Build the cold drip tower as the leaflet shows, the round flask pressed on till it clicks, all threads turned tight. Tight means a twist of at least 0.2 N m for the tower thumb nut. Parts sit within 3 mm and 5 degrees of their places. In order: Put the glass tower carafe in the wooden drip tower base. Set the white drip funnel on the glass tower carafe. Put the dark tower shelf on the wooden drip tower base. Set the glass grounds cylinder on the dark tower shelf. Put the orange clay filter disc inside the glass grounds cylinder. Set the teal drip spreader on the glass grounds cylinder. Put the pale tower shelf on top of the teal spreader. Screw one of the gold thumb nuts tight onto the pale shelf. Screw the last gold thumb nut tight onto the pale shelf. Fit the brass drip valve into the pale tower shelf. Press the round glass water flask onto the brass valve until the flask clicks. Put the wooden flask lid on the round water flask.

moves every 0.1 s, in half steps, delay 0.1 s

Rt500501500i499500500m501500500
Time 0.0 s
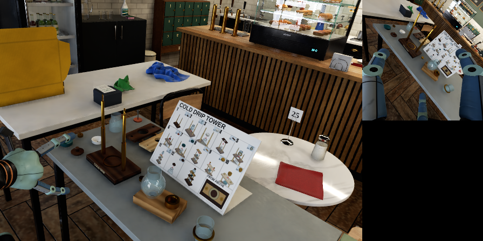C527 R428618408529537588596492472142t500418647i571541647m429541647e367546410

R505490514499500502500t500512500i490494500m510494500
R509478536498500508500
R515464560491494510500t500511499i491495499m509495499
R521452576479484509500t500507499i491495499m509495499
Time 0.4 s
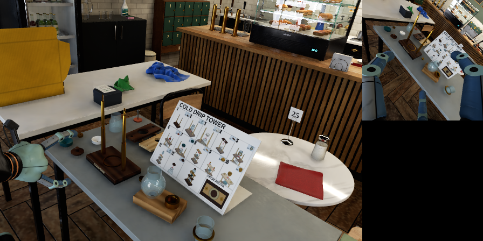C527 R430614415525541588597496474123t500430647i561535647m439535647e365543416

R525448577469478506500t500506500i490495500m510495500
R522450572466474503500t500505500i490494500m510494500
R521452570463474498500t500506500i489494500m511494500
R519454569460476493500t500507500i490494500m510494500
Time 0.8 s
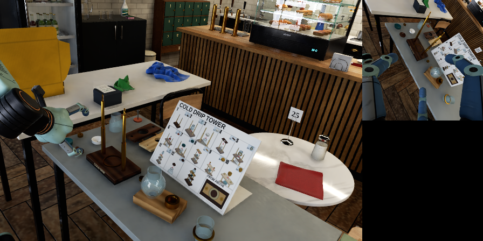C527 R434604431509563577600494494101t500438647i549529647m451528647e360540429

R521450576458480493500t500508500i496497500m504497500
R523446583461486492500t500508500i496497500m504497500
R524444589466494487500t500508500
R521442591469500483500t500501500i493496499m507496499
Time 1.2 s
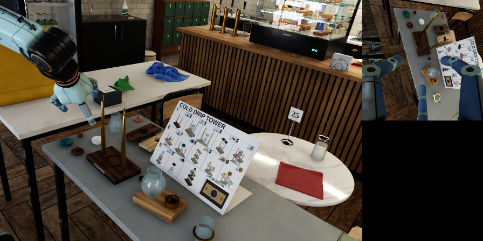C527 R439593449506583556599488508085t500447646i543524647m457524647e352537439

R521440593470502480500t500514499i477487495m523487495
R521442591476506475500t500504500i495497500m505497500
R521444591483510471500t500502500i506504501m494504501
R519446590490512468500
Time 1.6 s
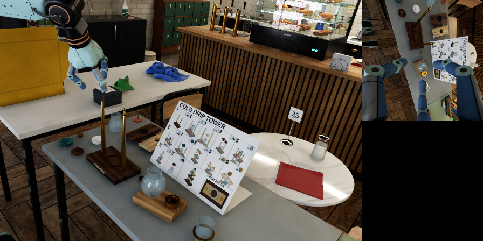C527 R444581469523589539596472507066t500454646i534519646m466519646e343535444

R519450592495512465500i508505501m492505501
R518458596501512465500
R513478599507510467500
R505498603511510468500
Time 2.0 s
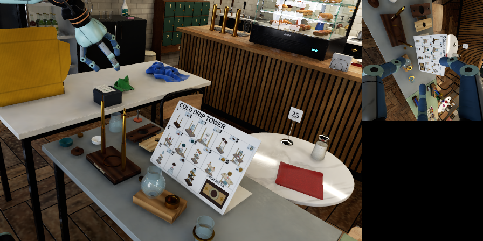C527 R448572489548581535586449499080t500452646i541524647m459524647e335534443

R498524601516508471500
R491546595519504476500
R487564586518502480500
R485576579519500482500
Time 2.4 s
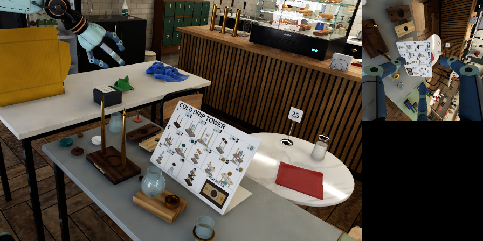C527 R447579510564566541575435488080t500452646i541524647m459524647e332533441

R482582576520496487500
R482582574519494491500
R482582574519494497500
R482582574518492501500
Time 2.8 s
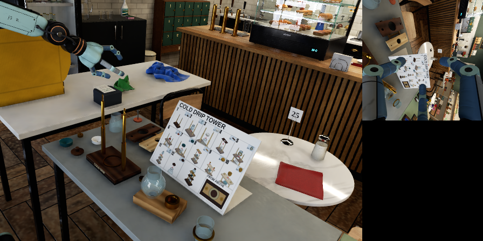C527 R443595527567554551570431480080t500452646i541524647m459524647e337534444

R482582574515490504500
R481582578514490508500
R481578578513490512500
R482576576511488513500
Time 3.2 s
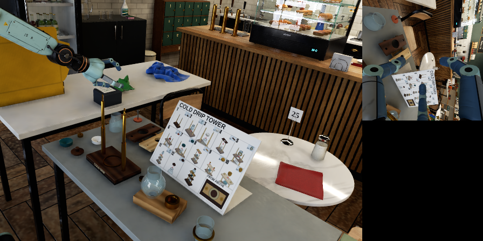C527 R439612544561551561575438478080t500452646i541524647m459524647e347538453

R482576576508488515500
R482576576507488514500
R482576576505488514500
R484576574500486515500
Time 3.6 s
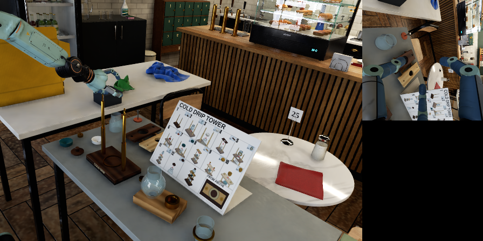C527 R435629561549554568583447482080t500452646i541524647m459524647e357545465

R485574572500488515500
R484574574501492513500
R488572569501496513500
R495568557503502513500
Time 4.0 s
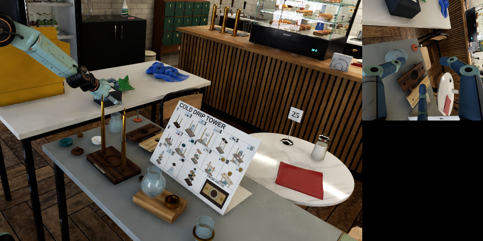C527 R432645577539558571589456487080t500452646i541524647m459524647e365556478

R501556542504504509500
R505544526
R505526514
R503510505
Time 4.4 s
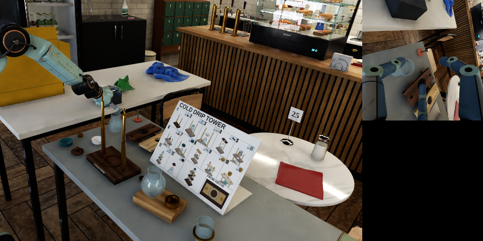C527 R432655584538559571590460485080t500452646i541524647m459524647e369563485

hold
hold
hold
R498522506
R499542512500502500500
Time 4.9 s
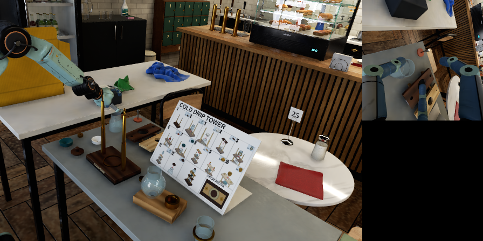C527 R432655584538559571590460485080t500452646i541524647m459524647e369564486

R500548516
R502542517
R505536514
R506528510
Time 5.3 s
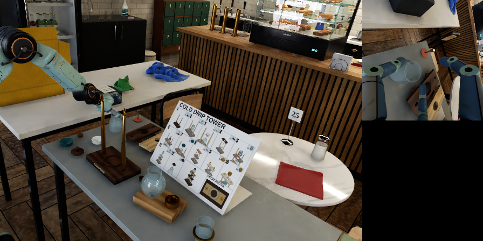C527 R432665588539559571590460484080t500452646i541524647m459524647e372571491

R505514505
hold
R500500500
hold
Rt500510500m509495500
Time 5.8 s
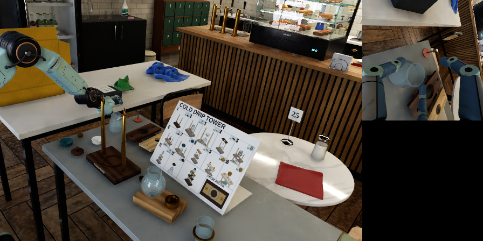C527 R433668589539559571590460484080t500452646i541524647m459524647e372572492

Rt500514500m512493500
hold
hold
Rt500505500m505497500
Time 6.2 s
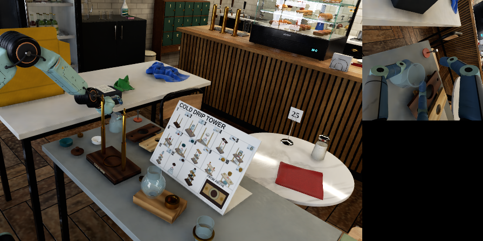C527 R433668589539559571590460484065t500463647i541524647m468519647e372572492

Rt500508500m507495499
Rt500510499m509493498
Rt500510498m511490496
Rt500510496m513487494
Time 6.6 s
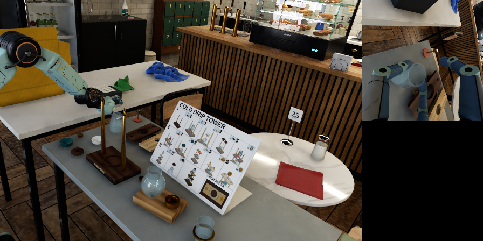C527 R433668589539559571590460484063t500466648i541524647m469520648e372572492

Rt500510495m513485494
hold
hold
hold
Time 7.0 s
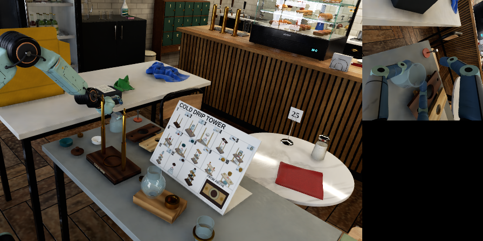C527 R433668589539559571590460484063t500465646i541524647m470519647e372572492

R499492498
R498484493
R494476484
R489470470
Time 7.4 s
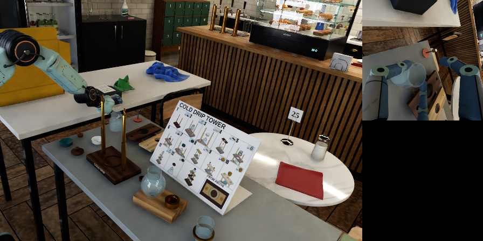C527 R432665587539559571590460484063t500465646i541524647m470519647e372570490

R481462454
R477458440
R471460424
R467460414500504500500
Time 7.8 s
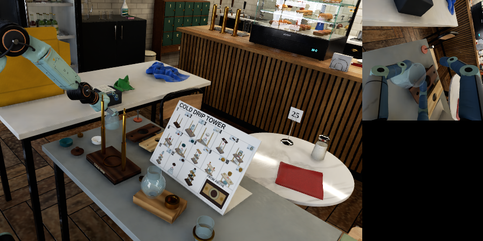C527 R428657574539559571590460484063t500465646i541524647m470519647e367558481

R464462410500508500500
R465462408500508500500
R467462406498510499500
R471462407498512501500
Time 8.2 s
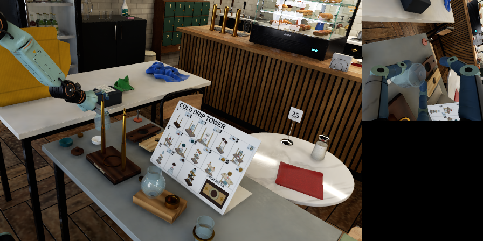C527 R421648554544558569589459478063t500465646i541524647m470519647e357546467

R476462406499512502500
R482462404500512500500
R489464404498512499500
R495466403498514499500
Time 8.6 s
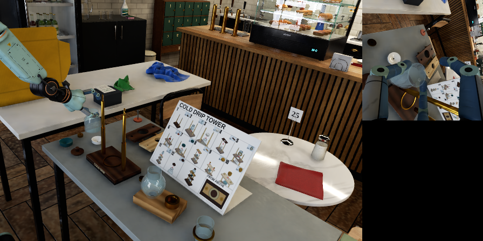C527 R417640533549558564587459471063t500465646i541524647m470519647e346538452

R507468405500514500500
R519472406499514502500
R533486416498514501500
R546500430498514499500
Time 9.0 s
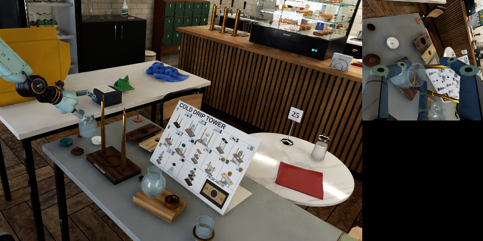C527 R420635513555559559583460462063t500465646i541524647m470519647e337534443

R559518452500512500500
R567532473500512500500
R570546494500512500500
R568554508500512500500
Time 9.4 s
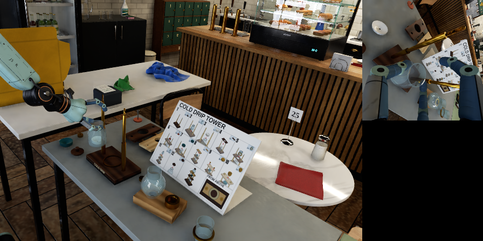C527 R434642506560559554580460455063t500465646i541524647m470519647e347537449

R558556516498510499500
R545554518499508498500
R531544517
R520536512500502500500
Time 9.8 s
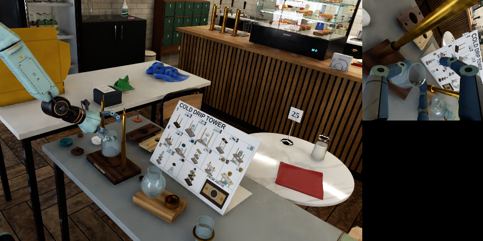C527 R445653510563559551577459451063t500465646i541524647m470519647e362544457

R511524507
R503514503
R500506500
hold
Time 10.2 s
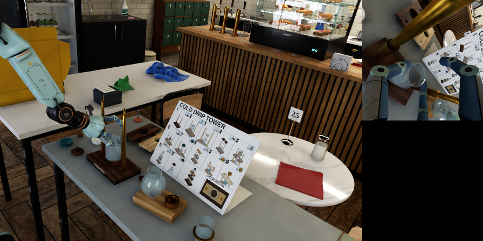C527 R446657511563559550577459451063t500465646i541524647m470519647e365546459

hold
hold
hold
hold
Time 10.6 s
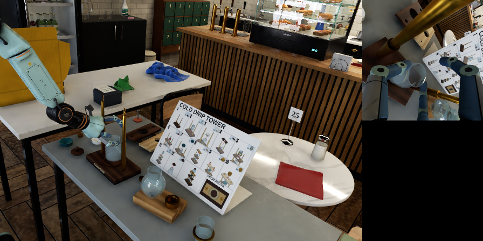C527 R446657511563559550577459451063t500465646i541524647m470519647e365546459

hold
R500502500
R498506499502500501500
R499510498
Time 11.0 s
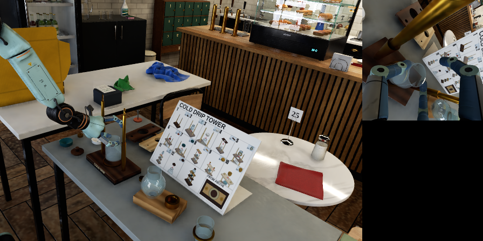C527 R446658511563559551577460451063t500465646i541524647m470519647e366547459

R499512498
R499514498
R498514499
R498514499
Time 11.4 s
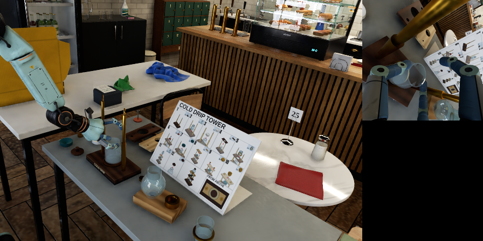C527 R446661510563558551577460450063t500465646i541524647m470519647e368548460

R498514499
R500510500
R500508500
hold
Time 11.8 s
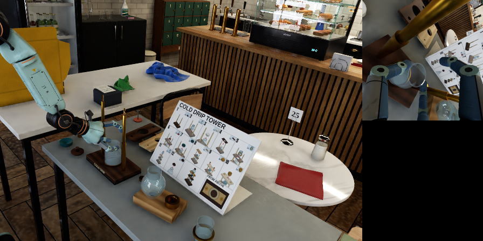C527 R446663510563558551577460450062t500466646i541524647m470520647e369549461

R498506499
hold
R500504500499500502500
hold
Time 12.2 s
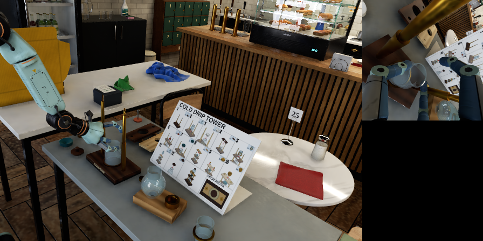C527 R446663510563559551577460450062t500466646i541524647m471521647e370550461

hold
R500504500500500500500t500500501m500497500
Rm500499500
Rt500499500i501501500m499500500
R500504500t500498499i503502500m497501500
Rt500496499i505503500m496502500
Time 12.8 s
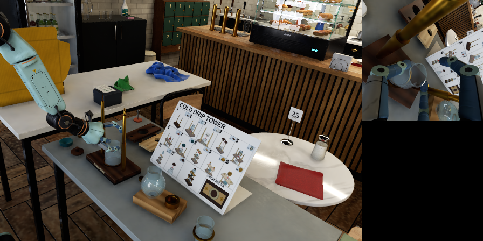C527 R446663510563559551577460450065t500464646i542524647m470522647e370550461

Rt500487500i506503500m487504500
Ri502501500m489503500
Rt500492501i497498500m492501500
Ri495497500m498500500
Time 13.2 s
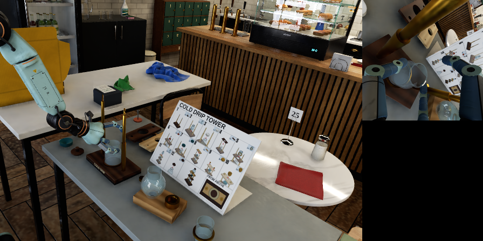C527 R446664510563559551577460450083t500453646i546527647m459525647e370550461

hold
hold
hold
R491480494t500497500i502501500m497501500
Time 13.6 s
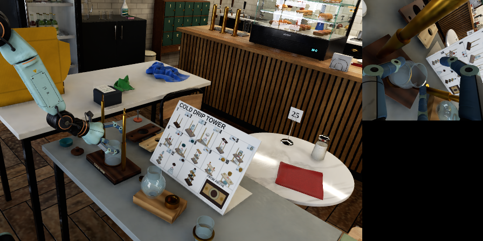C527 R446664510563559551577460450081t500451647i542524647m458525647e370550461

R483456487
R475436485t500498500
R473426484
R468410487
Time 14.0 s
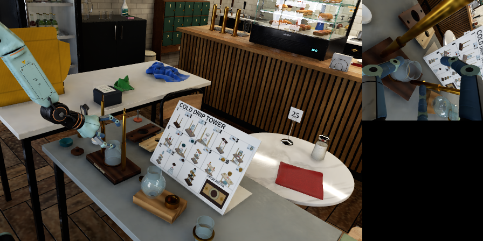C527 R441651507563559551577460450085t500449647i544525647m456526647e358542455

R463400490498500499500
R452400493493498494500
R442412499489494489500
R428444514489488493500
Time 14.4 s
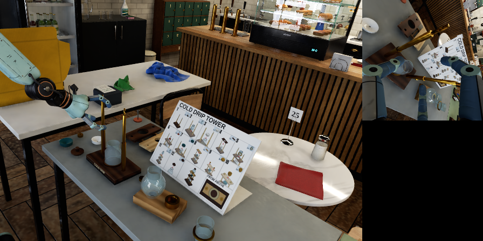C527 R430630505565558550576455454086t500449647i544525647m456526647e336534443

R421480532494482500500
R439522558497478503500
R467554578498476506500
R484574589498476508500
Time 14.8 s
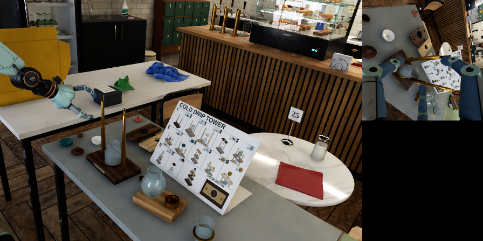C527 R417633517556561557583454467086t500449647i544525647m456526647e335534442

R493576587500480506500
R495580581500482506500
R498584578500482506500
R501588575502482507500
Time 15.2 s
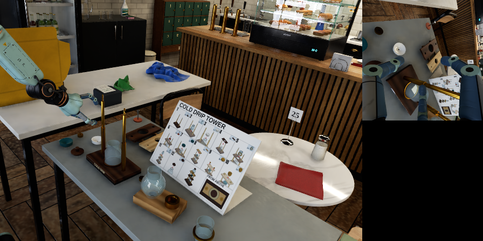C527 R416650535545564563588458480086t500449647i544525647m456526647e351540458

R502590569504484507500
R502588561503488505500
R505582549
R507566535
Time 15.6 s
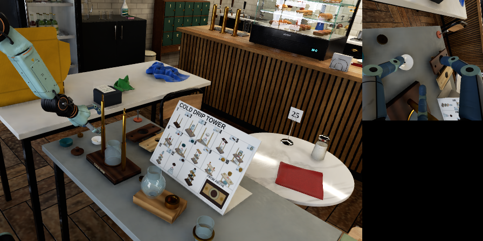C527 R416668548537564567591461487086t500449647i544525647m456526647e365552473

R507546521
R506522510
hold
hold
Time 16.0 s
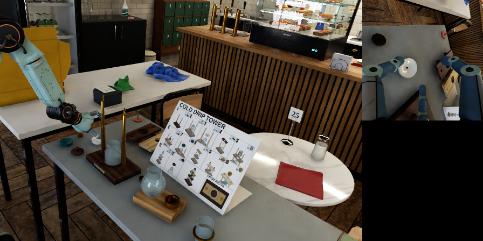C527 R417674551537564567591461487086t500449647i544525647m456526647e368557478

hold
hold
R500520506
R503540513
R504546516
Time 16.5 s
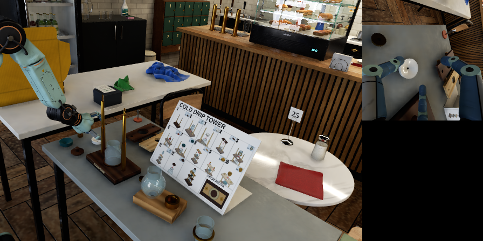C527 R417678552537564567591461487086t500449647i544525647m456526647e370560480

R505540514499498502500
R505532512
R506524510500500500500
R502514507
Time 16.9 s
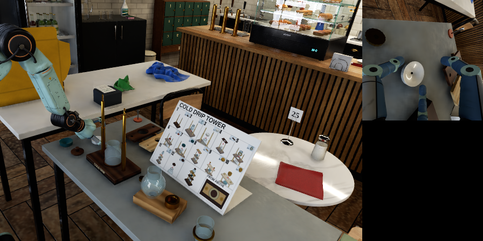C527 R418686555536564567592462487086t500449647i544525647m456526647e373566485

hold
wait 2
Rt500511500m509495500
Rt500516500m513492500
Rt500520499
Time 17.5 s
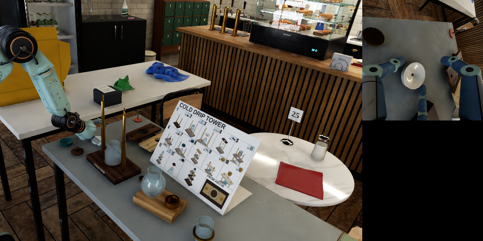C527 R418686555536564567592462487079t500454647i544525647m459524647e374567485

hold
Rm508495499
Rm513490497
Rm514488497
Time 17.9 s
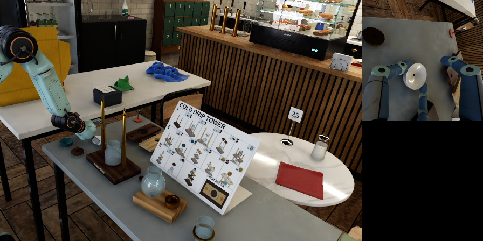C527 R418686555536564567592462487069t500465647i544525647m465523648e374567485

Rm512488497
Rm509488497
Rt500508498m508489498
hold
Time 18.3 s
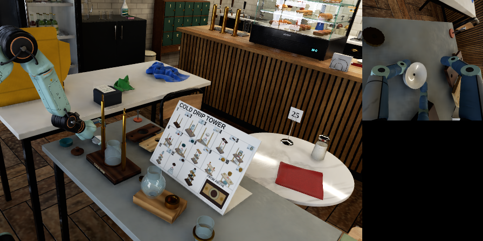C527 R418686555536564567592462487068t500463648i544525647m467522647e374567485

hold
R499476496
R499452489
R496436468
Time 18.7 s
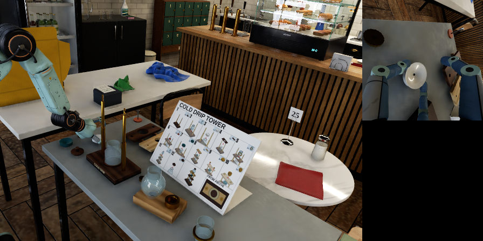C527 R418681554536564567592462487068t500463647i544525647m467522648e371563482

R494428447
R492422436
R491422433
R490424431500504500500
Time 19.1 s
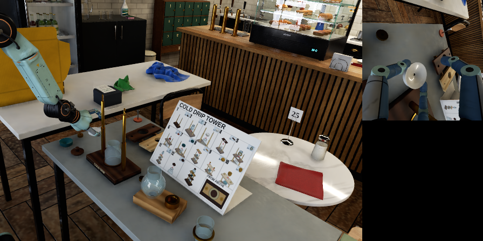C527 R417665541536564568591462487068t500463647i544525647m467522648e363549468

R492424431500508500500
R492424430500514500500
R496426431499518502500
R503428428498520501500
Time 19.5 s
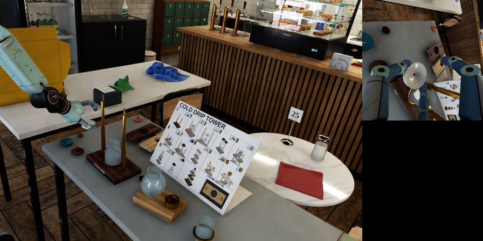C527 R415648526542564564590462478068t500463647i544525647m467522648e349538453

R512430425498522499500
R525440422500522500500
R543456425500522500500
R567486445498516499500
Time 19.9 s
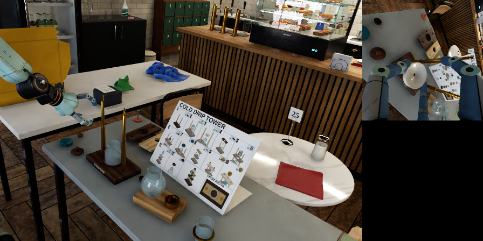C527 R421636509552564556585462464068t500464647i544525647m467522648e335534443

R583516470498510499500
R588540497
R581554516500502500500
R566560524
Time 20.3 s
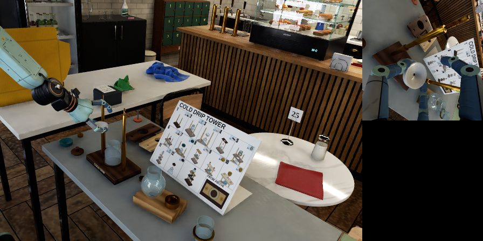C527 R439643507554565554584462461068t500463647i544525647m467522648e351538450

R551560524
R528550518
R512538508
R502518501
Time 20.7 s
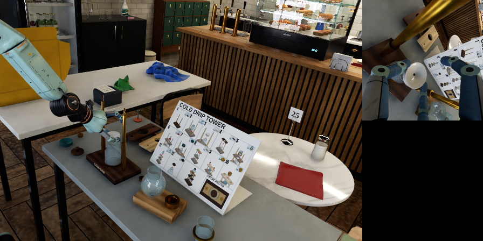C527 R446654511554565554584462461068t500464647i544525647m467522648e363544456

R500506500
hold
hold
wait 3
R500510500502500501500
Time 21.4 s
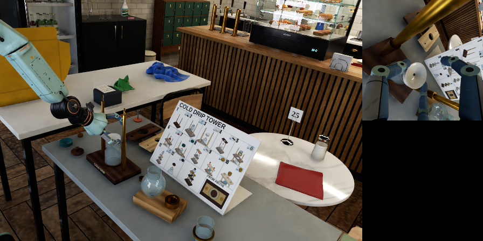C527 R446655511554565554584462461068t500463647i544525647m467522648e364545456

R500518500503500503500
R500518500
R500514500
R498514499
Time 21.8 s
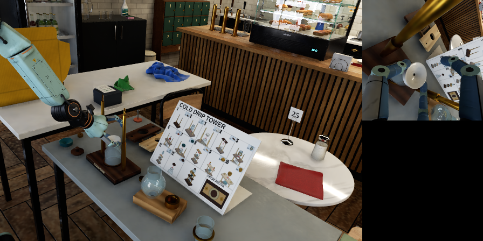C527 R446658511554564554584464460068t500464647i544525647m467522648e367547457

R500514500
R500508500
hold
hold
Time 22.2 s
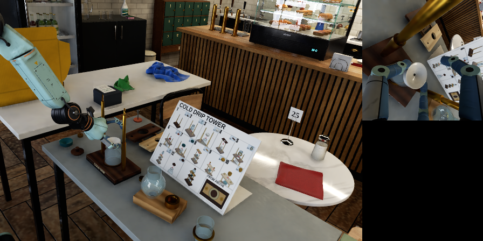C527 R446660511554564555584464460068t500464647i544525647m468523648e368547458

Rt500506499m507492499
Rt500502500m502497500
Rt500499500i501501500m499500500
Rt500497500i503502500m497501500
Rt500495500i505503500m495502500
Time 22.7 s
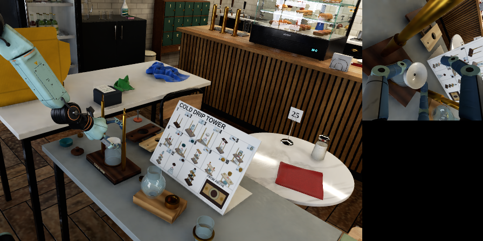C527 R446660511554564555584464460070t500463648i544526647m467524648e368547458

Rt500483499i508505500m487504499
Rt500486499i504502500m489503499
Rt500491499i500499500m493501499
Rt500499500i495497500
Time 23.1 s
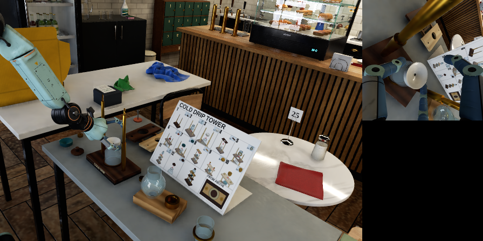C527 R446660511554565555584464460091t500448647i550529647m456527647e368547458

Rt500501500i494497500m500499500
hold
Rm500499500
R498498499t500493500i505503500m494503500
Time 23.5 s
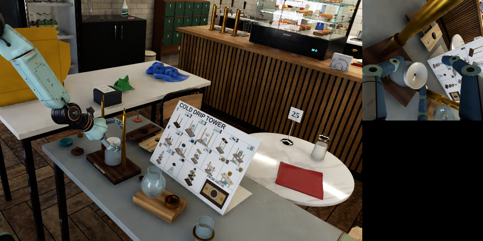C527 R446660511554564555584464460087t500449647i545526647m456526647e368547458

R493482494t500481500i516509500m484509500
R489462489i516509500m484509500
R485442488
R484428491
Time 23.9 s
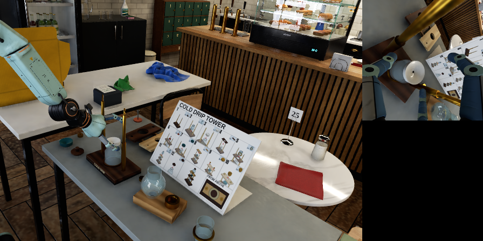C527 R444652509554564555584463460122t500431647i560535647m440535647e361543455

R486416498493498494500
R486404505487498486500t500499500
R487398511478502482500
R491400512471506478500
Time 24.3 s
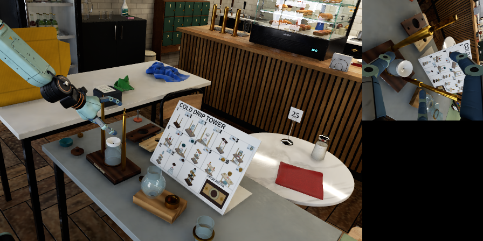C527 R441632509559564548581453465125t500429647i561535647m439535647e344536448

R495422511475506485500
R494452509485504496500
R496464507487502501500
R496466507487500501500
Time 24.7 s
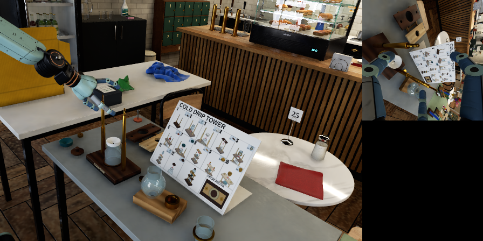C527 R439619511565566537576442470125t500429647i561535647m439535647e337534444

R496466507487502501500
R495464517485502502500
R490462543477498508500
R484476568468494518500
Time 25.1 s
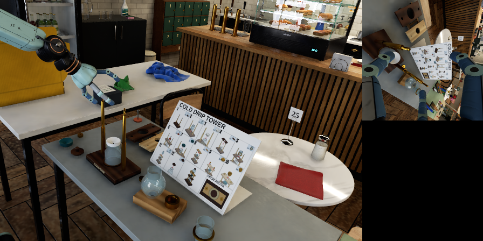C527 R438611515563572528578441478125t500429647i561535647m439535647e338534444

R482518580466490526500
R487554579467486529500
R492572575471482530500
R491576570475480533500
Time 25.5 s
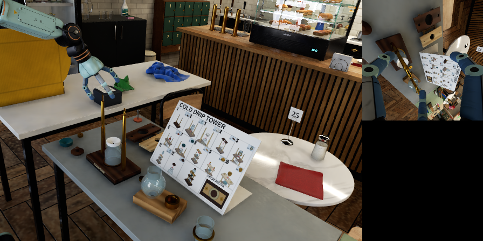C527 R434620532544589513590456500125t500429647i561535647m439535647e352541460

R491582566479480534500
R490584561483480531500
R489586557485478531500
R488588553490478530500
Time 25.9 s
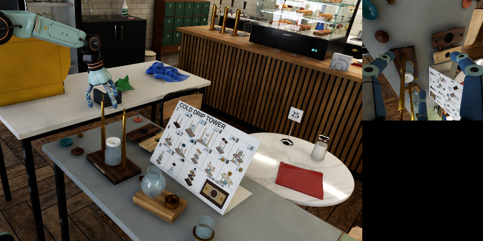C527 R430638546520598504596480519125t500429647i561535647m439535647e365555478

R485592548492478529500
R485590541496480524500
R484584535498486514500
R486574527501492504500
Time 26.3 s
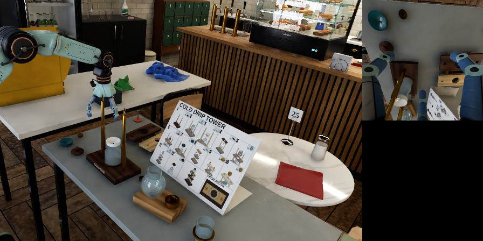C527 R426658555502600501594498534125t500429647i561535647m439535647e374570489

R488554520
R492534512
R497516505
hold
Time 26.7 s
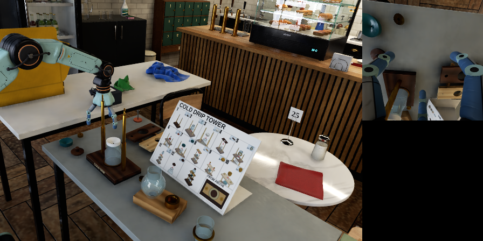C527 R424667558502600501594498535125t500429647i561535647m439535647e374574492

hold
hold
B501499500
B505495500
R502500501 B512489500
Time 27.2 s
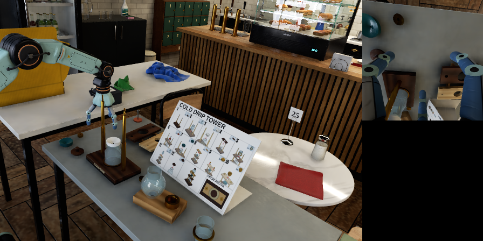C527 R425666558502600502594498535125t500429647i561535647m439535647e375574492

B520482500
B527475500
B532471500
B535468500
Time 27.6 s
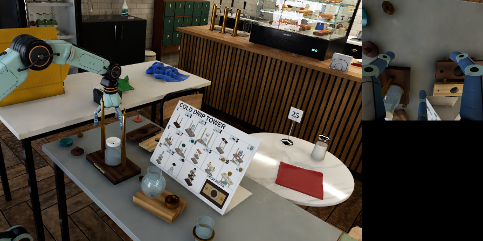C527 R437666558502600502594498535125t500429647i561535647m439535647e390574492

B536467501
B535467501
B533469500
B529473500
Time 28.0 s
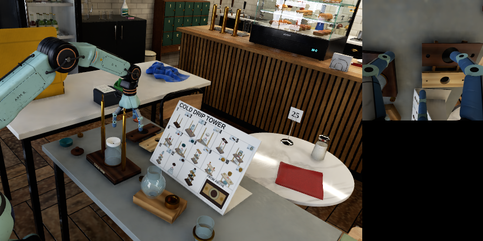C527 R459667559502600502594498535125t500429647i561535647m439535647e411574493

B524478500
B517484500
B510491500
hold
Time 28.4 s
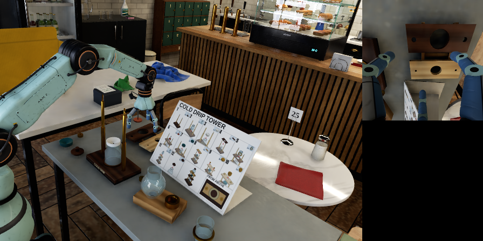C527 R472667559502600502594498535125t500429647i561535647m439535647e422574493

hold
hold
hold
hold
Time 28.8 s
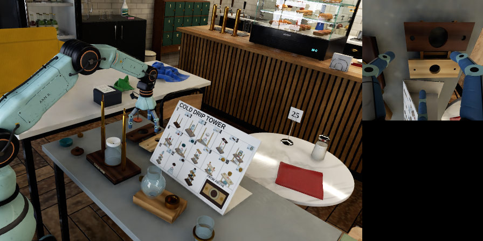C527 R472666559502600502594498535125t500429647i561535647m439535647e422574493

hold
hold
R493506519
R487512542
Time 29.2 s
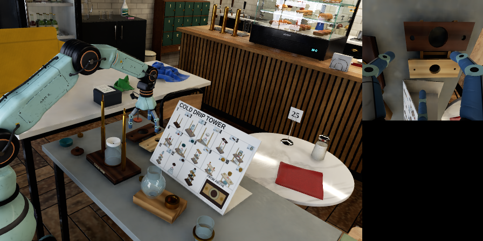C527 R472667561502600502594498535125t500429647i561535647m439535647e422575494

R479520563
R474524574
R474526572
R480526559500500500500
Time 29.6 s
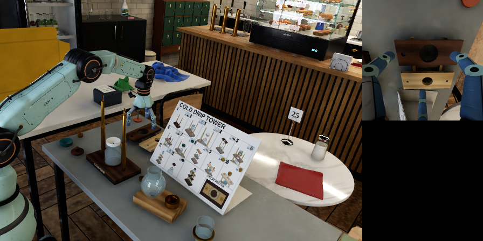C527 R466672575502600501594498535125t500429647i561535647m439535647e421587503

R488528538
R493526517
R498514506
R500506500
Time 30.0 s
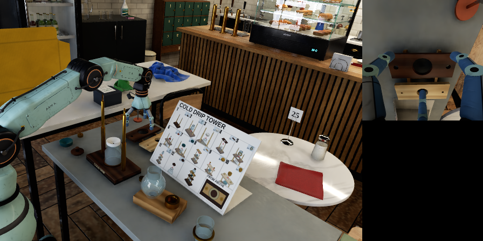C527 R465676580502600501594498535125t500429647i561535647m439535647e421595507

hold
hold
hold
R500516500
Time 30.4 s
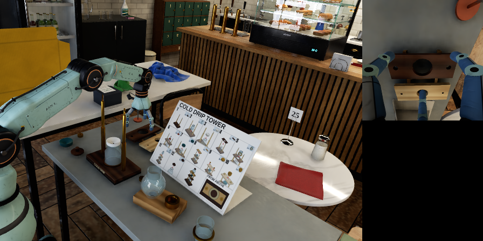C527 R465677580502600501594498535125t500429647i561535647m439535647e421594507

R500532500
R500536500
R498534499
R498530499
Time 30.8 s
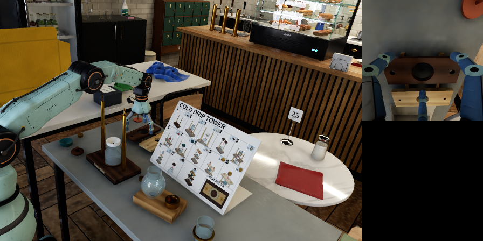C527 R464684580502600501594498535125t500429647i561535647m439535647e421597507

R500522500
R502512501
R500504500
hold
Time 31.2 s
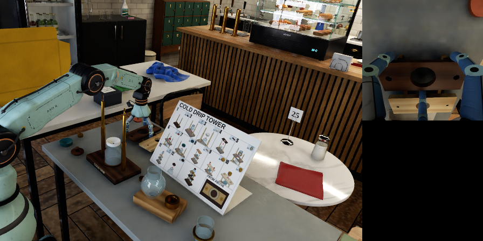C527 R465687580502600501594498535125t500429647i561535647m439535647e421599508

hold
Rt500507500i496498500m504498500
Rt500513500i491495500m509495500
Ri491495500m509495500
Rt500505500i491495500m509495500
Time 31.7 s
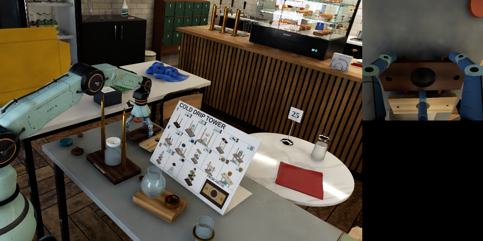C527 R464687580502600501594498535112t500437647i556532647m444532647e421599508

Rt500494500i501500500m500499500
Rt500498501i497499501m505497501
Rt500504501i492497501m510494501
Rt500509501i487493500m514492500
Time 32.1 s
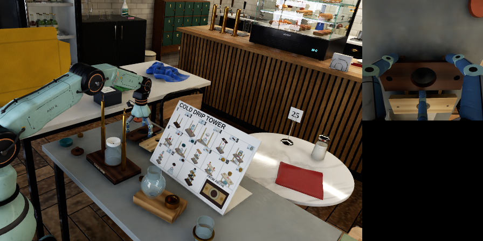C527 R464687580502600501594498535109t500435647i553530647m446531647e421599508

hold
hold
Ri492500500m513492500
Ri492502500
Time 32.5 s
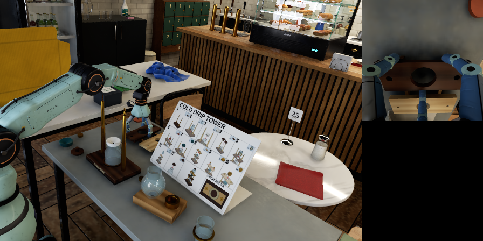C527 R464687580502600501594498535102t500438648i549524647m447530647e421599508

hold
R500496500m513492500
R501478498500498500500
R498454491500494500500i491499500m513493500
R491434473500484500500
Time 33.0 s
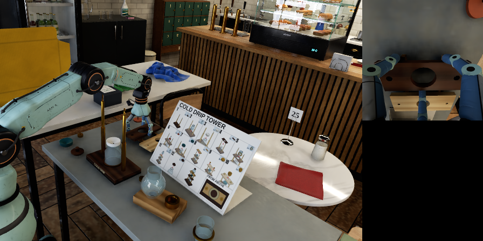C527 R464682579501600501593498537102t500439648i549525647m447530647e421595507

R486422453500474500500
R484418444500468500500
R483418441498464499500
R482424443498464501500i492499500
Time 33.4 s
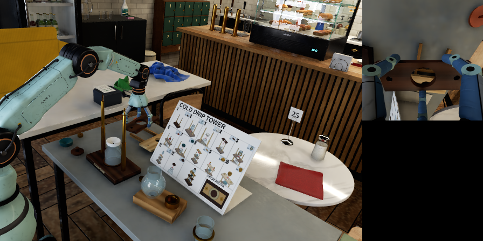C527 R461665568502600502582497557101t500440648i549525647m447530647e417574497

R484426446498464501500
R485430448498466499500
R487430449498466499500
R486432451498464501500
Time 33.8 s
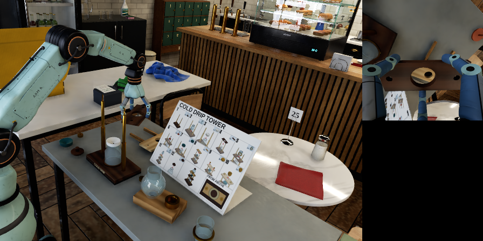C527 R458649556501600502564497577101t500440648i549524647m447530647e412560486

R486434453498464501500
R486436453498466501500
R486434453500466500500
R485434450500464500500
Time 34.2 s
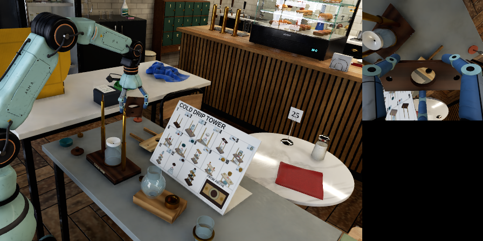C527 R455635546500600503541497591101t500440648i549524647m447530647e407550475

R483436448498464501500
R484440446498466501500i491500500
R483440441498466499500
R479442434498464499500
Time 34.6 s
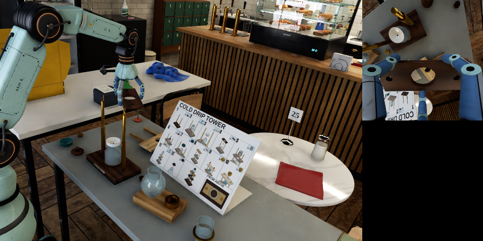C527 R451621534500600502515498599101t500440648i549524647m447530647e400542464

R478446430498464501500
R476450421498466501500
R475454417498466499500
R474468420500470500500
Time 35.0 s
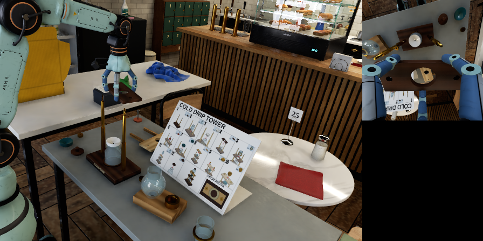C527 R446611517500600502488498599101t500440648i549524647m447530647e390536450

R476482429498476501500
R485504455498486501500
R493522479
R498520493
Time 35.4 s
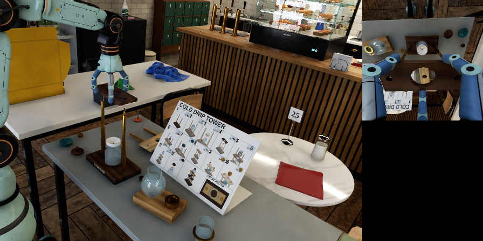C527 R442611506499600502476498597101t500440648i549524647m447530647e384534443

hold
hold
hold
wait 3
R498510501
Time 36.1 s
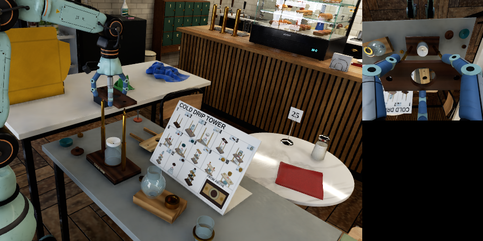C527 R442612506499600502476498597101t500440648i549524647m447530647e384534443

R495522503502500501500
R498528501
R500528500
R500526500
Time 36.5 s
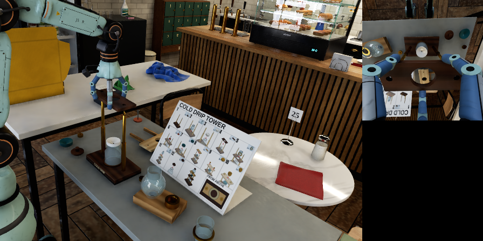C527 R441617506498600502476497597101t500440648i549524647m447530647e384534444

R500522500i491501500
R500514500
hold
hold
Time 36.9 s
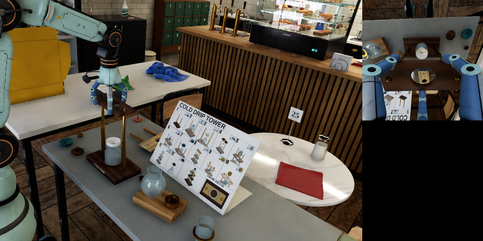C527 R441621506498600502476497597101t500440648i548524647m446530647e385534444

Ri492499500
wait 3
R502504501500498500500
R502508501
R502510501
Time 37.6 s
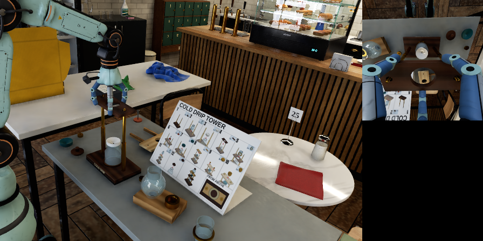C527 R442621506498600502475497597101t500440648i549524647m447530647e385534445

R500508500
R500508500
R500508500
hold
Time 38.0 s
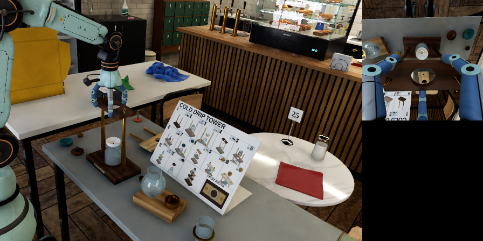C527 R442623506498600502475497597101t500440648i548524647m447530647e386534445

Ri492500500
hold
hold
R500524500
R500550500
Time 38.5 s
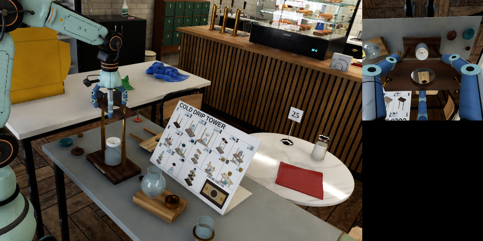C527 R442626506498600502475497597101t500440648i548524647m447530647e386535446

R500562500i492499500
R500568500500498500500
R500570500
R500568500
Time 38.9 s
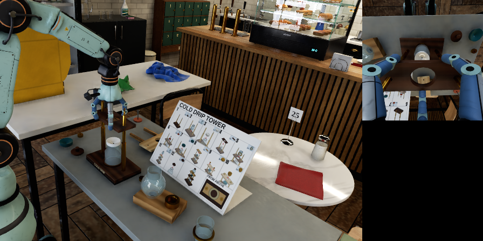C527 R442640506498600502475498597101t500440648i548524647m447530647e390536450

R500560500i492500500
R500550500
R500534500
R500520500
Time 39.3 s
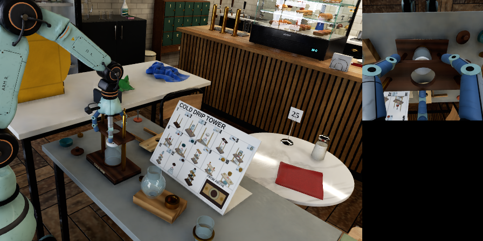C527 R442651506498600502475498597101t500440648i548524647m447530647e394538454

R500510500
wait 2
Rt500502500i496500500m507496500
Rt500499500i500500501m500500501
Rt500498500i502501500m498501500
Rt500496500i504503500m497502500
Rt500490500i513509500m492505500
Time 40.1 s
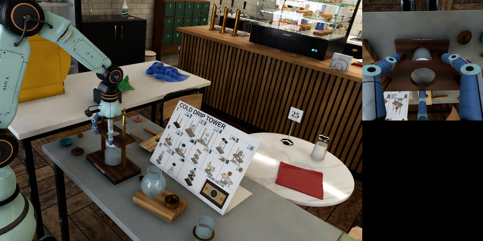C527 R442652506498600502475497597104t500438648i550524648m445531647e395538454

Rt500488499i513511499m491506500
Rt500492499i509509499m496503500
Rt500498499i503505499
hold
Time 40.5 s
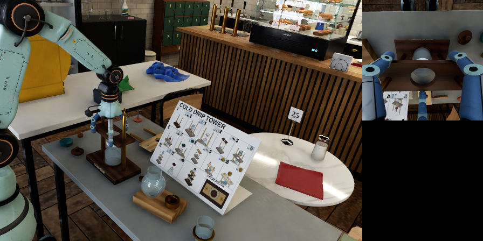C527 R442653506498600502475498597127t500427647i562534647m437536647e395538454

Rt500501500
Rt500501500
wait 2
R501476498t500506500i496498500m504498500
R504448493t500512500i490495500m509495500
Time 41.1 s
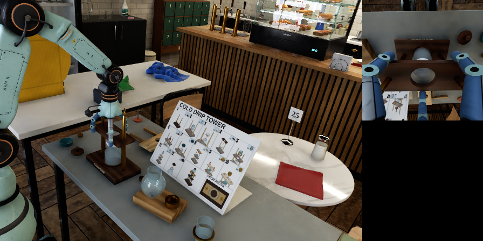C527 R442651506498600502475498597124t500430647i561535647m439535647e394538454

R513430476497496497500m509495500
R526422459493492494500t500508500i491495500m509495500
R543430441489492489500t500504500i491495500m509495500
R559448429485494486500t500503500i492495500m509495500
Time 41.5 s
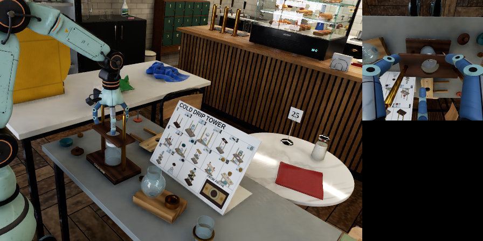C527 R447635498503600498470503595099t500442647i550529647m450529647e387535447

R568472425485494486500t500505500i497498500m503498500
R576494425485494486500t500507500i497498500m503498500
R581512424483492485500t500499500i495497500m504497500
R582524427481490485500t500500499i498499500m502499500
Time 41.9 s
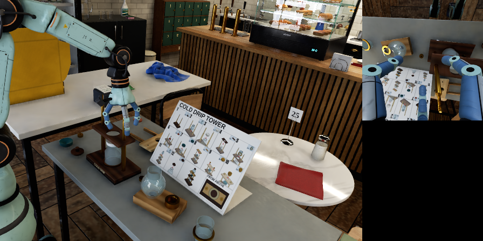C527 R464632481514598488467516593087t500447647i544526647m455526647e388535447

R582530427481486487500t500502500
R582530429483484487500t500505500i496498499m504498499
R582528429482482489500t500503500i501500499m499500499
R582530429482482489500i501501500
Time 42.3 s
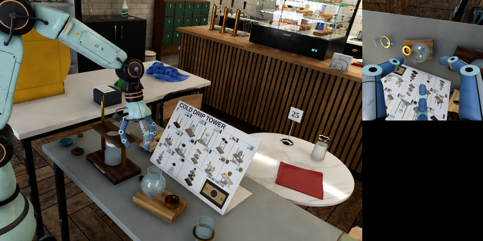C527 R482638465524595478458531586081t500449647i541524646m459524646e396537450

R583530429482482489500m498501500
R582530429482480491500
R582530429481480493500
R582530429483480493500
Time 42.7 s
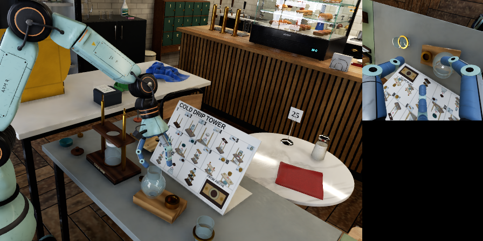C527 R500644449533590470449544574085t500449646i544525647m456525646e408542451

R582530429483480493500
R581530429483482493500
R584532427483482493500
R581532431483484495500
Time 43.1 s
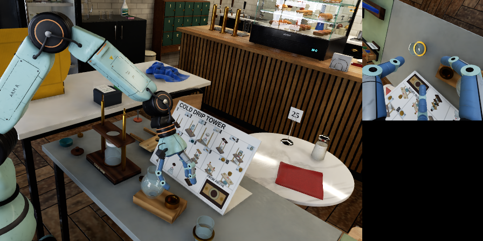C527 R518650433541584465441554561085t500449646i544526647m456525646e422548449

R573538439486488496500
R562546448490490497500
R540546465
R522538481
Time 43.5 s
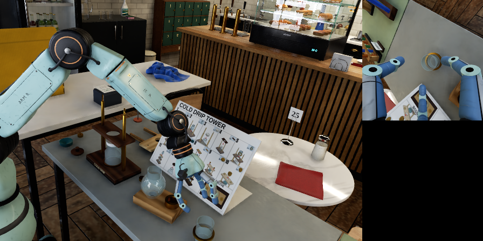C527 R532659422544581462438558553085t500449646i544526647m456525646e434557446

R508524494
hold
hold
hold
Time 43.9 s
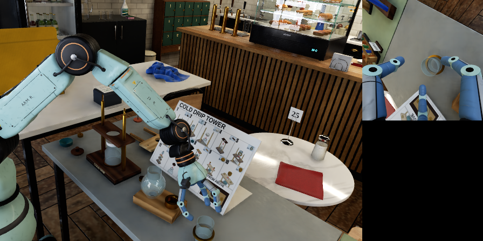C527 R533661421545581462438559552085t500449646i544526647m456525646e436558446

hold
R510520494
R517538490
R520544489
R515540490
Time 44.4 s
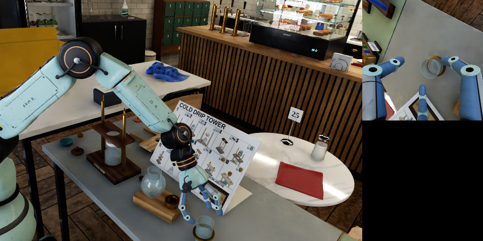C527 R535667420545581462438559552085t500449646i544526647m456525646e440563445

R510534492
R506528493
R503516497
hold
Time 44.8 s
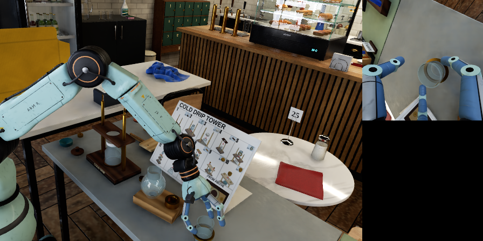C527 R537674418545581462438559552085t500449646i544526647m456525646e444566444

hold
Ri492495500m509495500
Ri487492500m513493500
hold
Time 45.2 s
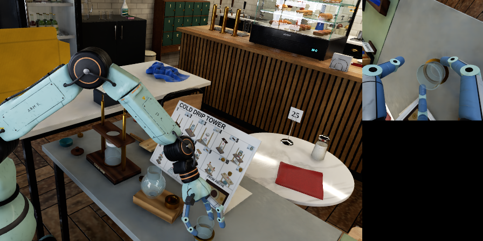C527 R537674418545581462438559552076t500449646i538522647m463521646e444566444

hold
Ri495497499m505497500
Ri492497498m507497499
Ri490496497m510496499
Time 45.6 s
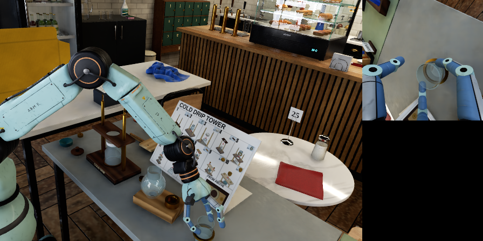C527 R537674418545581462438559552069t500449646i534519647m466518647e444566444

Ri487496497m512496499
Ri486496497m514496498
Ri484496497m516497497
hold
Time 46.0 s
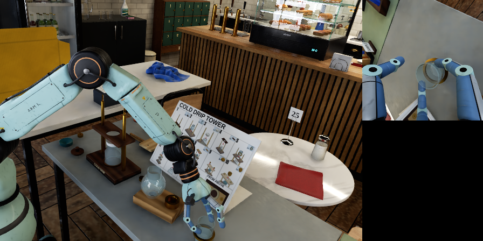C527 R537674418545581462439559552067t500449646i533517647m467517648e444566444

hold
R499492502
R496482505
R490472514
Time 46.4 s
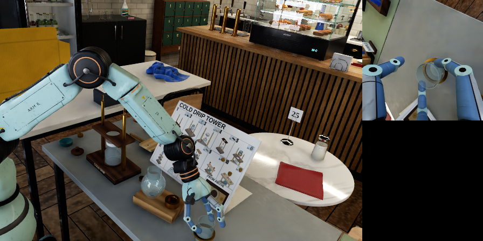C527 R537672419545581462438559552067t500449646i533517647m467517648e443565445

R482466526
R476456543500496500500
R468448556500492500500
R459446566500486500500
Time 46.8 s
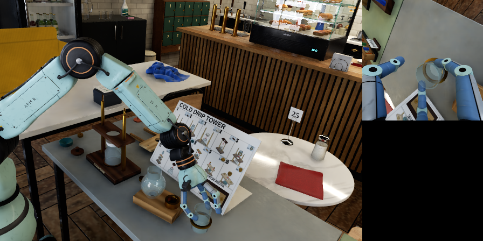C527 R532663427546581463437559550067t500449646i533517647m467517648e435558448

R453446574500480500500
R452448578501478502500
R451448580501476502500
R451448580500474500500
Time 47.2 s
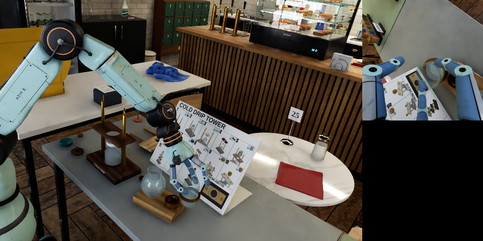C527 R521651445551581471430559540067t500449646i533517647m467517648e421548451

R451448580500472500500
R451448580500470500500
R452448578501470502500
R451448580501468502500
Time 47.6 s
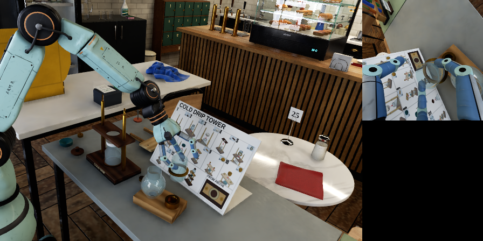C527 R511640462557581483423559523067t500449646i533517647m467517648e406541452

R450448578500468500500
R448448577500468500500
R447448575501468502500
R447448575501468502500
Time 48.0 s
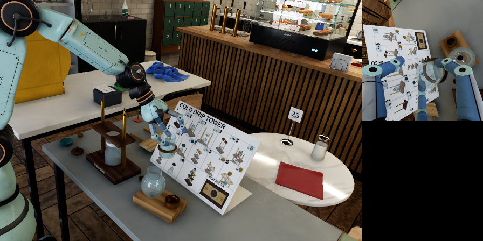C527 R499629479559581497419559504067t500449646i533517647m467517648e393536449

R443448574500468500500
R439448573500468500500
R437448570501468502500
R436448568501468502500
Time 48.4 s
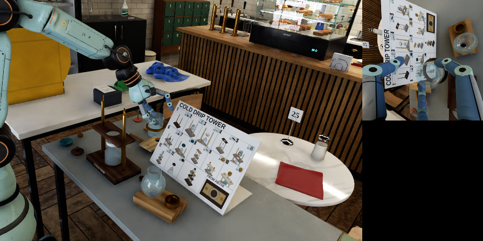C527 R486617495558581511421559484067t500449646i533517647m467517648e383534443

R433452565500468500500
R427460561500470500500
R423472556501470502500
R422492543501472502500
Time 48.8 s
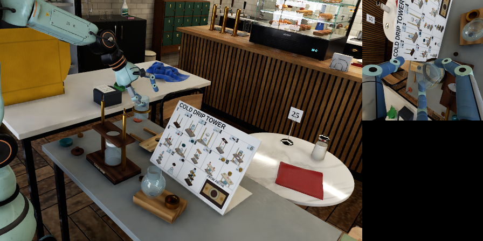C527 R470609509554581524427559467067t500449646i533517647m467517648e376533436

R421512530500474500500
R425532517500474500500
R430550506501476502500
R445560495501482502500
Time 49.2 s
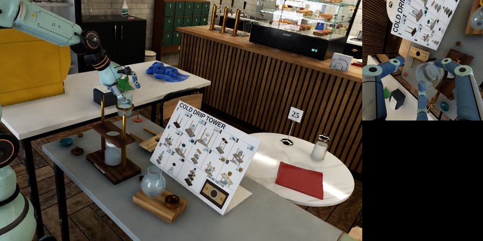C527 R453615513549580534434559454067t500449646i533517647m467517648e372533429

R459560491499486502500
R472552490
R481542493
R491526495
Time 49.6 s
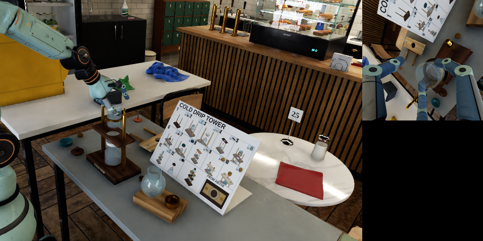C527 R447627511546581537437559449067t500449646i533517647m467517648e372533428

R496516499
hold
R500502500
hold
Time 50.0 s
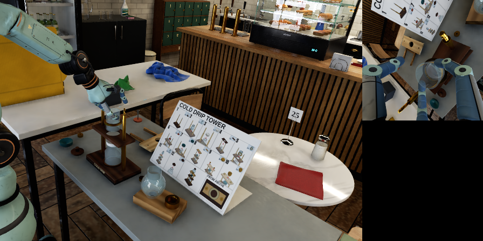C527 R446629511546581537437559449067t500449646i533517647m467517648e373533429

hold
hold
hold
hold
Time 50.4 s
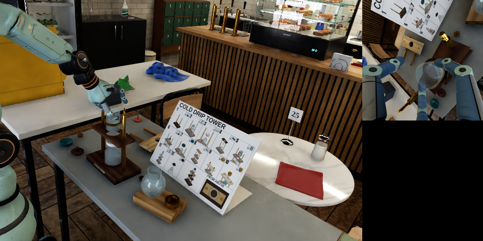C527 R446629511546581537437559449067t500449646i533517647m467517648e373533429

R500502500
R501506498502500501500
R501508498503500503500
R501510498
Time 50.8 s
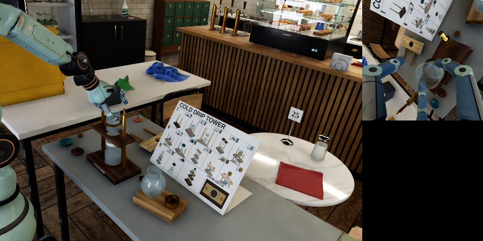C527 R446630510545581538436559450067t500449646i533517647m467517648e373533429

R500514500
R500518500
R500522500
R500522500
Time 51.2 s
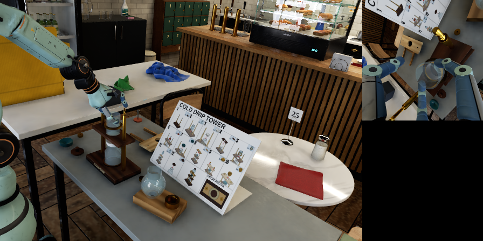C527 R447634510545581538436559450067t500449646i533517647m467517648e374533431

R500522500
R498522499502500501500
R498520499
R498516499
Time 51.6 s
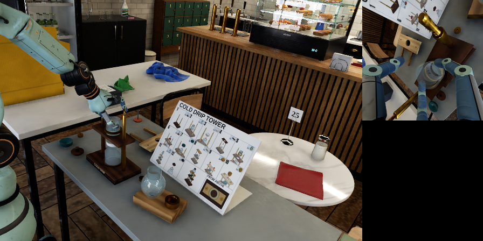C527 R446639510545581538436559451067t500449646i533517647m467517648e376533434

R500510500
R500506500
hold
hold
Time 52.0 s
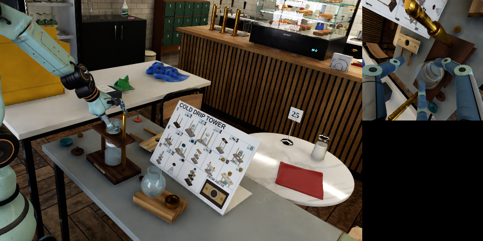C527 R446640510545581538436559451066t500449646i533515647m467516648e377533435

hold
Ri499501500m501501499
Ri499500500m501500500
R502502501t500498500i502501500m498501500
Rt500495500i503503500m497502500
Rt500493500i511508499m490508499
R500500500t500498500i511509499m488510499
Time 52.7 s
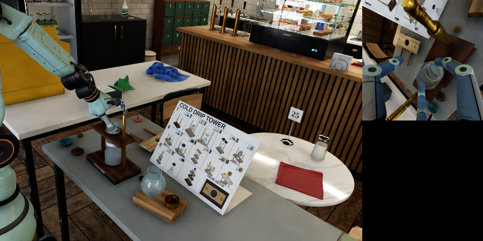C527 R447640510545581538436559451076t500445646i537518647m462518648e377533435

Rt500503500i508507500m492507499
Rt500506500i503504500m497503499
Ri500501500m501501500
Rt500502500
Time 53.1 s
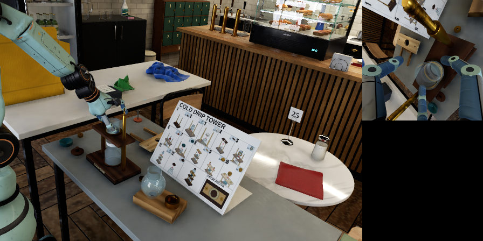C527 R446640510545581538436559451085t500449646i544525647m456525647e377533435

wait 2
R495478495t500505500i495498500m504498500
R492454492
R494436492t500505500m504498500
R499422498t500501500i499499500m501499500
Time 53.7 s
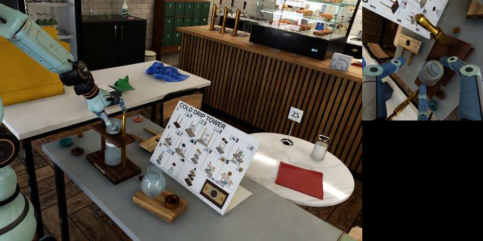C527 R445634509545581538436559451078t500453646i540523647m459524647e372533429

R510410509t500508499i490494498m510494498
R518408524t500502500i498499500m502498500
R519426553498502499500t500508499i490495498m510494498
R513458580500504500500t500498501i503502501m497501501
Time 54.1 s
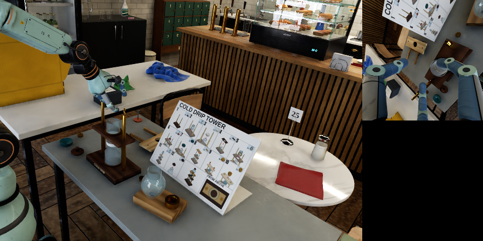C527 R448615513545581538436559451066t500458646i535520646m464521646e371533426

R505504595500508508500
R497538596498512516500m495503501
R491558595498514522500t500498500
R490564591499516525500
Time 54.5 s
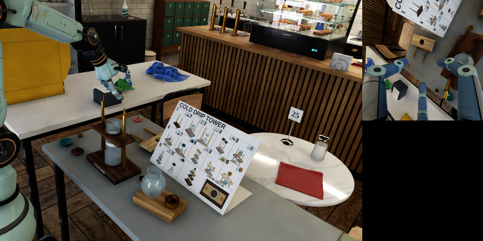C527 R448617533540585533428552454070t500457647i537522647m462521647e385534443

R490564589499520525500
R490564589499522525500
R490564589498524524500
R492564589498526524500
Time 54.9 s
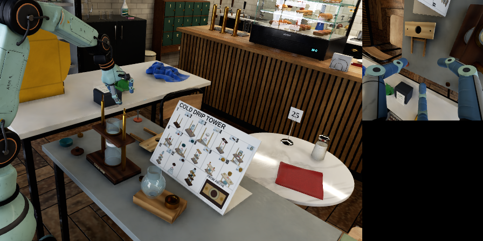C527 R445631552528592526413536466071t500456647i537522647m462522647e395542466

R492564589496526522500
R490564589494526521500
R490564589494526521500
R490566589495528519500
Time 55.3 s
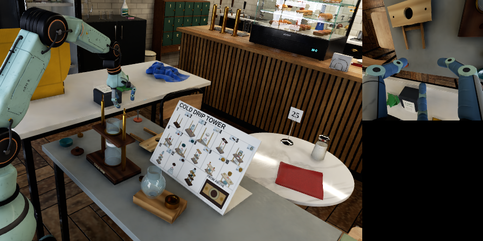C527 R442645572516597517403519484071t500456647i537522647m462522647e403557488

R490564589495526517500
R492562591495524517500
R494558583496522515500
R495552573496520514500
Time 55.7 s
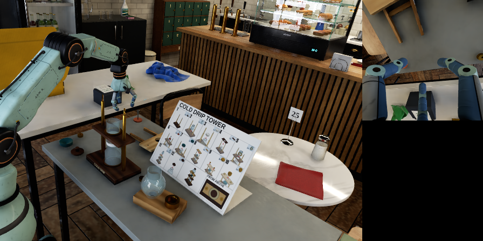C527 R440659591505599509400505503071t500456647i537522647m462522647e407582508

R495538557497512510500
R496526538499506504500
R499512520
hold
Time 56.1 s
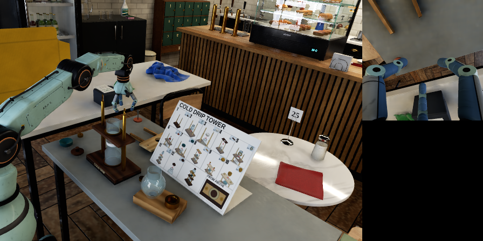C527 R438668601500600506401499511071t500456647i537522647m462522647e408603516

hold
hold
B501500500
R500500500 B509500500
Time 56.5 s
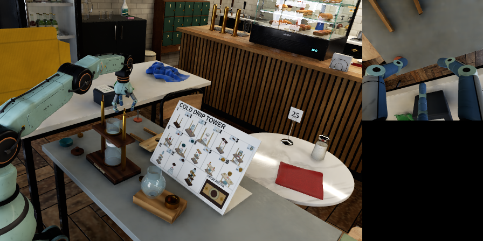C527 R439667602500600507401499511071t500456647i537522647m462522647e408602516

B524501500
B540501500
B548501500
B546501500
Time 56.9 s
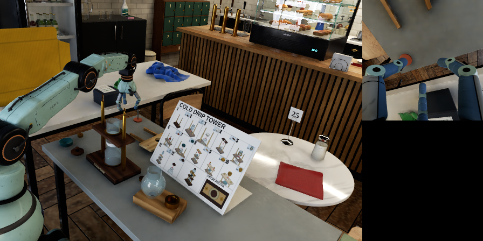C527 R447667610500600507401500511071t500456647i537522647m462522647e418602527

B535501500
B518500500
hold
hold
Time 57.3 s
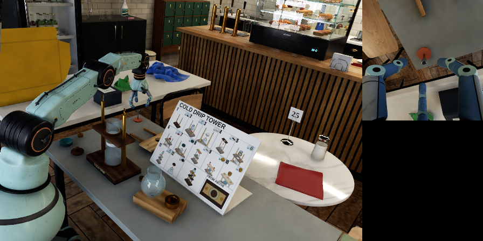C527 R457668620500600506401499511071t500456647i537522647m462522647e426602534

hold
hold
hold
hold
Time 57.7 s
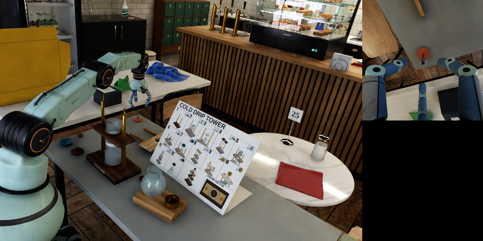C527 R456667619500600507401499511071t500456647i537522647m462522647e425602533

R500502500t500501500i499499500m501499500
R500516500t500512500i490494500m511494500
R500530500
R500534500t500512500i489494500m511494500
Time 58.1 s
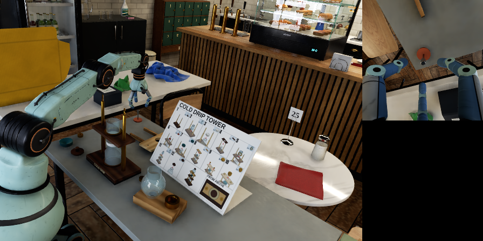C527 R456670619500600507401499511061t500462647i533519647m466519647e425603533

R500534500t500503499i497498499m503498499
R501528498t500506498i493496498m507496498
R500522500t500502500i498499500m502499500
R500512500t500505499i495497499m506497499
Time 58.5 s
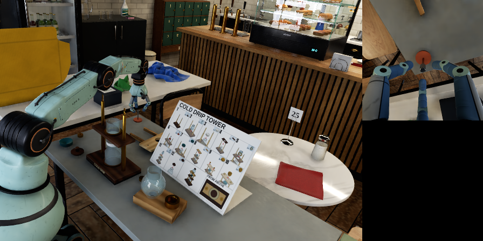C527 R456676619500600507401499511042t500471646i525515646m475514646e426604534

Rt500501501i500500501m500500501
Rt500502499i497498499m503498499
R500500500t500499501i501501501m499501501
Rt500503501i497498501m503498501
hold
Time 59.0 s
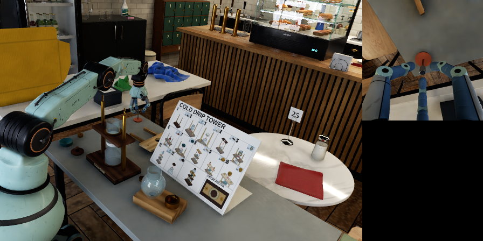C527 R456677619500600507401499511037t500473646i523513646m477513646e426604534

Rt500505500i496498500m504498500
Rt500506500i495497500m505497500
Rt500505500i495497500m505497500
Rt500505500i496497500m505497500
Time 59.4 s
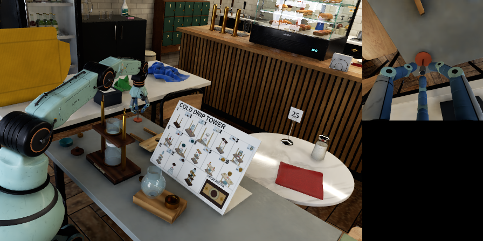C527 R456677619500600507401499511025t500480647i518510647m482510647e426604534

Rt500505500i495497500m505497500
Rt500505500i495497500m505497500
Rt500505500i495497500m505497500
Rt500505500i495497500m505497500
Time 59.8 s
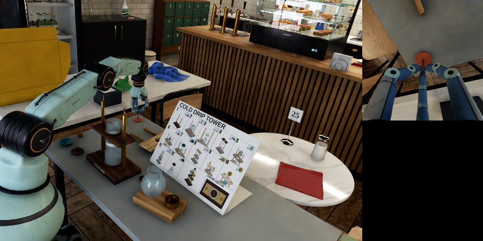C527 R456677619500600507401499511013t500486647i513507647m488507647e426604534

Rt500505500i495497500m501499500
Rt500503498i496498497m505497497
Rt500506496i492495494m509495494
Rt500505496
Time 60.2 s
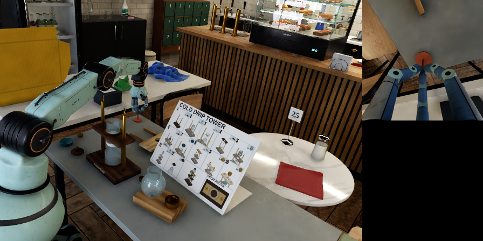C527 R456677619500600507401499511010t500487647i511506647m489506647e426604534

Rt500504498i494497497m506496497
hold
hold
R500476494t500505498i493497497m507496497
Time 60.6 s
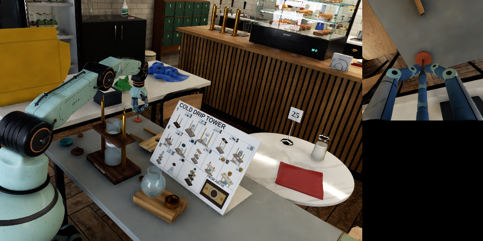C527 R456677619500600507401499511010t500487646i511506647m489506647e426604534

R498450483500502500500
R494438453500504500500m507496496
R492438421500506500500
R491434404500508500500t500506497i492496496m508496495
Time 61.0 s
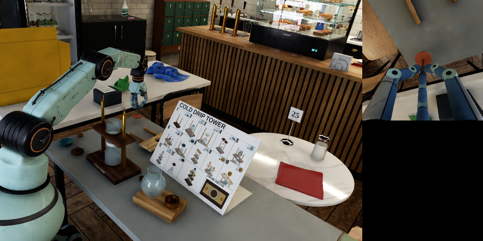C527 R455666609501600507401500514009t500487647i511506647m489506647e425583525

R491436402500508500500m509495495
R491440404498508501500
R489440404498510501500i491496495
R489440404498510501500
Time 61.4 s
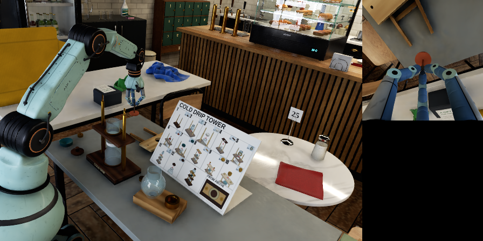C527 R453652588501600508402500520009t500487646i511506647m489506647e422560508

R491438404498510501500
R491442404498510501500
R489444402498510501500
R489446402498510501500
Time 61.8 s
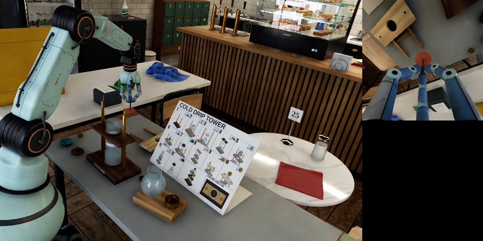C527 R451639567501600508404499528009t500487646i511506646m489506647e416545489

R490448400498510499500
R488450397498510499500
R488452397498510501500
R488456397498510501500
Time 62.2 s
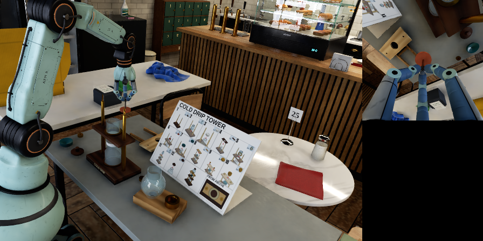C527 R449629545502600508406499535009t500487646i511506646m489506647e407536469

R488456397496510501500
R487456397496510501500
R488458397498508501500
R489464404498506501500
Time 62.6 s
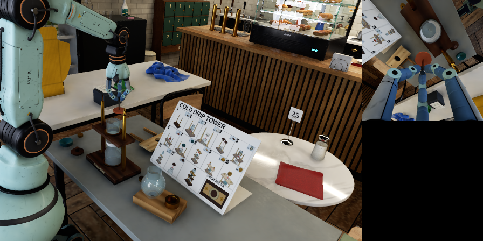C527 R446620522502600508409499542009t500487646i511506646m489506647e394533451

R491472412498506501500
R493498442
R497520472
R502518492
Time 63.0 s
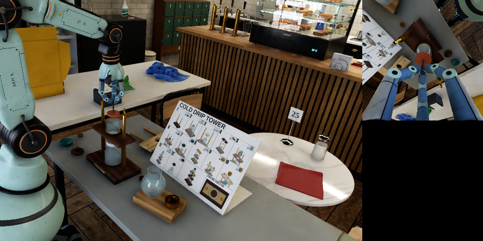C527 R444619509502600507410499544009t500487646i511506646m489506647e385533444

R502506499498502499500
hold
hold
hold
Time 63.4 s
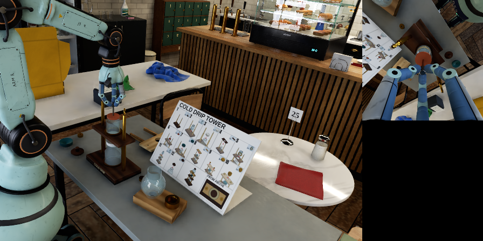C527 R444619509502600506411499545009t500487646i511506646m489506647e385533444

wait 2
R498512501
R498522501499498498500
R498522501
R499516502
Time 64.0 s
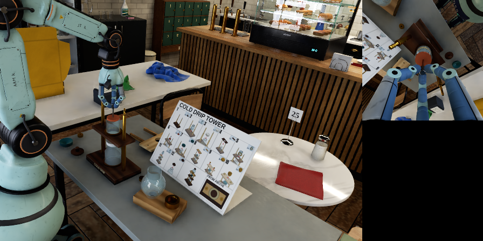C527 R444623509503600506410501544009t500487646i511506646m489506647e386533445

R500520500
R500528500
R500538500
R500544500
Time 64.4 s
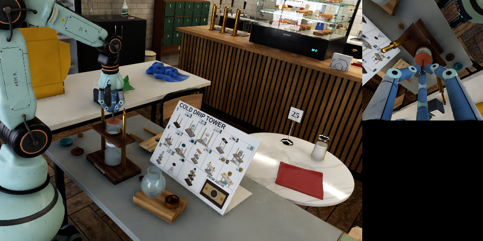C527 R444628509503600506410501544009t500487646i511506646m489506647e388533446

R500544500
R498538499t500506497i492495496m508495496
R498528499
R500518500
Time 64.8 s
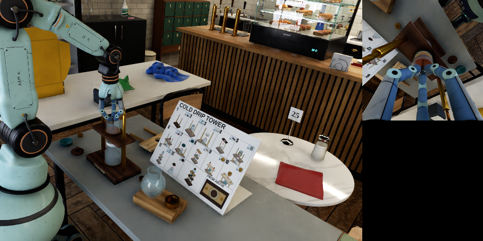C527 R444637509503600506410501544009t500487646i511506646m489506647e391533449

R502508501
hold
hold
Rt500505498i494497497m506497497
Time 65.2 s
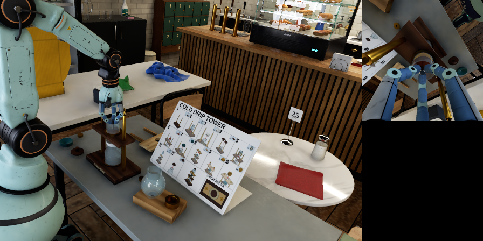C527 R444639509504600506410501544009t500487646i511506646m489506647e391533450

Rt500502499i498499499m502499499
Rt500499500i501501500m499501500
Rt500497500i503502500m497502500
Rt500497500
Rm498501500
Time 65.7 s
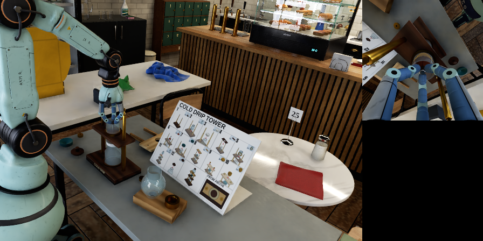C527 R444639509504600506410501544013t500485647i512507646m487507647e391533450

R498502499
Ri502501501
Ri503501501m498501500
R500498500i503502501
R500494500i504502501m498501501
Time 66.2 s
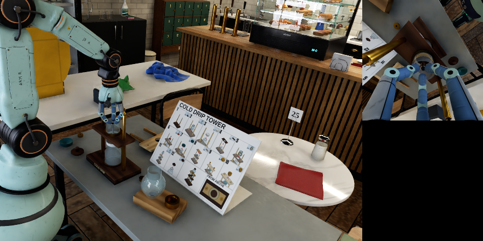C527 R444639509504600506410501544014t500484646i512507646m487507646e391533450

R500488500
R500482500
R500478500
R500480500i499500500
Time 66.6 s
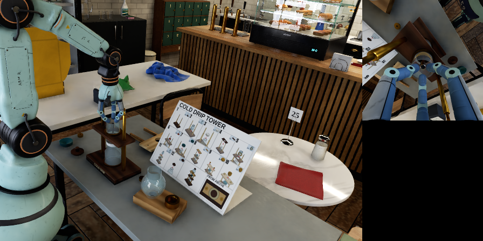C527 R444636509504600506410501544018t500484646i516509647m485508647e390533448

R500488500
hold
hold
hold
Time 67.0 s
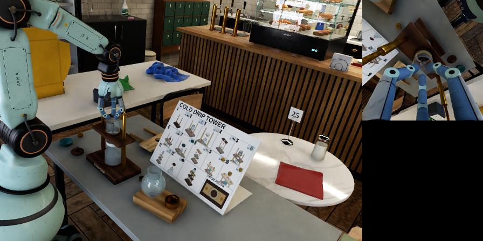C527 R444633509504600506410501544018t500483647i515508647m485508647e389533448

R500484500
R500466500
R500454500
R500454500
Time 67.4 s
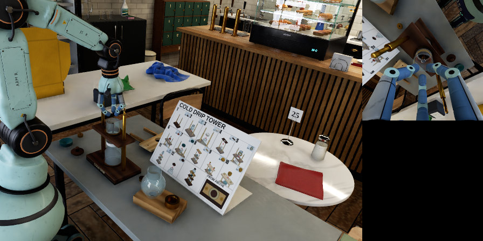C527 R444627509504600506410501544018t500483647i515508647m485508647e387533446

R500462500
R502472501
R500486500
hold
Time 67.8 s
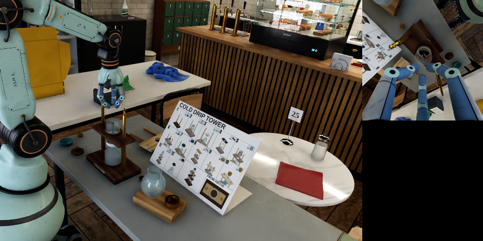C527 R444621509504600506410501544018t500483647i515508647m485508647e386533444

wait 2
B497498500
B488492500
B477483500
B468476500
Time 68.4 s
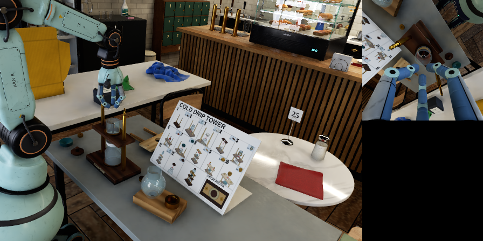C527 R443621506503600505410501544018t500483647i515508647m485508647e385533438

B463472500
R501500498 B463472499
B467475499
B475481500
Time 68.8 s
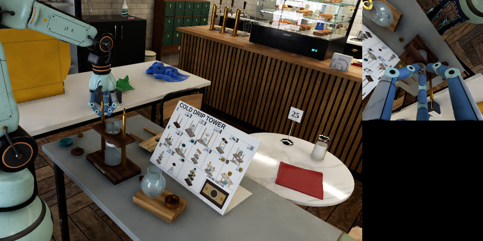C527 R440621486504600506410501544018t500483647i515508647m485508647e382533419

B487489500
hold
hold
hold
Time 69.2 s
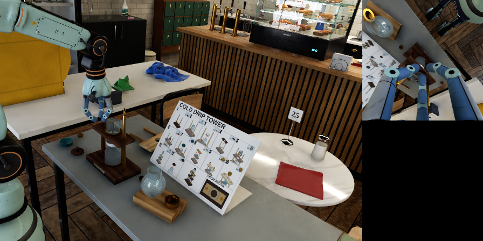C527 R440621479504600506410501544018t500483647i515508647m485508647e381533414

hold
hold
hold
hold
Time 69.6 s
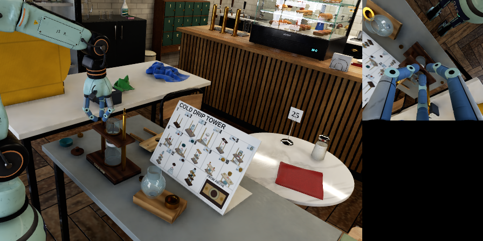C527 R440621480504600506410501544018t500483647i515508647m485508647e381533415

R483508518t500488500i510506500m491506499
R465516538t500476500i520512500m480512499
R449522557504502501500t500466500i529517500m471517500
R438526568508506502500t500475500
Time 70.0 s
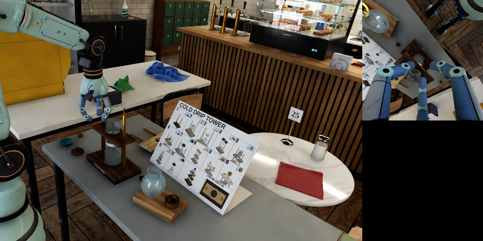C527 R433624487504600506411500545057t500462647i531518647m469518647e385533414

R431530571512512503500
R429530570516520502500
R425528569520536503500
R424528567523552508500
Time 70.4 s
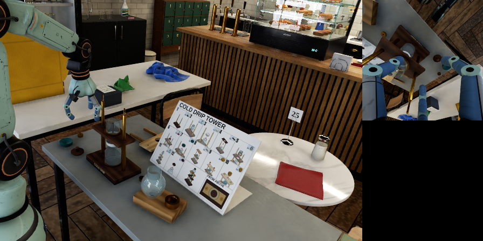C527 R417630502505599515419495559087t500448647i545526647m455526647e393533416

R425528565525560513500
R423530562528562518500
R423534562528566526500
R430538560529568533500
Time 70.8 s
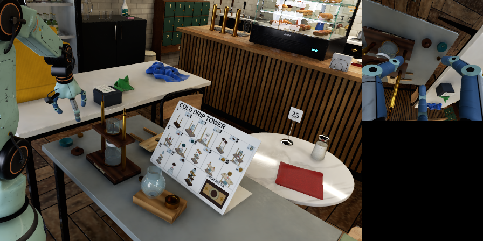C527 R401637516504595531457473586088t500448647i545526647m455526647e397533422

R439546558526566536500
R446554556522566541500
R459562553519566545500
R469566547517562546500
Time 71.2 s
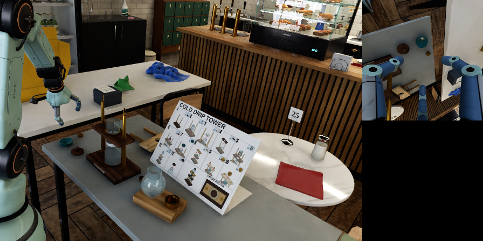C527 R389648529497589546513455588088t500448647i545526647m455526647e398535436

R480550534511544536500
R491532518506526522500
R497526512504518516500
R497526512505518514500
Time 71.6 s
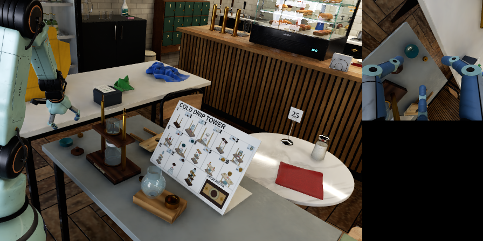C527 R386657534492585552543456579088t500448647i545526647m455526647e398537446

R494524513504516516500
R494526513504518518500
R497538518501524525500
R498552524502530530500
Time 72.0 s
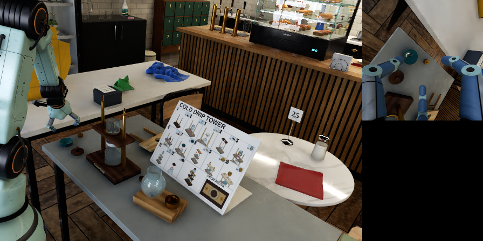C527 R385663538488583555560462570088t500448647i545526647m455526647e399540454

R495560526501528525500
R496556522500518515500
R499536512498508506500
R499514504
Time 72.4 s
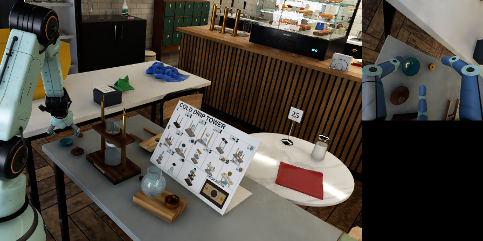C527 R384674543486581557574471560088t500448647i545526647m455526647e400546467

hold
hold
hold
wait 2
R499518504
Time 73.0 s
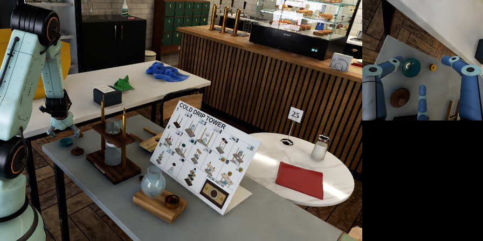C527 R384674543486581557574471560088t500448647i545526647m455526647e400547467

R498538508
R497544512502500501500
R497538510
R498530508
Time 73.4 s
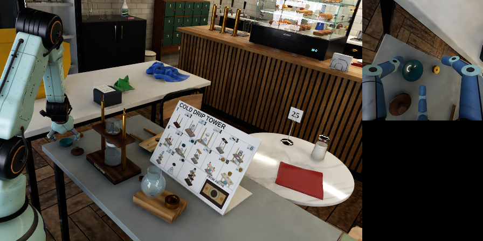C527 R383682544486581557574470560088t500448647i545526647m455526647e400552476

R498524506
R499514504
hold
R500500500
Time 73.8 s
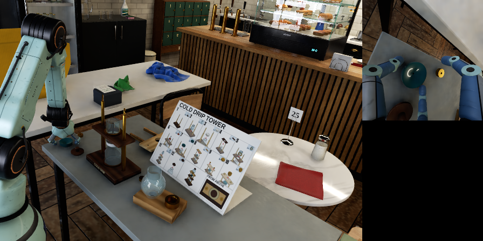C527 R383686546486581557574470560088t500448647i545526647m455526647e400555479

hold
Rt500511500m509495500
Rt500514500m513493500
hold
hold
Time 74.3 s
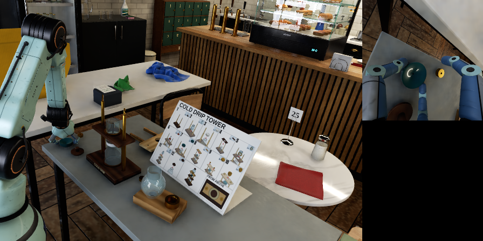C527 R383686545486581557574470560073t500459647i545526647m464521647e400555479

Rt500505499m506496499
Rt500508499m507493498
Rt500510498m509491497
Rt500512498m510488496
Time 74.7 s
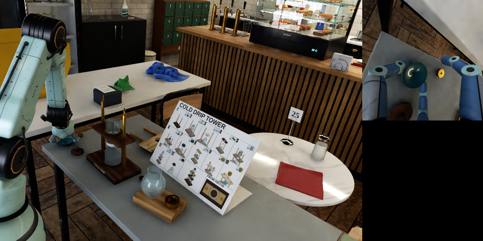C527 R383686546486581557574470560071t500461647i545526647m466522647e400555479

Rt500513497m512486495
Rt500514497m512484495
hold
hold
R501476498
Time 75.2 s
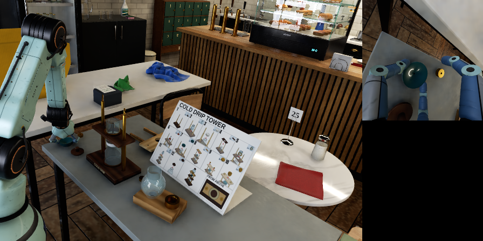C527 R383686546486581557574470560070t500462647i545526647m466521647e400555479

R505452495
R518432480
R530422465498502499500
R536416458498508499500
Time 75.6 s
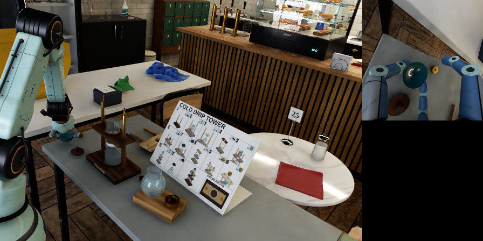C527 R386675543486581557575470560070t500462647i545526647m466521647e400545465

R539414457499514498500
R538414458497518495500
R538416458496520493500
R533424461495520495500
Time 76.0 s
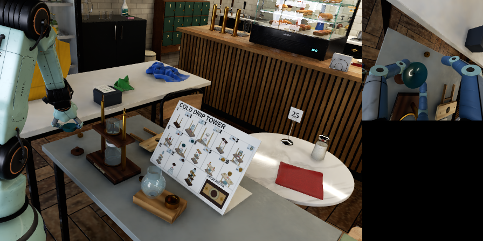C527 R394656533494582558580469552070t500462647i545526647m466521647e399536441

R530434467496518499500
R529436469496516499500
R532426465496518499500
R538416460496524499500
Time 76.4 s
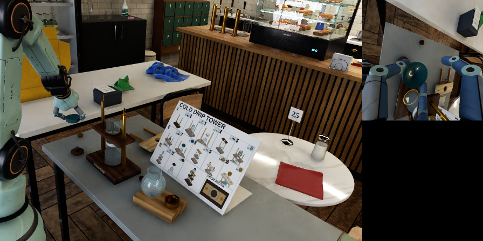C527 R401641525503583555586469541070t500462647i545526647m466521647e396533421

R543416458496528499500
R550422460498530499500
R562436463501532498500
R573450468501536498500
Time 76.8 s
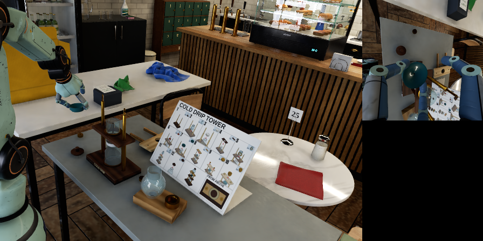C527 R411624516514584553592470523070t500462647i545526647m466521647e393534404

R581472476502538499500
R587490486504536499500
R589508493506536500500
R590522497506536500500
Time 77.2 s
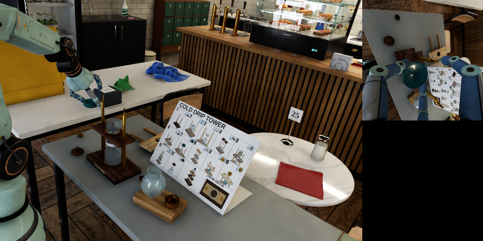C527 R429619512528583549595469497070t500462647i545526647m466521647e388534405

R581534499506530500500
R566538499506522500500
R539538500504512499500
R516532500
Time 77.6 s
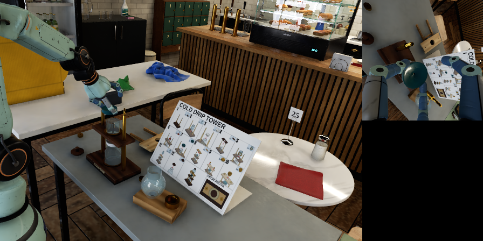C527 R445625511537581546593471477070t500462647i545526647m466521647e388533415

R504518499
hold
hold
hold
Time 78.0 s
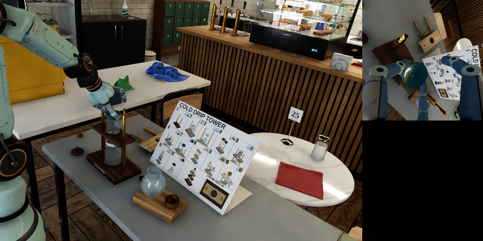C527 R446629511538580546592470476070t500462647i545526647m466521647e389533416

hold
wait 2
R500512500499500502500
R502522501501500504500
R502520501
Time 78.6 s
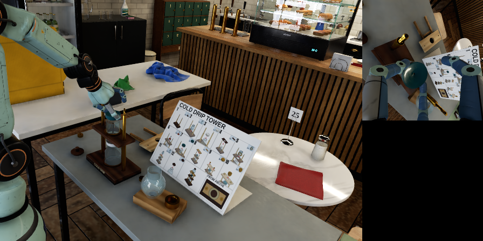C527 R446631511537581546593471476070t500462647i545526647m466521647e390533418

R501516498
R498514499
R500512500
R500508500
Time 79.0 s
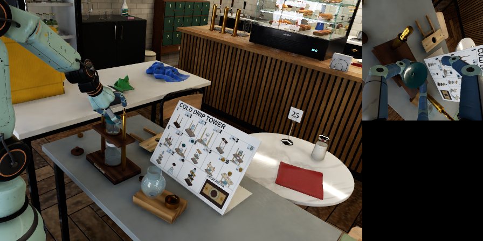C527 R446634511536581547593472476070t500462647i545526647m466521647e391533420

hold
R500502500499500502500
hold
R500502500500500500500
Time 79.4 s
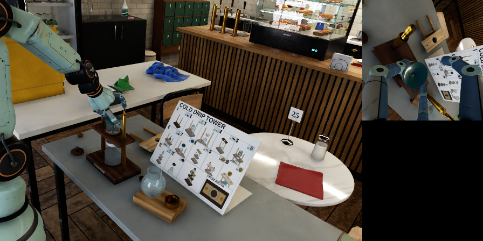C527 R446634511536581546593473476070t500462647i545526647m467522646e391533420

hold
hold
Rt500501500m501498500
Rt500501500m500499500
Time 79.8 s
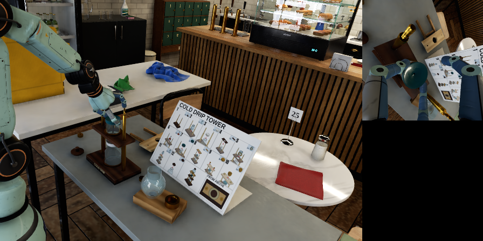C527 R446635511536581547593473476070t500462647i545526647m467522646e391533420

Rt500499500i501501500m499500500
Rt500497500i503502500m498500500
Rt500495500i505503500m496501500
Rt500485499i507504500m488504500
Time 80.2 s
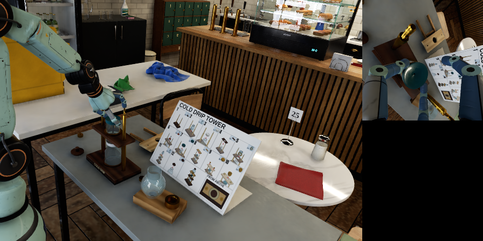C527 R446635511536581546593473476075t500459647i546527647m465523647e391533420

Rt500488499i503502500m490504500
Ri498499500m493502500
Rt500499500i495497500
Ri495497500
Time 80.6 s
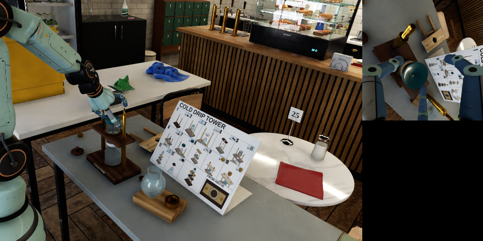C527 R446635511536581546593473476092t500447646i549529647m455527647e391533420

hold
hold
R497478495t500494500i505503500m494503500
R489456493t500482500i516509500m484509500
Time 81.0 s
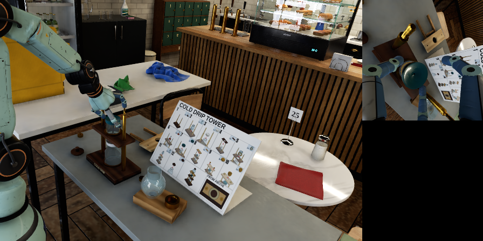C527 R446633511536581546593473476090t500447647i546527647m454527647e390533418

R473444507494492498500t500482500
R463444529488484499500
R464460559483476502500
R470482579478472504500t500499500
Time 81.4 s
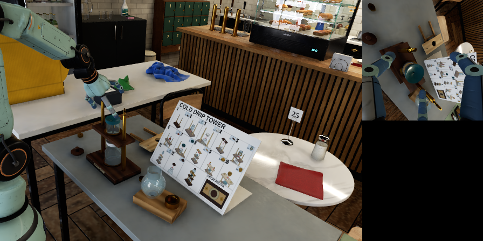C527 R439622517531584544595471489125t500429647i561535647m440535647e391533416

R499514589478476504500
R530542587481484503500
R557558571481488503500
R569566558481490503500
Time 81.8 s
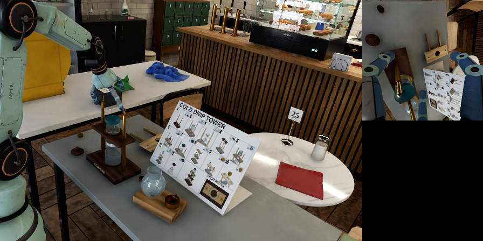C527 R443629535523592533596474507125t500429647i561536647m439535647e401536440

R573568551480492505500
R576570549480492505500
R578570548479490507500
R576568547481490509500
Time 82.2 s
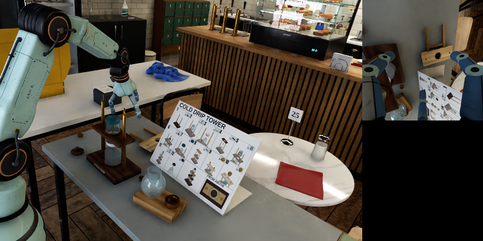C527 R459644545516597519596481518125t500429647i561536647m439535647e414548463

R574568547483490510500
R574568547485490510500
R576568549484490512500
R574568549486490513500
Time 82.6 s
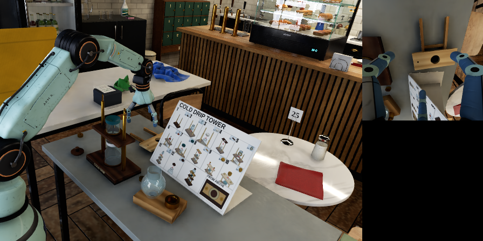C527 R475659556505600506596493528125t500429647i561536647m439535647e428570482

R563572542491490512500
R549570532495490509500
R530558519
R512542508502498499500
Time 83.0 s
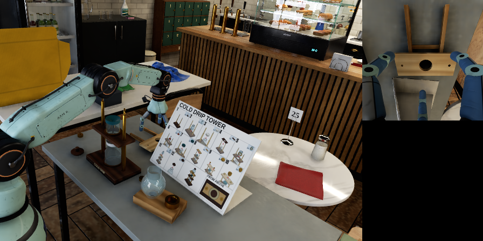C527 R486674562497600501594502534125t500429647i561536647m439535647e438596492

R503520503502498499500
hold
hold
hold
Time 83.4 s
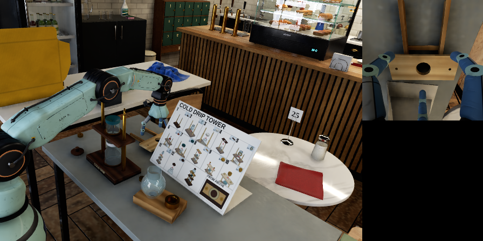C527 R486677563498600501594502535125t500429647i561536647m439535647e439598492

hold
hold
R499516502
R499530502500502500500
R501536502
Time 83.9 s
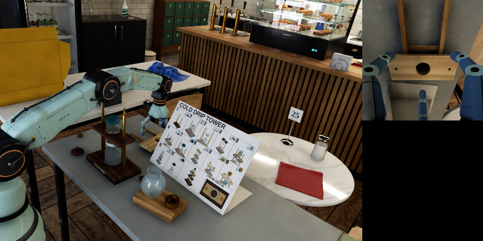C527 R486679563498600502594501535125t500429647i561536647m439535647e439599492

R502534501
R500528500
R500520500
R500512500
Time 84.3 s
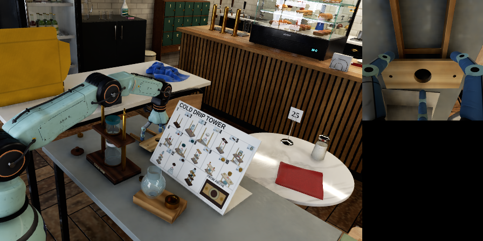C527 R486686563498600501594502534125t500429647i561536647m439535647e439602493

hold
hold
hold
Rt500513500i490494500m510494500
hold
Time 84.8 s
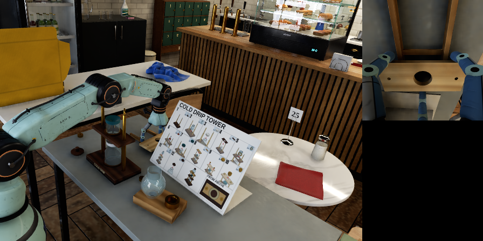C527 R486687563498600502594501534121t500431647i560535647m441534647e439602493

Ri490494500m510494500
Rt500501500i496498500m500500499
Rt500496501i496499501m506497501
Rt500501501i491496501m511493501
Rt500505501i487493501m515491501
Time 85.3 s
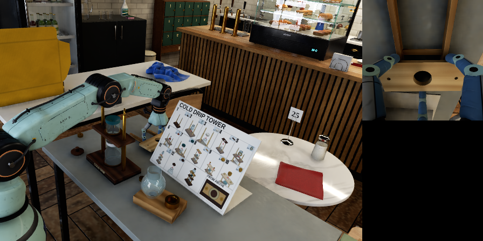C527 R486687563498600502594501534108t500437647i553530647m446531647e439602493

Rt500507500m513493500
Rt500510499i485493499m516492499
R500500500498500499500i487496499m517491499
Ri487498499
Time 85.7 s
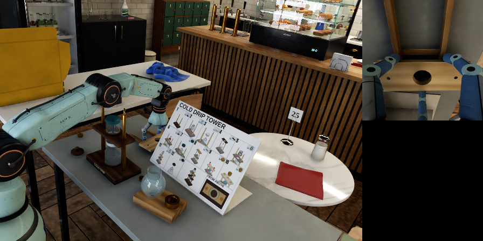C527 R486687563498600502594501534100t500441647i549524647m447530647e439603493

R500500500i489501500m516490500
Ri489502500m516489500
R499488498500498500500t500505501
R497464495500496500500
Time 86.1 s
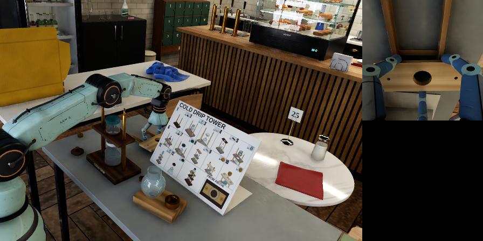C527 R486687563498600501594501534099t500442647i548524647m446530647e439602493

R488440484500486500500i489503500
R475426468500474500500
R468424458500466500500i490497500m518491500
R466428456498462499500
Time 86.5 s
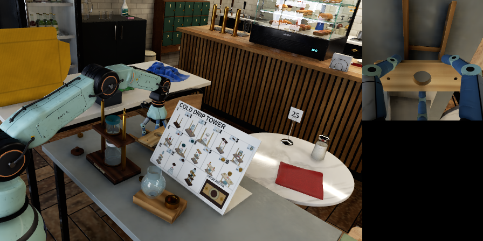C527 R483674558498600501588501547099t500442647i547525647m445530646e436584487

R468432458498462501500
R469436461498462501500
R471438461498464501500i489500500
R473440462498464501500m517490500
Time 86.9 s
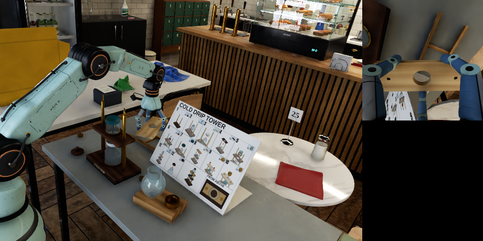C527 R476659549498600500571501570098t500443648i547522647m446531647e430569479

R473442464499462502500
R473444464500464500500i489501499
R473442464498464499500
R474442464498462501500
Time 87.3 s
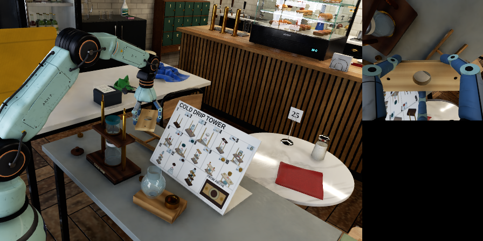C527 R470647541498600500549501587098t500443648i547522647m446530647e424557471

R474442464498462501500
R473442464498464501500
R473442464500464500500
R473440464500464500500
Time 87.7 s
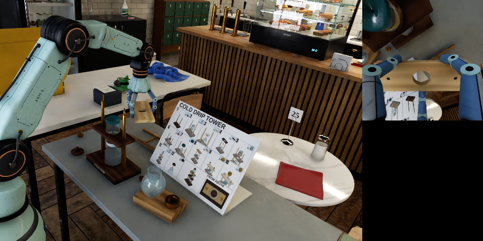C527 R464634533498600499522502598098t500443648i546522647m446530647e418549462

R471436461498464499500
R470434459498464501500i490502500m517490500
R468434458498464501500
R470436459498466499500
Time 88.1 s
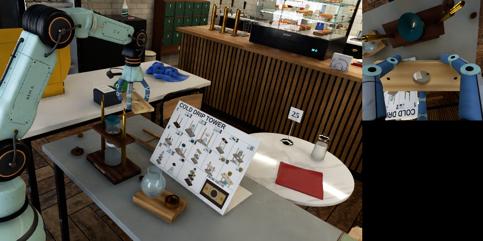C527 R457620524498600498494501600098t500443648i546522647m446530647e411542452

R474448466500474500500
R480468474499484502500
R488486484498492501500
R495494495498496499500
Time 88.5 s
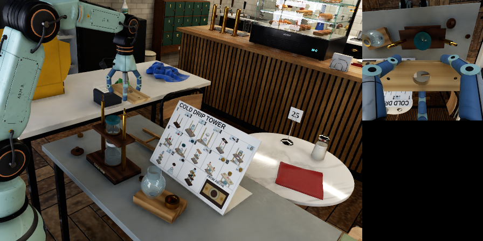C527 R452610517499600498477501597098t500443648i546523647m445530647e406539445

Ri489502500m517489500
hold
hold
Ri491498499m519492500
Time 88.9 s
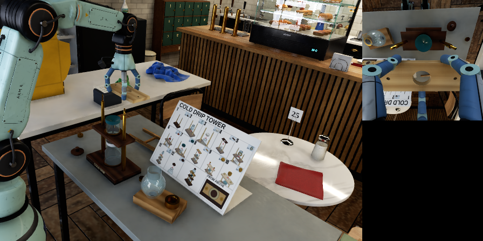C527 R452610516499600498476502597098t500443648i546523647m445529647e406539445

hold
hold
hold
Ri490501500m517490500
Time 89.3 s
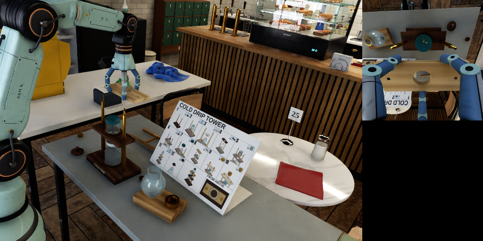C527 R452610517499600497476502597097t500443648i546521647m446530647e406539445

Rm517489500
R500500500
hold
R490500491502500501500
R473502476
R460504462501502502500
R457506459
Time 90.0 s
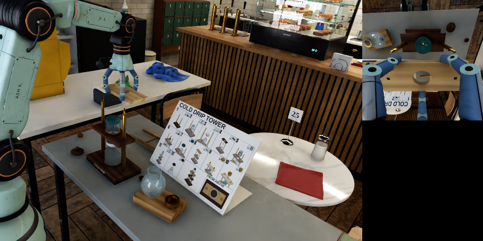C527 R448611513499600498476501597097t500443648i546521647m446530647e403536440

R462508465i490502500
R473512476
R487514488
R497514497
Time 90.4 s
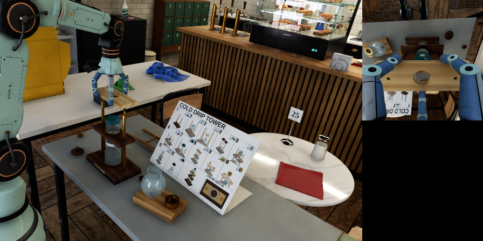C527 R441613506498600499477501597097t500443648i546522647m446530647e399535434

R500514500
R500514500
R500510500
hold
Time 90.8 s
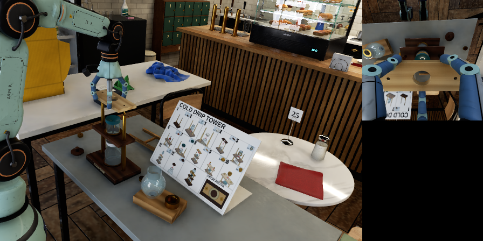C527 R441616506498600499477501597097t500443648i546522647m446530647e399535434

Ri489502499m517489500
hold
hold
R500516500
R500532500
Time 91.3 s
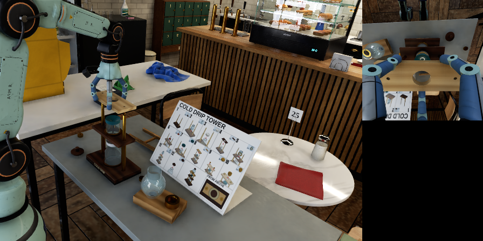C527 R441618506498600499477501597097t500443648i546522647m445530647e399535435

R500530500i491500500m519491500
R500518500
R500508500
hold
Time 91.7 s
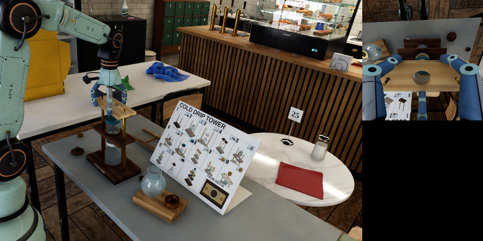C527 R441622506498600499477501597097t500443648i546521647m446530647e400535436

hold
Rt500502500i495500500m509495501
Rt500499500i499500500m500500501
Rt500498500i502501500m498501500
Rt500496500i504503500m497502500
Rt500489500i515511500m492505500
Rt500487499i516513499m489507499
Rt500491499i511511499m494504500
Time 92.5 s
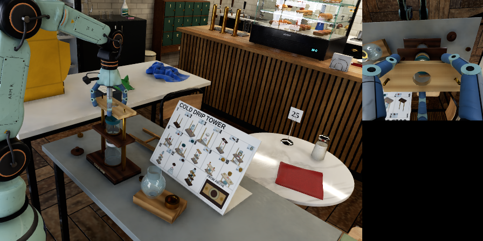C527 R441622506498600499477501597114t500435648i555527648m439534647e400535436

Rm501500500
Rm504498500
Ri500501500
hold
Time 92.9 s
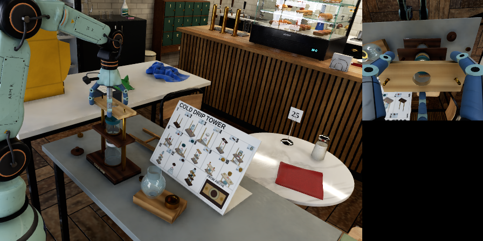C527 R441622506498600499477501597126t500429647i562535647m438535647e400535436

hold
hold
R498478501t500511500i490494500m510494500
R490456508500498500500m511494500
R460462526500494500500t500510500i490494500m510494500
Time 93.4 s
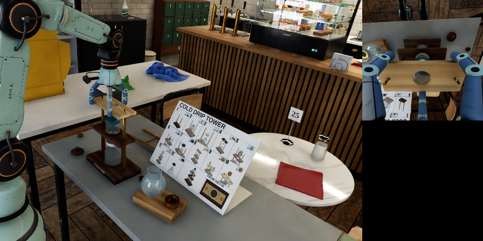C527 R440619507498600499476501597115t500434647i557533647m443532647e399535435

R430480545500490500500t500506500i490494500m510494500
R415494556500486500500t500504500i490494500m511494500
R411504561502484501500t500504500i490494500m511494500
R414520564502484501500t500507500i496498500m505498500
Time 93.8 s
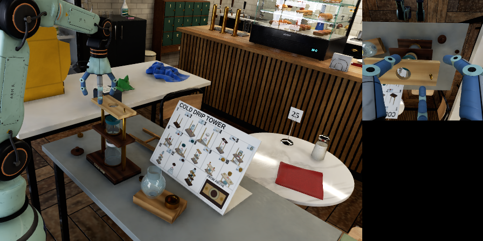C527 R425615516499600498468501595091t500442647i545526647m456525647e399535437

R420536565502484501500t500509500i496498500m504498500
R434552567502482501500t500509500i496498500m503499500
R445566566501482502500t500504500i499499500m501499500
R458580563501480502500i493496499m507496499
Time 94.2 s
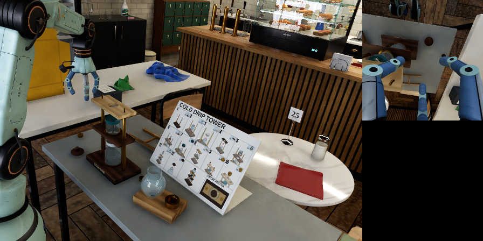C527 R409624530499600499456501590077t500452647i540523647m461523647e400539450

R469588560502480501500t500504500i498499500m501499500
R476592560502482501500i495498499m504498499
R478594558502482501500t500503500i501501500m498501500
R479594556502482499500
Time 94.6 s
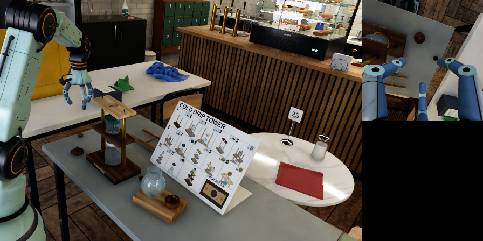C527 R402643544499600498444501583069t500456647i536521646m464521646e400546467

R479594556502482499500
R479592556502484501500
R479592554502486501500
R484590545502490501500
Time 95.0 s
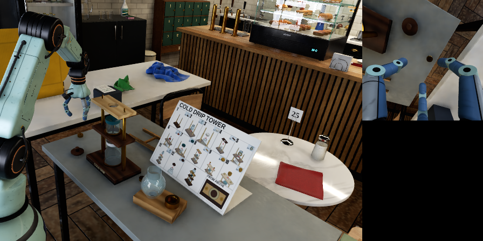C527 R397662556500600499434501575071t500456647i538522646m462522646e398558483

R489582534502494501500
R495564519
R498546508
R500522500
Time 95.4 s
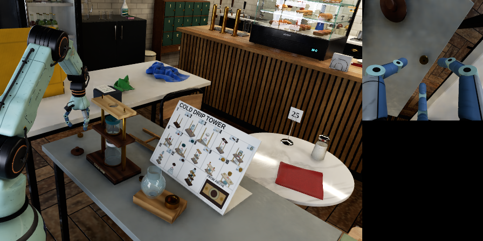C527 R394678562500600499431500573071t500456647i538522646m462522646e398567492

R500508500
hold
hold
hold
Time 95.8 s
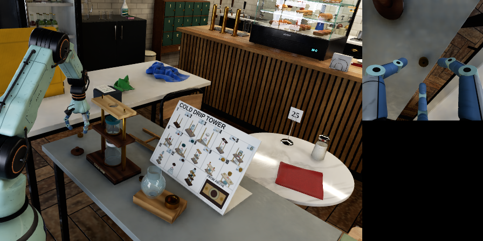C527 R394680562500600500431500573071t500456647i538522646m462522646e398567492

R499514498t500511500i491495501m509495501
R495530497t500504500i496498500m504498500
R494538498502498499500t500504500i497498500
R496534499t500505500i496497500m505497500
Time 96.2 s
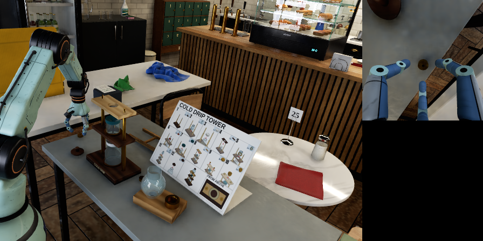C527 R394686562500600500431500572060t500461647i533519647m467519646e397569494

R498528499500500500500t500505499i495497499m505497499
R500522500t500505500i496498500m503498500
R499514502t500503499i496498499m503498499
R500504500t500506498i493496498m507496498
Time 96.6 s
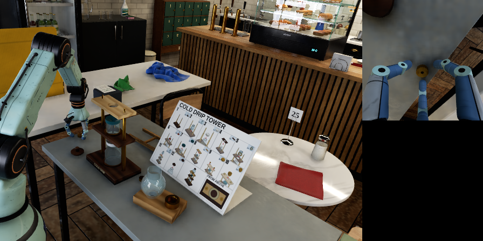C527 R393690562500600500431500572050t500467646i529517646m471517646e397572496

Rt500499500i500500501m501500500
Rt500498501i502501501m499501501
Rt500502501i498499501m501499501
hold
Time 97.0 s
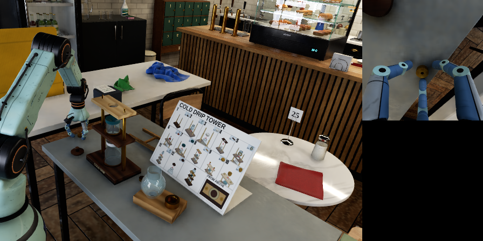C527 R393690562500600500431500572047t500468647i527516646m473516646e397572496

Rt500505500m503498500
Rt500505500i496498500m503498500
Rt500504500i496498500m503498500
Rt500505500i496498500m503498500
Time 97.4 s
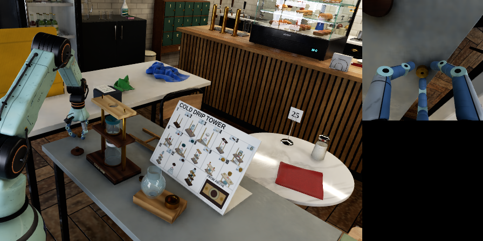C527 R393690562500600500431500572036t500475646i522513646m477513646e397572496

Rt500504500i496498500m503498500
Rt500504500i496498500m503498500
Rt500504500i496498500m503498500
Rt500504500i496498500m503498500
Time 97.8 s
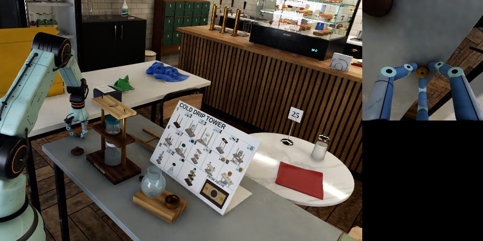C527 R393690562500600500431500572027t500479646i518511646m480511646e397572496

Rt500505500i496497500m504498500
Rt500499500i499499500
Rt500501499i498498499m501500499
Rt500505498i494496497m505497498
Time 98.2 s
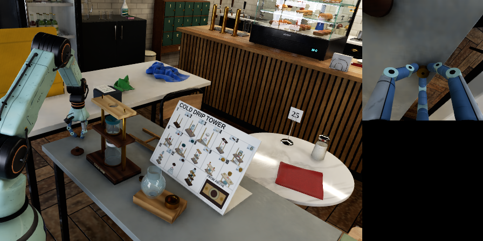C527 R393690562500600500431500572024t500480647i517510647m482510647e397572496

Rt500509497i490494495m509495496
Rt500509496i489494494m510494495
hold
hold
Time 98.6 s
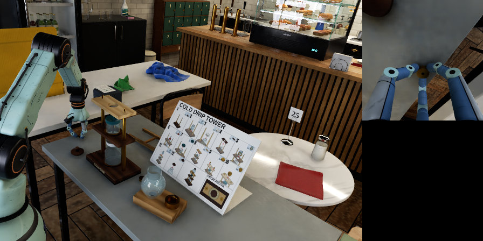C527 R393690562500600500431500572021t500482646i515509646m483510646e397572496

R502474499500496500500
R506446493500490500500
R513426483500480500500
R520418470500468500500
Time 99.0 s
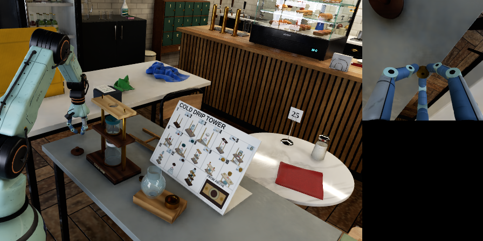C527 R395681560500600500425500566021t500482646i515509646m483510646e398566491

R525416467500462500500
R525422467498462499500
R525426469498462499500
R522430471498462499500
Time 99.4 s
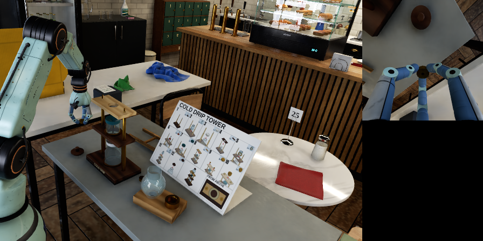C527 R400663553500600501409500542021t500482646i515509646m483510646e400555479

R522432471498462499500
R522436471498464499500
R524438471500464500500
R526438472500462500500
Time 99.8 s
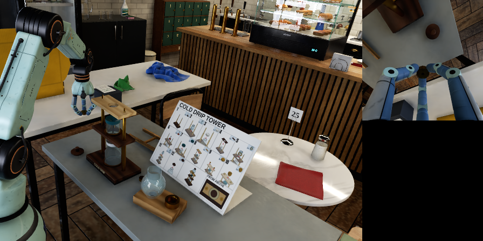C527 R405649546500600501401500515021t500482646i515509646m483510646e401548468

R527438470498460499500
R527440470498462499500
R529440469498462499500
R532438467499462498500
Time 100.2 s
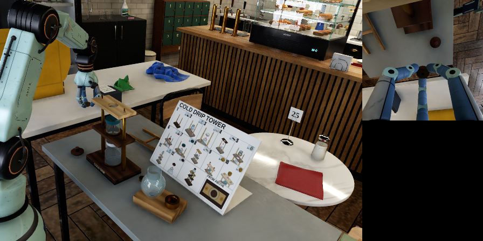C527 R412635540500600500401500485021t500482646i515509646m483510646e402543459

R532438465501462498500
R535436464500462500500
R535436464498462499500
R537434462498462499500
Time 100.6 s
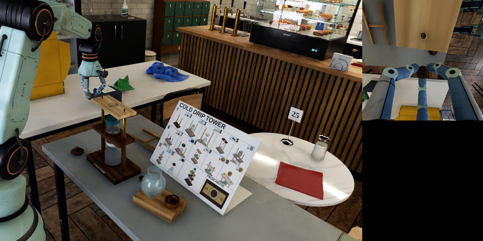C527 R419621532500600501410500457021t500482646i515509646m483510646e402539449

R540432459498464499500
R538438460498470499500
R528472472498480499500
R515508483
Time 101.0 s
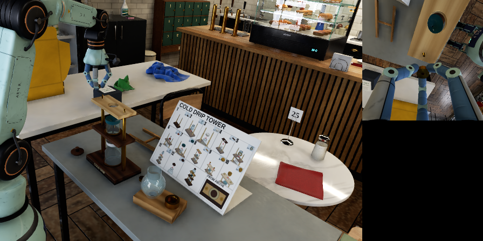C527 R427610524500600501421500438021t500482646i515509646m483510646e401537442

R506514493500498500500
R502506499
hold
hold
hold
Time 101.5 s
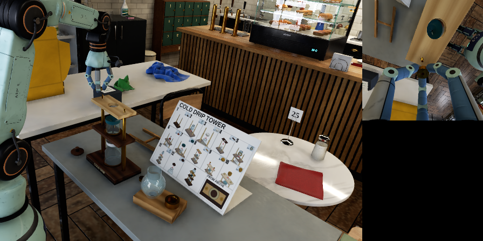C527 R428612523500600501422500438021t500482646i515509646m483510646e401536441

hold
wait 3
R509502496
R519506493
R519508493498500499500
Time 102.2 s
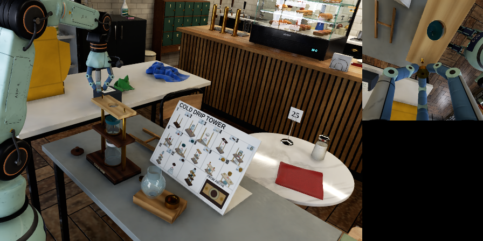C527 R430613523500600501422500438021t500482646i515509646m483510646e401537441

R512510495
R504512499
R500512500
R500510500
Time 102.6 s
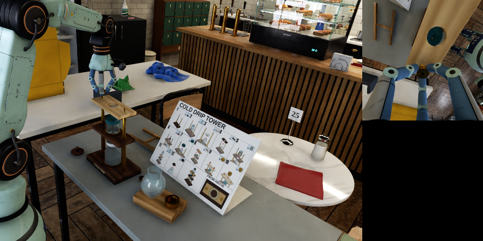C527 R431615522500600500422500438021t500482646i515509646m483510646e402537442

R500508500
R500506500i490496495
hold
hold
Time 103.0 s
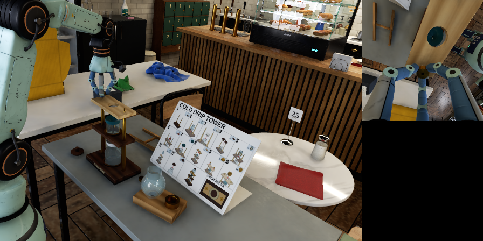C527 R431616522500600500422500438021t500482646i515509646m483509646e402537442

R500506500
R500510500
R498510499
R498510499499502502500
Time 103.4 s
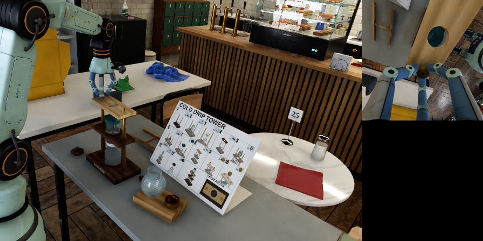C527 R431618522500600500422500438021t500482646i515509646m482509646e402537443

R498506499499514502500
R498502499500534500500
R499502498500566500500
R499502498500596500500
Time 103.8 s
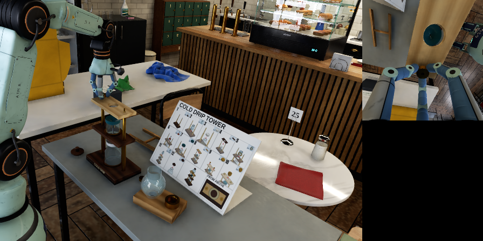C527 R431618522499600500408499461020t500482646i515509646m483509645e402537443

R499502498502608501500
R498502499502610501500
R498502499500610500500
R498502499500612500500
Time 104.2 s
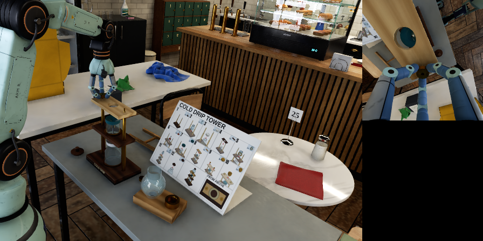C527 R431618522500600500409499541020t500482646i515509646m483510645e402537442

R498502499502610501500
R498502499502610501500
R498502499502610501500
R498502499500610500500
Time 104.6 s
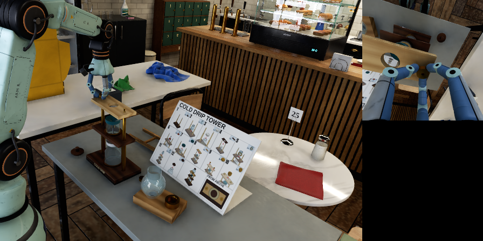C527 R431618522500600501469499595020t500482646i515509646m483510645e401537442

R500502500500610500500t500507497i490496496m509493495
R499502502502610501500
R500502500502610501500
R500502500502612501500
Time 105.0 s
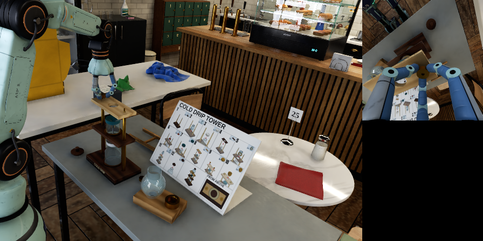C527 R430618522501600501548499588021t500483646i515509646m483510645e401537442

R500502500502610501500
R500500500502610501500
R502502501500612500500
R502502501500612500500
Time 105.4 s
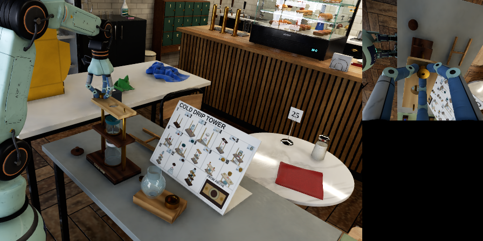C527 R430618522501600500597499524021t500483646i516509646m483510645e402537442

R500500500502610501500
R501502498502610501500
R502502499500610500500
R502500499500610500500
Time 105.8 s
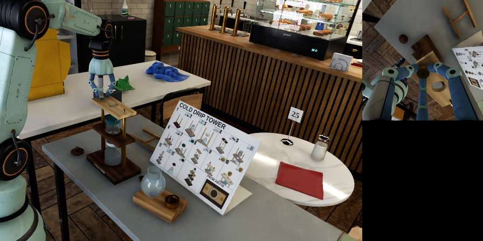C527 R431618522500600500583499444021t500482646i516509646m483510645e402537443

R501500498500610500500
R501502498502610501500
R501502498502610501500
R501500498500602500500
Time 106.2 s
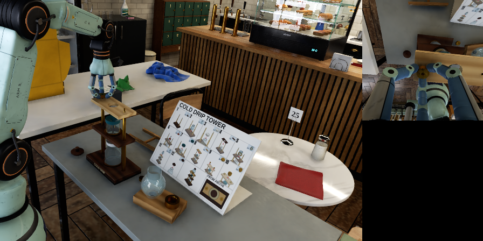C527 R431618522500600500515500401021t500482646i516509646m483509645e402537443

R499500498500562500500
R499500498500522500500
hold
hold
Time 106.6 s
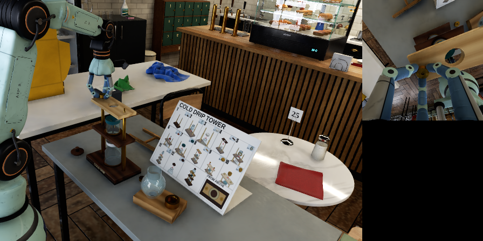C527 R431618522500600500486500401021t500482646i515508646m483509645e402537443

R498502499500496500500t500506498i492498497m506496498
R498502499500492500500t500502499i497499499m502498499
R498500499498480499500t500499500i501500500m499500500
R498502499498464499500t500497500i503502500m497502500
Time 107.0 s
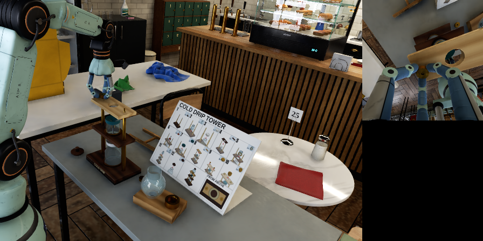C527 R431618522500600499493499400022t500480646i516509646m482509645e402537443

R498502499500430500500t500497500
R501498498499400502500
R500498500499386502500m501500500
R500498500500386500500
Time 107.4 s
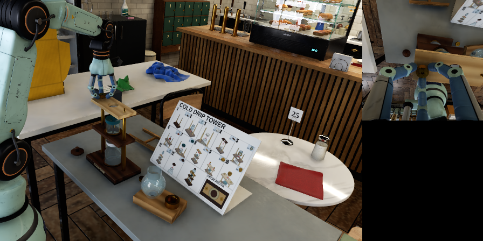C527 R431618522500600499557500418028t500478646i519511646m480511645e402537443

R500498500500384500500t500499500i502501500m500500501
R500498500498382499500t500498500m499501501
R500500500498384499500i502501500
R500500500499384502500m499501500
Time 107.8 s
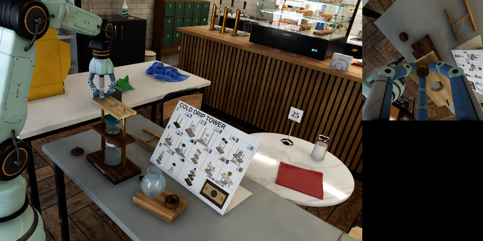C527 R431618522501600500600499491030t500476646i520511646m480511646e402537443

R500498500499384502500
R500498500498384499500m499501500
R500500500498384499500
R500502500498386499500
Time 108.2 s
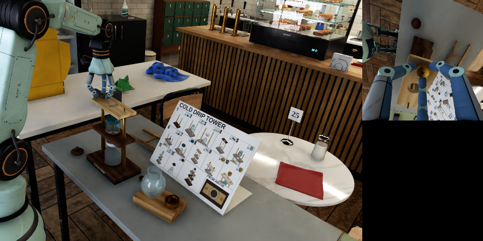C527 R431618522500600500570500571032t500476646i521512646m479512646e402537442

R500500500499384502500
R500500500499384502500
R500500500498384499500
R500500500498386499500
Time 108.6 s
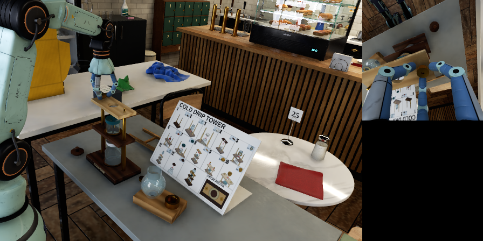C527 R431618522500600500491500600032t500476646i521512646m479512646e402537442

R500500500498384499500
R500500500500384500500
R498500499500384500500
R500500500498384499500
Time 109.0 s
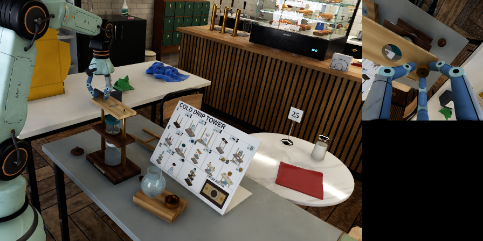C527 R431618522500600500417500556032t500476646i521512646m479512646e402537442

R500500500498384499500
R500500500498384499500
R500500500498384499500
R500500500498386501500
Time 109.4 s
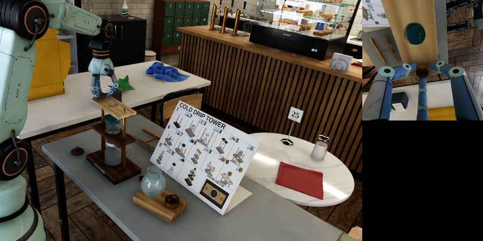C527 R431618522500600500404500472032t500476646i521512646m479512646e402537442

R500500500499384502500
R500500500500392500500
R500500500500434500500
R500500500500474500500
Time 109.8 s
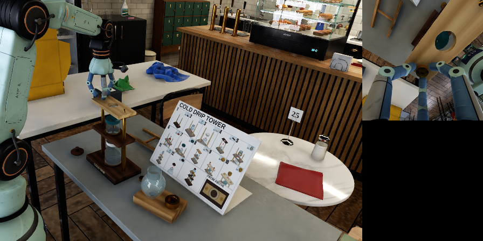C527 R431618522500600500447500415032t500476646i521512646m479512646e402537442

hold
hold
R500500500500502500500t500504500i496498500m504498500
R500500500500504500500
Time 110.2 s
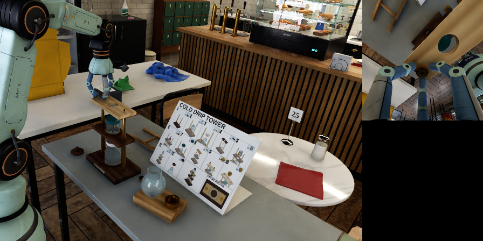C527 R431618522500600500448500414031t500476646i520512646m479512646e402537442

Rt500504500
R500500500500502500500t500504500i496498500m504498500
R500500500500506500500t500504500
R500500500500516500500t500499500i501500500m501499500
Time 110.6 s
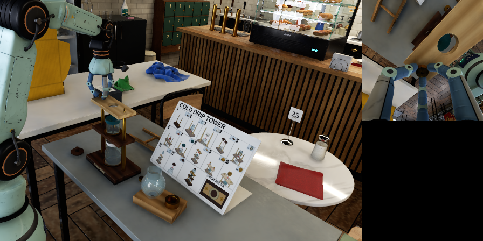C527 R431618522500600500445500416023t500480647i517510647m483510647e402537442

R500500500500552500500t500503498i496498498m503498498
R500500500500588500500t500506497i492496496m507495496
R500500500500604500500t500509496i490495495m509493495
R500500500502610501500i490494495m510493495
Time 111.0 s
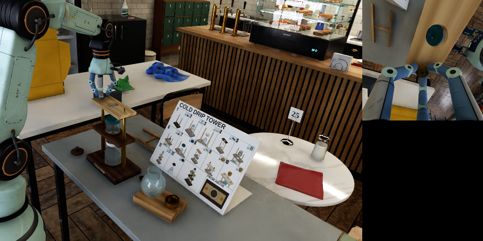C527 R431618522500600499409500458021t500480646i516509646m484510646e402537443

R501500498502610499500
R501500498501610498500
R500500500500610500500t500508497
R501498498502610501500i492495496
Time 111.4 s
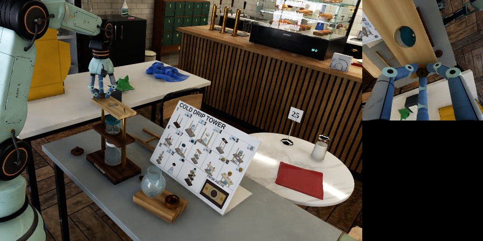C527 R431618522500600500408500540021t500481646i515509646m484510646e402537443

R501498498502610501500
R501500498500612500500
R501500498500610500500
R499498498500610500500
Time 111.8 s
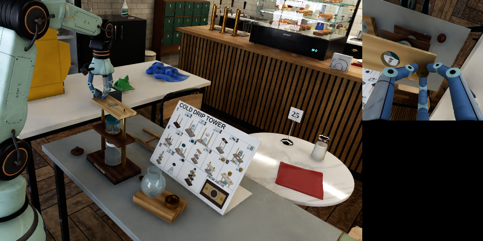C527 R431618522500600500468500595021t500481646i515509646m484510646e402537443

R499498498502610501500i491494496m510492495
R499500498502608501500
R499500498500610500500
R498500499500610500500
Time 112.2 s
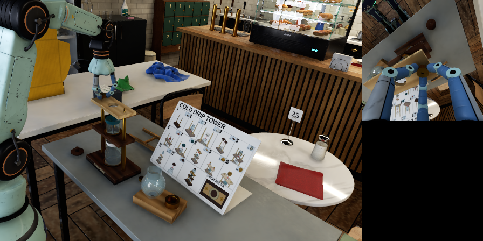C527 R431618522500600500548500588021t500482646i516510646m484510646e402537443

R498498499500610500500
R498498499502610499500
R498500499502610499500
R498500499502610501500
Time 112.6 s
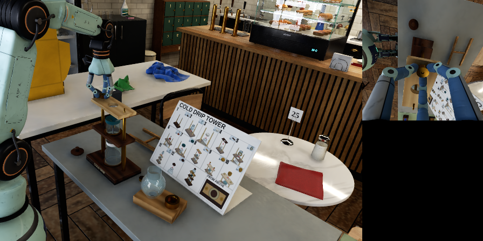C527 R431618522500600500597500524021t500482646i516509646m484510646e402537442

R500500500500612500500
R500498500500612500500
R498498499502610501500
R500500500502610501500
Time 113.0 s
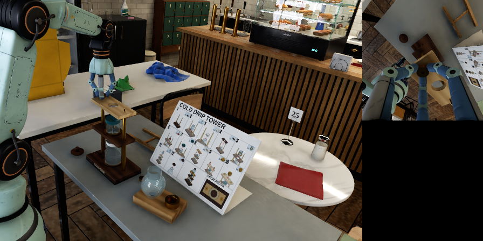C527 R431618522500600500583500444021t500481646i516509646m485510646e402537442

R500500500501608498500
R500498500501610498500
R500498500502610501500
R500500500502602501500
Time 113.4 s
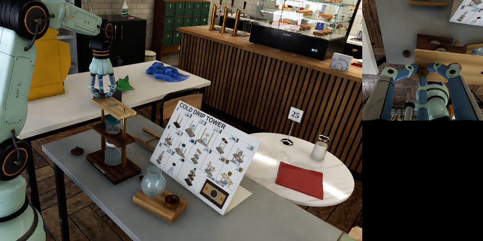C527 R431618522500600500515500401021t500481646i516509646m484509646e402537442

R500500500500564500500
R500498500500524500500
Rt500506497i492495496m507494496
Rt500505498i493496497m505495497
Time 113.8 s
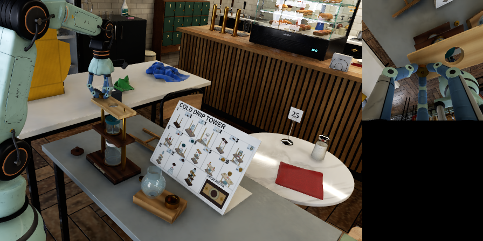C527 R431618522500600500486500401021t500480646i516509646m484508646e402537442

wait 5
R500498500500498500500t500503499i497498499m503498499
R500498500500494500500t500499500i500499500m501500500
R500498500500482500500t500498500i502501500m498501500
R500498500500464500500t500496500i504502500m496502500
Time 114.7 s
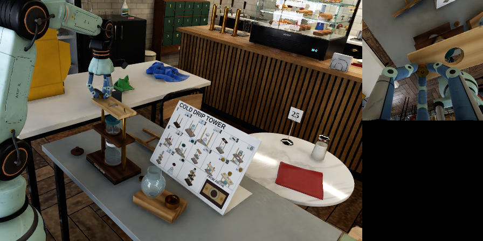C527 R431618522500600500490500400023t500479647i517509647m483509647e402537442

R500500500498432499500
R500500500498400499500
R500500500500386500500i502501500m498502500
R500500500500384500500i501501500
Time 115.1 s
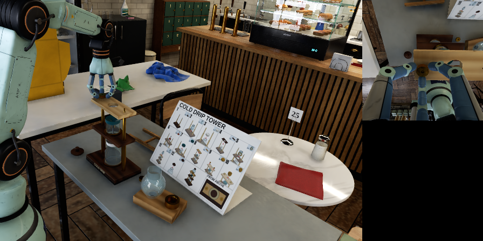C527 R431618522500600500547500412031t500476647i521511647m480511647e402537442

R500500500498384501500
R502500501498384501500i500501500
R502502501500386500500
R500502500500382500500
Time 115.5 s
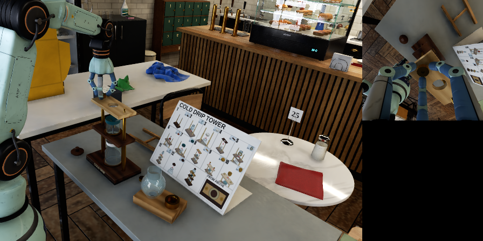C527 R431618522500600500598500479032t500476647i521512647m479512647e402537442

R498500499498382499500
R500500500498384499500
R500500500498384501500
R500500500498386501500
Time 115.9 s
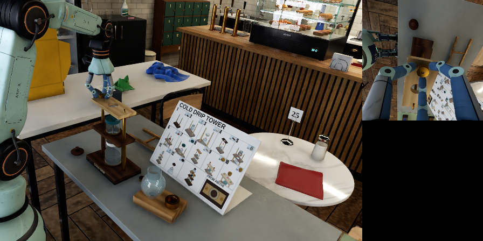C527 R431618522500600500578500562032t500476647i521512647m479512647e402537443

R500500500500384500500
R500500500500382500500
R500500500498382499500
R500500500498384499500
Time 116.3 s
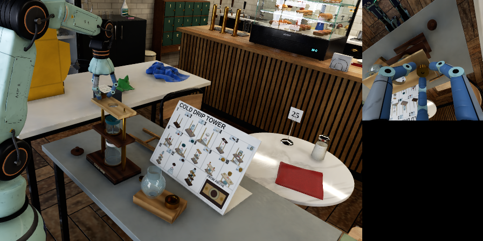C527 R431618522500600500502500600032t500476647i521512647m479512647e402537442

R500500500498384501500
R500500500498382501500
R500500500500384500500
R500500500500384500500
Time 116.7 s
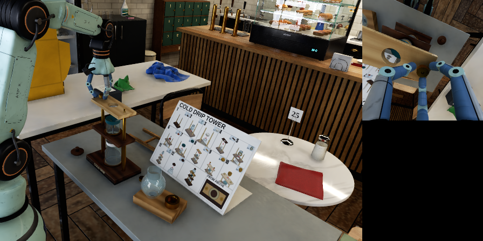C527 R431618522500600500424500565032t500476647i521512647m479512647e402537442

R500500500498384499500
R500500500498384499500
R500500500498382499500
R500500500500384500500
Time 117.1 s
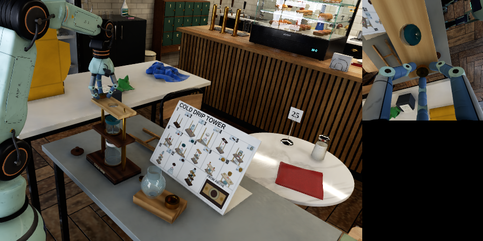C527 R431618522500600499401500484032t500476647i521512647m479512647e402537443

R500500500499384502500
R500500500498392499500
R500500500500430500500
hold
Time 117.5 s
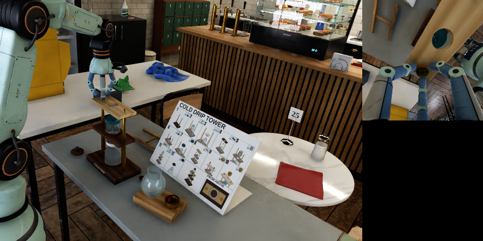C527 R431618522500600500444500417032t500476647i521512647m479512647e402537443

hold
hold
Rt500505500i495497500m505498500
hold
R500500500500502500500t500505500i495497500
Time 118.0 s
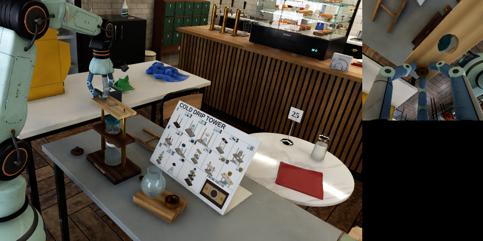C527 R431618522500600500447500415028t500478647i519511647m480511647e402537442

R500500500500504500500t500505500i495497500m505497500
R500500500500506500500t500500499i499500500
R500500500500514500500t500502499i497498498m502499499
R500500500500552500500t500506498i492496496m506496497
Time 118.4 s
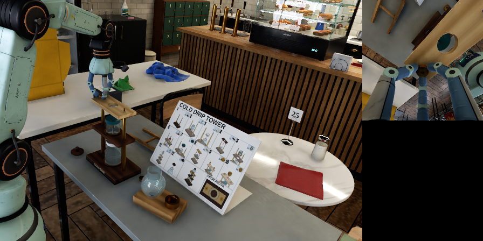C527 R431618522500600500444500417023t500480647i517510648m484510648e402537442

R500500500500590500500t500508497i490494495m507495495
R500500500500606500500t500508497m507494496
R500500500501608498500t500508496i490494495m508493495
R500500500501610498500t500509496i489494495m509492495
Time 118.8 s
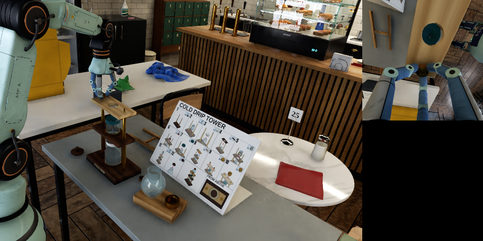C527 R431618522500600500405500469021t500481647i516509647m485510646e402537443

R500500500502610501500i489493494m510492494
R500500500502610501500
R500500500500610500500
R500498500500610500500m509491495
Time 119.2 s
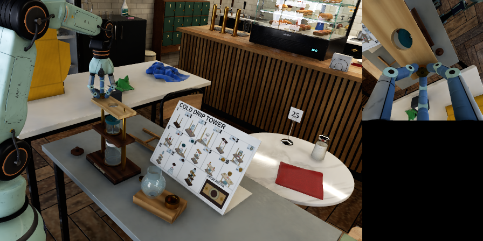C527 R431618522500600500413500549020t500481647i515509646m485510646e402537443

R500498500502610501500
R501500498502610499500
R501500498500610500500
R500498500500610500500
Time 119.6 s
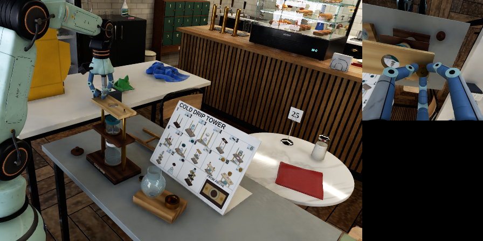C527 R431618522500600500477500597020t500482646i515509646m484510647e402537443

R501498498502610501500
R501498498502608499500
R501498498500608500500
R501498498502610501500
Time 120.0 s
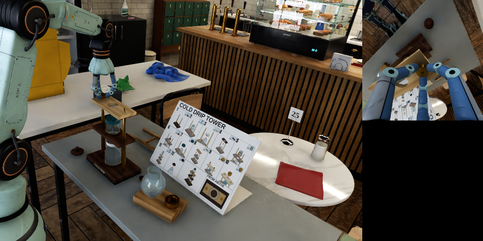C527 R431618522500600500556500583020t500482646i515509646m484510647e402537443

R501498498502612501500
R499498498500610500500
R498498499500610500500
R498498499501610498500
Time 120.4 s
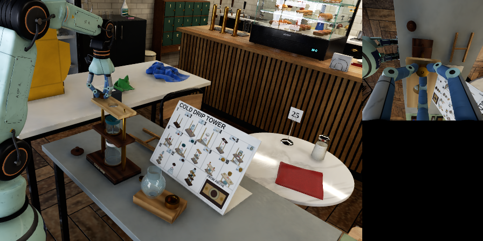C527 R431618522500600499599500514020t500482646i516509646m485510646e402537443

R498498499502612499500i490493495m509490494
R498498499502610499500
R498498499502610501500
R498498499500610500500
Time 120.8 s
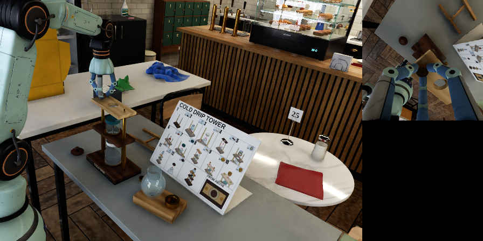C527 R431618522500600500577500436020t500482646i516509647m485510646e402537442

R498498499500610500500
R498498499502610501500
R500498500502602499500
R499498502500566500500
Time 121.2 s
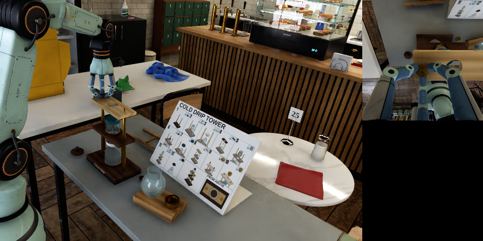C527 R431618522500600500505500400020t500481647i516509647m485510646e402537442

hold
hold
hold
Rt500505498i495497497m504495497
R500498500500494500500t500501500i499500500m500500501
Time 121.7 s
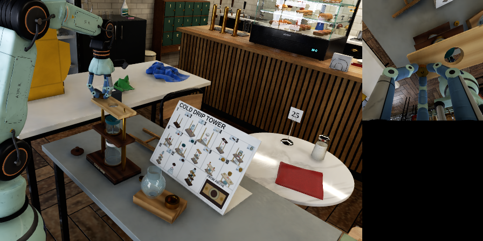C527 R431618522500600500486499401020t500481647i516509647m485510646e402537443

R500498500500480500500t500498500i502501500m498501500
R500498500500462500500t500496500i504502500m497502500
R498500499500430500500t500495499m496502499
R498500499498400499500i503501500
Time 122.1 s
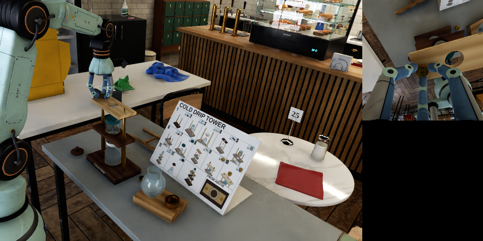C527 R431618522500600500508500400026t500478647i518511647m482511647e402537442

R500500500498388499500t500498500i502501500
R502500501500384500500
R500502500499384502500
R500500500498384501500
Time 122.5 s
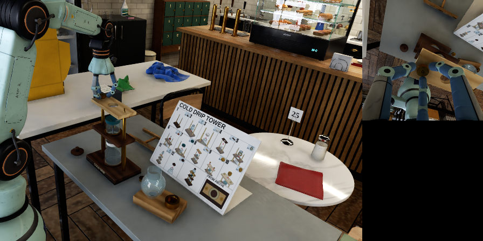C527 R431618522500600500580500440032t500475647i521512647m479512646e402537442

R500500500498384499500
R500500500500384500500
R500500500500384500500
R500500500498384499500
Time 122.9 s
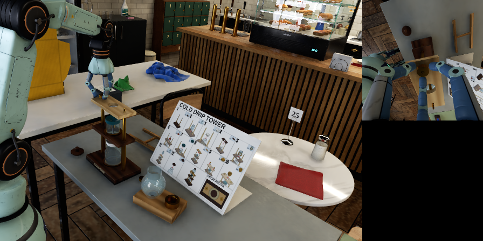C527 R431618522500600500597500523032t500475647i521512647m479513646e402537442

R500500500498384501500
R500500500498384501500
R500500500500384500500
R500500500500384500500
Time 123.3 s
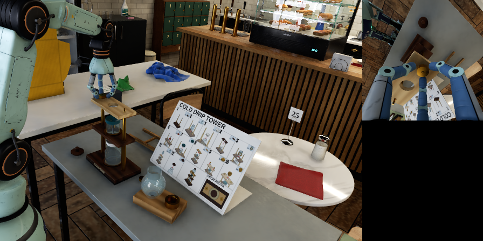C527 R431618522500600500544500590032t500475647i521512647m479513646e402537442

R500500500498384499500
R500500500498384499500
R500500500498384501500
R500500500498382501500
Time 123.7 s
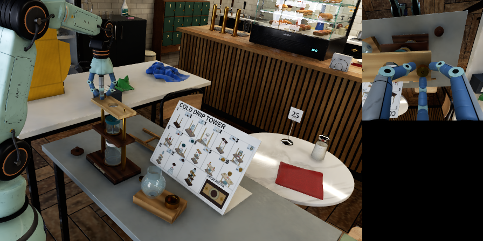C527 R431618522500600500459500591032t500475647i521512647m479513646e402537443

R500500500500384500500
R500500500500384500500
R500500500498384499500
R500500500498384499500
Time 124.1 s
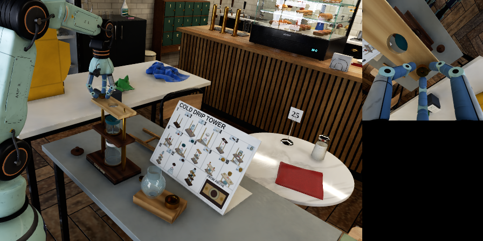C527 R431618522500600500404500527032t500475647i521512647m479513646e402537443

R500500500500384500500
R500500500500382500500
R500500500498382499500
R500500500498394499500
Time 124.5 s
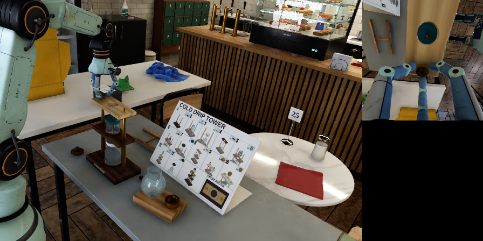C527 R431618522500600500418500443032t500475647i521512647m479513646e402537443

R500500500500432500500
hold
hold
hold
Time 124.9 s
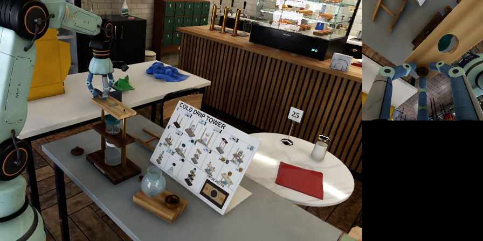C527 R431618522500600500448500415032t500475647i521512647m479513646e402537442

Rt500505500i495497500m503497500
R500500500500502500500
Rt500505500i495497500m504498500
R500500500500504500500i495497499m504498500
R500500500500506500500t500500499i499499499m504498500
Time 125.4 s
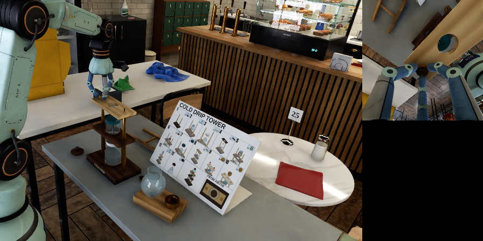C527 R431618522500600500447500415024t500479647i517510647m482510646e402537442

R500500500500514500500t500501499i498499499m500499500
R500500500500550500500t500505498i494497497m504498498
R500500500500590500500t500508497i490495495m507496496
R500500500500606500500i489496496m508495496
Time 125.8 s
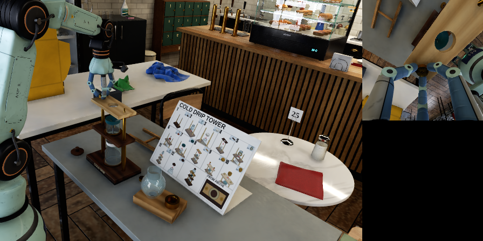C527 R431618522500600500426500433022t500481646i517508647m483510647e402537443

R500500500502610501500t500507497i488495495m509494495
R499500502502610501500t500508498i487495495m510493495
R499500502500610500500t500508497i487495494
R499500502500608500500
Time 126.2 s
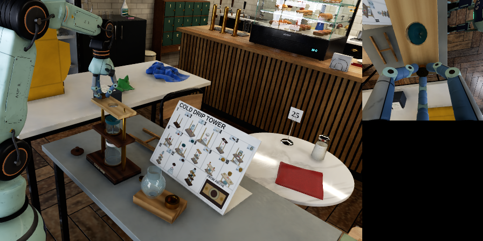C527 R431618522500600500400500509020t500482646i516508647m484510646e402537443

R499500502502610499500
R500500500502610499500i487496494
R500500500500610500500
R501500502500610500500
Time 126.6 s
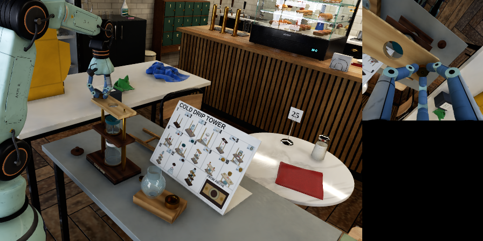C527 R431618522500600500440500580020t500482646i516508647m484510646e402537443

R502500501502610501500m511492494
R500500500502610501500
R502500501502610501500
R502500501501610498500
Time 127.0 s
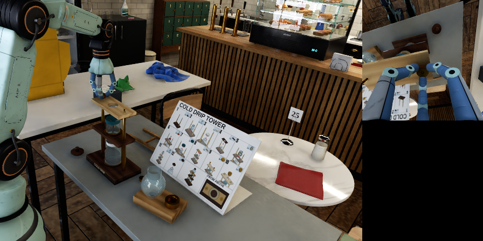C527 R431618522500600500518500598020t500482646i516508647m484510646e402537443

R501498498501610498500
R501500498502610501500
R502500499502612501500t500507497i487497494
R501498498500610500500
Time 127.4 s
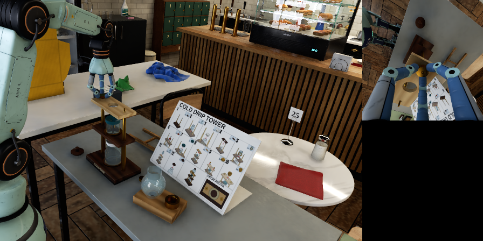C527 R431618522500600500585500553020t500482646i516508647m484510646e402537443

R501498498500610500500
R501500498501610498500
R501500498501610498500
R499498498502610501500
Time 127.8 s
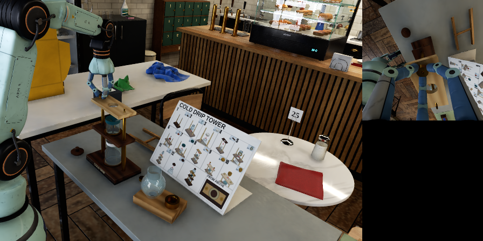C527 R431618522500600499596500473020t500482646i516509647m484510646e402537443

R499498498502610501500
R499498498501610498500
R499498498501610498500
R499498498502610501500
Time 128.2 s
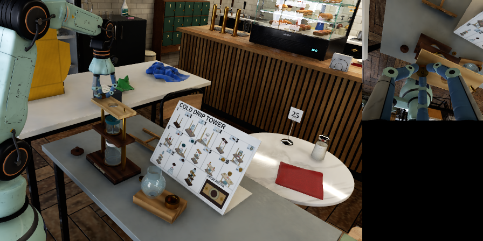C527 R431618522500600500545499411020t500482646i516509647m484510646e402537443

R499498498502602501500
R498498499500564500500
hold
hold
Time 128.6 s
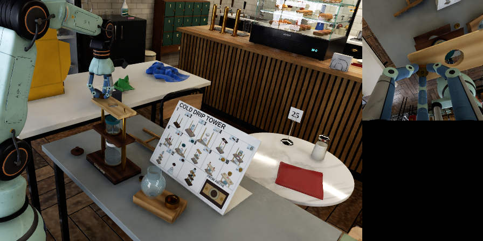C527 R431618522500600500487500401020t500482646i515509647m484509646e402537443

R498498499500500500500
Ri486497494m512493493
Rt500505498i490498496m509495495
R498498499500498500500t500502500i496499499m503498499
R498498499500492500500t500499500i501500500m499500500
R498498499500480500500t500497500i503502500m497501500
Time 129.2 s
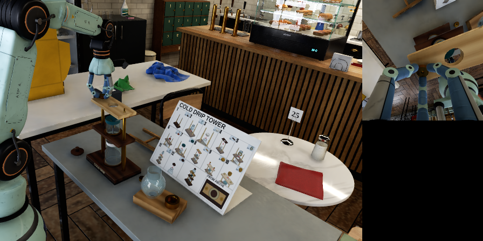C527 R431618522500600500489500401022t500481647i516509647m483510647e402537443

R498500499500464500500t500495500i504502500m496502500
R498500499498432499500
R500500500498404499500t500498500i503502500
R500500500499390502500
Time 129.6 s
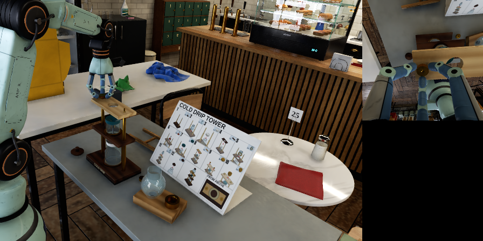C527 R431618522501600500537499407031t500476647i520511647m479512647e402537443

R500500500499388502500t500499500
R500500500498388499500
R500500500498386499500
R500500500499388502500
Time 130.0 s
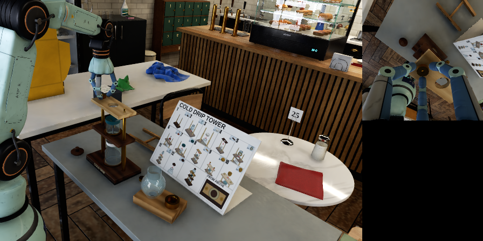C527 R431618522500600500594500466033t500476647i521512647m479512647e402537443

R500500500499388502500
R500500500498388499500
R500500500498386499500
R500500500500386500500
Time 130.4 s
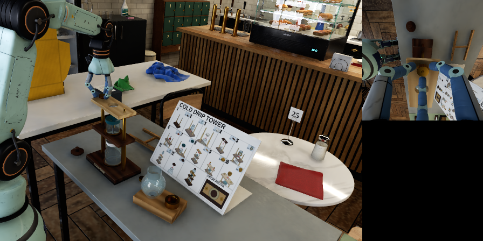C527 R431618522500600499587500549033t500475647i521512647m479512647e402537443

R500500500500388500500
R500500500498388499500
R500500500498388501500
R500500500498388501500
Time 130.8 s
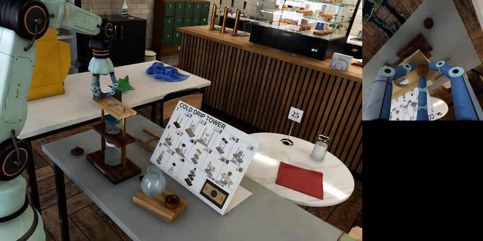C527 R431618522500600500521500598033t500475647i521512647m479512647e402537443

R500500500498386499500
R500500500500386500500
R500500500500386500500
R500500500498386499500
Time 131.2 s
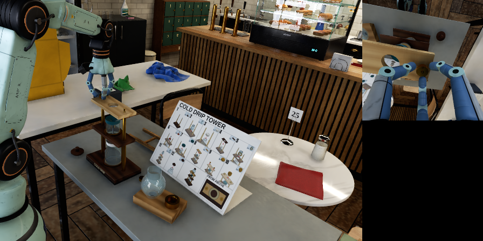C527 R431618522500600500440500580033t500475647i521512647m479512647e402537442

R500500500498386499500
R500502500498388499500
R500500500498388499500
R500500500498388501500
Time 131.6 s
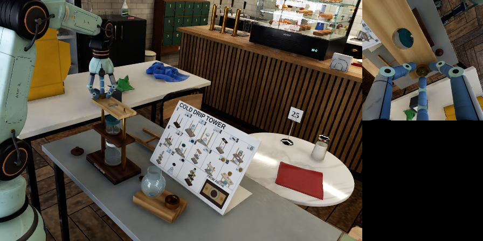C527 R431618522500600500400501507033t500475647i521512647m479512647e402537443

R500500500499394502500
R500500500500434500500
hold
R500500500500496500500
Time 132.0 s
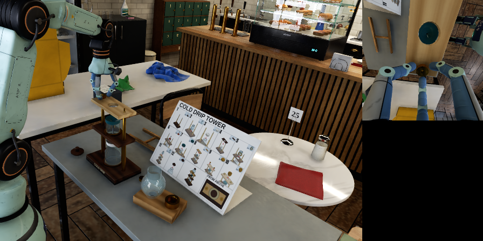C527 R431618522500600500410500457033t500475647i521512647m479512647e402537443

hold
hold
R500500500500502500500t500505500i495497500m505498500
hold
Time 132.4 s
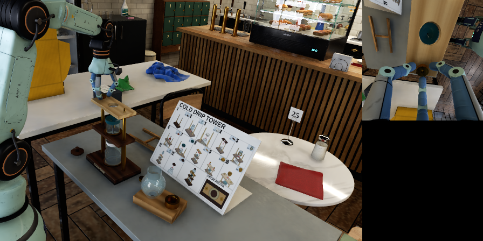C527 R431618522500600500410500457031t500476647i521512647m479512647e402537443

R500500500500502500500t500505500i495497500m505498500
R500500500500504500500t500505500i494497500m505497500
R500500500500506500500t500501500i498499499m501499500
R500500500500516500500t500505498i493496496m506496497
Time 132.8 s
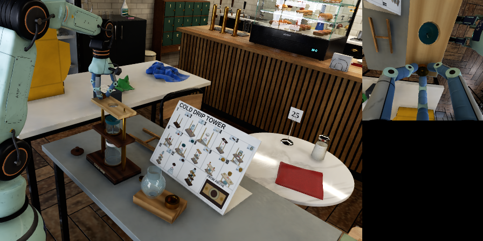C527 R431618522500600500408500460023t500481647i517510648m483510648e402537443

R500502500500554500500t500509495i487493492m512493493
R500500500500594500500t500513494i484491491m516490491
R500500500502612501500m514490491
R500500500502618499500m514490492
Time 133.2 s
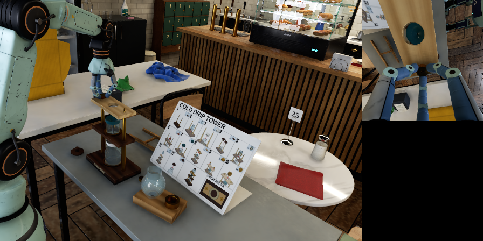C527 R431618522500600500402500518020t500482646i515509646m485510646e402537443

R501498498501618498500
R500498500500618500500
R500498500502618501500
R501498498502616501500
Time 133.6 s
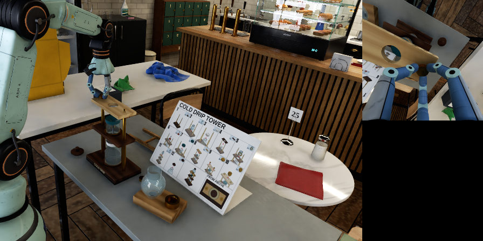C527 R431618522500600500453500588020t500482646i515509646m485510646e402537443

R501498498502616501500
R500498500500618500500
R500498500500618500500
R501498498502616499500
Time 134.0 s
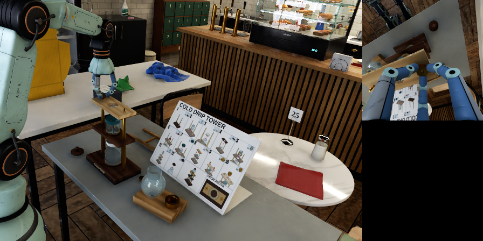C527 R431618522500600499538501592020t500482646i515509646m485510646e402537443

R499498498502616499500
R498498499502618501500m513489492
R500498500502616501500
R500498500500616500500
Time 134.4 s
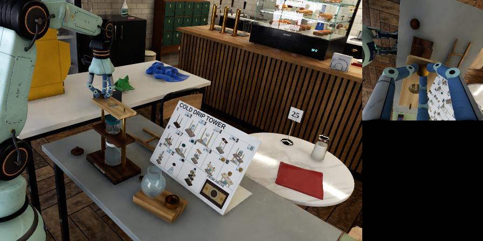C527 R431618522500600500595500530020t500482646i516509646m485510646e402537443

R498498499500618500500
R498498499502614499500m512487491
R500498500502596499500
R499498502500574500500i483495492m510485492
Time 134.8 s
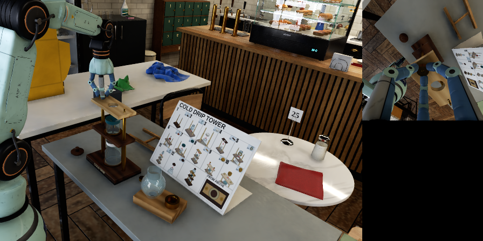C527 R431618522500600500587500452020t500482646i519506647m486509645e402537442

R501498502500556500500i480498492m510489494
R502500501500540500500
R501500498500524500500i481501492m511486492
hold
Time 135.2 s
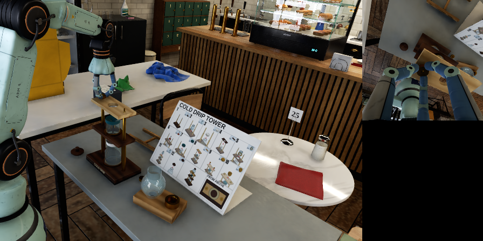C527 R431618522500600499568500427019t500483646i517503646m486512646e402537443

Ri480504492m510484492
hold
Rt500508496i486500494m509491494
Rt500503499i495501499m503496499
Rt500499500i501501500m499500500
Rt500497500i502502500m497501500
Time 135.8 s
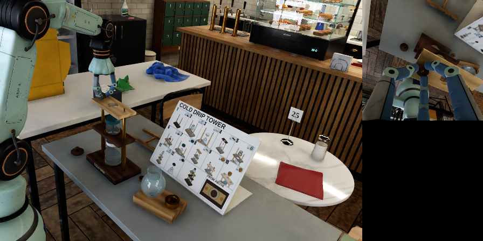C527 R431618522500600499568500426021t500482647i519503647m486513646e402537443

Rt500495500i504503500m495502500
R500500500t500489500i508509500m489504500
Rt500491500i507510500m491502501
Ri504508500
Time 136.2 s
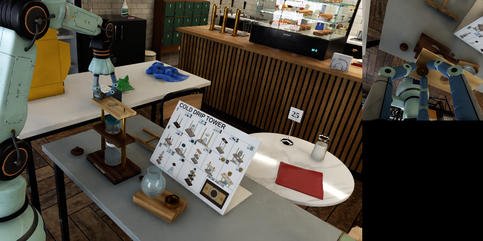C527 R431618522500600499568500426039t500472647i525510646m477515646e402537443

Rt500499500i500504500
hold
hold
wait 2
R500482500
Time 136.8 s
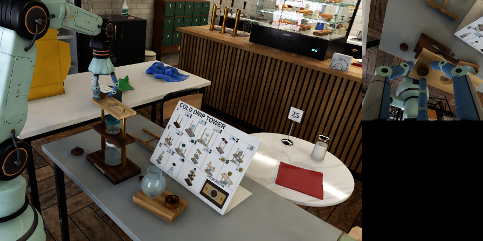C527 R431618522500600499568500426042t500471647i525514646m475515647e402537443

R500466500
R500464500
R500472500
R500484500
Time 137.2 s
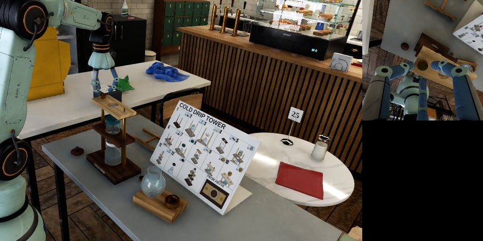C527 R431611522500600499568500426042t500471647i525514646m475515647e401537442

hold
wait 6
B499498500
B494493500
B487486500
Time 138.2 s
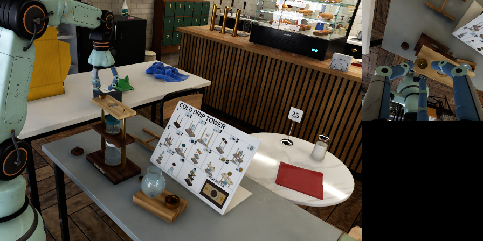C527 R431610522500600499568500426042t500471647i525514646m475515647e401537440

B480478500
R499498496 B475472500
B472469499
B470468499
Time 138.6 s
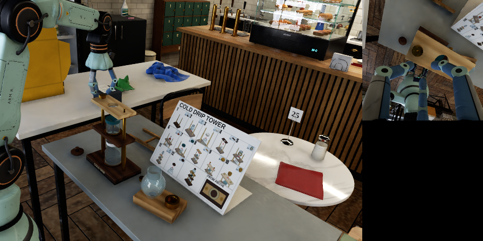C527 R431610508500600499568500426042t500471647i525514646m475515647e402537425

B472469500
B475472500
R501502502 B480478499
B485484499
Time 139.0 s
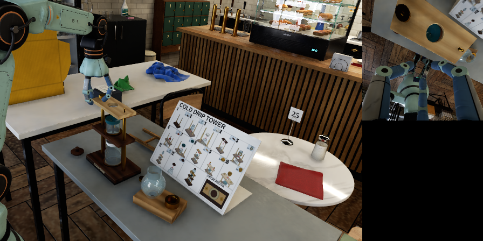C527 R432610490500600500567500426042t500471647i525514646m475515647e402537408

B492491500
hold
hold
hold
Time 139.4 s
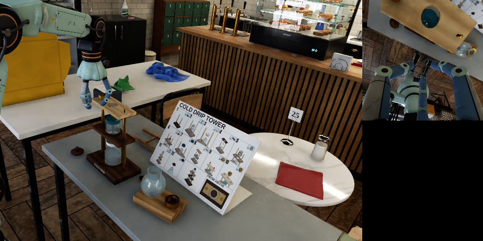C527 R432610485500600500567500426042t500471647i525514646m475515647e402537405

hold
hold
hold
hold
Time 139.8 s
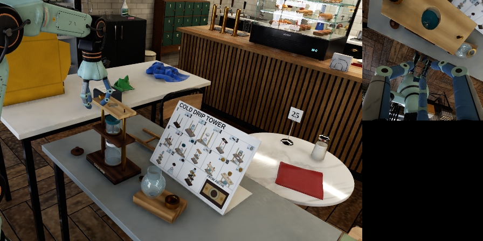C527 R432610486500600499567500426042t500471647i525514646m475515647e402537406

R511488480500488500500t500488500i510506500m489505500
R525474459500472500500t500485500i513508500m487507500
R537460439500458500500
R544454427499446498500
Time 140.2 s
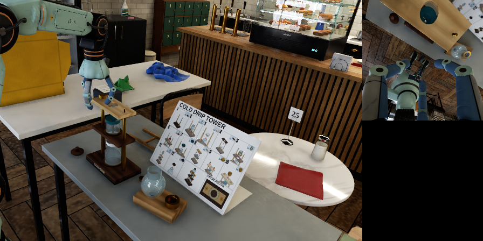C527 R437605478500600500580500440067t500458647i536520647m464521647e401535400

R548450422499438498500
R548450420499434498500
R552454421499430498500
R555464426499426498500
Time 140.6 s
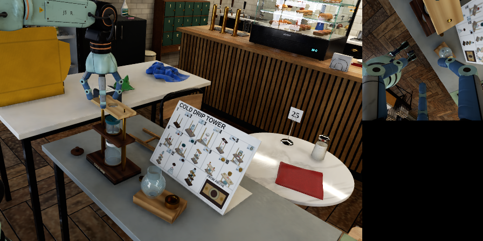C527 R448595461501600501599499486071t500456647i538522646m462522647e395533391

R561496442499424498500
R563532467499424498500
R554564500499420498500
R538586527498418499500
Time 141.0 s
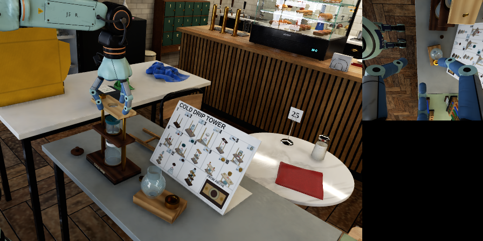C527 R460600454501600503590498543072t500456647i538522646m462522647e396534393

R526592542501420498500
R521592545501418498500
R521590545502418499500
R521592545502418501500
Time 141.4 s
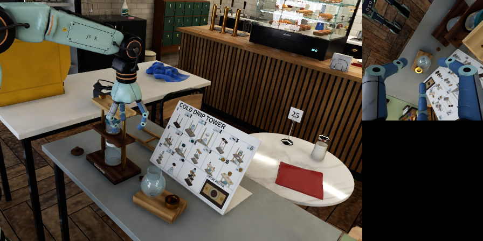C527 R466620463500600504549497587072t500456647i538522646m462522647e405537402

R521594547502420501500
R521590547502422501500
R521590545502424501500
R521592545502424501500
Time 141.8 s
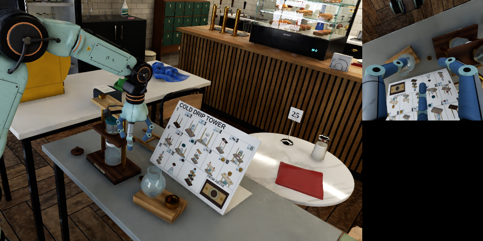C527 R470641473496600504491496600072t500456647i538522646m462522647e417543414

R521592545502428501500
R521590545502432501500
R521592545500434500500
R521592545500438500500
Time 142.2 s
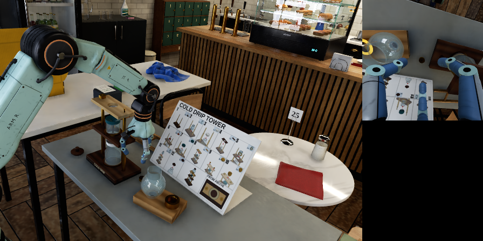C527 R475661483494600501442495581072t500456647i538522646m462522647e428554427

R517584536502448501500
R510576523502458501500
R505558512502476499500
R503540505501492498500
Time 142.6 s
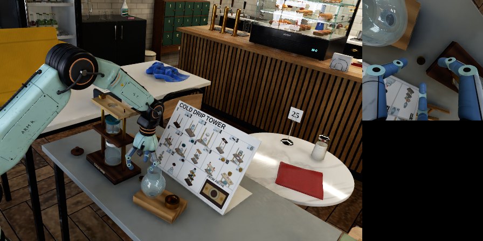C527 R477678489493600500420494560072t500456647i538522646m462522647e435565436

R500520500
hold
R500500500
hold
hold
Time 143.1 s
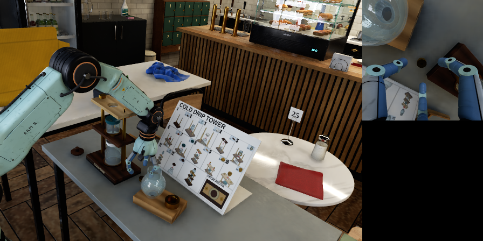C527 R477680489493600500420495559072t500456647i538522646m462522647e436566437

R500516500t500506500i495497500m505497500
R500532500t500501500i498499500m502499500
R500536500t500505499i494496499m507496499
R500532500t500505500i496498500m505497500
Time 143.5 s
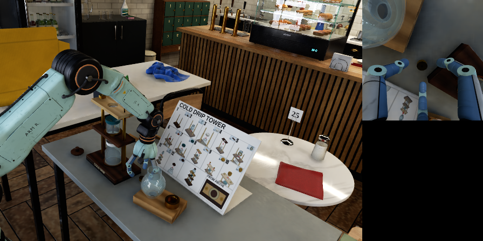C527 R477685489493600500420495560065t500459646i535520646m465520647e437569438

R500528500t500505500i496498500
R500522500t500504500i496498500m504498500
R500514500t500501500i499500500m501499500
Rt500504499i495497499m506497498
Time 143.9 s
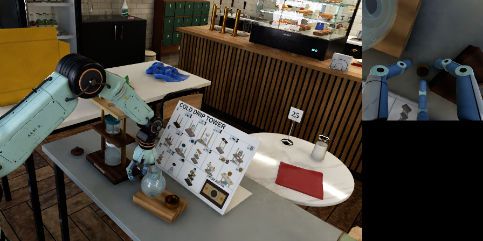C527 R477690489493600500420495560054t500464646i531518646m470517647e438571439

Rt500507499i491495498m510494497
Rt500509498i489493497m511493496
Rt500505499i494496499m506497499
Rt500506499i494496499m506496499
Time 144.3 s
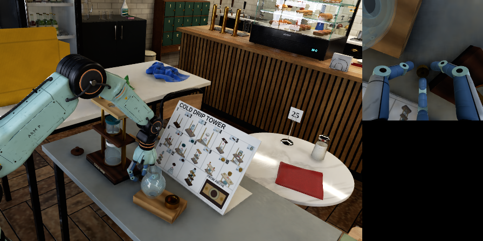C527 R477690489493600500420495560034t500472645i521512644m480511643e438572440

Rt500506499i495497499m505497499
Rt500500502i500500502m499500503
Rt500500502i501501503m499501503
Rt500500502i500500503m499501503
Rt500503501i498499501m503499501
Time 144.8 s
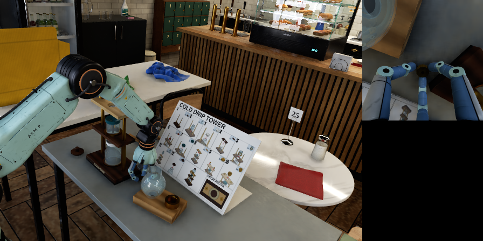C527 R477690489493600500420495560030t500475646i520512647m481511646e438571439

Rt500504500i496498500m504498500
Rt500505500i495497500m504497500
Rt500505500m504497500
Rt500500501i499499500m501500500
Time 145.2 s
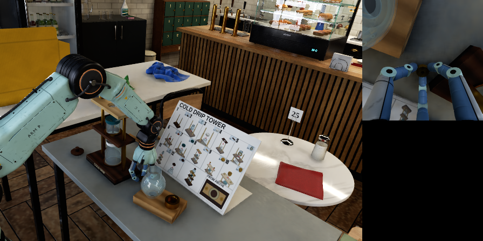C527 R477690489493600500420495560023t500479647i517510647m484509647e438571439

Rt500503498i495497497m505498497
Rt500506497i491495495m509495495
Rt500508496i488493494m512494494
Ri489494494
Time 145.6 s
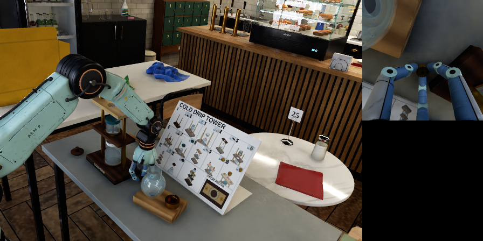C527 R477690489493600500420495560021t500480646i516509647m485508646e438571439

hold
hold
R498476499502498501500
R497452495500494500500
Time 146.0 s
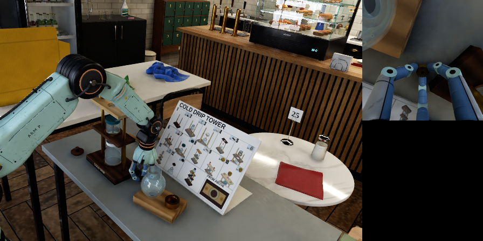C527 R477689489493600500420494559021t500480646i516509646m485508646e438570439

R493428481500486500500
R487416470499476502500
R485408463499470502500
R484406460498468499500
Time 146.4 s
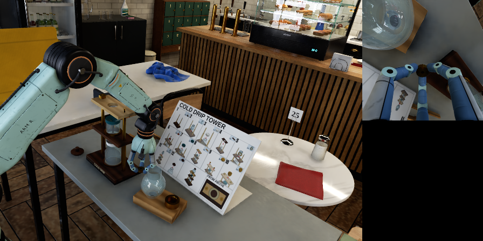C527 R475671483493600500411494545021t500480646i516509646m485508646e432559431

R484406460498466499500
R483408462500464500500
R484412467499464502500
R483414471498464501500
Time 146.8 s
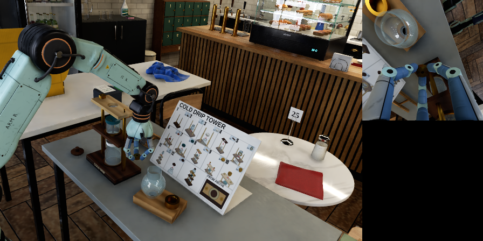C527 R471651475494600498402494520021t500480646i516509646m485508646e422548421

R483412479498466499500
R479412486498466499500
R477412502498466501500
R474414518499466502500
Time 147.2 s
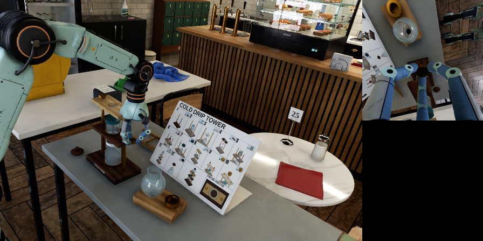C527 R467631472495600496400495494021t500480646i516509646m485508646e415542414

R471420540500464500500
R469426556500464500500
R467436570498466501500
R465444576499470502500
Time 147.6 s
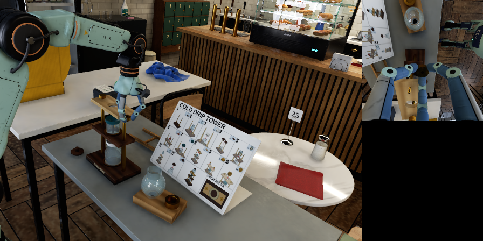C527 R460615483496600494406495468021t500480646i516509646m485508646e413543416

R468456574500474500500
R472472565500478500500
R482502543502486501500
R493522519m511496495
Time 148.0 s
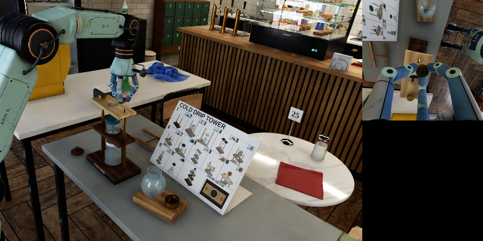C527 R454609497497600494412495453021t500480646i516509646m485508646e414546424

R499518504
hold
hold
hold
hold
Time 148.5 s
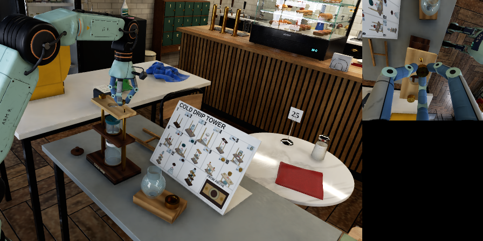C527 R454612497497600494412495452021t500480646i516509646m485508646e414547425

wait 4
R512504495498500501500
R519508491
R515512492
R505514495
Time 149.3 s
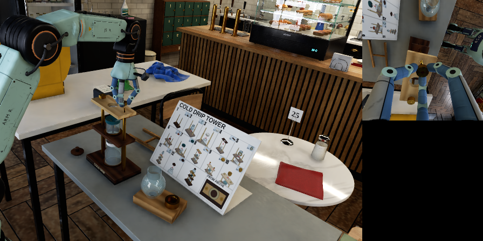C527 R456613496496600493412494453021t500480646i516509646m485508646e415547425

R500514500
R499512502
R500506500
hold
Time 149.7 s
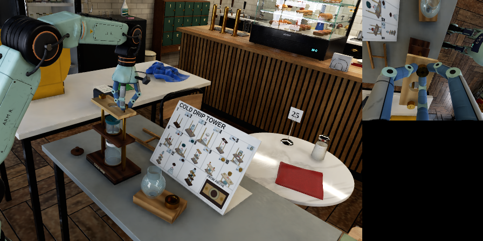C527 R457616496496600493412494453021t500480646i516509646m485508646e415547425

hold
hold
Rt500505498i493497497m508498497
hold
hold
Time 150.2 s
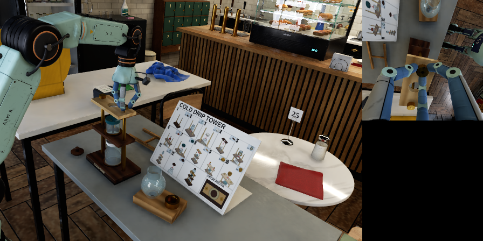C527 R457616496497600493412494453021t500480646i516509646m485508646e415547425

hold
R499504498
R499508498
R501510498
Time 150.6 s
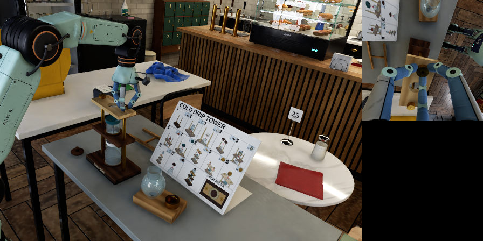C527 R457616496497600493412494453021t500480646i516509646m485509646e415547425

R501510498500502500500t500506497i491495496m510497495
R501508498500514500500t500507497i490494496m511496495
R501502498500534500500t500508497i489494495m512496494
R501500498500568500500
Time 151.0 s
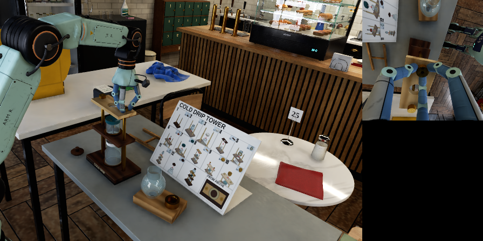C527 R457618496496600494409494459021t500480646i516509646m485509646e416547425

R501502498500596500500i489495495
R501502498500608500500m511496495
R501500496500610500500
R501500496500610500500
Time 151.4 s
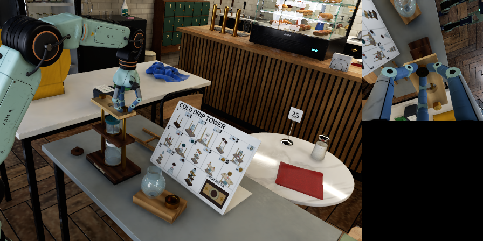C527 R457618496493600498404494528021t500480646i516509646m485509646e416547424

R501502498502612501500
R501500498502612501500
R501500496500612500500
R501502498500610500500
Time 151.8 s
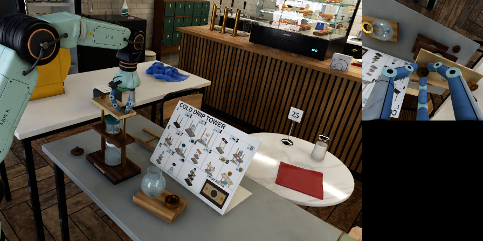C527 R457618496494600504456494590021t500481646i516509646m485509646e415545421

R499500498502608501500
R499500498502608501500
R499500498500608500500
R498500499500610500500
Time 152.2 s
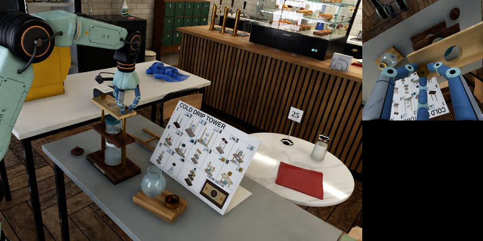C527 R457618495498600507536494593021t500481646i517510647m486510646e413543418

R500500500502610499500t500506497m511493494
R500500500502610499500
R498500499500610500500
R498500499500608500500
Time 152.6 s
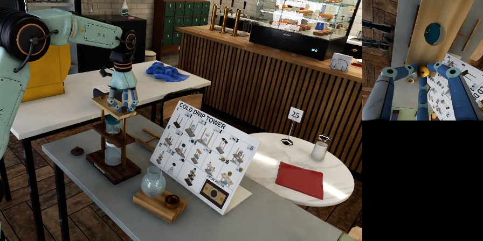C527 R457618495504600506593494536021t500481646i517509647m486509646e411543418

R500500500502610501500i488495494m510495495
R498500499502610499500
R500500500501608498500
R500500500500608500500
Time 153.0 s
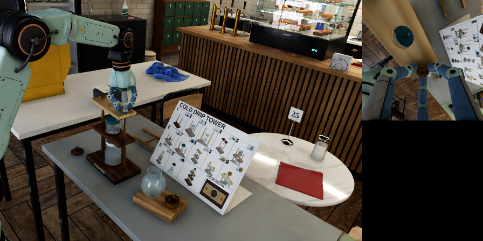C527 R457618495508600501589494456021t500480646i517509646m486509646e411543419

R500500500502610501500
R500500500502610499500
R500500500500608500500
R500500500500610500500
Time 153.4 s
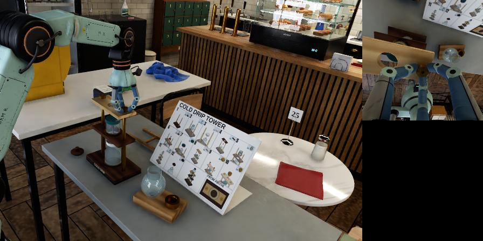C527 R457618495506600495528494404021t500480646i517509646m486508646e413545423

R500500500500602500500
R500500500500564500500
R501500498500522500500
hold
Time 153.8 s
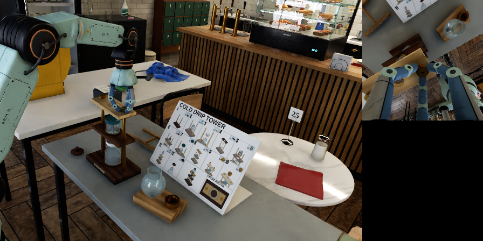C527 R457618495502600493470493405021t500480646i516509646m486508646e414546424

hold
R501500498500498500500t500506498i491497497m508497497
R501500498500494500500t500502499i497499499m503499499
R501500498499482502500t500499500i501500500m499501500
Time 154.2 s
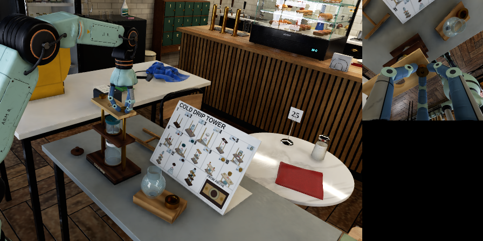C527 R457618495502600493471494405021t500480646i517509646m485508646e414546424

R501500498499464502500t500497500i503501500m497502500
R501500498499430504500t500497500i503502500
R500500500500398508500
R502500501502386509500t500499500i502502500m497502500
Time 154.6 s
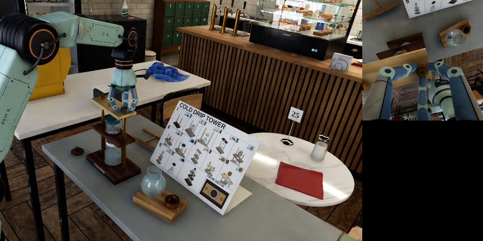C527 R457618495502600494520493402028t500476646i519511647m482510646e414546424

R502500501502384507500m497502500
R500500500502386507500i501501500
R500500500502382507500
R502500501503382505500m499501500
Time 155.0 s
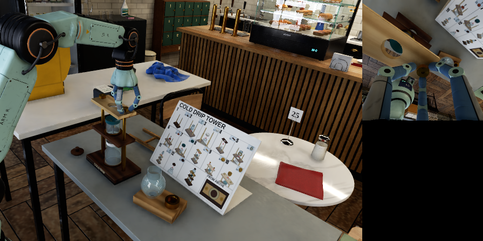C527 R457618495500600497588498453031t500476646i521512647m480512646e414545422

R502500501503382503500
R500500500501384502500
R500500500499384502500
R500500500499382502500
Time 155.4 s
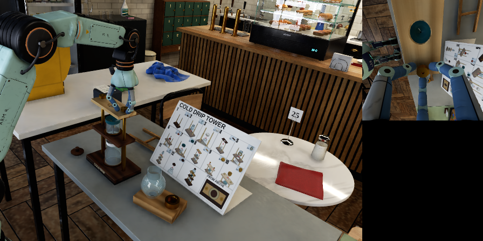C527 R457618495500600499592500539032t500476646i521512647m479512646e414545421

R500500500500382500500
R500500500498382499500
R500500500498384499500
R500500500498384501500
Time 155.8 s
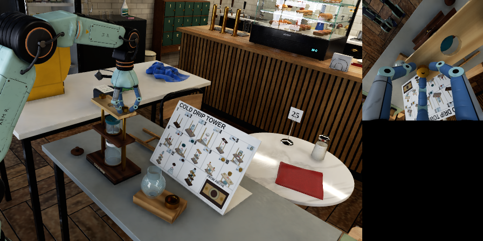C527 R457618495500600500528500596032t500476646i521512647m479512646e414545421

R500500500499382502500
R500500500499384502500
R500500500498384499500
R500500500498382499500
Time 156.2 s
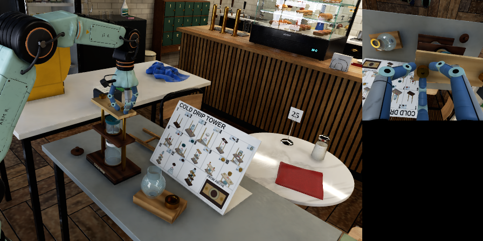C527 R457618495500600499444500583032t500476646i521512647m479512646e414545421

R500500500499382502500
R500500500499382502500
R500500500500384500500
R500500500498384499500
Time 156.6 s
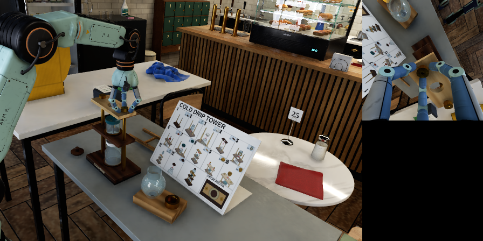C527 R457618496500600500400500509032t500476646i521512647m479512646e414545421

R500500500498384499500
R500500500500384500500
R500500500499392502500
R500500500500432500500
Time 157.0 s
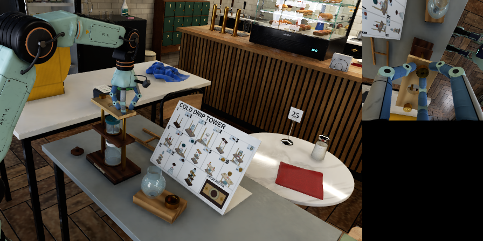C527 R457618495500600499428499431032t500476646i521512647m479512646e414545422

R500500500500476500500
hold
hold
Rt500504500i496498500m504498500
R500500500500502500500
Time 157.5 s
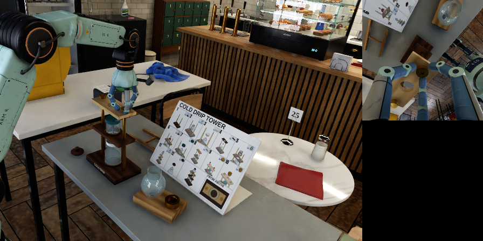C527 R457618495500600500436500423031t500477646i520512647m479512646e414545421

Ri496498500m504498500
R500500500500502500500t500504501i496497500m504497500
R500500500500506500500i496497500m504497500
R500500500500516500500t500500499i498499499m501499499
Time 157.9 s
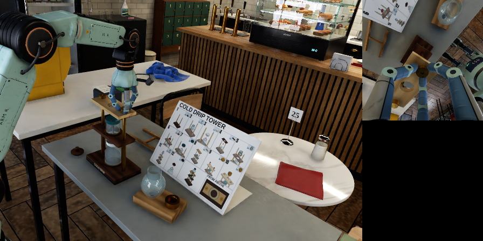C527 R457618495500600500434500425023t500481647i517509647m483510647e414545421

R500502500500552500500t500503498i494497497m505497497
R500502500500590500500t500507496i490495495m509494495
R500500500501606498500t500508496i489495494m510492494
R500500500501610498500i490495495m509492495
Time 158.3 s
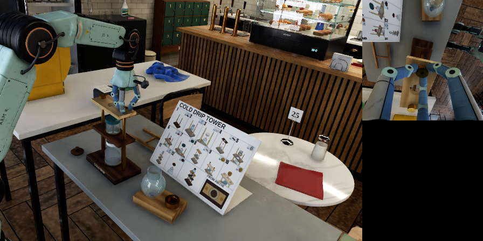C527 R457618495500600499404500473021t500481646i515509646m484511646e414545421

R500500500502610499500
R502498501502610501500
R502498501500612500500
R502500501500612500500
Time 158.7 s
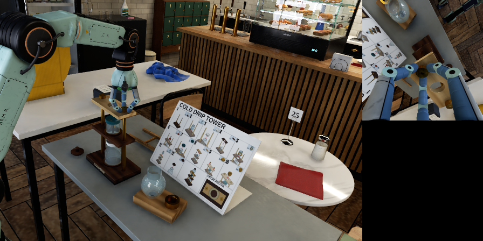C527 R457618496500600499416500554021t500481646i515509646m484510646e414545422

R502498499501610498500
R502498499501612498500
R502498499501612498500
R501498498502610501500
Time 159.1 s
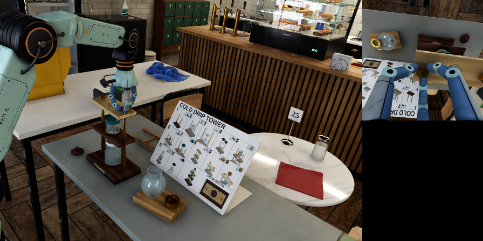C527 R457618496500600499483501599021t500481645i515509646m484511646e414545422

R501498498502610501500m508491495
R501498498501610498500
R501498498501610498500
R501498496500610500500
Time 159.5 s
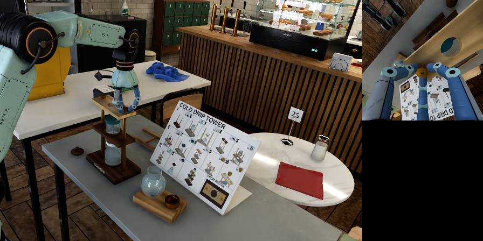C527 R457618496500600500562500579021t500481645i515509646m484510646e414545421

R501498496500610500500
R501498498501612498500
R499498498502612499500
R499498498502612501500
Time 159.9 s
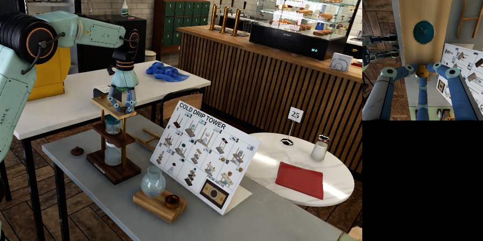C527 R457618496500600500600500507021t500481645i515509646m484510646e414545421

R499498498500610500500m507490495
R499498498500610500500
R499498498501610498500
R499498498501612498500
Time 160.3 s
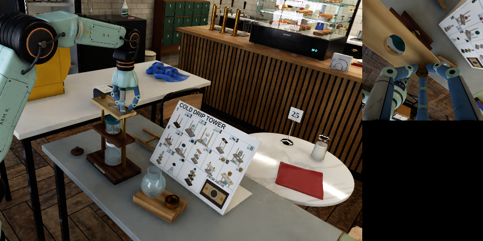C527 R457618496500600499572499431021t500480646i515509646m484509646e414545422

R498498499502610501500
R498498499502610501500
R498498499501612498500
R498498501501604498500
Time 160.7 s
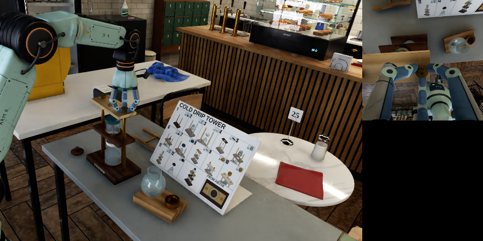C527 R457618495500600499497499400021t500480646i515509646m484509646e414545421

R498498501500564500500
hold
hold
hold
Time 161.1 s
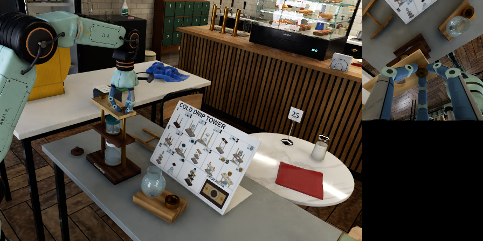C527 R457618495500600499469499405021t500480646i515509646m484509646e414545422

Rt500504499i496497498m504496498
R499498502500494500500t500501500i499500500m501500500
R499498502500480500500t500498500i502501500m498501500
R500498500500462500500t500497500i503501500m497501500
R500500500500430500500
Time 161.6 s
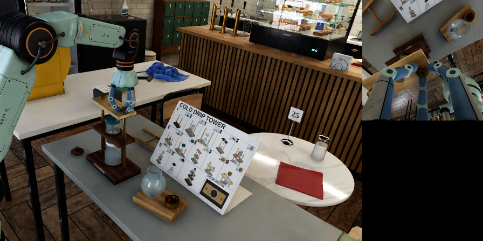C527 R457618495500600499483499401025t500479646i517511647m482510646e414545422

R500500500500400500500
R500500500499388502500i503502500m498501500
R500500500499386502500t500499500
R500500500498384499500m499501500
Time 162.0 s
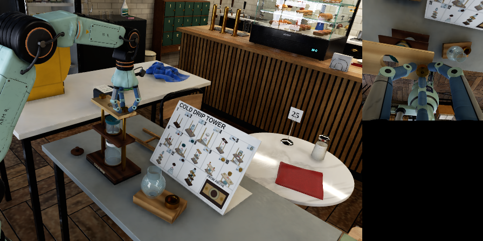C527 R457618495500600500560500420030t500477646i520511646m480511646e414545421

R500500500498384499500m499501500
R500500500499384502500
R500500500499384502500
R500500500499384502500t500499500
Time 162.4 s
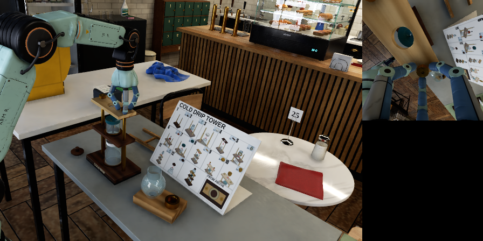C527 R457618495500600500600500494032t500476646i521512647m479512646e414545421

R500500500498384499500
R500500500498384499500
R500500500499384502500
R500500500499382502500
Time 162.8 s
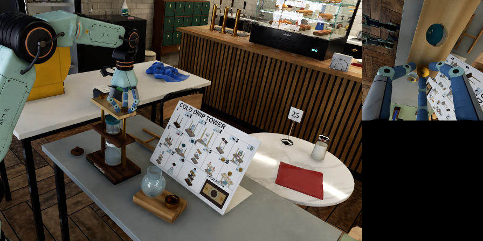C527 R457618495500600500568500574032t500475646i521512647m479512646e414545421

R500500500498386499500
R500500500498384499500
R500500500498382501500
R500500500499382502500
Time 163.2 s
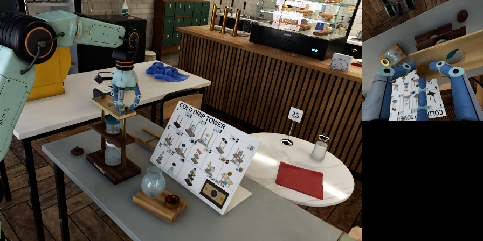C527 R457618495500600499486501599032t500475646i521512647m479512646e414545421

R500500500499386502500
R500500500498386499500
R500500500498384499500
R500500500500382500500
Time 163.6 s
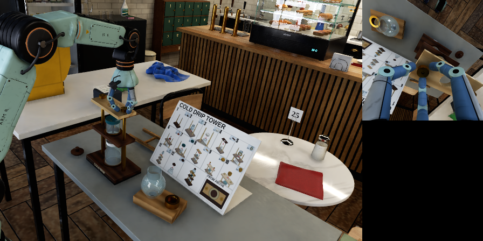C527 R457618495500600499415501553032t500475646i521512647m479512646e414545422

R500500500499384502500
R500500500498384501500
R500500500500384500500
R500500500500384500500
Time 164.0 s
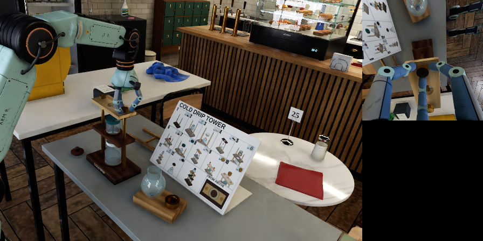C527 R457618496500600500405500468032t500475646i521512647m479512646e414545421

R500500500500394500500
R500500500500434500500
R500500500500476500500
hold
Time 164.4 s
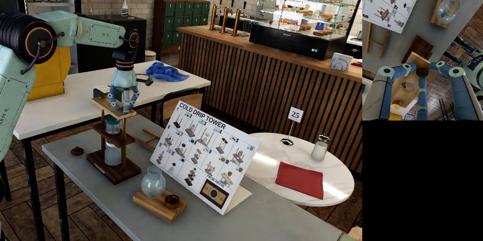C527 R457618495500600500433500426032t500475646i521512647m479512646e414545421

hold
Rt500504500i496497500m504498500
R500500500500502500500
Ri496498500m504498500
R500500500500504500500t500504500i495498500m504498500
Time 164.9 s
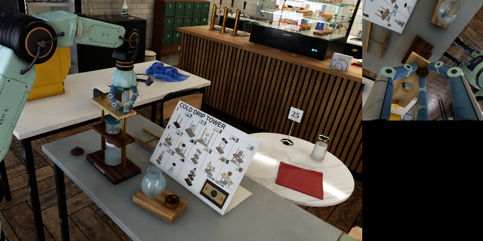C527 R457618496500600500432500426025t500479646i517510647m482510646e414545421

R500500500500506500500i496498500m504498500
R500500500500514500500t500499500i499499499m501500499
R500500500500550500500t500503498i495497497m505497497
R500502500500590500500t500506497i490495495m509494495
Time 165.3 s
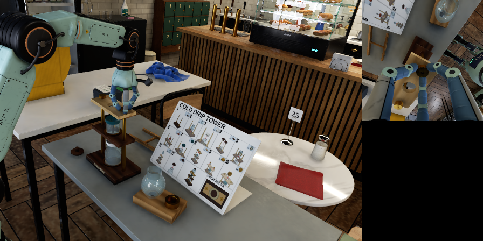C527 R457618495500600500420500440023t500480646i517508647m483510646e414545421

R500500500500606500500t500508497i488495495m511493495
R500500500500608500500i489495495
R500500500501610498500m510493495
R500500500501610498500
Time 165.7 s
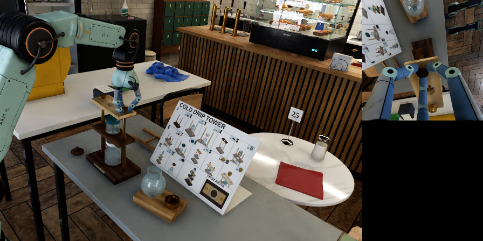C527 R457618495500600499402500518020t500482646i516507646m484510646e414545421

R500500500502610499500i489496495
R502500501502610501500
R502500501500610500500
R502500501500610500500
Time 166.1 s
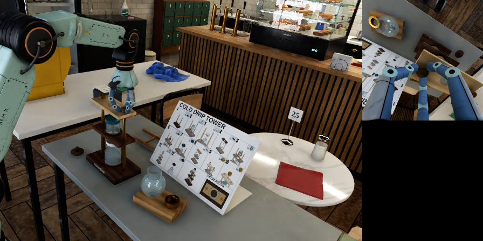C527 R457618495500600499447500584020t500482646i516507646m484510646e414545421

R502500501501610498500
R502500499501608498500
R501500498502610501500
R502500499502610501500
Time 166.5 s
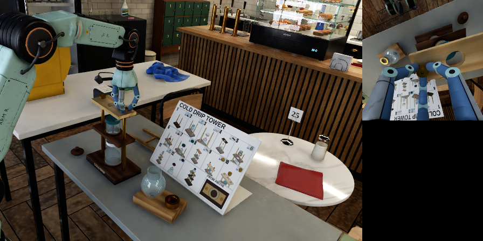C527 R457618496500600500526500596020t500482646i516507646m484510646e414545421

R502498499501610498500t500505498i488497495
R501498498501610498500
R501500498500610500500
R501500496502610501500
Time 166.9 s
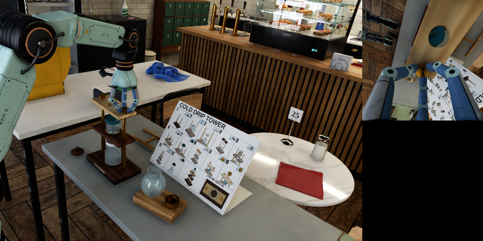C527 R457618496500600499589500545020t500482646i516507646m485510646e414545422

R501498496501610498500
R501498498501608498500
R501500498500610500500
R499498496502610501500
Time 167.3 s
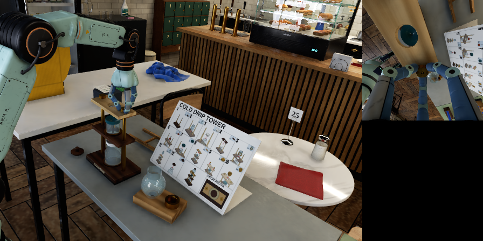C527 R457618496500600499594500465021t500481646i516507646m485510646e414545422

R499498498501610498500
R499500498501610498500
R499500498500610500500
R499498498502612501500
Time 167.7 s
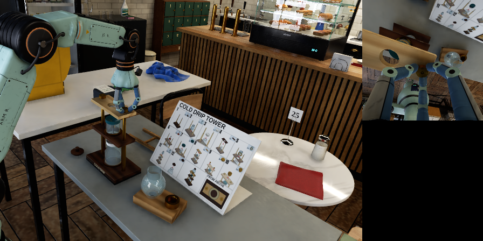C527 R457618496500600499537499407021t500481646i516507646m484510646e414545422

R498498499501610498500
R498498499501602498500
R498498499500564500500t500506497i487498494
R498498499500522500500
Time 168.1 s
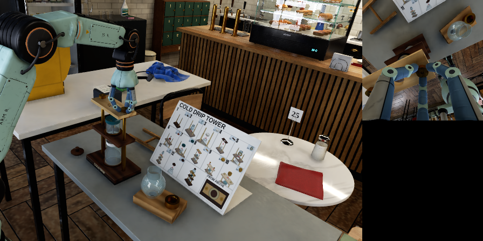C527 R457618495500600499470499404021t500481646i516507646m484510646e414545421

R500498500500504500500
R498498499
Rt500505498i491498496m508495496
R498498499500498500500t500502500i497499499m503498499
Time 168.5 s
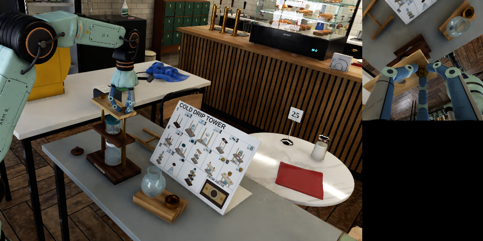C527 R457618495500600499468499405021t500481646i516508646m484510646e414545421

R498498499500494500500t500499500i501501500m499501500
R498498499500482500500t500497500i503502500m497502500
R500500500500464500500t500497500m497502500
R500500500500430500500
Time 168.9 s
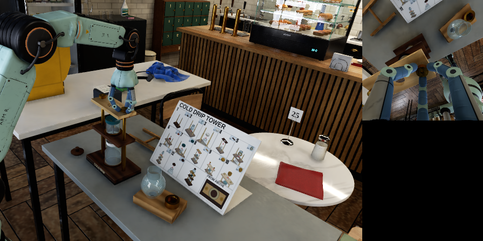C527 R457618495500600500483500401026t500478646i518509646m482511646e413545421

R500500500499400502500t500499500
R500500500498388501500i502502500m498501500
R500500500498384499500t500499500
R500500500500384500500i502502500
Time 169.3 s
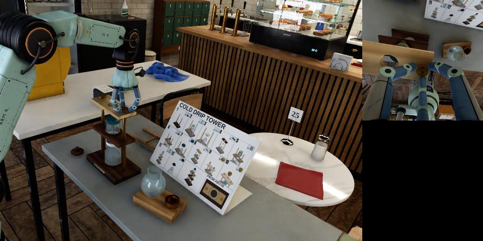C527 R457618495500600499559499420030t500477646i520511646m480512646e414545421

R500500500499384502500
R500500500498382501500t500499500
R500500500498384499500i500501500
R500500500499384502500
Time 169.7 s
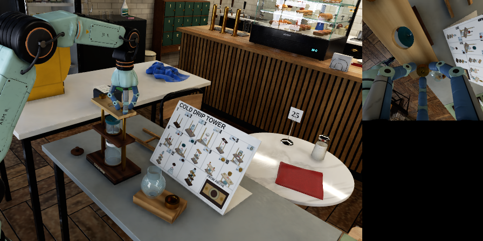C527 R457618495500600499600500494032t500476646i521512646m479512646e413545421

R500500500499382502500
R502500501499384502500
R500500500498384499500
R500500500498384499500
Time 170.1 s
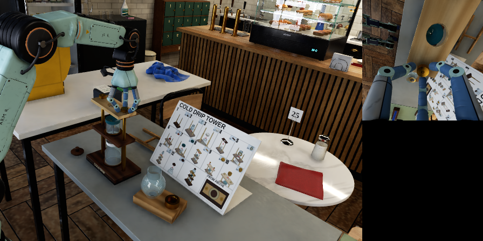C527 R457618495500600499568500573032t500476646i521512646m479512646e414545421

R500500500499384502500
R500500500499384502500
R500500500498384499500
R500500500498384499500
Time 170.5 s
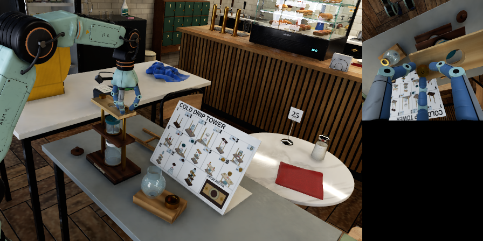C527 R457618495500600499487501599032t500476646i521512646m479512646e414545421

R500500500499384502500
R500500500499384502500
R500500500498384499500
R500500500498384499500
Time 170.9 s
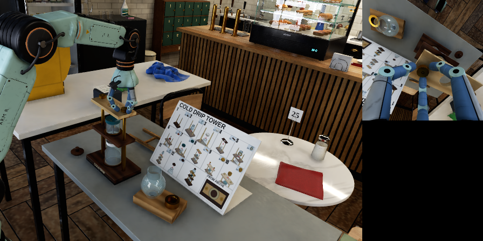C527 R457618495500600499416500554032t500476646i521512646m479512646e414545421

R500500500500382500500
R500502500499384502500
R500500500498384501500
R500500500500384500500
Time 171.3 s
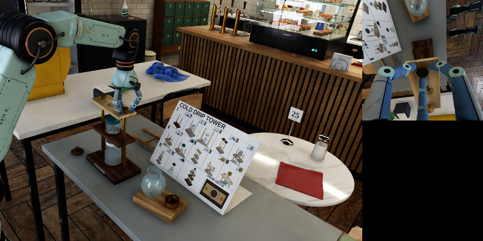C527 R457618495500600499405499469032t500476646i521512646m479512646e414545422

R500500500500390500500
R500500500500432500500
R500500500500476500500
hold
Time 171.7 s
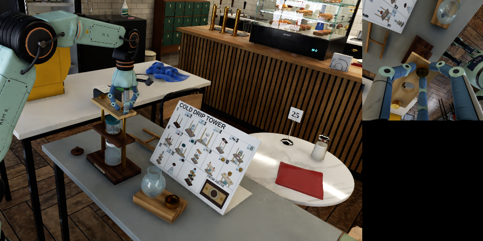C527 R457618495500600500433500425032t500476646i521512646m479512646e414545421

hold
Rt500504500i496498500m504497500
R500500500500502500500
Rt500504500i496498500
R500500500500504500500t500504500i496497500m504498500
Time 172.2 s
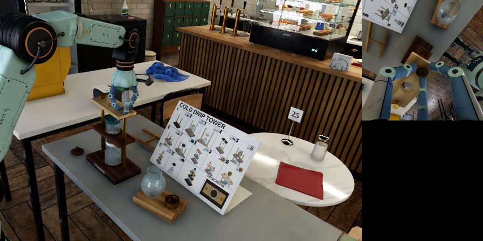C527 R457618495500600500433500426026t500479646i518511647m482511647e414545421

R500500500500506500500t500499500i496497500m500500499
R500500500500514500500i496497500
R500500500500550500500t500502499i498499498m504498498
R500500500500590500500t500507498i494497496m508495497
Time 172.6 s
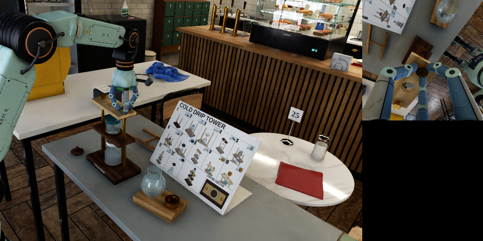C527 R457618495500600500425500434024t500478646i516508647m482511646e414545421

R500500500500608500500i493497496m508495497
R500500500501610498500t500506498i492497497m508494497
R500500500501610498500t500506498i491497496m509493496
R500500500502610499500t500506497i489496495m510492495
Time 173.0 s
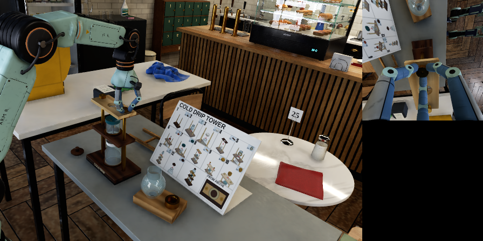C527 R457618495500600499400500507021t500481646i516507646m484511646e414545421

R500500500502610501500t500507497i488496495m511492495
R502500501500610500500
R502500501500610500500
R500500500501608498500m510491494
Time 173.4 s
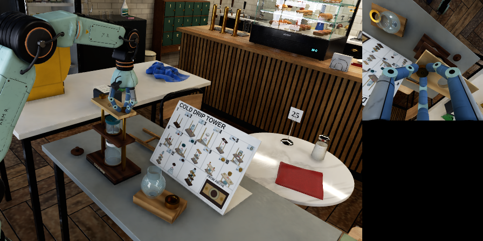C527 R457618495500600499438500578020t500482646i516507646m485511646e414545421

R502500501501610498500
R502500501502610501500
R502500499502610501500
R502500499501610498500
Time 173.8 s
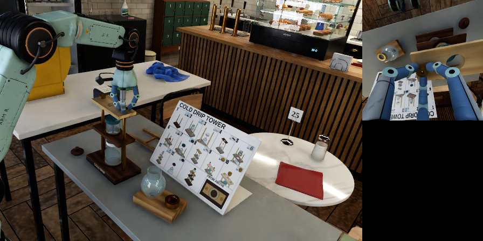C527 R457618496500600500516500599020t500482646i516507646m485511646e414545421

R501500498501610498500
R501500498500610500500
R502500499502610501500i487497494
R501500496501608498500
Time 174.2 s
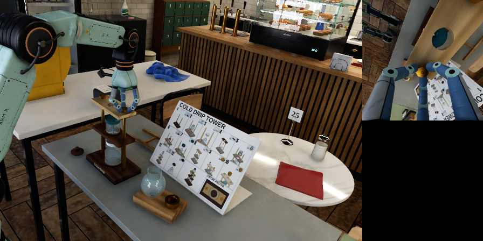C527 R457618496500600499584501554020t500482646i516507646m485511646e414545422

R501500496501608498500
R501500498500610500500i487498495
R501498496502610501500
R499500496502610499500
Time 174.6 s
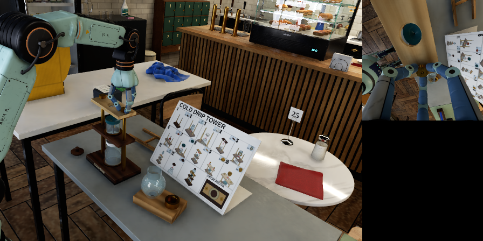C527 R457618496500600499597500475020t500482646i516507646m485510646e414545422

R499500498501612498500
R499498498500608500500
R499500498500608500500
R499500498500610500500
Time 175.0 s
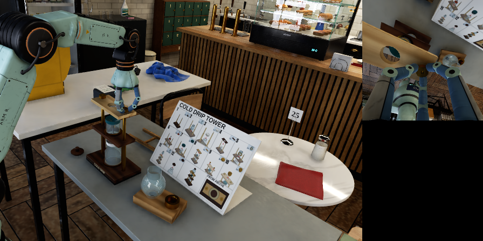C527 R457618496500600500547500412020t500481646i516507646m485510646e414545422

R499498498500610500500
R498498499501602498500
R498500499501564498500
hold
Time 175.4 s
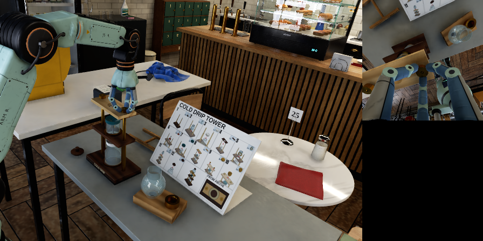C527 R457618495500600499473499404020t500481646i516508646m484510646e414545421

hold
R498498499500500500500
hold
Rt500506498i491498496m508494496
R498500499500498500500t500502499i497500499m503498499
R498500499500494500500t500499500i501501500m499501500
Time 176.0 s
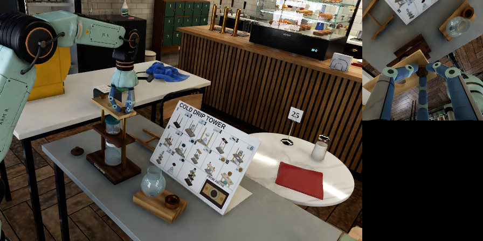C527 R457618495500600499469500405021t500481646i516507646m484510646e414545421

R498498499499482502500t500497500i503502500m497502500
R498500499499464502500t500496500i503502500m496502500
R500500500500432500500
R500500500500402500500m498501500
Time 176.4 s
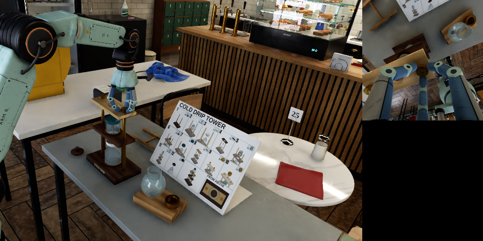C527 R457618495500600500498500400029t500477646i519509647m481512646e414545421

R500500500500390500500i502502500
R500500500498388499500i502502500m499500500
R500500500498388501500
R500500500499388502500t500499500
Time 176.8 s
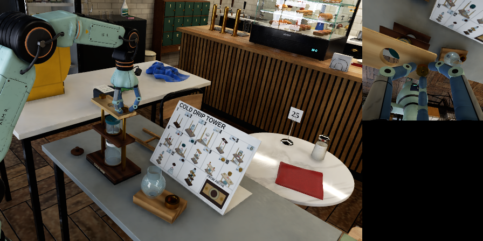C527 R457618495500600499573499432031t500476646i521511647m479512646e414545421

R502500501499388502500i500501500
R500500500500390500500i500501500
R500500500500390500500
R500500500498388499500
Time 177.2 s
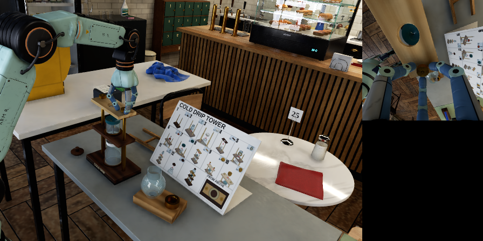C527 R457618495500600500600500510032t500475646i521512647m479512646e413545421

R500500500498388501500
R500500500498388501500
R500500500499388502500
R500500500500388500500
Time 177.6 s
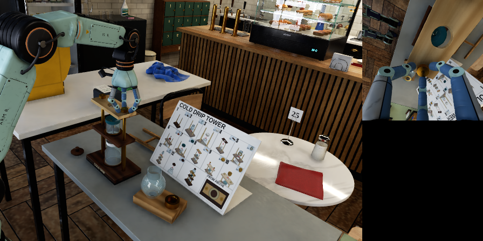C527 R457618495500600499559501581032t500475646i521512647m479512646e414545421

R500500500500386500500
R500500500498388501500
R500500500498388501500
R500500500500388500500
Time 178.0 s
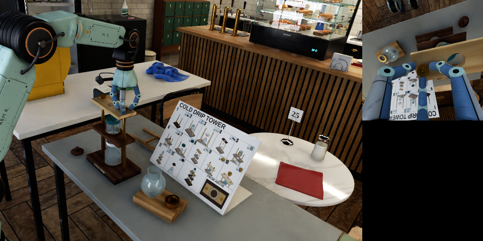C527 R457618495500600499478501597032t500475646i521512647m479512646e414545422

R500500500500388500500
R500500500498388499500
R500500500498386499500
R500500500499386502500
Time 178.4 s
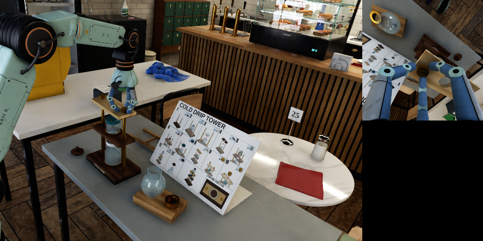C527 R457618495500600499412500547032t500475646i521512647m479512646e414545421

R500500500499388502500
R500500500498396499500
R500500500498436499500
R500500500500478500500
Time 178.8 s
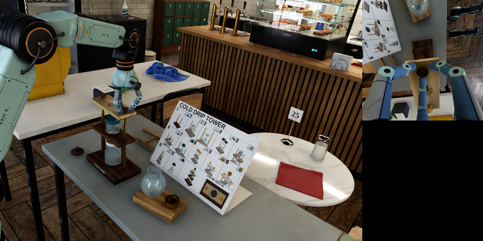C527 R457618495500600499402500480032t500475646i521512647m479512646e414545422

hold
hold
Rt500504500i496497500m504498500
R500500500500502500500
Rt500504500i496497500m504498500
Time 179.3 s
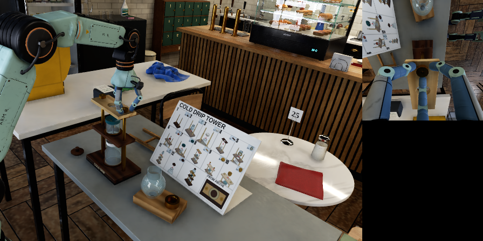C527 R457618495500600499402500478029t500477646i520511647m481512646e414545421

R500500500500504500500t500504500i495498500m504497500
R500500500500506500500t500504500i495498500m499500500
R500500500500516500500t500504500i499500500m499500500
R500500500500554500500t500503498i494497497m506496497
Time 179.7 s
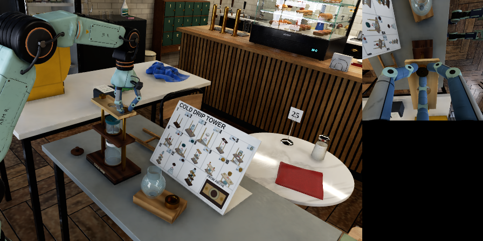C527 R457618495500600499402500483023t500481647i516509648m482511647e414545421

R500502500500592500500t500506496i490494494m512493494
R500500500502612499500t500506497m512493495
R500500500502616499500t500507497i489495494m511493495
R500500500500614500500t500508496i487494493m512492494
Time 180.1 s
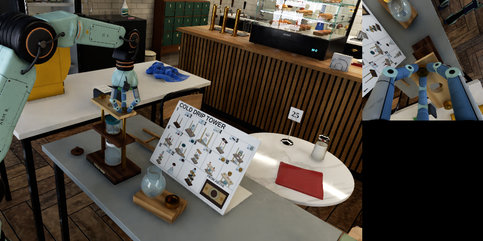C527 R457618496500600500413500550021t500481646i516508646m483510646e413545421

R500498500500616500500t500510496i486494493m513491493
R501498498501616498500t500511495i484493492m515490492
R501498498502616499500
R501498498502616501500
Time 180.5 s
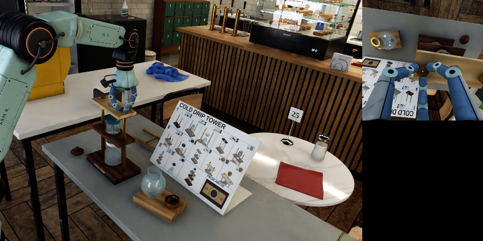C527 R457618496500600499482501598020t500482646i516508646m484510646e413545421

R501498498502616501500
R500498500500616500500
R500498500501616498500
R501498498501616498500
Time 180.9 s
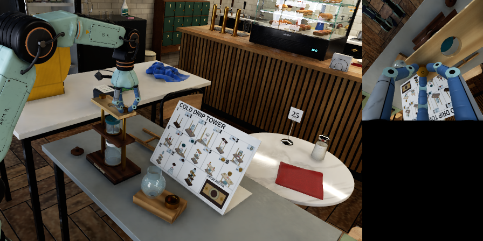C527 R457618496500600499564501577020t500482646i516508646m484510646e414545422

R501498498502618499500
R501498498502618501500
R501498498502616501500
R500498500500616500500
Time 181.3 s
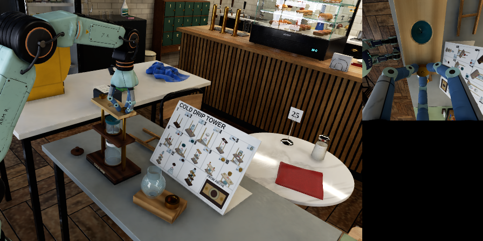C527 R457618496500600500600500499020t500482646i517508647m485510646e414545421

R500498500501612498500i482494491m513490492
R500498500501594498500
R501498498500574500500i481496491m512490493
R502498499500556500500
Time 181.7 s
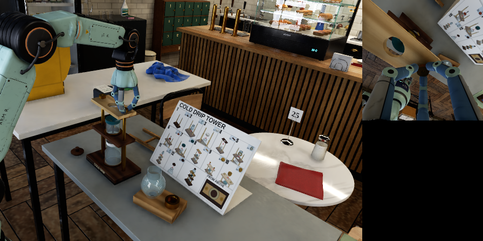C527 R457618496500600499572500431020t500482646i518505646m486511646e414545422

R501498498500540500500i480501491m510487493
R499498498500522500500i481503492m509485493
R499498498500508500500i480505493m508484493
hold
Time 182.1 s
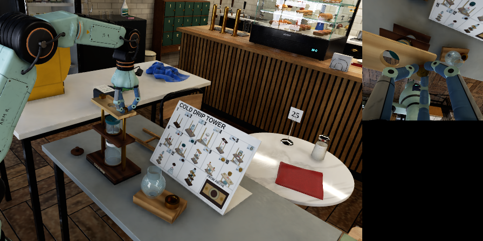C527 R457618496500600499553500415019t500482646i517503646m487513646e414545422

Ri480506493m508483493
Rt500507497i485501494m509490495
Rt500503499i495501498m502495498
Rt500499500i501500500m499501500
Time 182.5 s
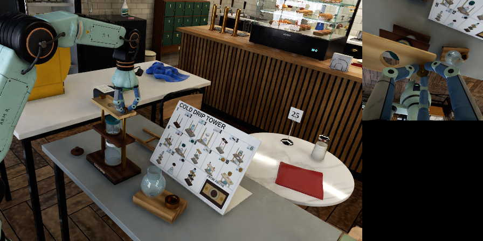C527 R457618496500600499553500415020t500482646i517503646m486513646e414545422

Rt500497500i503502500m497501500
R501500498t500495500i504503500m496502500
Rt500490500i508509500m491503500
Rt500492500i507510500m491502500
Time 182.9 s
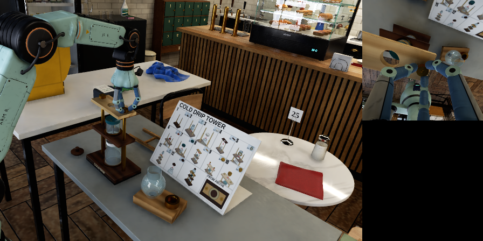C527 R457618495500600499553500415027t500478646i521505646m484514646e414545422

Ri504508500m493500500
Ri501504500
hold
Ri499501500
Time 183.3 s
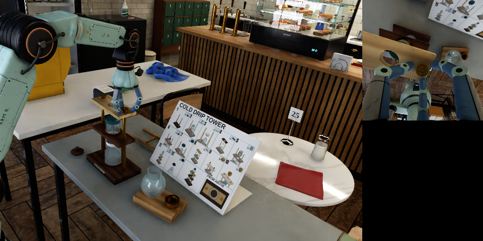C527 R457618495500600499553500415042t500471647i525515646m475515646e414545422

Rt500500501
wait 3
R502478499t500494500i505503501m494503501
R510460492502500501500t500482500i516509501m484509501
R540472475510504503500t500482499i516509500m484509500
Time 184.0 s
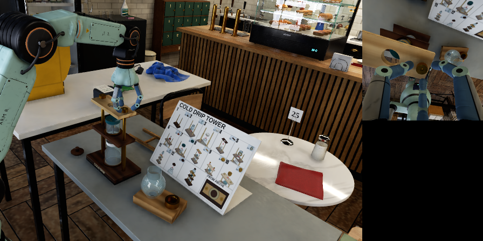C527 R458614495499600500553500415053t500464647i530517647m470517647e414545421

R572496457519510507500
R587516445525514509500
R586528440529516508500
R581538439530518506500
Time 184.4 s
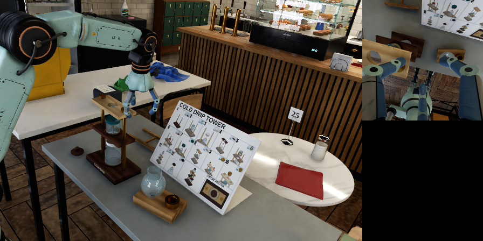C527 R475616485494598518544519412079t500452646i541524647m459524646e417543413

R575544437528518503500
R569554436527518501500
R560562437525518500500
R550570437520518501500
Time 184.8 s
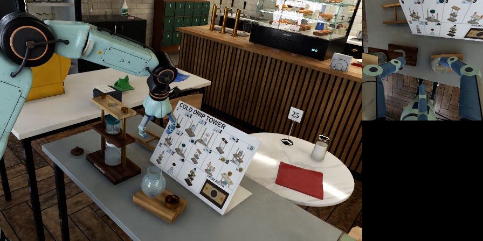C527 R490627472496592539531538413080t500452646i542524646m459524646e421543408

R544576435518520503500
R542578437517520507500
R539580438516520509500
R539578440515522512500
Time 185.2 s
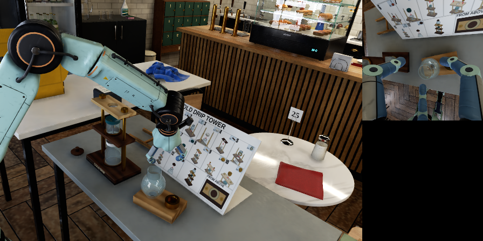C527 R500644459498586551516551415080t500452646i542524646m459524646e429546405

R537580439517522515500
R531578454512514509500
R524574471
R513558491
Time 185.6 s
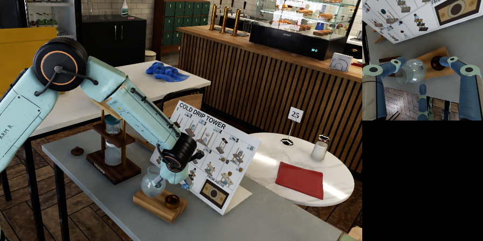C527 R507661449498581559503559419080t500452646i542524646m459524646e443554403

R503540503500500500500
R499522504
hold
hold
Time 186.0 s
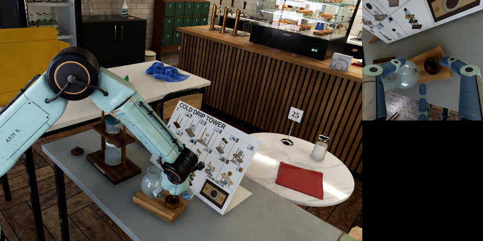C527 R508667449498581559503559419080t500452646i542524646m459524646e446557404

hold
hold
R502518507
R504536516
R504542518
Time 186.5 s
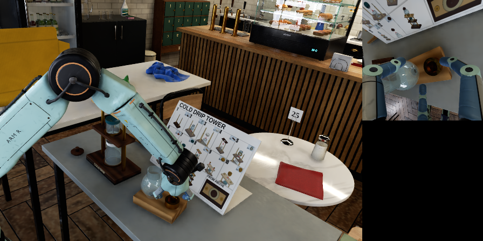C527 R508670451498581559503559419080t500452646i542524646m459524646e448559405

R503540513
R499534510
R500526508
R499514504
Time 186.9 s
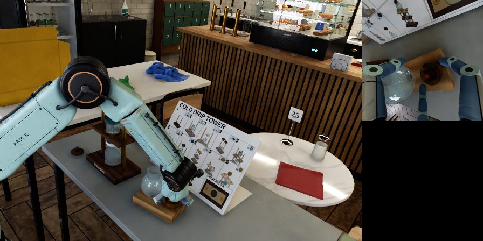C527 R508678453498581559503559419080t500452646i542524646m459524646e451563407

R499504502
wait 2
Ri491495500m509495500
Ri488493500m512493500
hold
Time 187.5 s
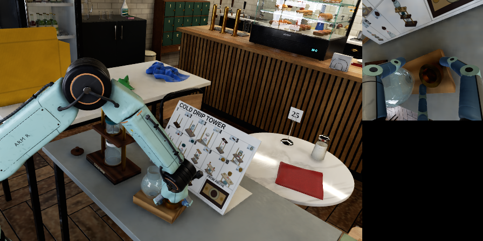C527 R508678453498581559503559419074t500452646i538522647m462522646e452563407

Rt500500501m506496500
Ri495497500m504497500
Ri492496500m507496500
Ri490496499m509496499
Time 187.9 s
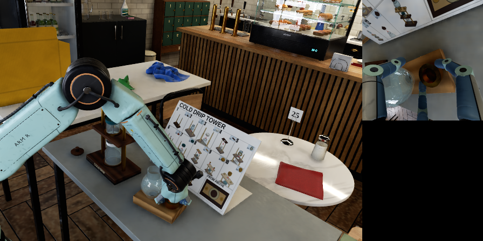C527 R508678453498581559503559419064t500452647i532517647m468517647e452563407

Ri488496498m512496499
Ri486496496m513496497
Ri485496495m515497496
hold
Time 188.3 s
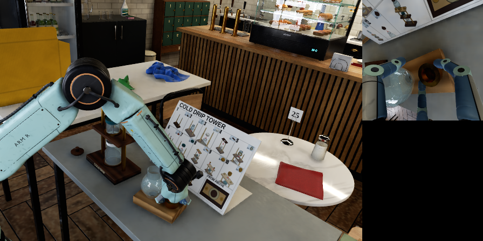C527 R508678453498581559503559419062t500452647i531516647m469516648e452563407

hold
R500478500
R500454500
R494436498
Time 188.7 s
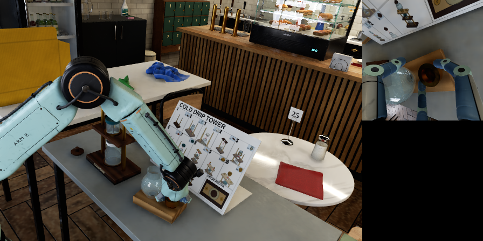C527 R508674454498581559503559419062t500452647i531516647m469516648e449561406

R488422497
R481408495
R472400495
R465396499
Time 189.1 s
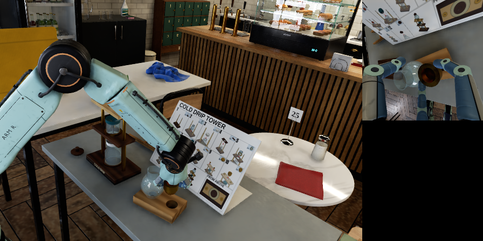C527 R504654453498581559503559419062t500452647i531516647m469516648e437551404

R459398508
R452404518500498500500
R445410529500496500500
R440418540499494502500
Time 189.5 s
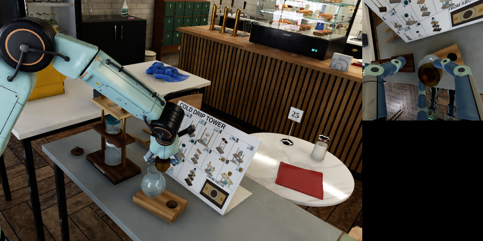C527 R493633456498581559504559419062t500452647i531516647m469516648e420541402

R435428549
R433434559500496500500
R430440562502494501500
R430442562502494501500
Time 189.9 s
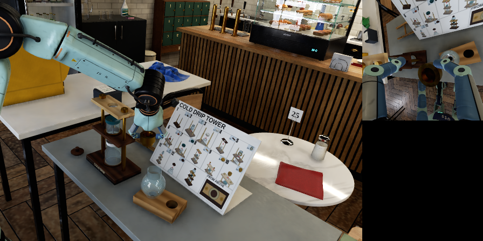C527 R478619468496581558507558419062t500452647i531516647m469516648e407536400

R432444562500494500500
R431444564
R431444566502496501500
R431450571501494502500
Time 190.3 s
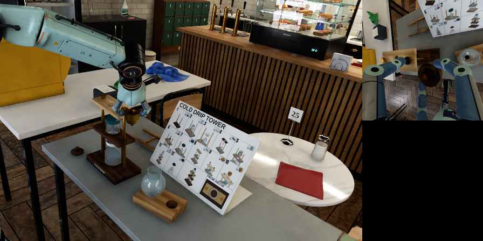C527 R463607482494581558509558419062t500452647i531516647m469516648e399534396

R436456578
R442468586502496501500
R445478589502496501500
R454492587
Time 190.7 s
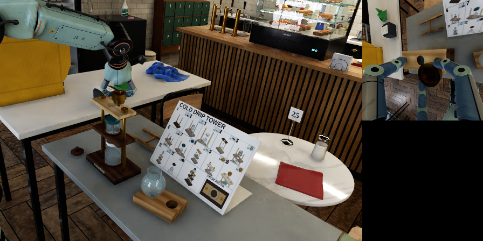C527 R449599500492581557512558419062t500452647i531516647m469516648e400535398

R465506578
R478520550
R492528521
R499520504
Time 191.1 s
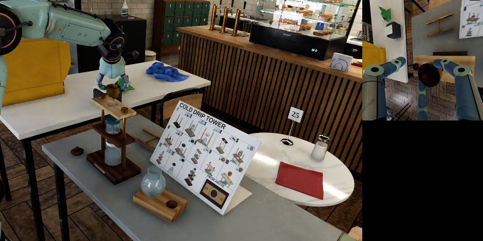C527 R444603511491581557512558419062t500452647i531516647m469516648e403536403

R500508500
hold
hold
hold
hold
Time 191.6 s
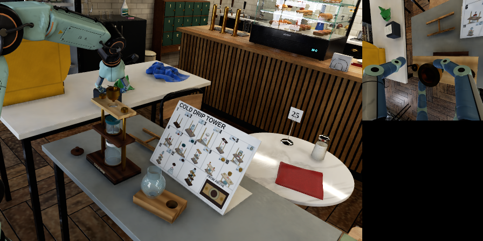C527 R444604512491581558512558420062t500452647i531516647m469516648e404536403

hold
R501508498498500501500
R501516498495500503500
R502518501
R502514501
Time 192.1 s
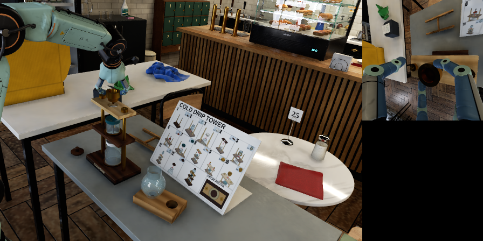C527 R444607511490582556511557418062t500452647i531516647m469516648e404537405

R501516498
R499522498
R500528500
R500528500
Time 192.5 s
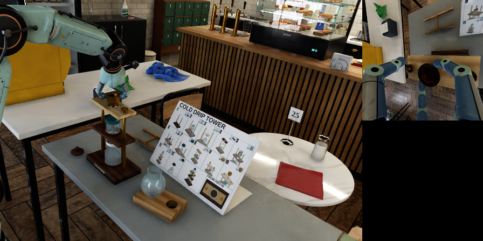C527 R444612511490582556511557419062t500452647i530516647m469516648e405537406

R500522500
R500514500
R500508500
hold
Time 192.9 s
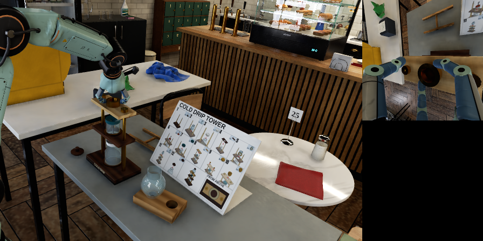C527 R444615511490582556511557419062t500452647i531515647m469515648e406538406

hold
Ri499501500m501501500
Ri500501500m500501500
Rt500498500i502501500m498501500
Rt500495500i503502500m497502500
Rt500493500i511507500m490507499
Rt500498500i510508500m490509499
Rt500503500i507506500m493507499
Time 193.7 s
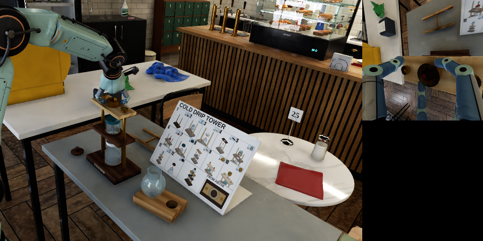C527 R444615511490582556511557418076t500447647i538519647m462519647e406538406

Rt500505500
Rm500501500
Ri500501500
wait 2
R502480492t500503499i497498499m503498499
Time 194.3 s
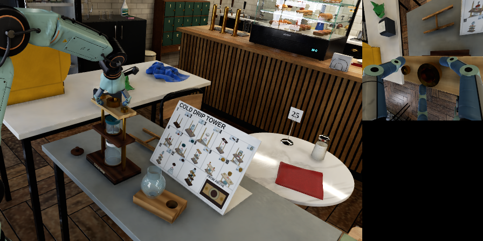C527 R444615511490582556511557418081t500451647i542524647m458524647e406538406

R505460481498500501500t500507499i491495499m509495499
R520460462493504502500t500503500i496498500m504498500
R539476446489510503500t500499500i502501500m499501500
R555500432481516503500
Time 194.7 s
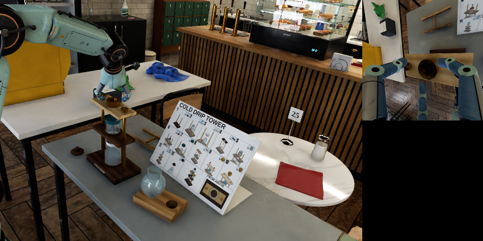C527 R447608505491584554508554417069t500456646i536521646m463521646e404536403

R566524424472518503500t500498500i504502500
R570538425470520504500
R569544427470522504500
R569550429470522502500
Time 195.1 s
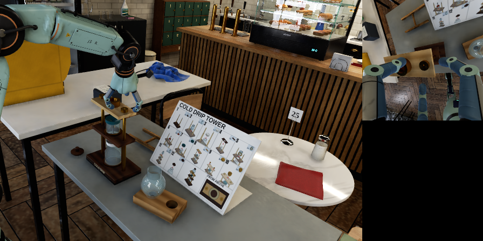C527 R461614489494592538495538407077t500453646i540523646m460523646e407537405

R568554433470522502500
R566560437471522501500
R565566441471522499500
R565570443473522499500
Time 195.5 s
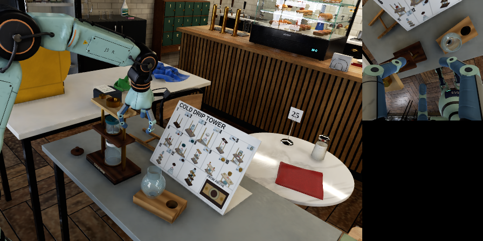C527 R476626474497598518478517404077t500453646i541523646m460523646e415541410

R562570446476520498500
R552572454480516497500
R538572465486512496500
R522560481492506498500
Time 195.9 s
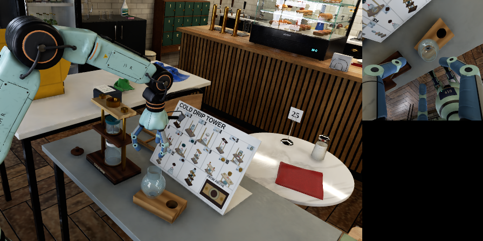C527 R489642463499600502465502406077t500453646i541523646m460523646e425547415

R510544492
R502524499
hold
hold
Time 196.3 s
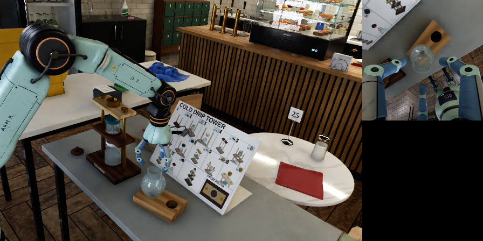C527 R491650461500600500464500407077t500453646i541523646m460523646e427549416

hold
hold
R496520501
R494538500
R496544501
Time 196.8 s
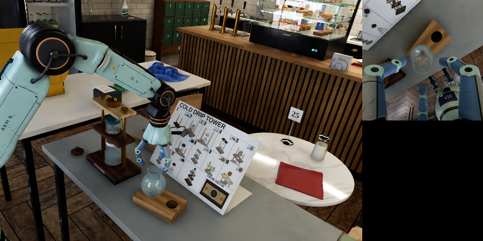C527 R490653461500600500464500407077t500453646i541523646m460523646e428549417

R498540501
R498534501
R498528499
R500514500
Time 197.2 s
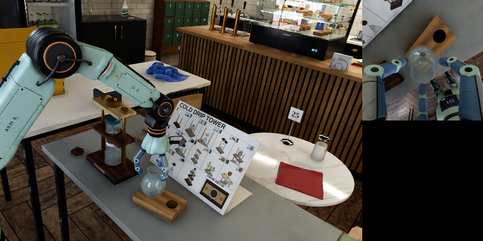C527 R490661461500600500464500407077t500453646i541523646m460523646e431551419

R500504500
hold
hold
Rt500505500i496498500m504497500
hold
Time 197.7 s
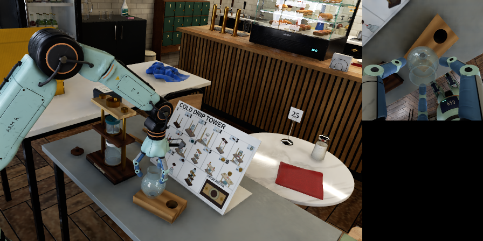C527 R490662461500600500464500407076t500454647i540523646m460523646e431552419

Rt500505500i496498500
Rt500505500i496498500m504498500
Rt500505500i496498500m504498500
Rt500505500i496498500m504498500
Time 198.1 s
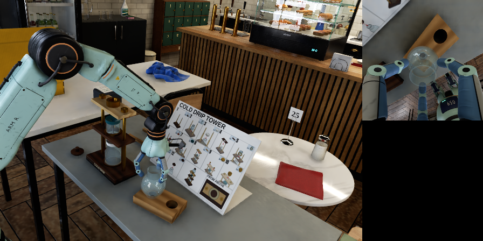C527 R490662461500600500464500407064t500461647i535520646m465520646e431552419

Rt500505500i496498500m504498500
Rt500505500i496498500m504498500
Rt500505500i496497500m504498500
Rt500505500i496497500m504498500
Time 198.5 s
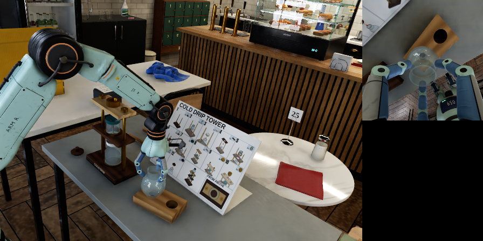C527 R490662461500600500464500407053t500467647i531518646m469518646e431552419

Rt500505500i496497500m504498500
Rt500499500i496498500m504498500
Rt500501500i499500500m500500501
Rt500512496i486492495m513492495
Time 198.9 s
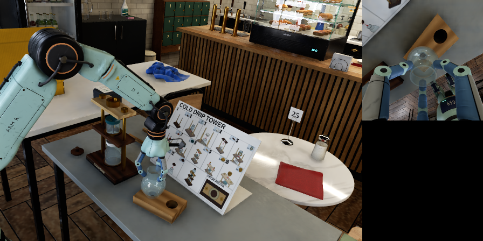C527 R490662461500600500464500407049t500468647i529517647m472516647e431552419

Rt500525490i473484486m526485487
Rt500531484i464479477m536479477
Rt500530485m535480478
Rt500528486i465479478
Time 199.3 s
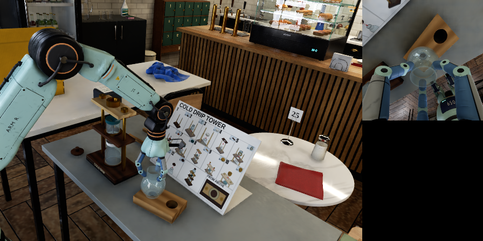C527 R490662461500600500464500407044t500472646i527516646m473516646e431552419

Ri465479479
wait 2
R499476502
R497450503500498500500
R485426510500496500500
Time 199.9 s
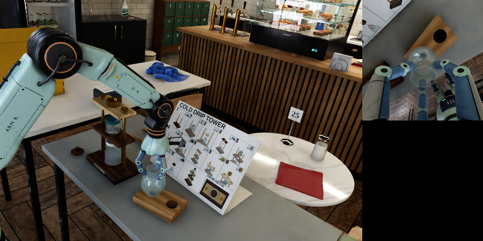C527 R489657462500600500464500407044t500472646i527516646m473516646e429550418

R474410518500492500500
R469400525500490500500
R464400526500488500500
R464398528500488500500
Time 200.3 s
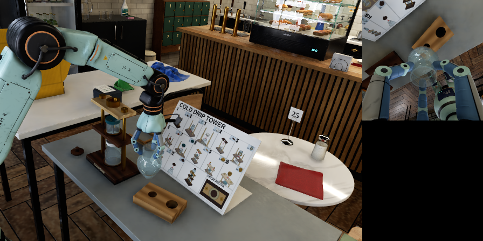C527 R483636466501600500471501404044t500472646i527516646m473516646e420544413

R462398527499488502500
R464398528499486502500
R464400528499486502500
R463402529500486500500
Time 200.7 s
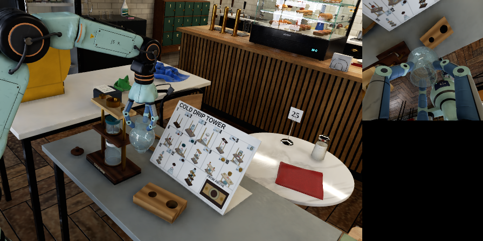C527 R474614472500600500481500402044t500472646i527516646m473516646e414541411

R460402533500486500500
R456408540500486500500
R451416551499486502500
R446428564499486502500
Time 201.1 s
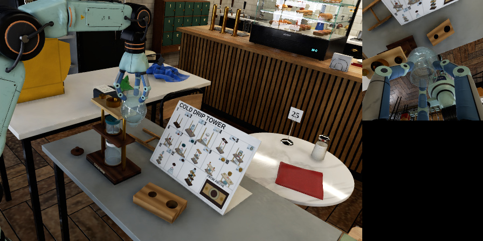C527 R465593481501600500492500400044t500472646i527516646m473516646e412541413

R444440572500486500500
R439456581500488500500
R438468585499488502500
R445482583499490502500
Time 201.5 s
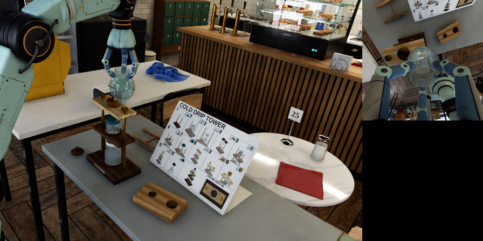C527 R452583498501600500502499400044t500472646i527516646m473516646e413546425

R451494574502492501500
R467512547502494501500
R485524519
R497518505
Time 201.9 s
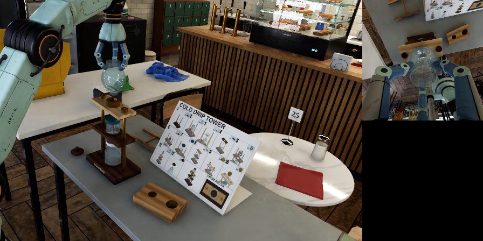C527 R444585509501600500507499400044t500472646i527516646m473516646e412551433

R499506502
Rt500527487m536481478
hold
hold
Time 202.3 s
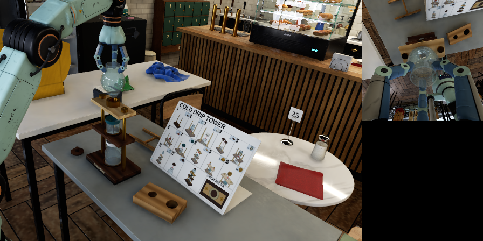C527 R444585509500600500506500400044t500472646i527516646m474516646e412551433

hold
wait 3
R500510500
R498520501498500501500
R498518501
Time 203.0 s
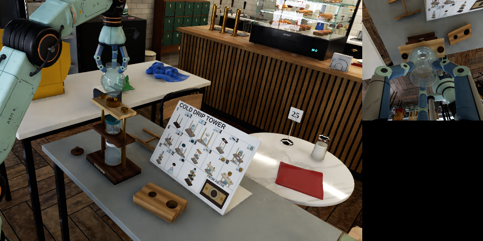C527 R444587509500600500506500400044t500472646i528516646m474516646e412551433

R499514502
R500512500
R501512498
hold
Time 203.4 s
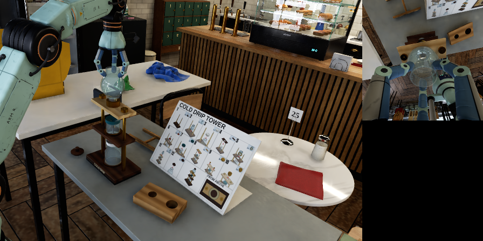C527 R444590509500600499506499400044t500472646i528516646m474516646e412550432

hold
hold
R500508500
R498516499
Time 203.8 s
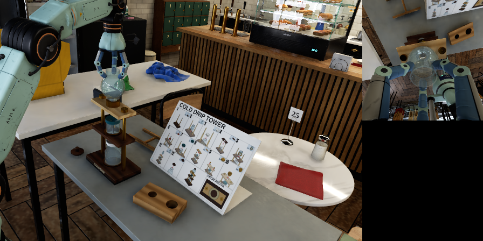C527 R444592509500600499506499400044t500472646i528516646m474516646e412550432

R500518500i464480478m535479477
R500516500
R500522500
R499528502i464481479m534480478
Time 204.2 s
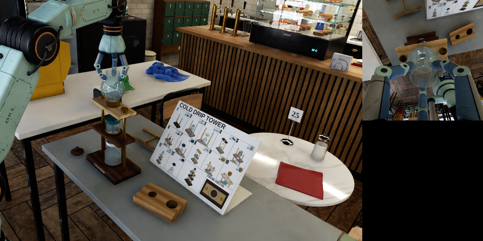C527 R444593509500600500506500400044t500471646i528515645m474516645e411549431

R499534502t500528486i465480479m533480480
R499536502
R499538502
hold
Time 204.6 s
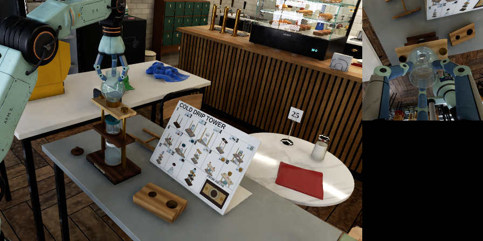C527 R444594508501600500506500400044t500470645i528514644m474514644e411549430

hold
R501520504
R501504504
R499492502
R499482502
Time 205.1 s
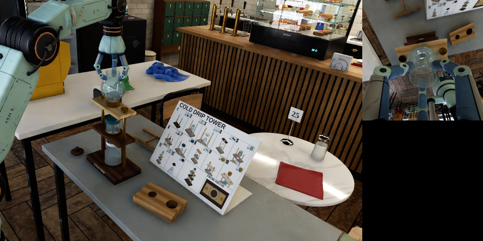C527 R444593509500600499506499400044t500470645i528515645m474515645e412550431

R500482500
hold
hold
hold
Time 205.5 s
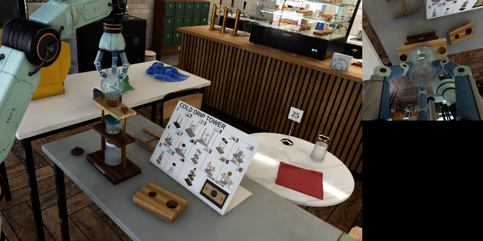C527 R444591509500600499506499400044t500471645i528515645m474515645e412550432

R500502500
R500508500
R500510500
R500510500
R498506499
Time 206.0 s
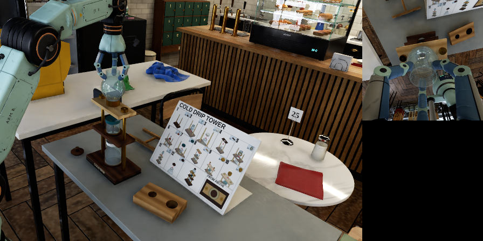C527 R444593509500600499506499400044t500471645i528515645m474515645e412550431

hold
R500502500
hold
R500504500t500522491i472485487m527485486
Rt500508498i490494497m510494497
Rt500499500i501500500m499500500
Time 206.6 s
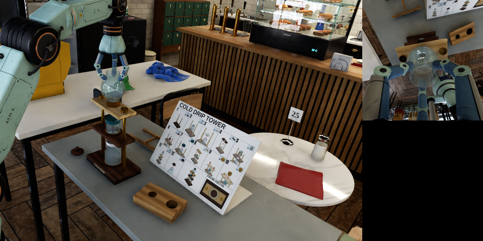C527 R444593509500600499506499400047t500469646i529515645m473515645e412549431

Rt500497500i502502500m497501500
Rt500496500i504503500m496503500
Rt500485500i512509501m487508501
Rt500484500i512509501
Rt500489501i508505501
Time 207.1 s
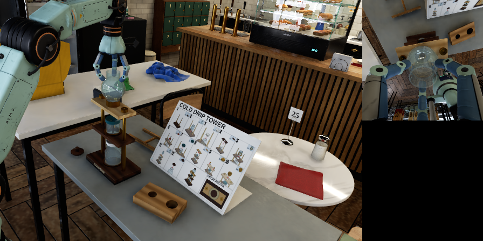C527 R444594509500600499506499400071t500456646i539522646m463521646e412549431

Rt500497500i502502500
hold
Rt500501500
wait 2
R498478499t500512500i490494500m510494500
R491456495500498500500
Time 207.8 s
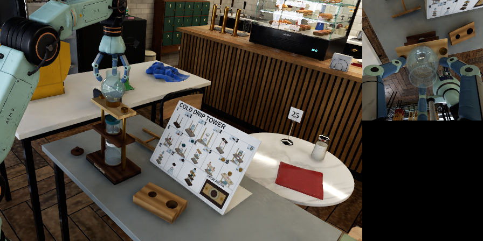C527 R444593509500600499506499400077t500453646i541524646m460523646e412550432

R469448484504484501500t500512500i490494500m510494500
R444448469508468500500t500511500i490494500m510494500
R422458459516452502500t500503499i496498499m504498499
R412476458524440502500t500512496i484491495m516491495
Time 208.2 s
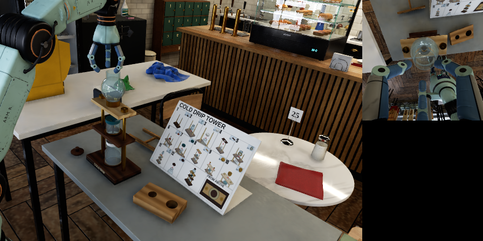C527 R435582505499600504523504403048t500469647i528516646m472516646e406542421

R416510467527438501500t500503500i497498500m504498500
R422544481527440499500i498499501
R440572499528444497500t500506499i493495498m508496498
R460590512529450493500t500499501i501500501m499501501
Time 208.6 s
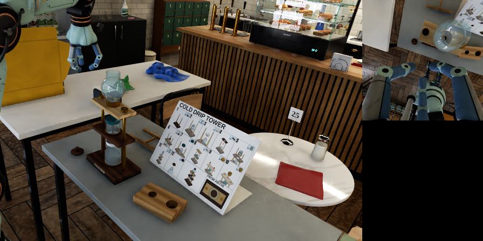C527 R417587499494597523564521426036t500473646i523513646m478512646e400535400

R474598518530456487500i502501501m498502501
R480600522533458484500m494503502
R482600522534460480500
R482600522533462478500
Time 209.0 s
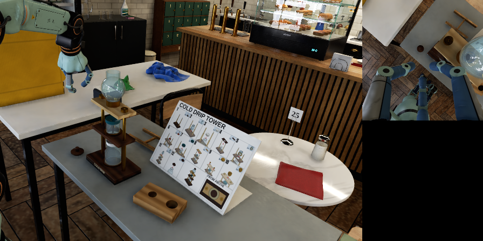C527 R411608504493590542586527457036t500473647i523513646m478513646e398534394

R481602524531464471500
R481602524529468468500
R479602523526470465500
R479602523524470463500
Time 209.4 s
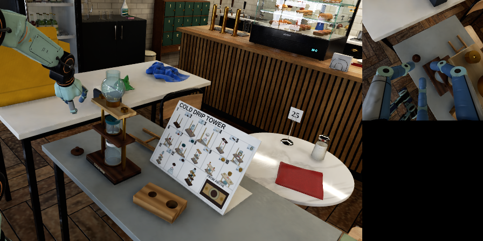C527 R407630509498580561598513487037t500473647i523513646m477513646e399535399

R479602525521472460500
R481604524516476457500
R479604523512478454500
R479602525510478455500
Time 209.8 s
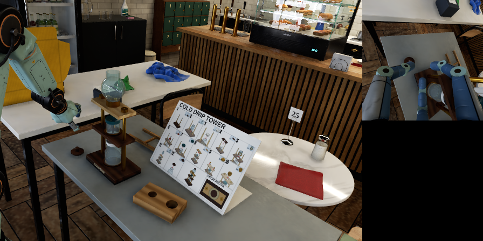C527 R403652514508569572598482506038t500473647i523513646m477513646e401541420

R485592525506484469500
R491580525503490482500
R496558522
R500540516501498498500
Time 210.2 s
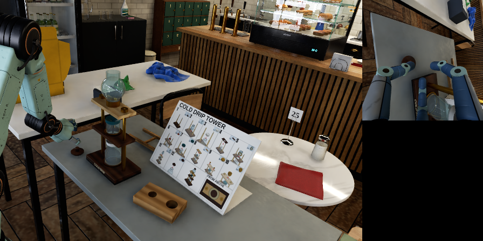C527 R400670520514564575591462516038t500473647i523513646m477513646e400552439

R500520508
hold
hold
hold
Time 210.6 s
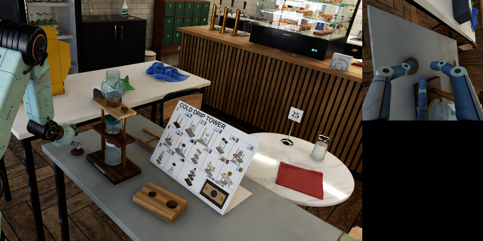C527 R400674521514564575591462516038t500473647i523513646m477513646e400554442

hold
R502518509
R501536519
R503542521
R501538519
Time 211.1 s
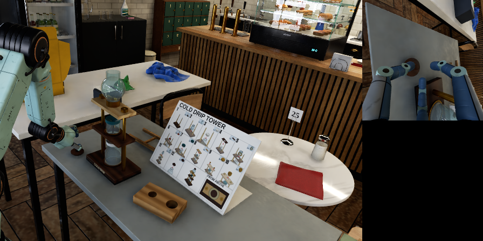C527 R400679524514564575591462516038t500473647i523513646m477513646e400559447

R503532513
R503524511
R500514506
R499504502
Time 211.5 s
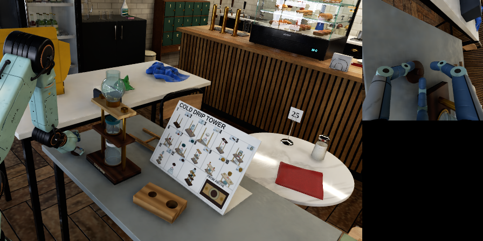C527 R401685527514564575591462516038t500473647i523513646m477513646e400563452

hold
hold
Rt500502500m502499500
Rt500512500m510495500
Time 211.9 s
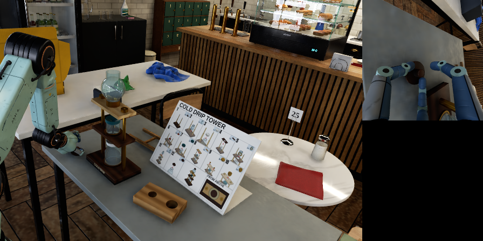C527 R401685527514564575591462516037t500473647i523513646m477513646e400563452

hold
hold
Rt500503500
Rt500503499m504496499
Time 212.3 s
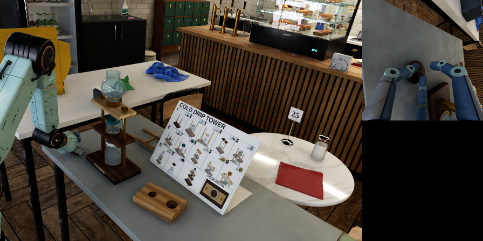C527 R401685527514564575591462516025t500483647i523513646m485510647e400563452

Rt500504499m506494499
Rt500505498m507493498
Rm508491497
Rt500506497m508491495
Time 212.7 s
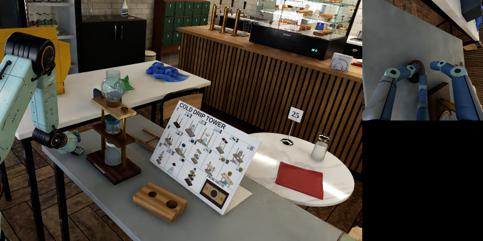C527 R401685527514564575591462516023t500484647i523513646m486509648e400563452

Rt500507497m508490494
hold
hold
R501476498
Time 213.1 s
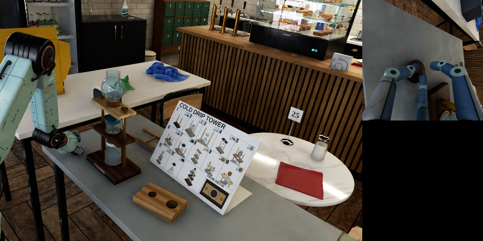C527 R401685527514564575591462516023t500484647i523513646m487508647e400563452

R503450495
R511426482
R516412471501500502500
R519404466
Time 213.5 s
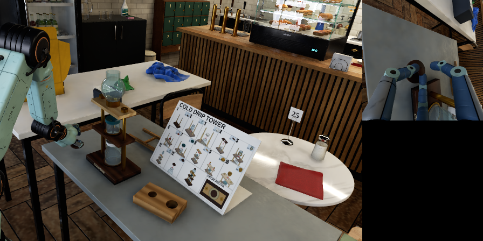C527 R403671523513564576591462516023t500484647i523513646m487508647e401552439

R520402462501498502500
R520404462
R520404462
R520404462501500502500
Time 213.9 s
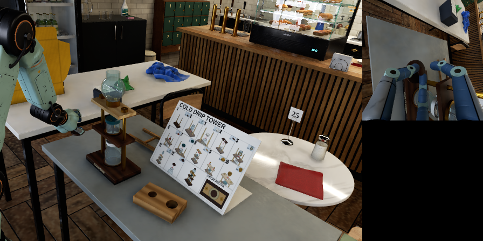C527 R407649515512563576592463516023t500484647i523513646m487508647e401539416

R522404464501498502500
R523402467
R525402467
R527402470501500498500
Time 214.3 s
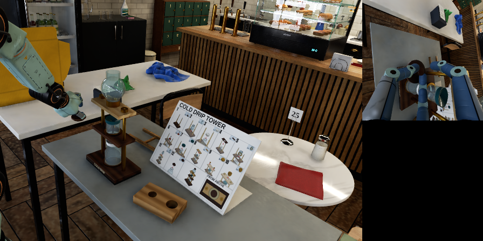C527 R412628507510563577592464517023t500484647i523513646m487508647e398534392

R530402475
R531402477501504498500
R532402480499506498500
R532402482497512497500
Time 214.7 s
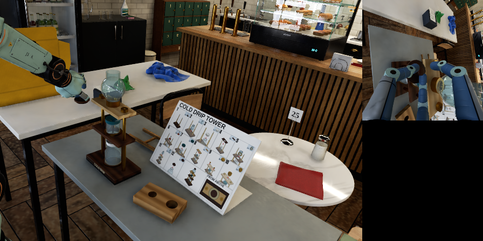C527 R418606502513563577592463515023t500484647i523513646m487508647e394533375

R535400485495518497500
R544404491497514497500
R552408499
R559418512
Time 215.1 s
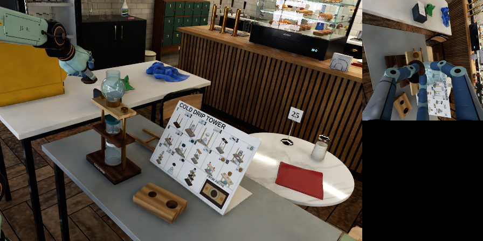C527 R428585499520564574592462508023t500484647i523513646m487508647e391534370

R568430526
R568454539
R561480543500502500500
R540506529
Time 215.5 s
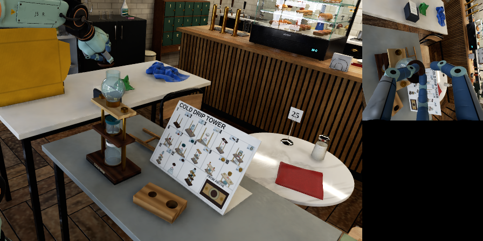C527 R441574507520565574592462508023t500484647i523513646m487508647e392533382

R517524513
R504520501
hold
hold
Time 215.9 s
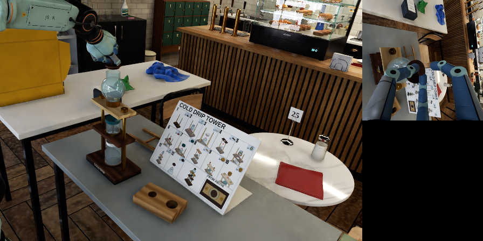C527 R444577509520564574592462508023t500484647i523513646m487508647e393533384

R500500500
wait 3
R499510498503500503500
R499518496505500505500
R501518496
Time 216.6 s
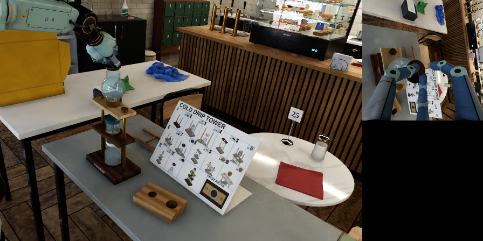C527 R444579508519563575593464507023t500484647i523513646m487508647e393533384

R501516498
R500514500
R500512500
R500508500
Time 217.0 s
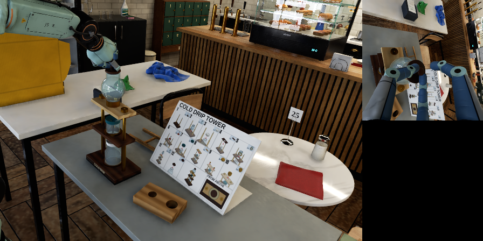C527 R444583508519563575593464507023t500484647i523513646m487508647e393533384

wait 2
Rt500501500m500499500
Rt500499500m500499500
Rt500498500i502501500m498501500
Rt500496500i504502500m496501500
Rt500489499i507504500m488505499
Ri504502500
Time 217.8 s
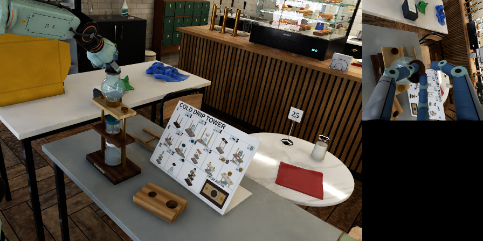C527 R444583508519563575593464507029t500480647i526515646m485510648e393533384

Rt500494499i499500500m493503499
Rt500497500i495497500
Rt500499500i498499499m501498499
Rt500506498i492496497m509494496
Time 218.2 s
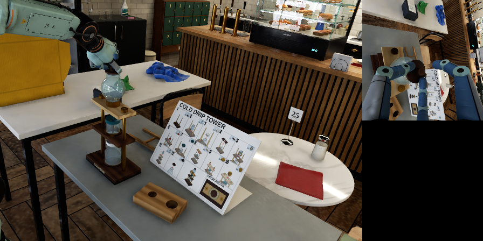C527 R444583508519563575593464507039t500474646i526515646m477514646e393533384

Rt500512496i487492494m516490493
Rt500514495i485491493m517490492
R499496498t500487503i509505503m487508504
R496480491t500469504i525514505m468518506
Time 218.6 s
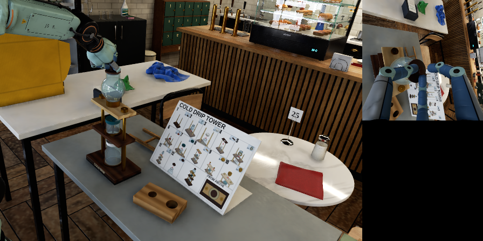C527 R444583508519563575593464507011t500485642i513507641m491505640e393533384

R494458482t500468504i527516506m459524505
R493436471t500482500i517510501m478513500
R493424465m493504499
R491424464t500499500m502498500
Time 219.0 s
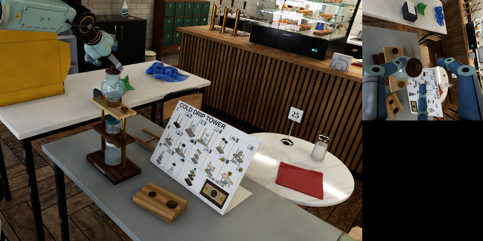C527 R442572503519563575593464507081t500452647i540523647m455526646e389533378

R492434469
R495452478m502499500
R497466487
R498484493m501500500
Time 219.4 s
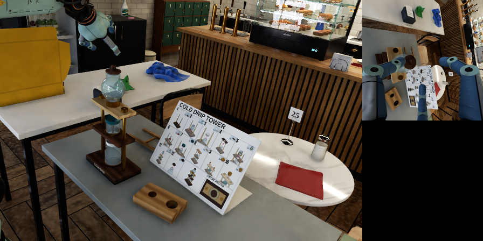C527 R441560497519563575593464507080t500452647i541524646m458524647e387533375

R499496498
hold
hold
hold
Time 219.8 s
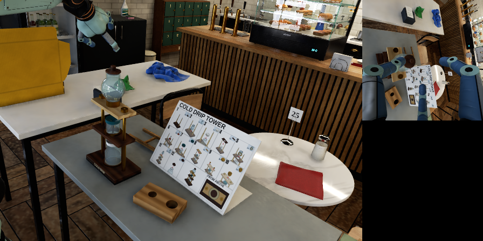C527 R441558496519563575593464507079t500452647i541524646m458524647e387533375

hold
hold
hold
hold
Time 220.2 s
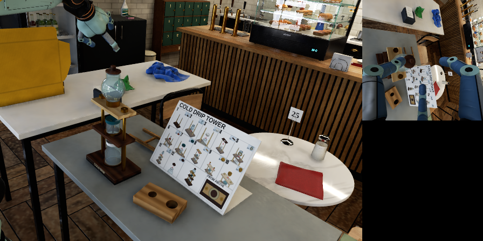C527 R441558496519563575593464507079t500452647i541524646m458524647e387533375

hold
hold
hold
hold
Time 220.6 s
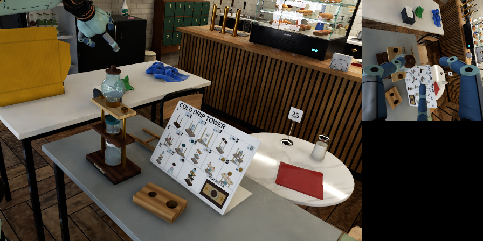C527 R441558496519563575593464507079t500452647i541524646m458524647e387533375

done
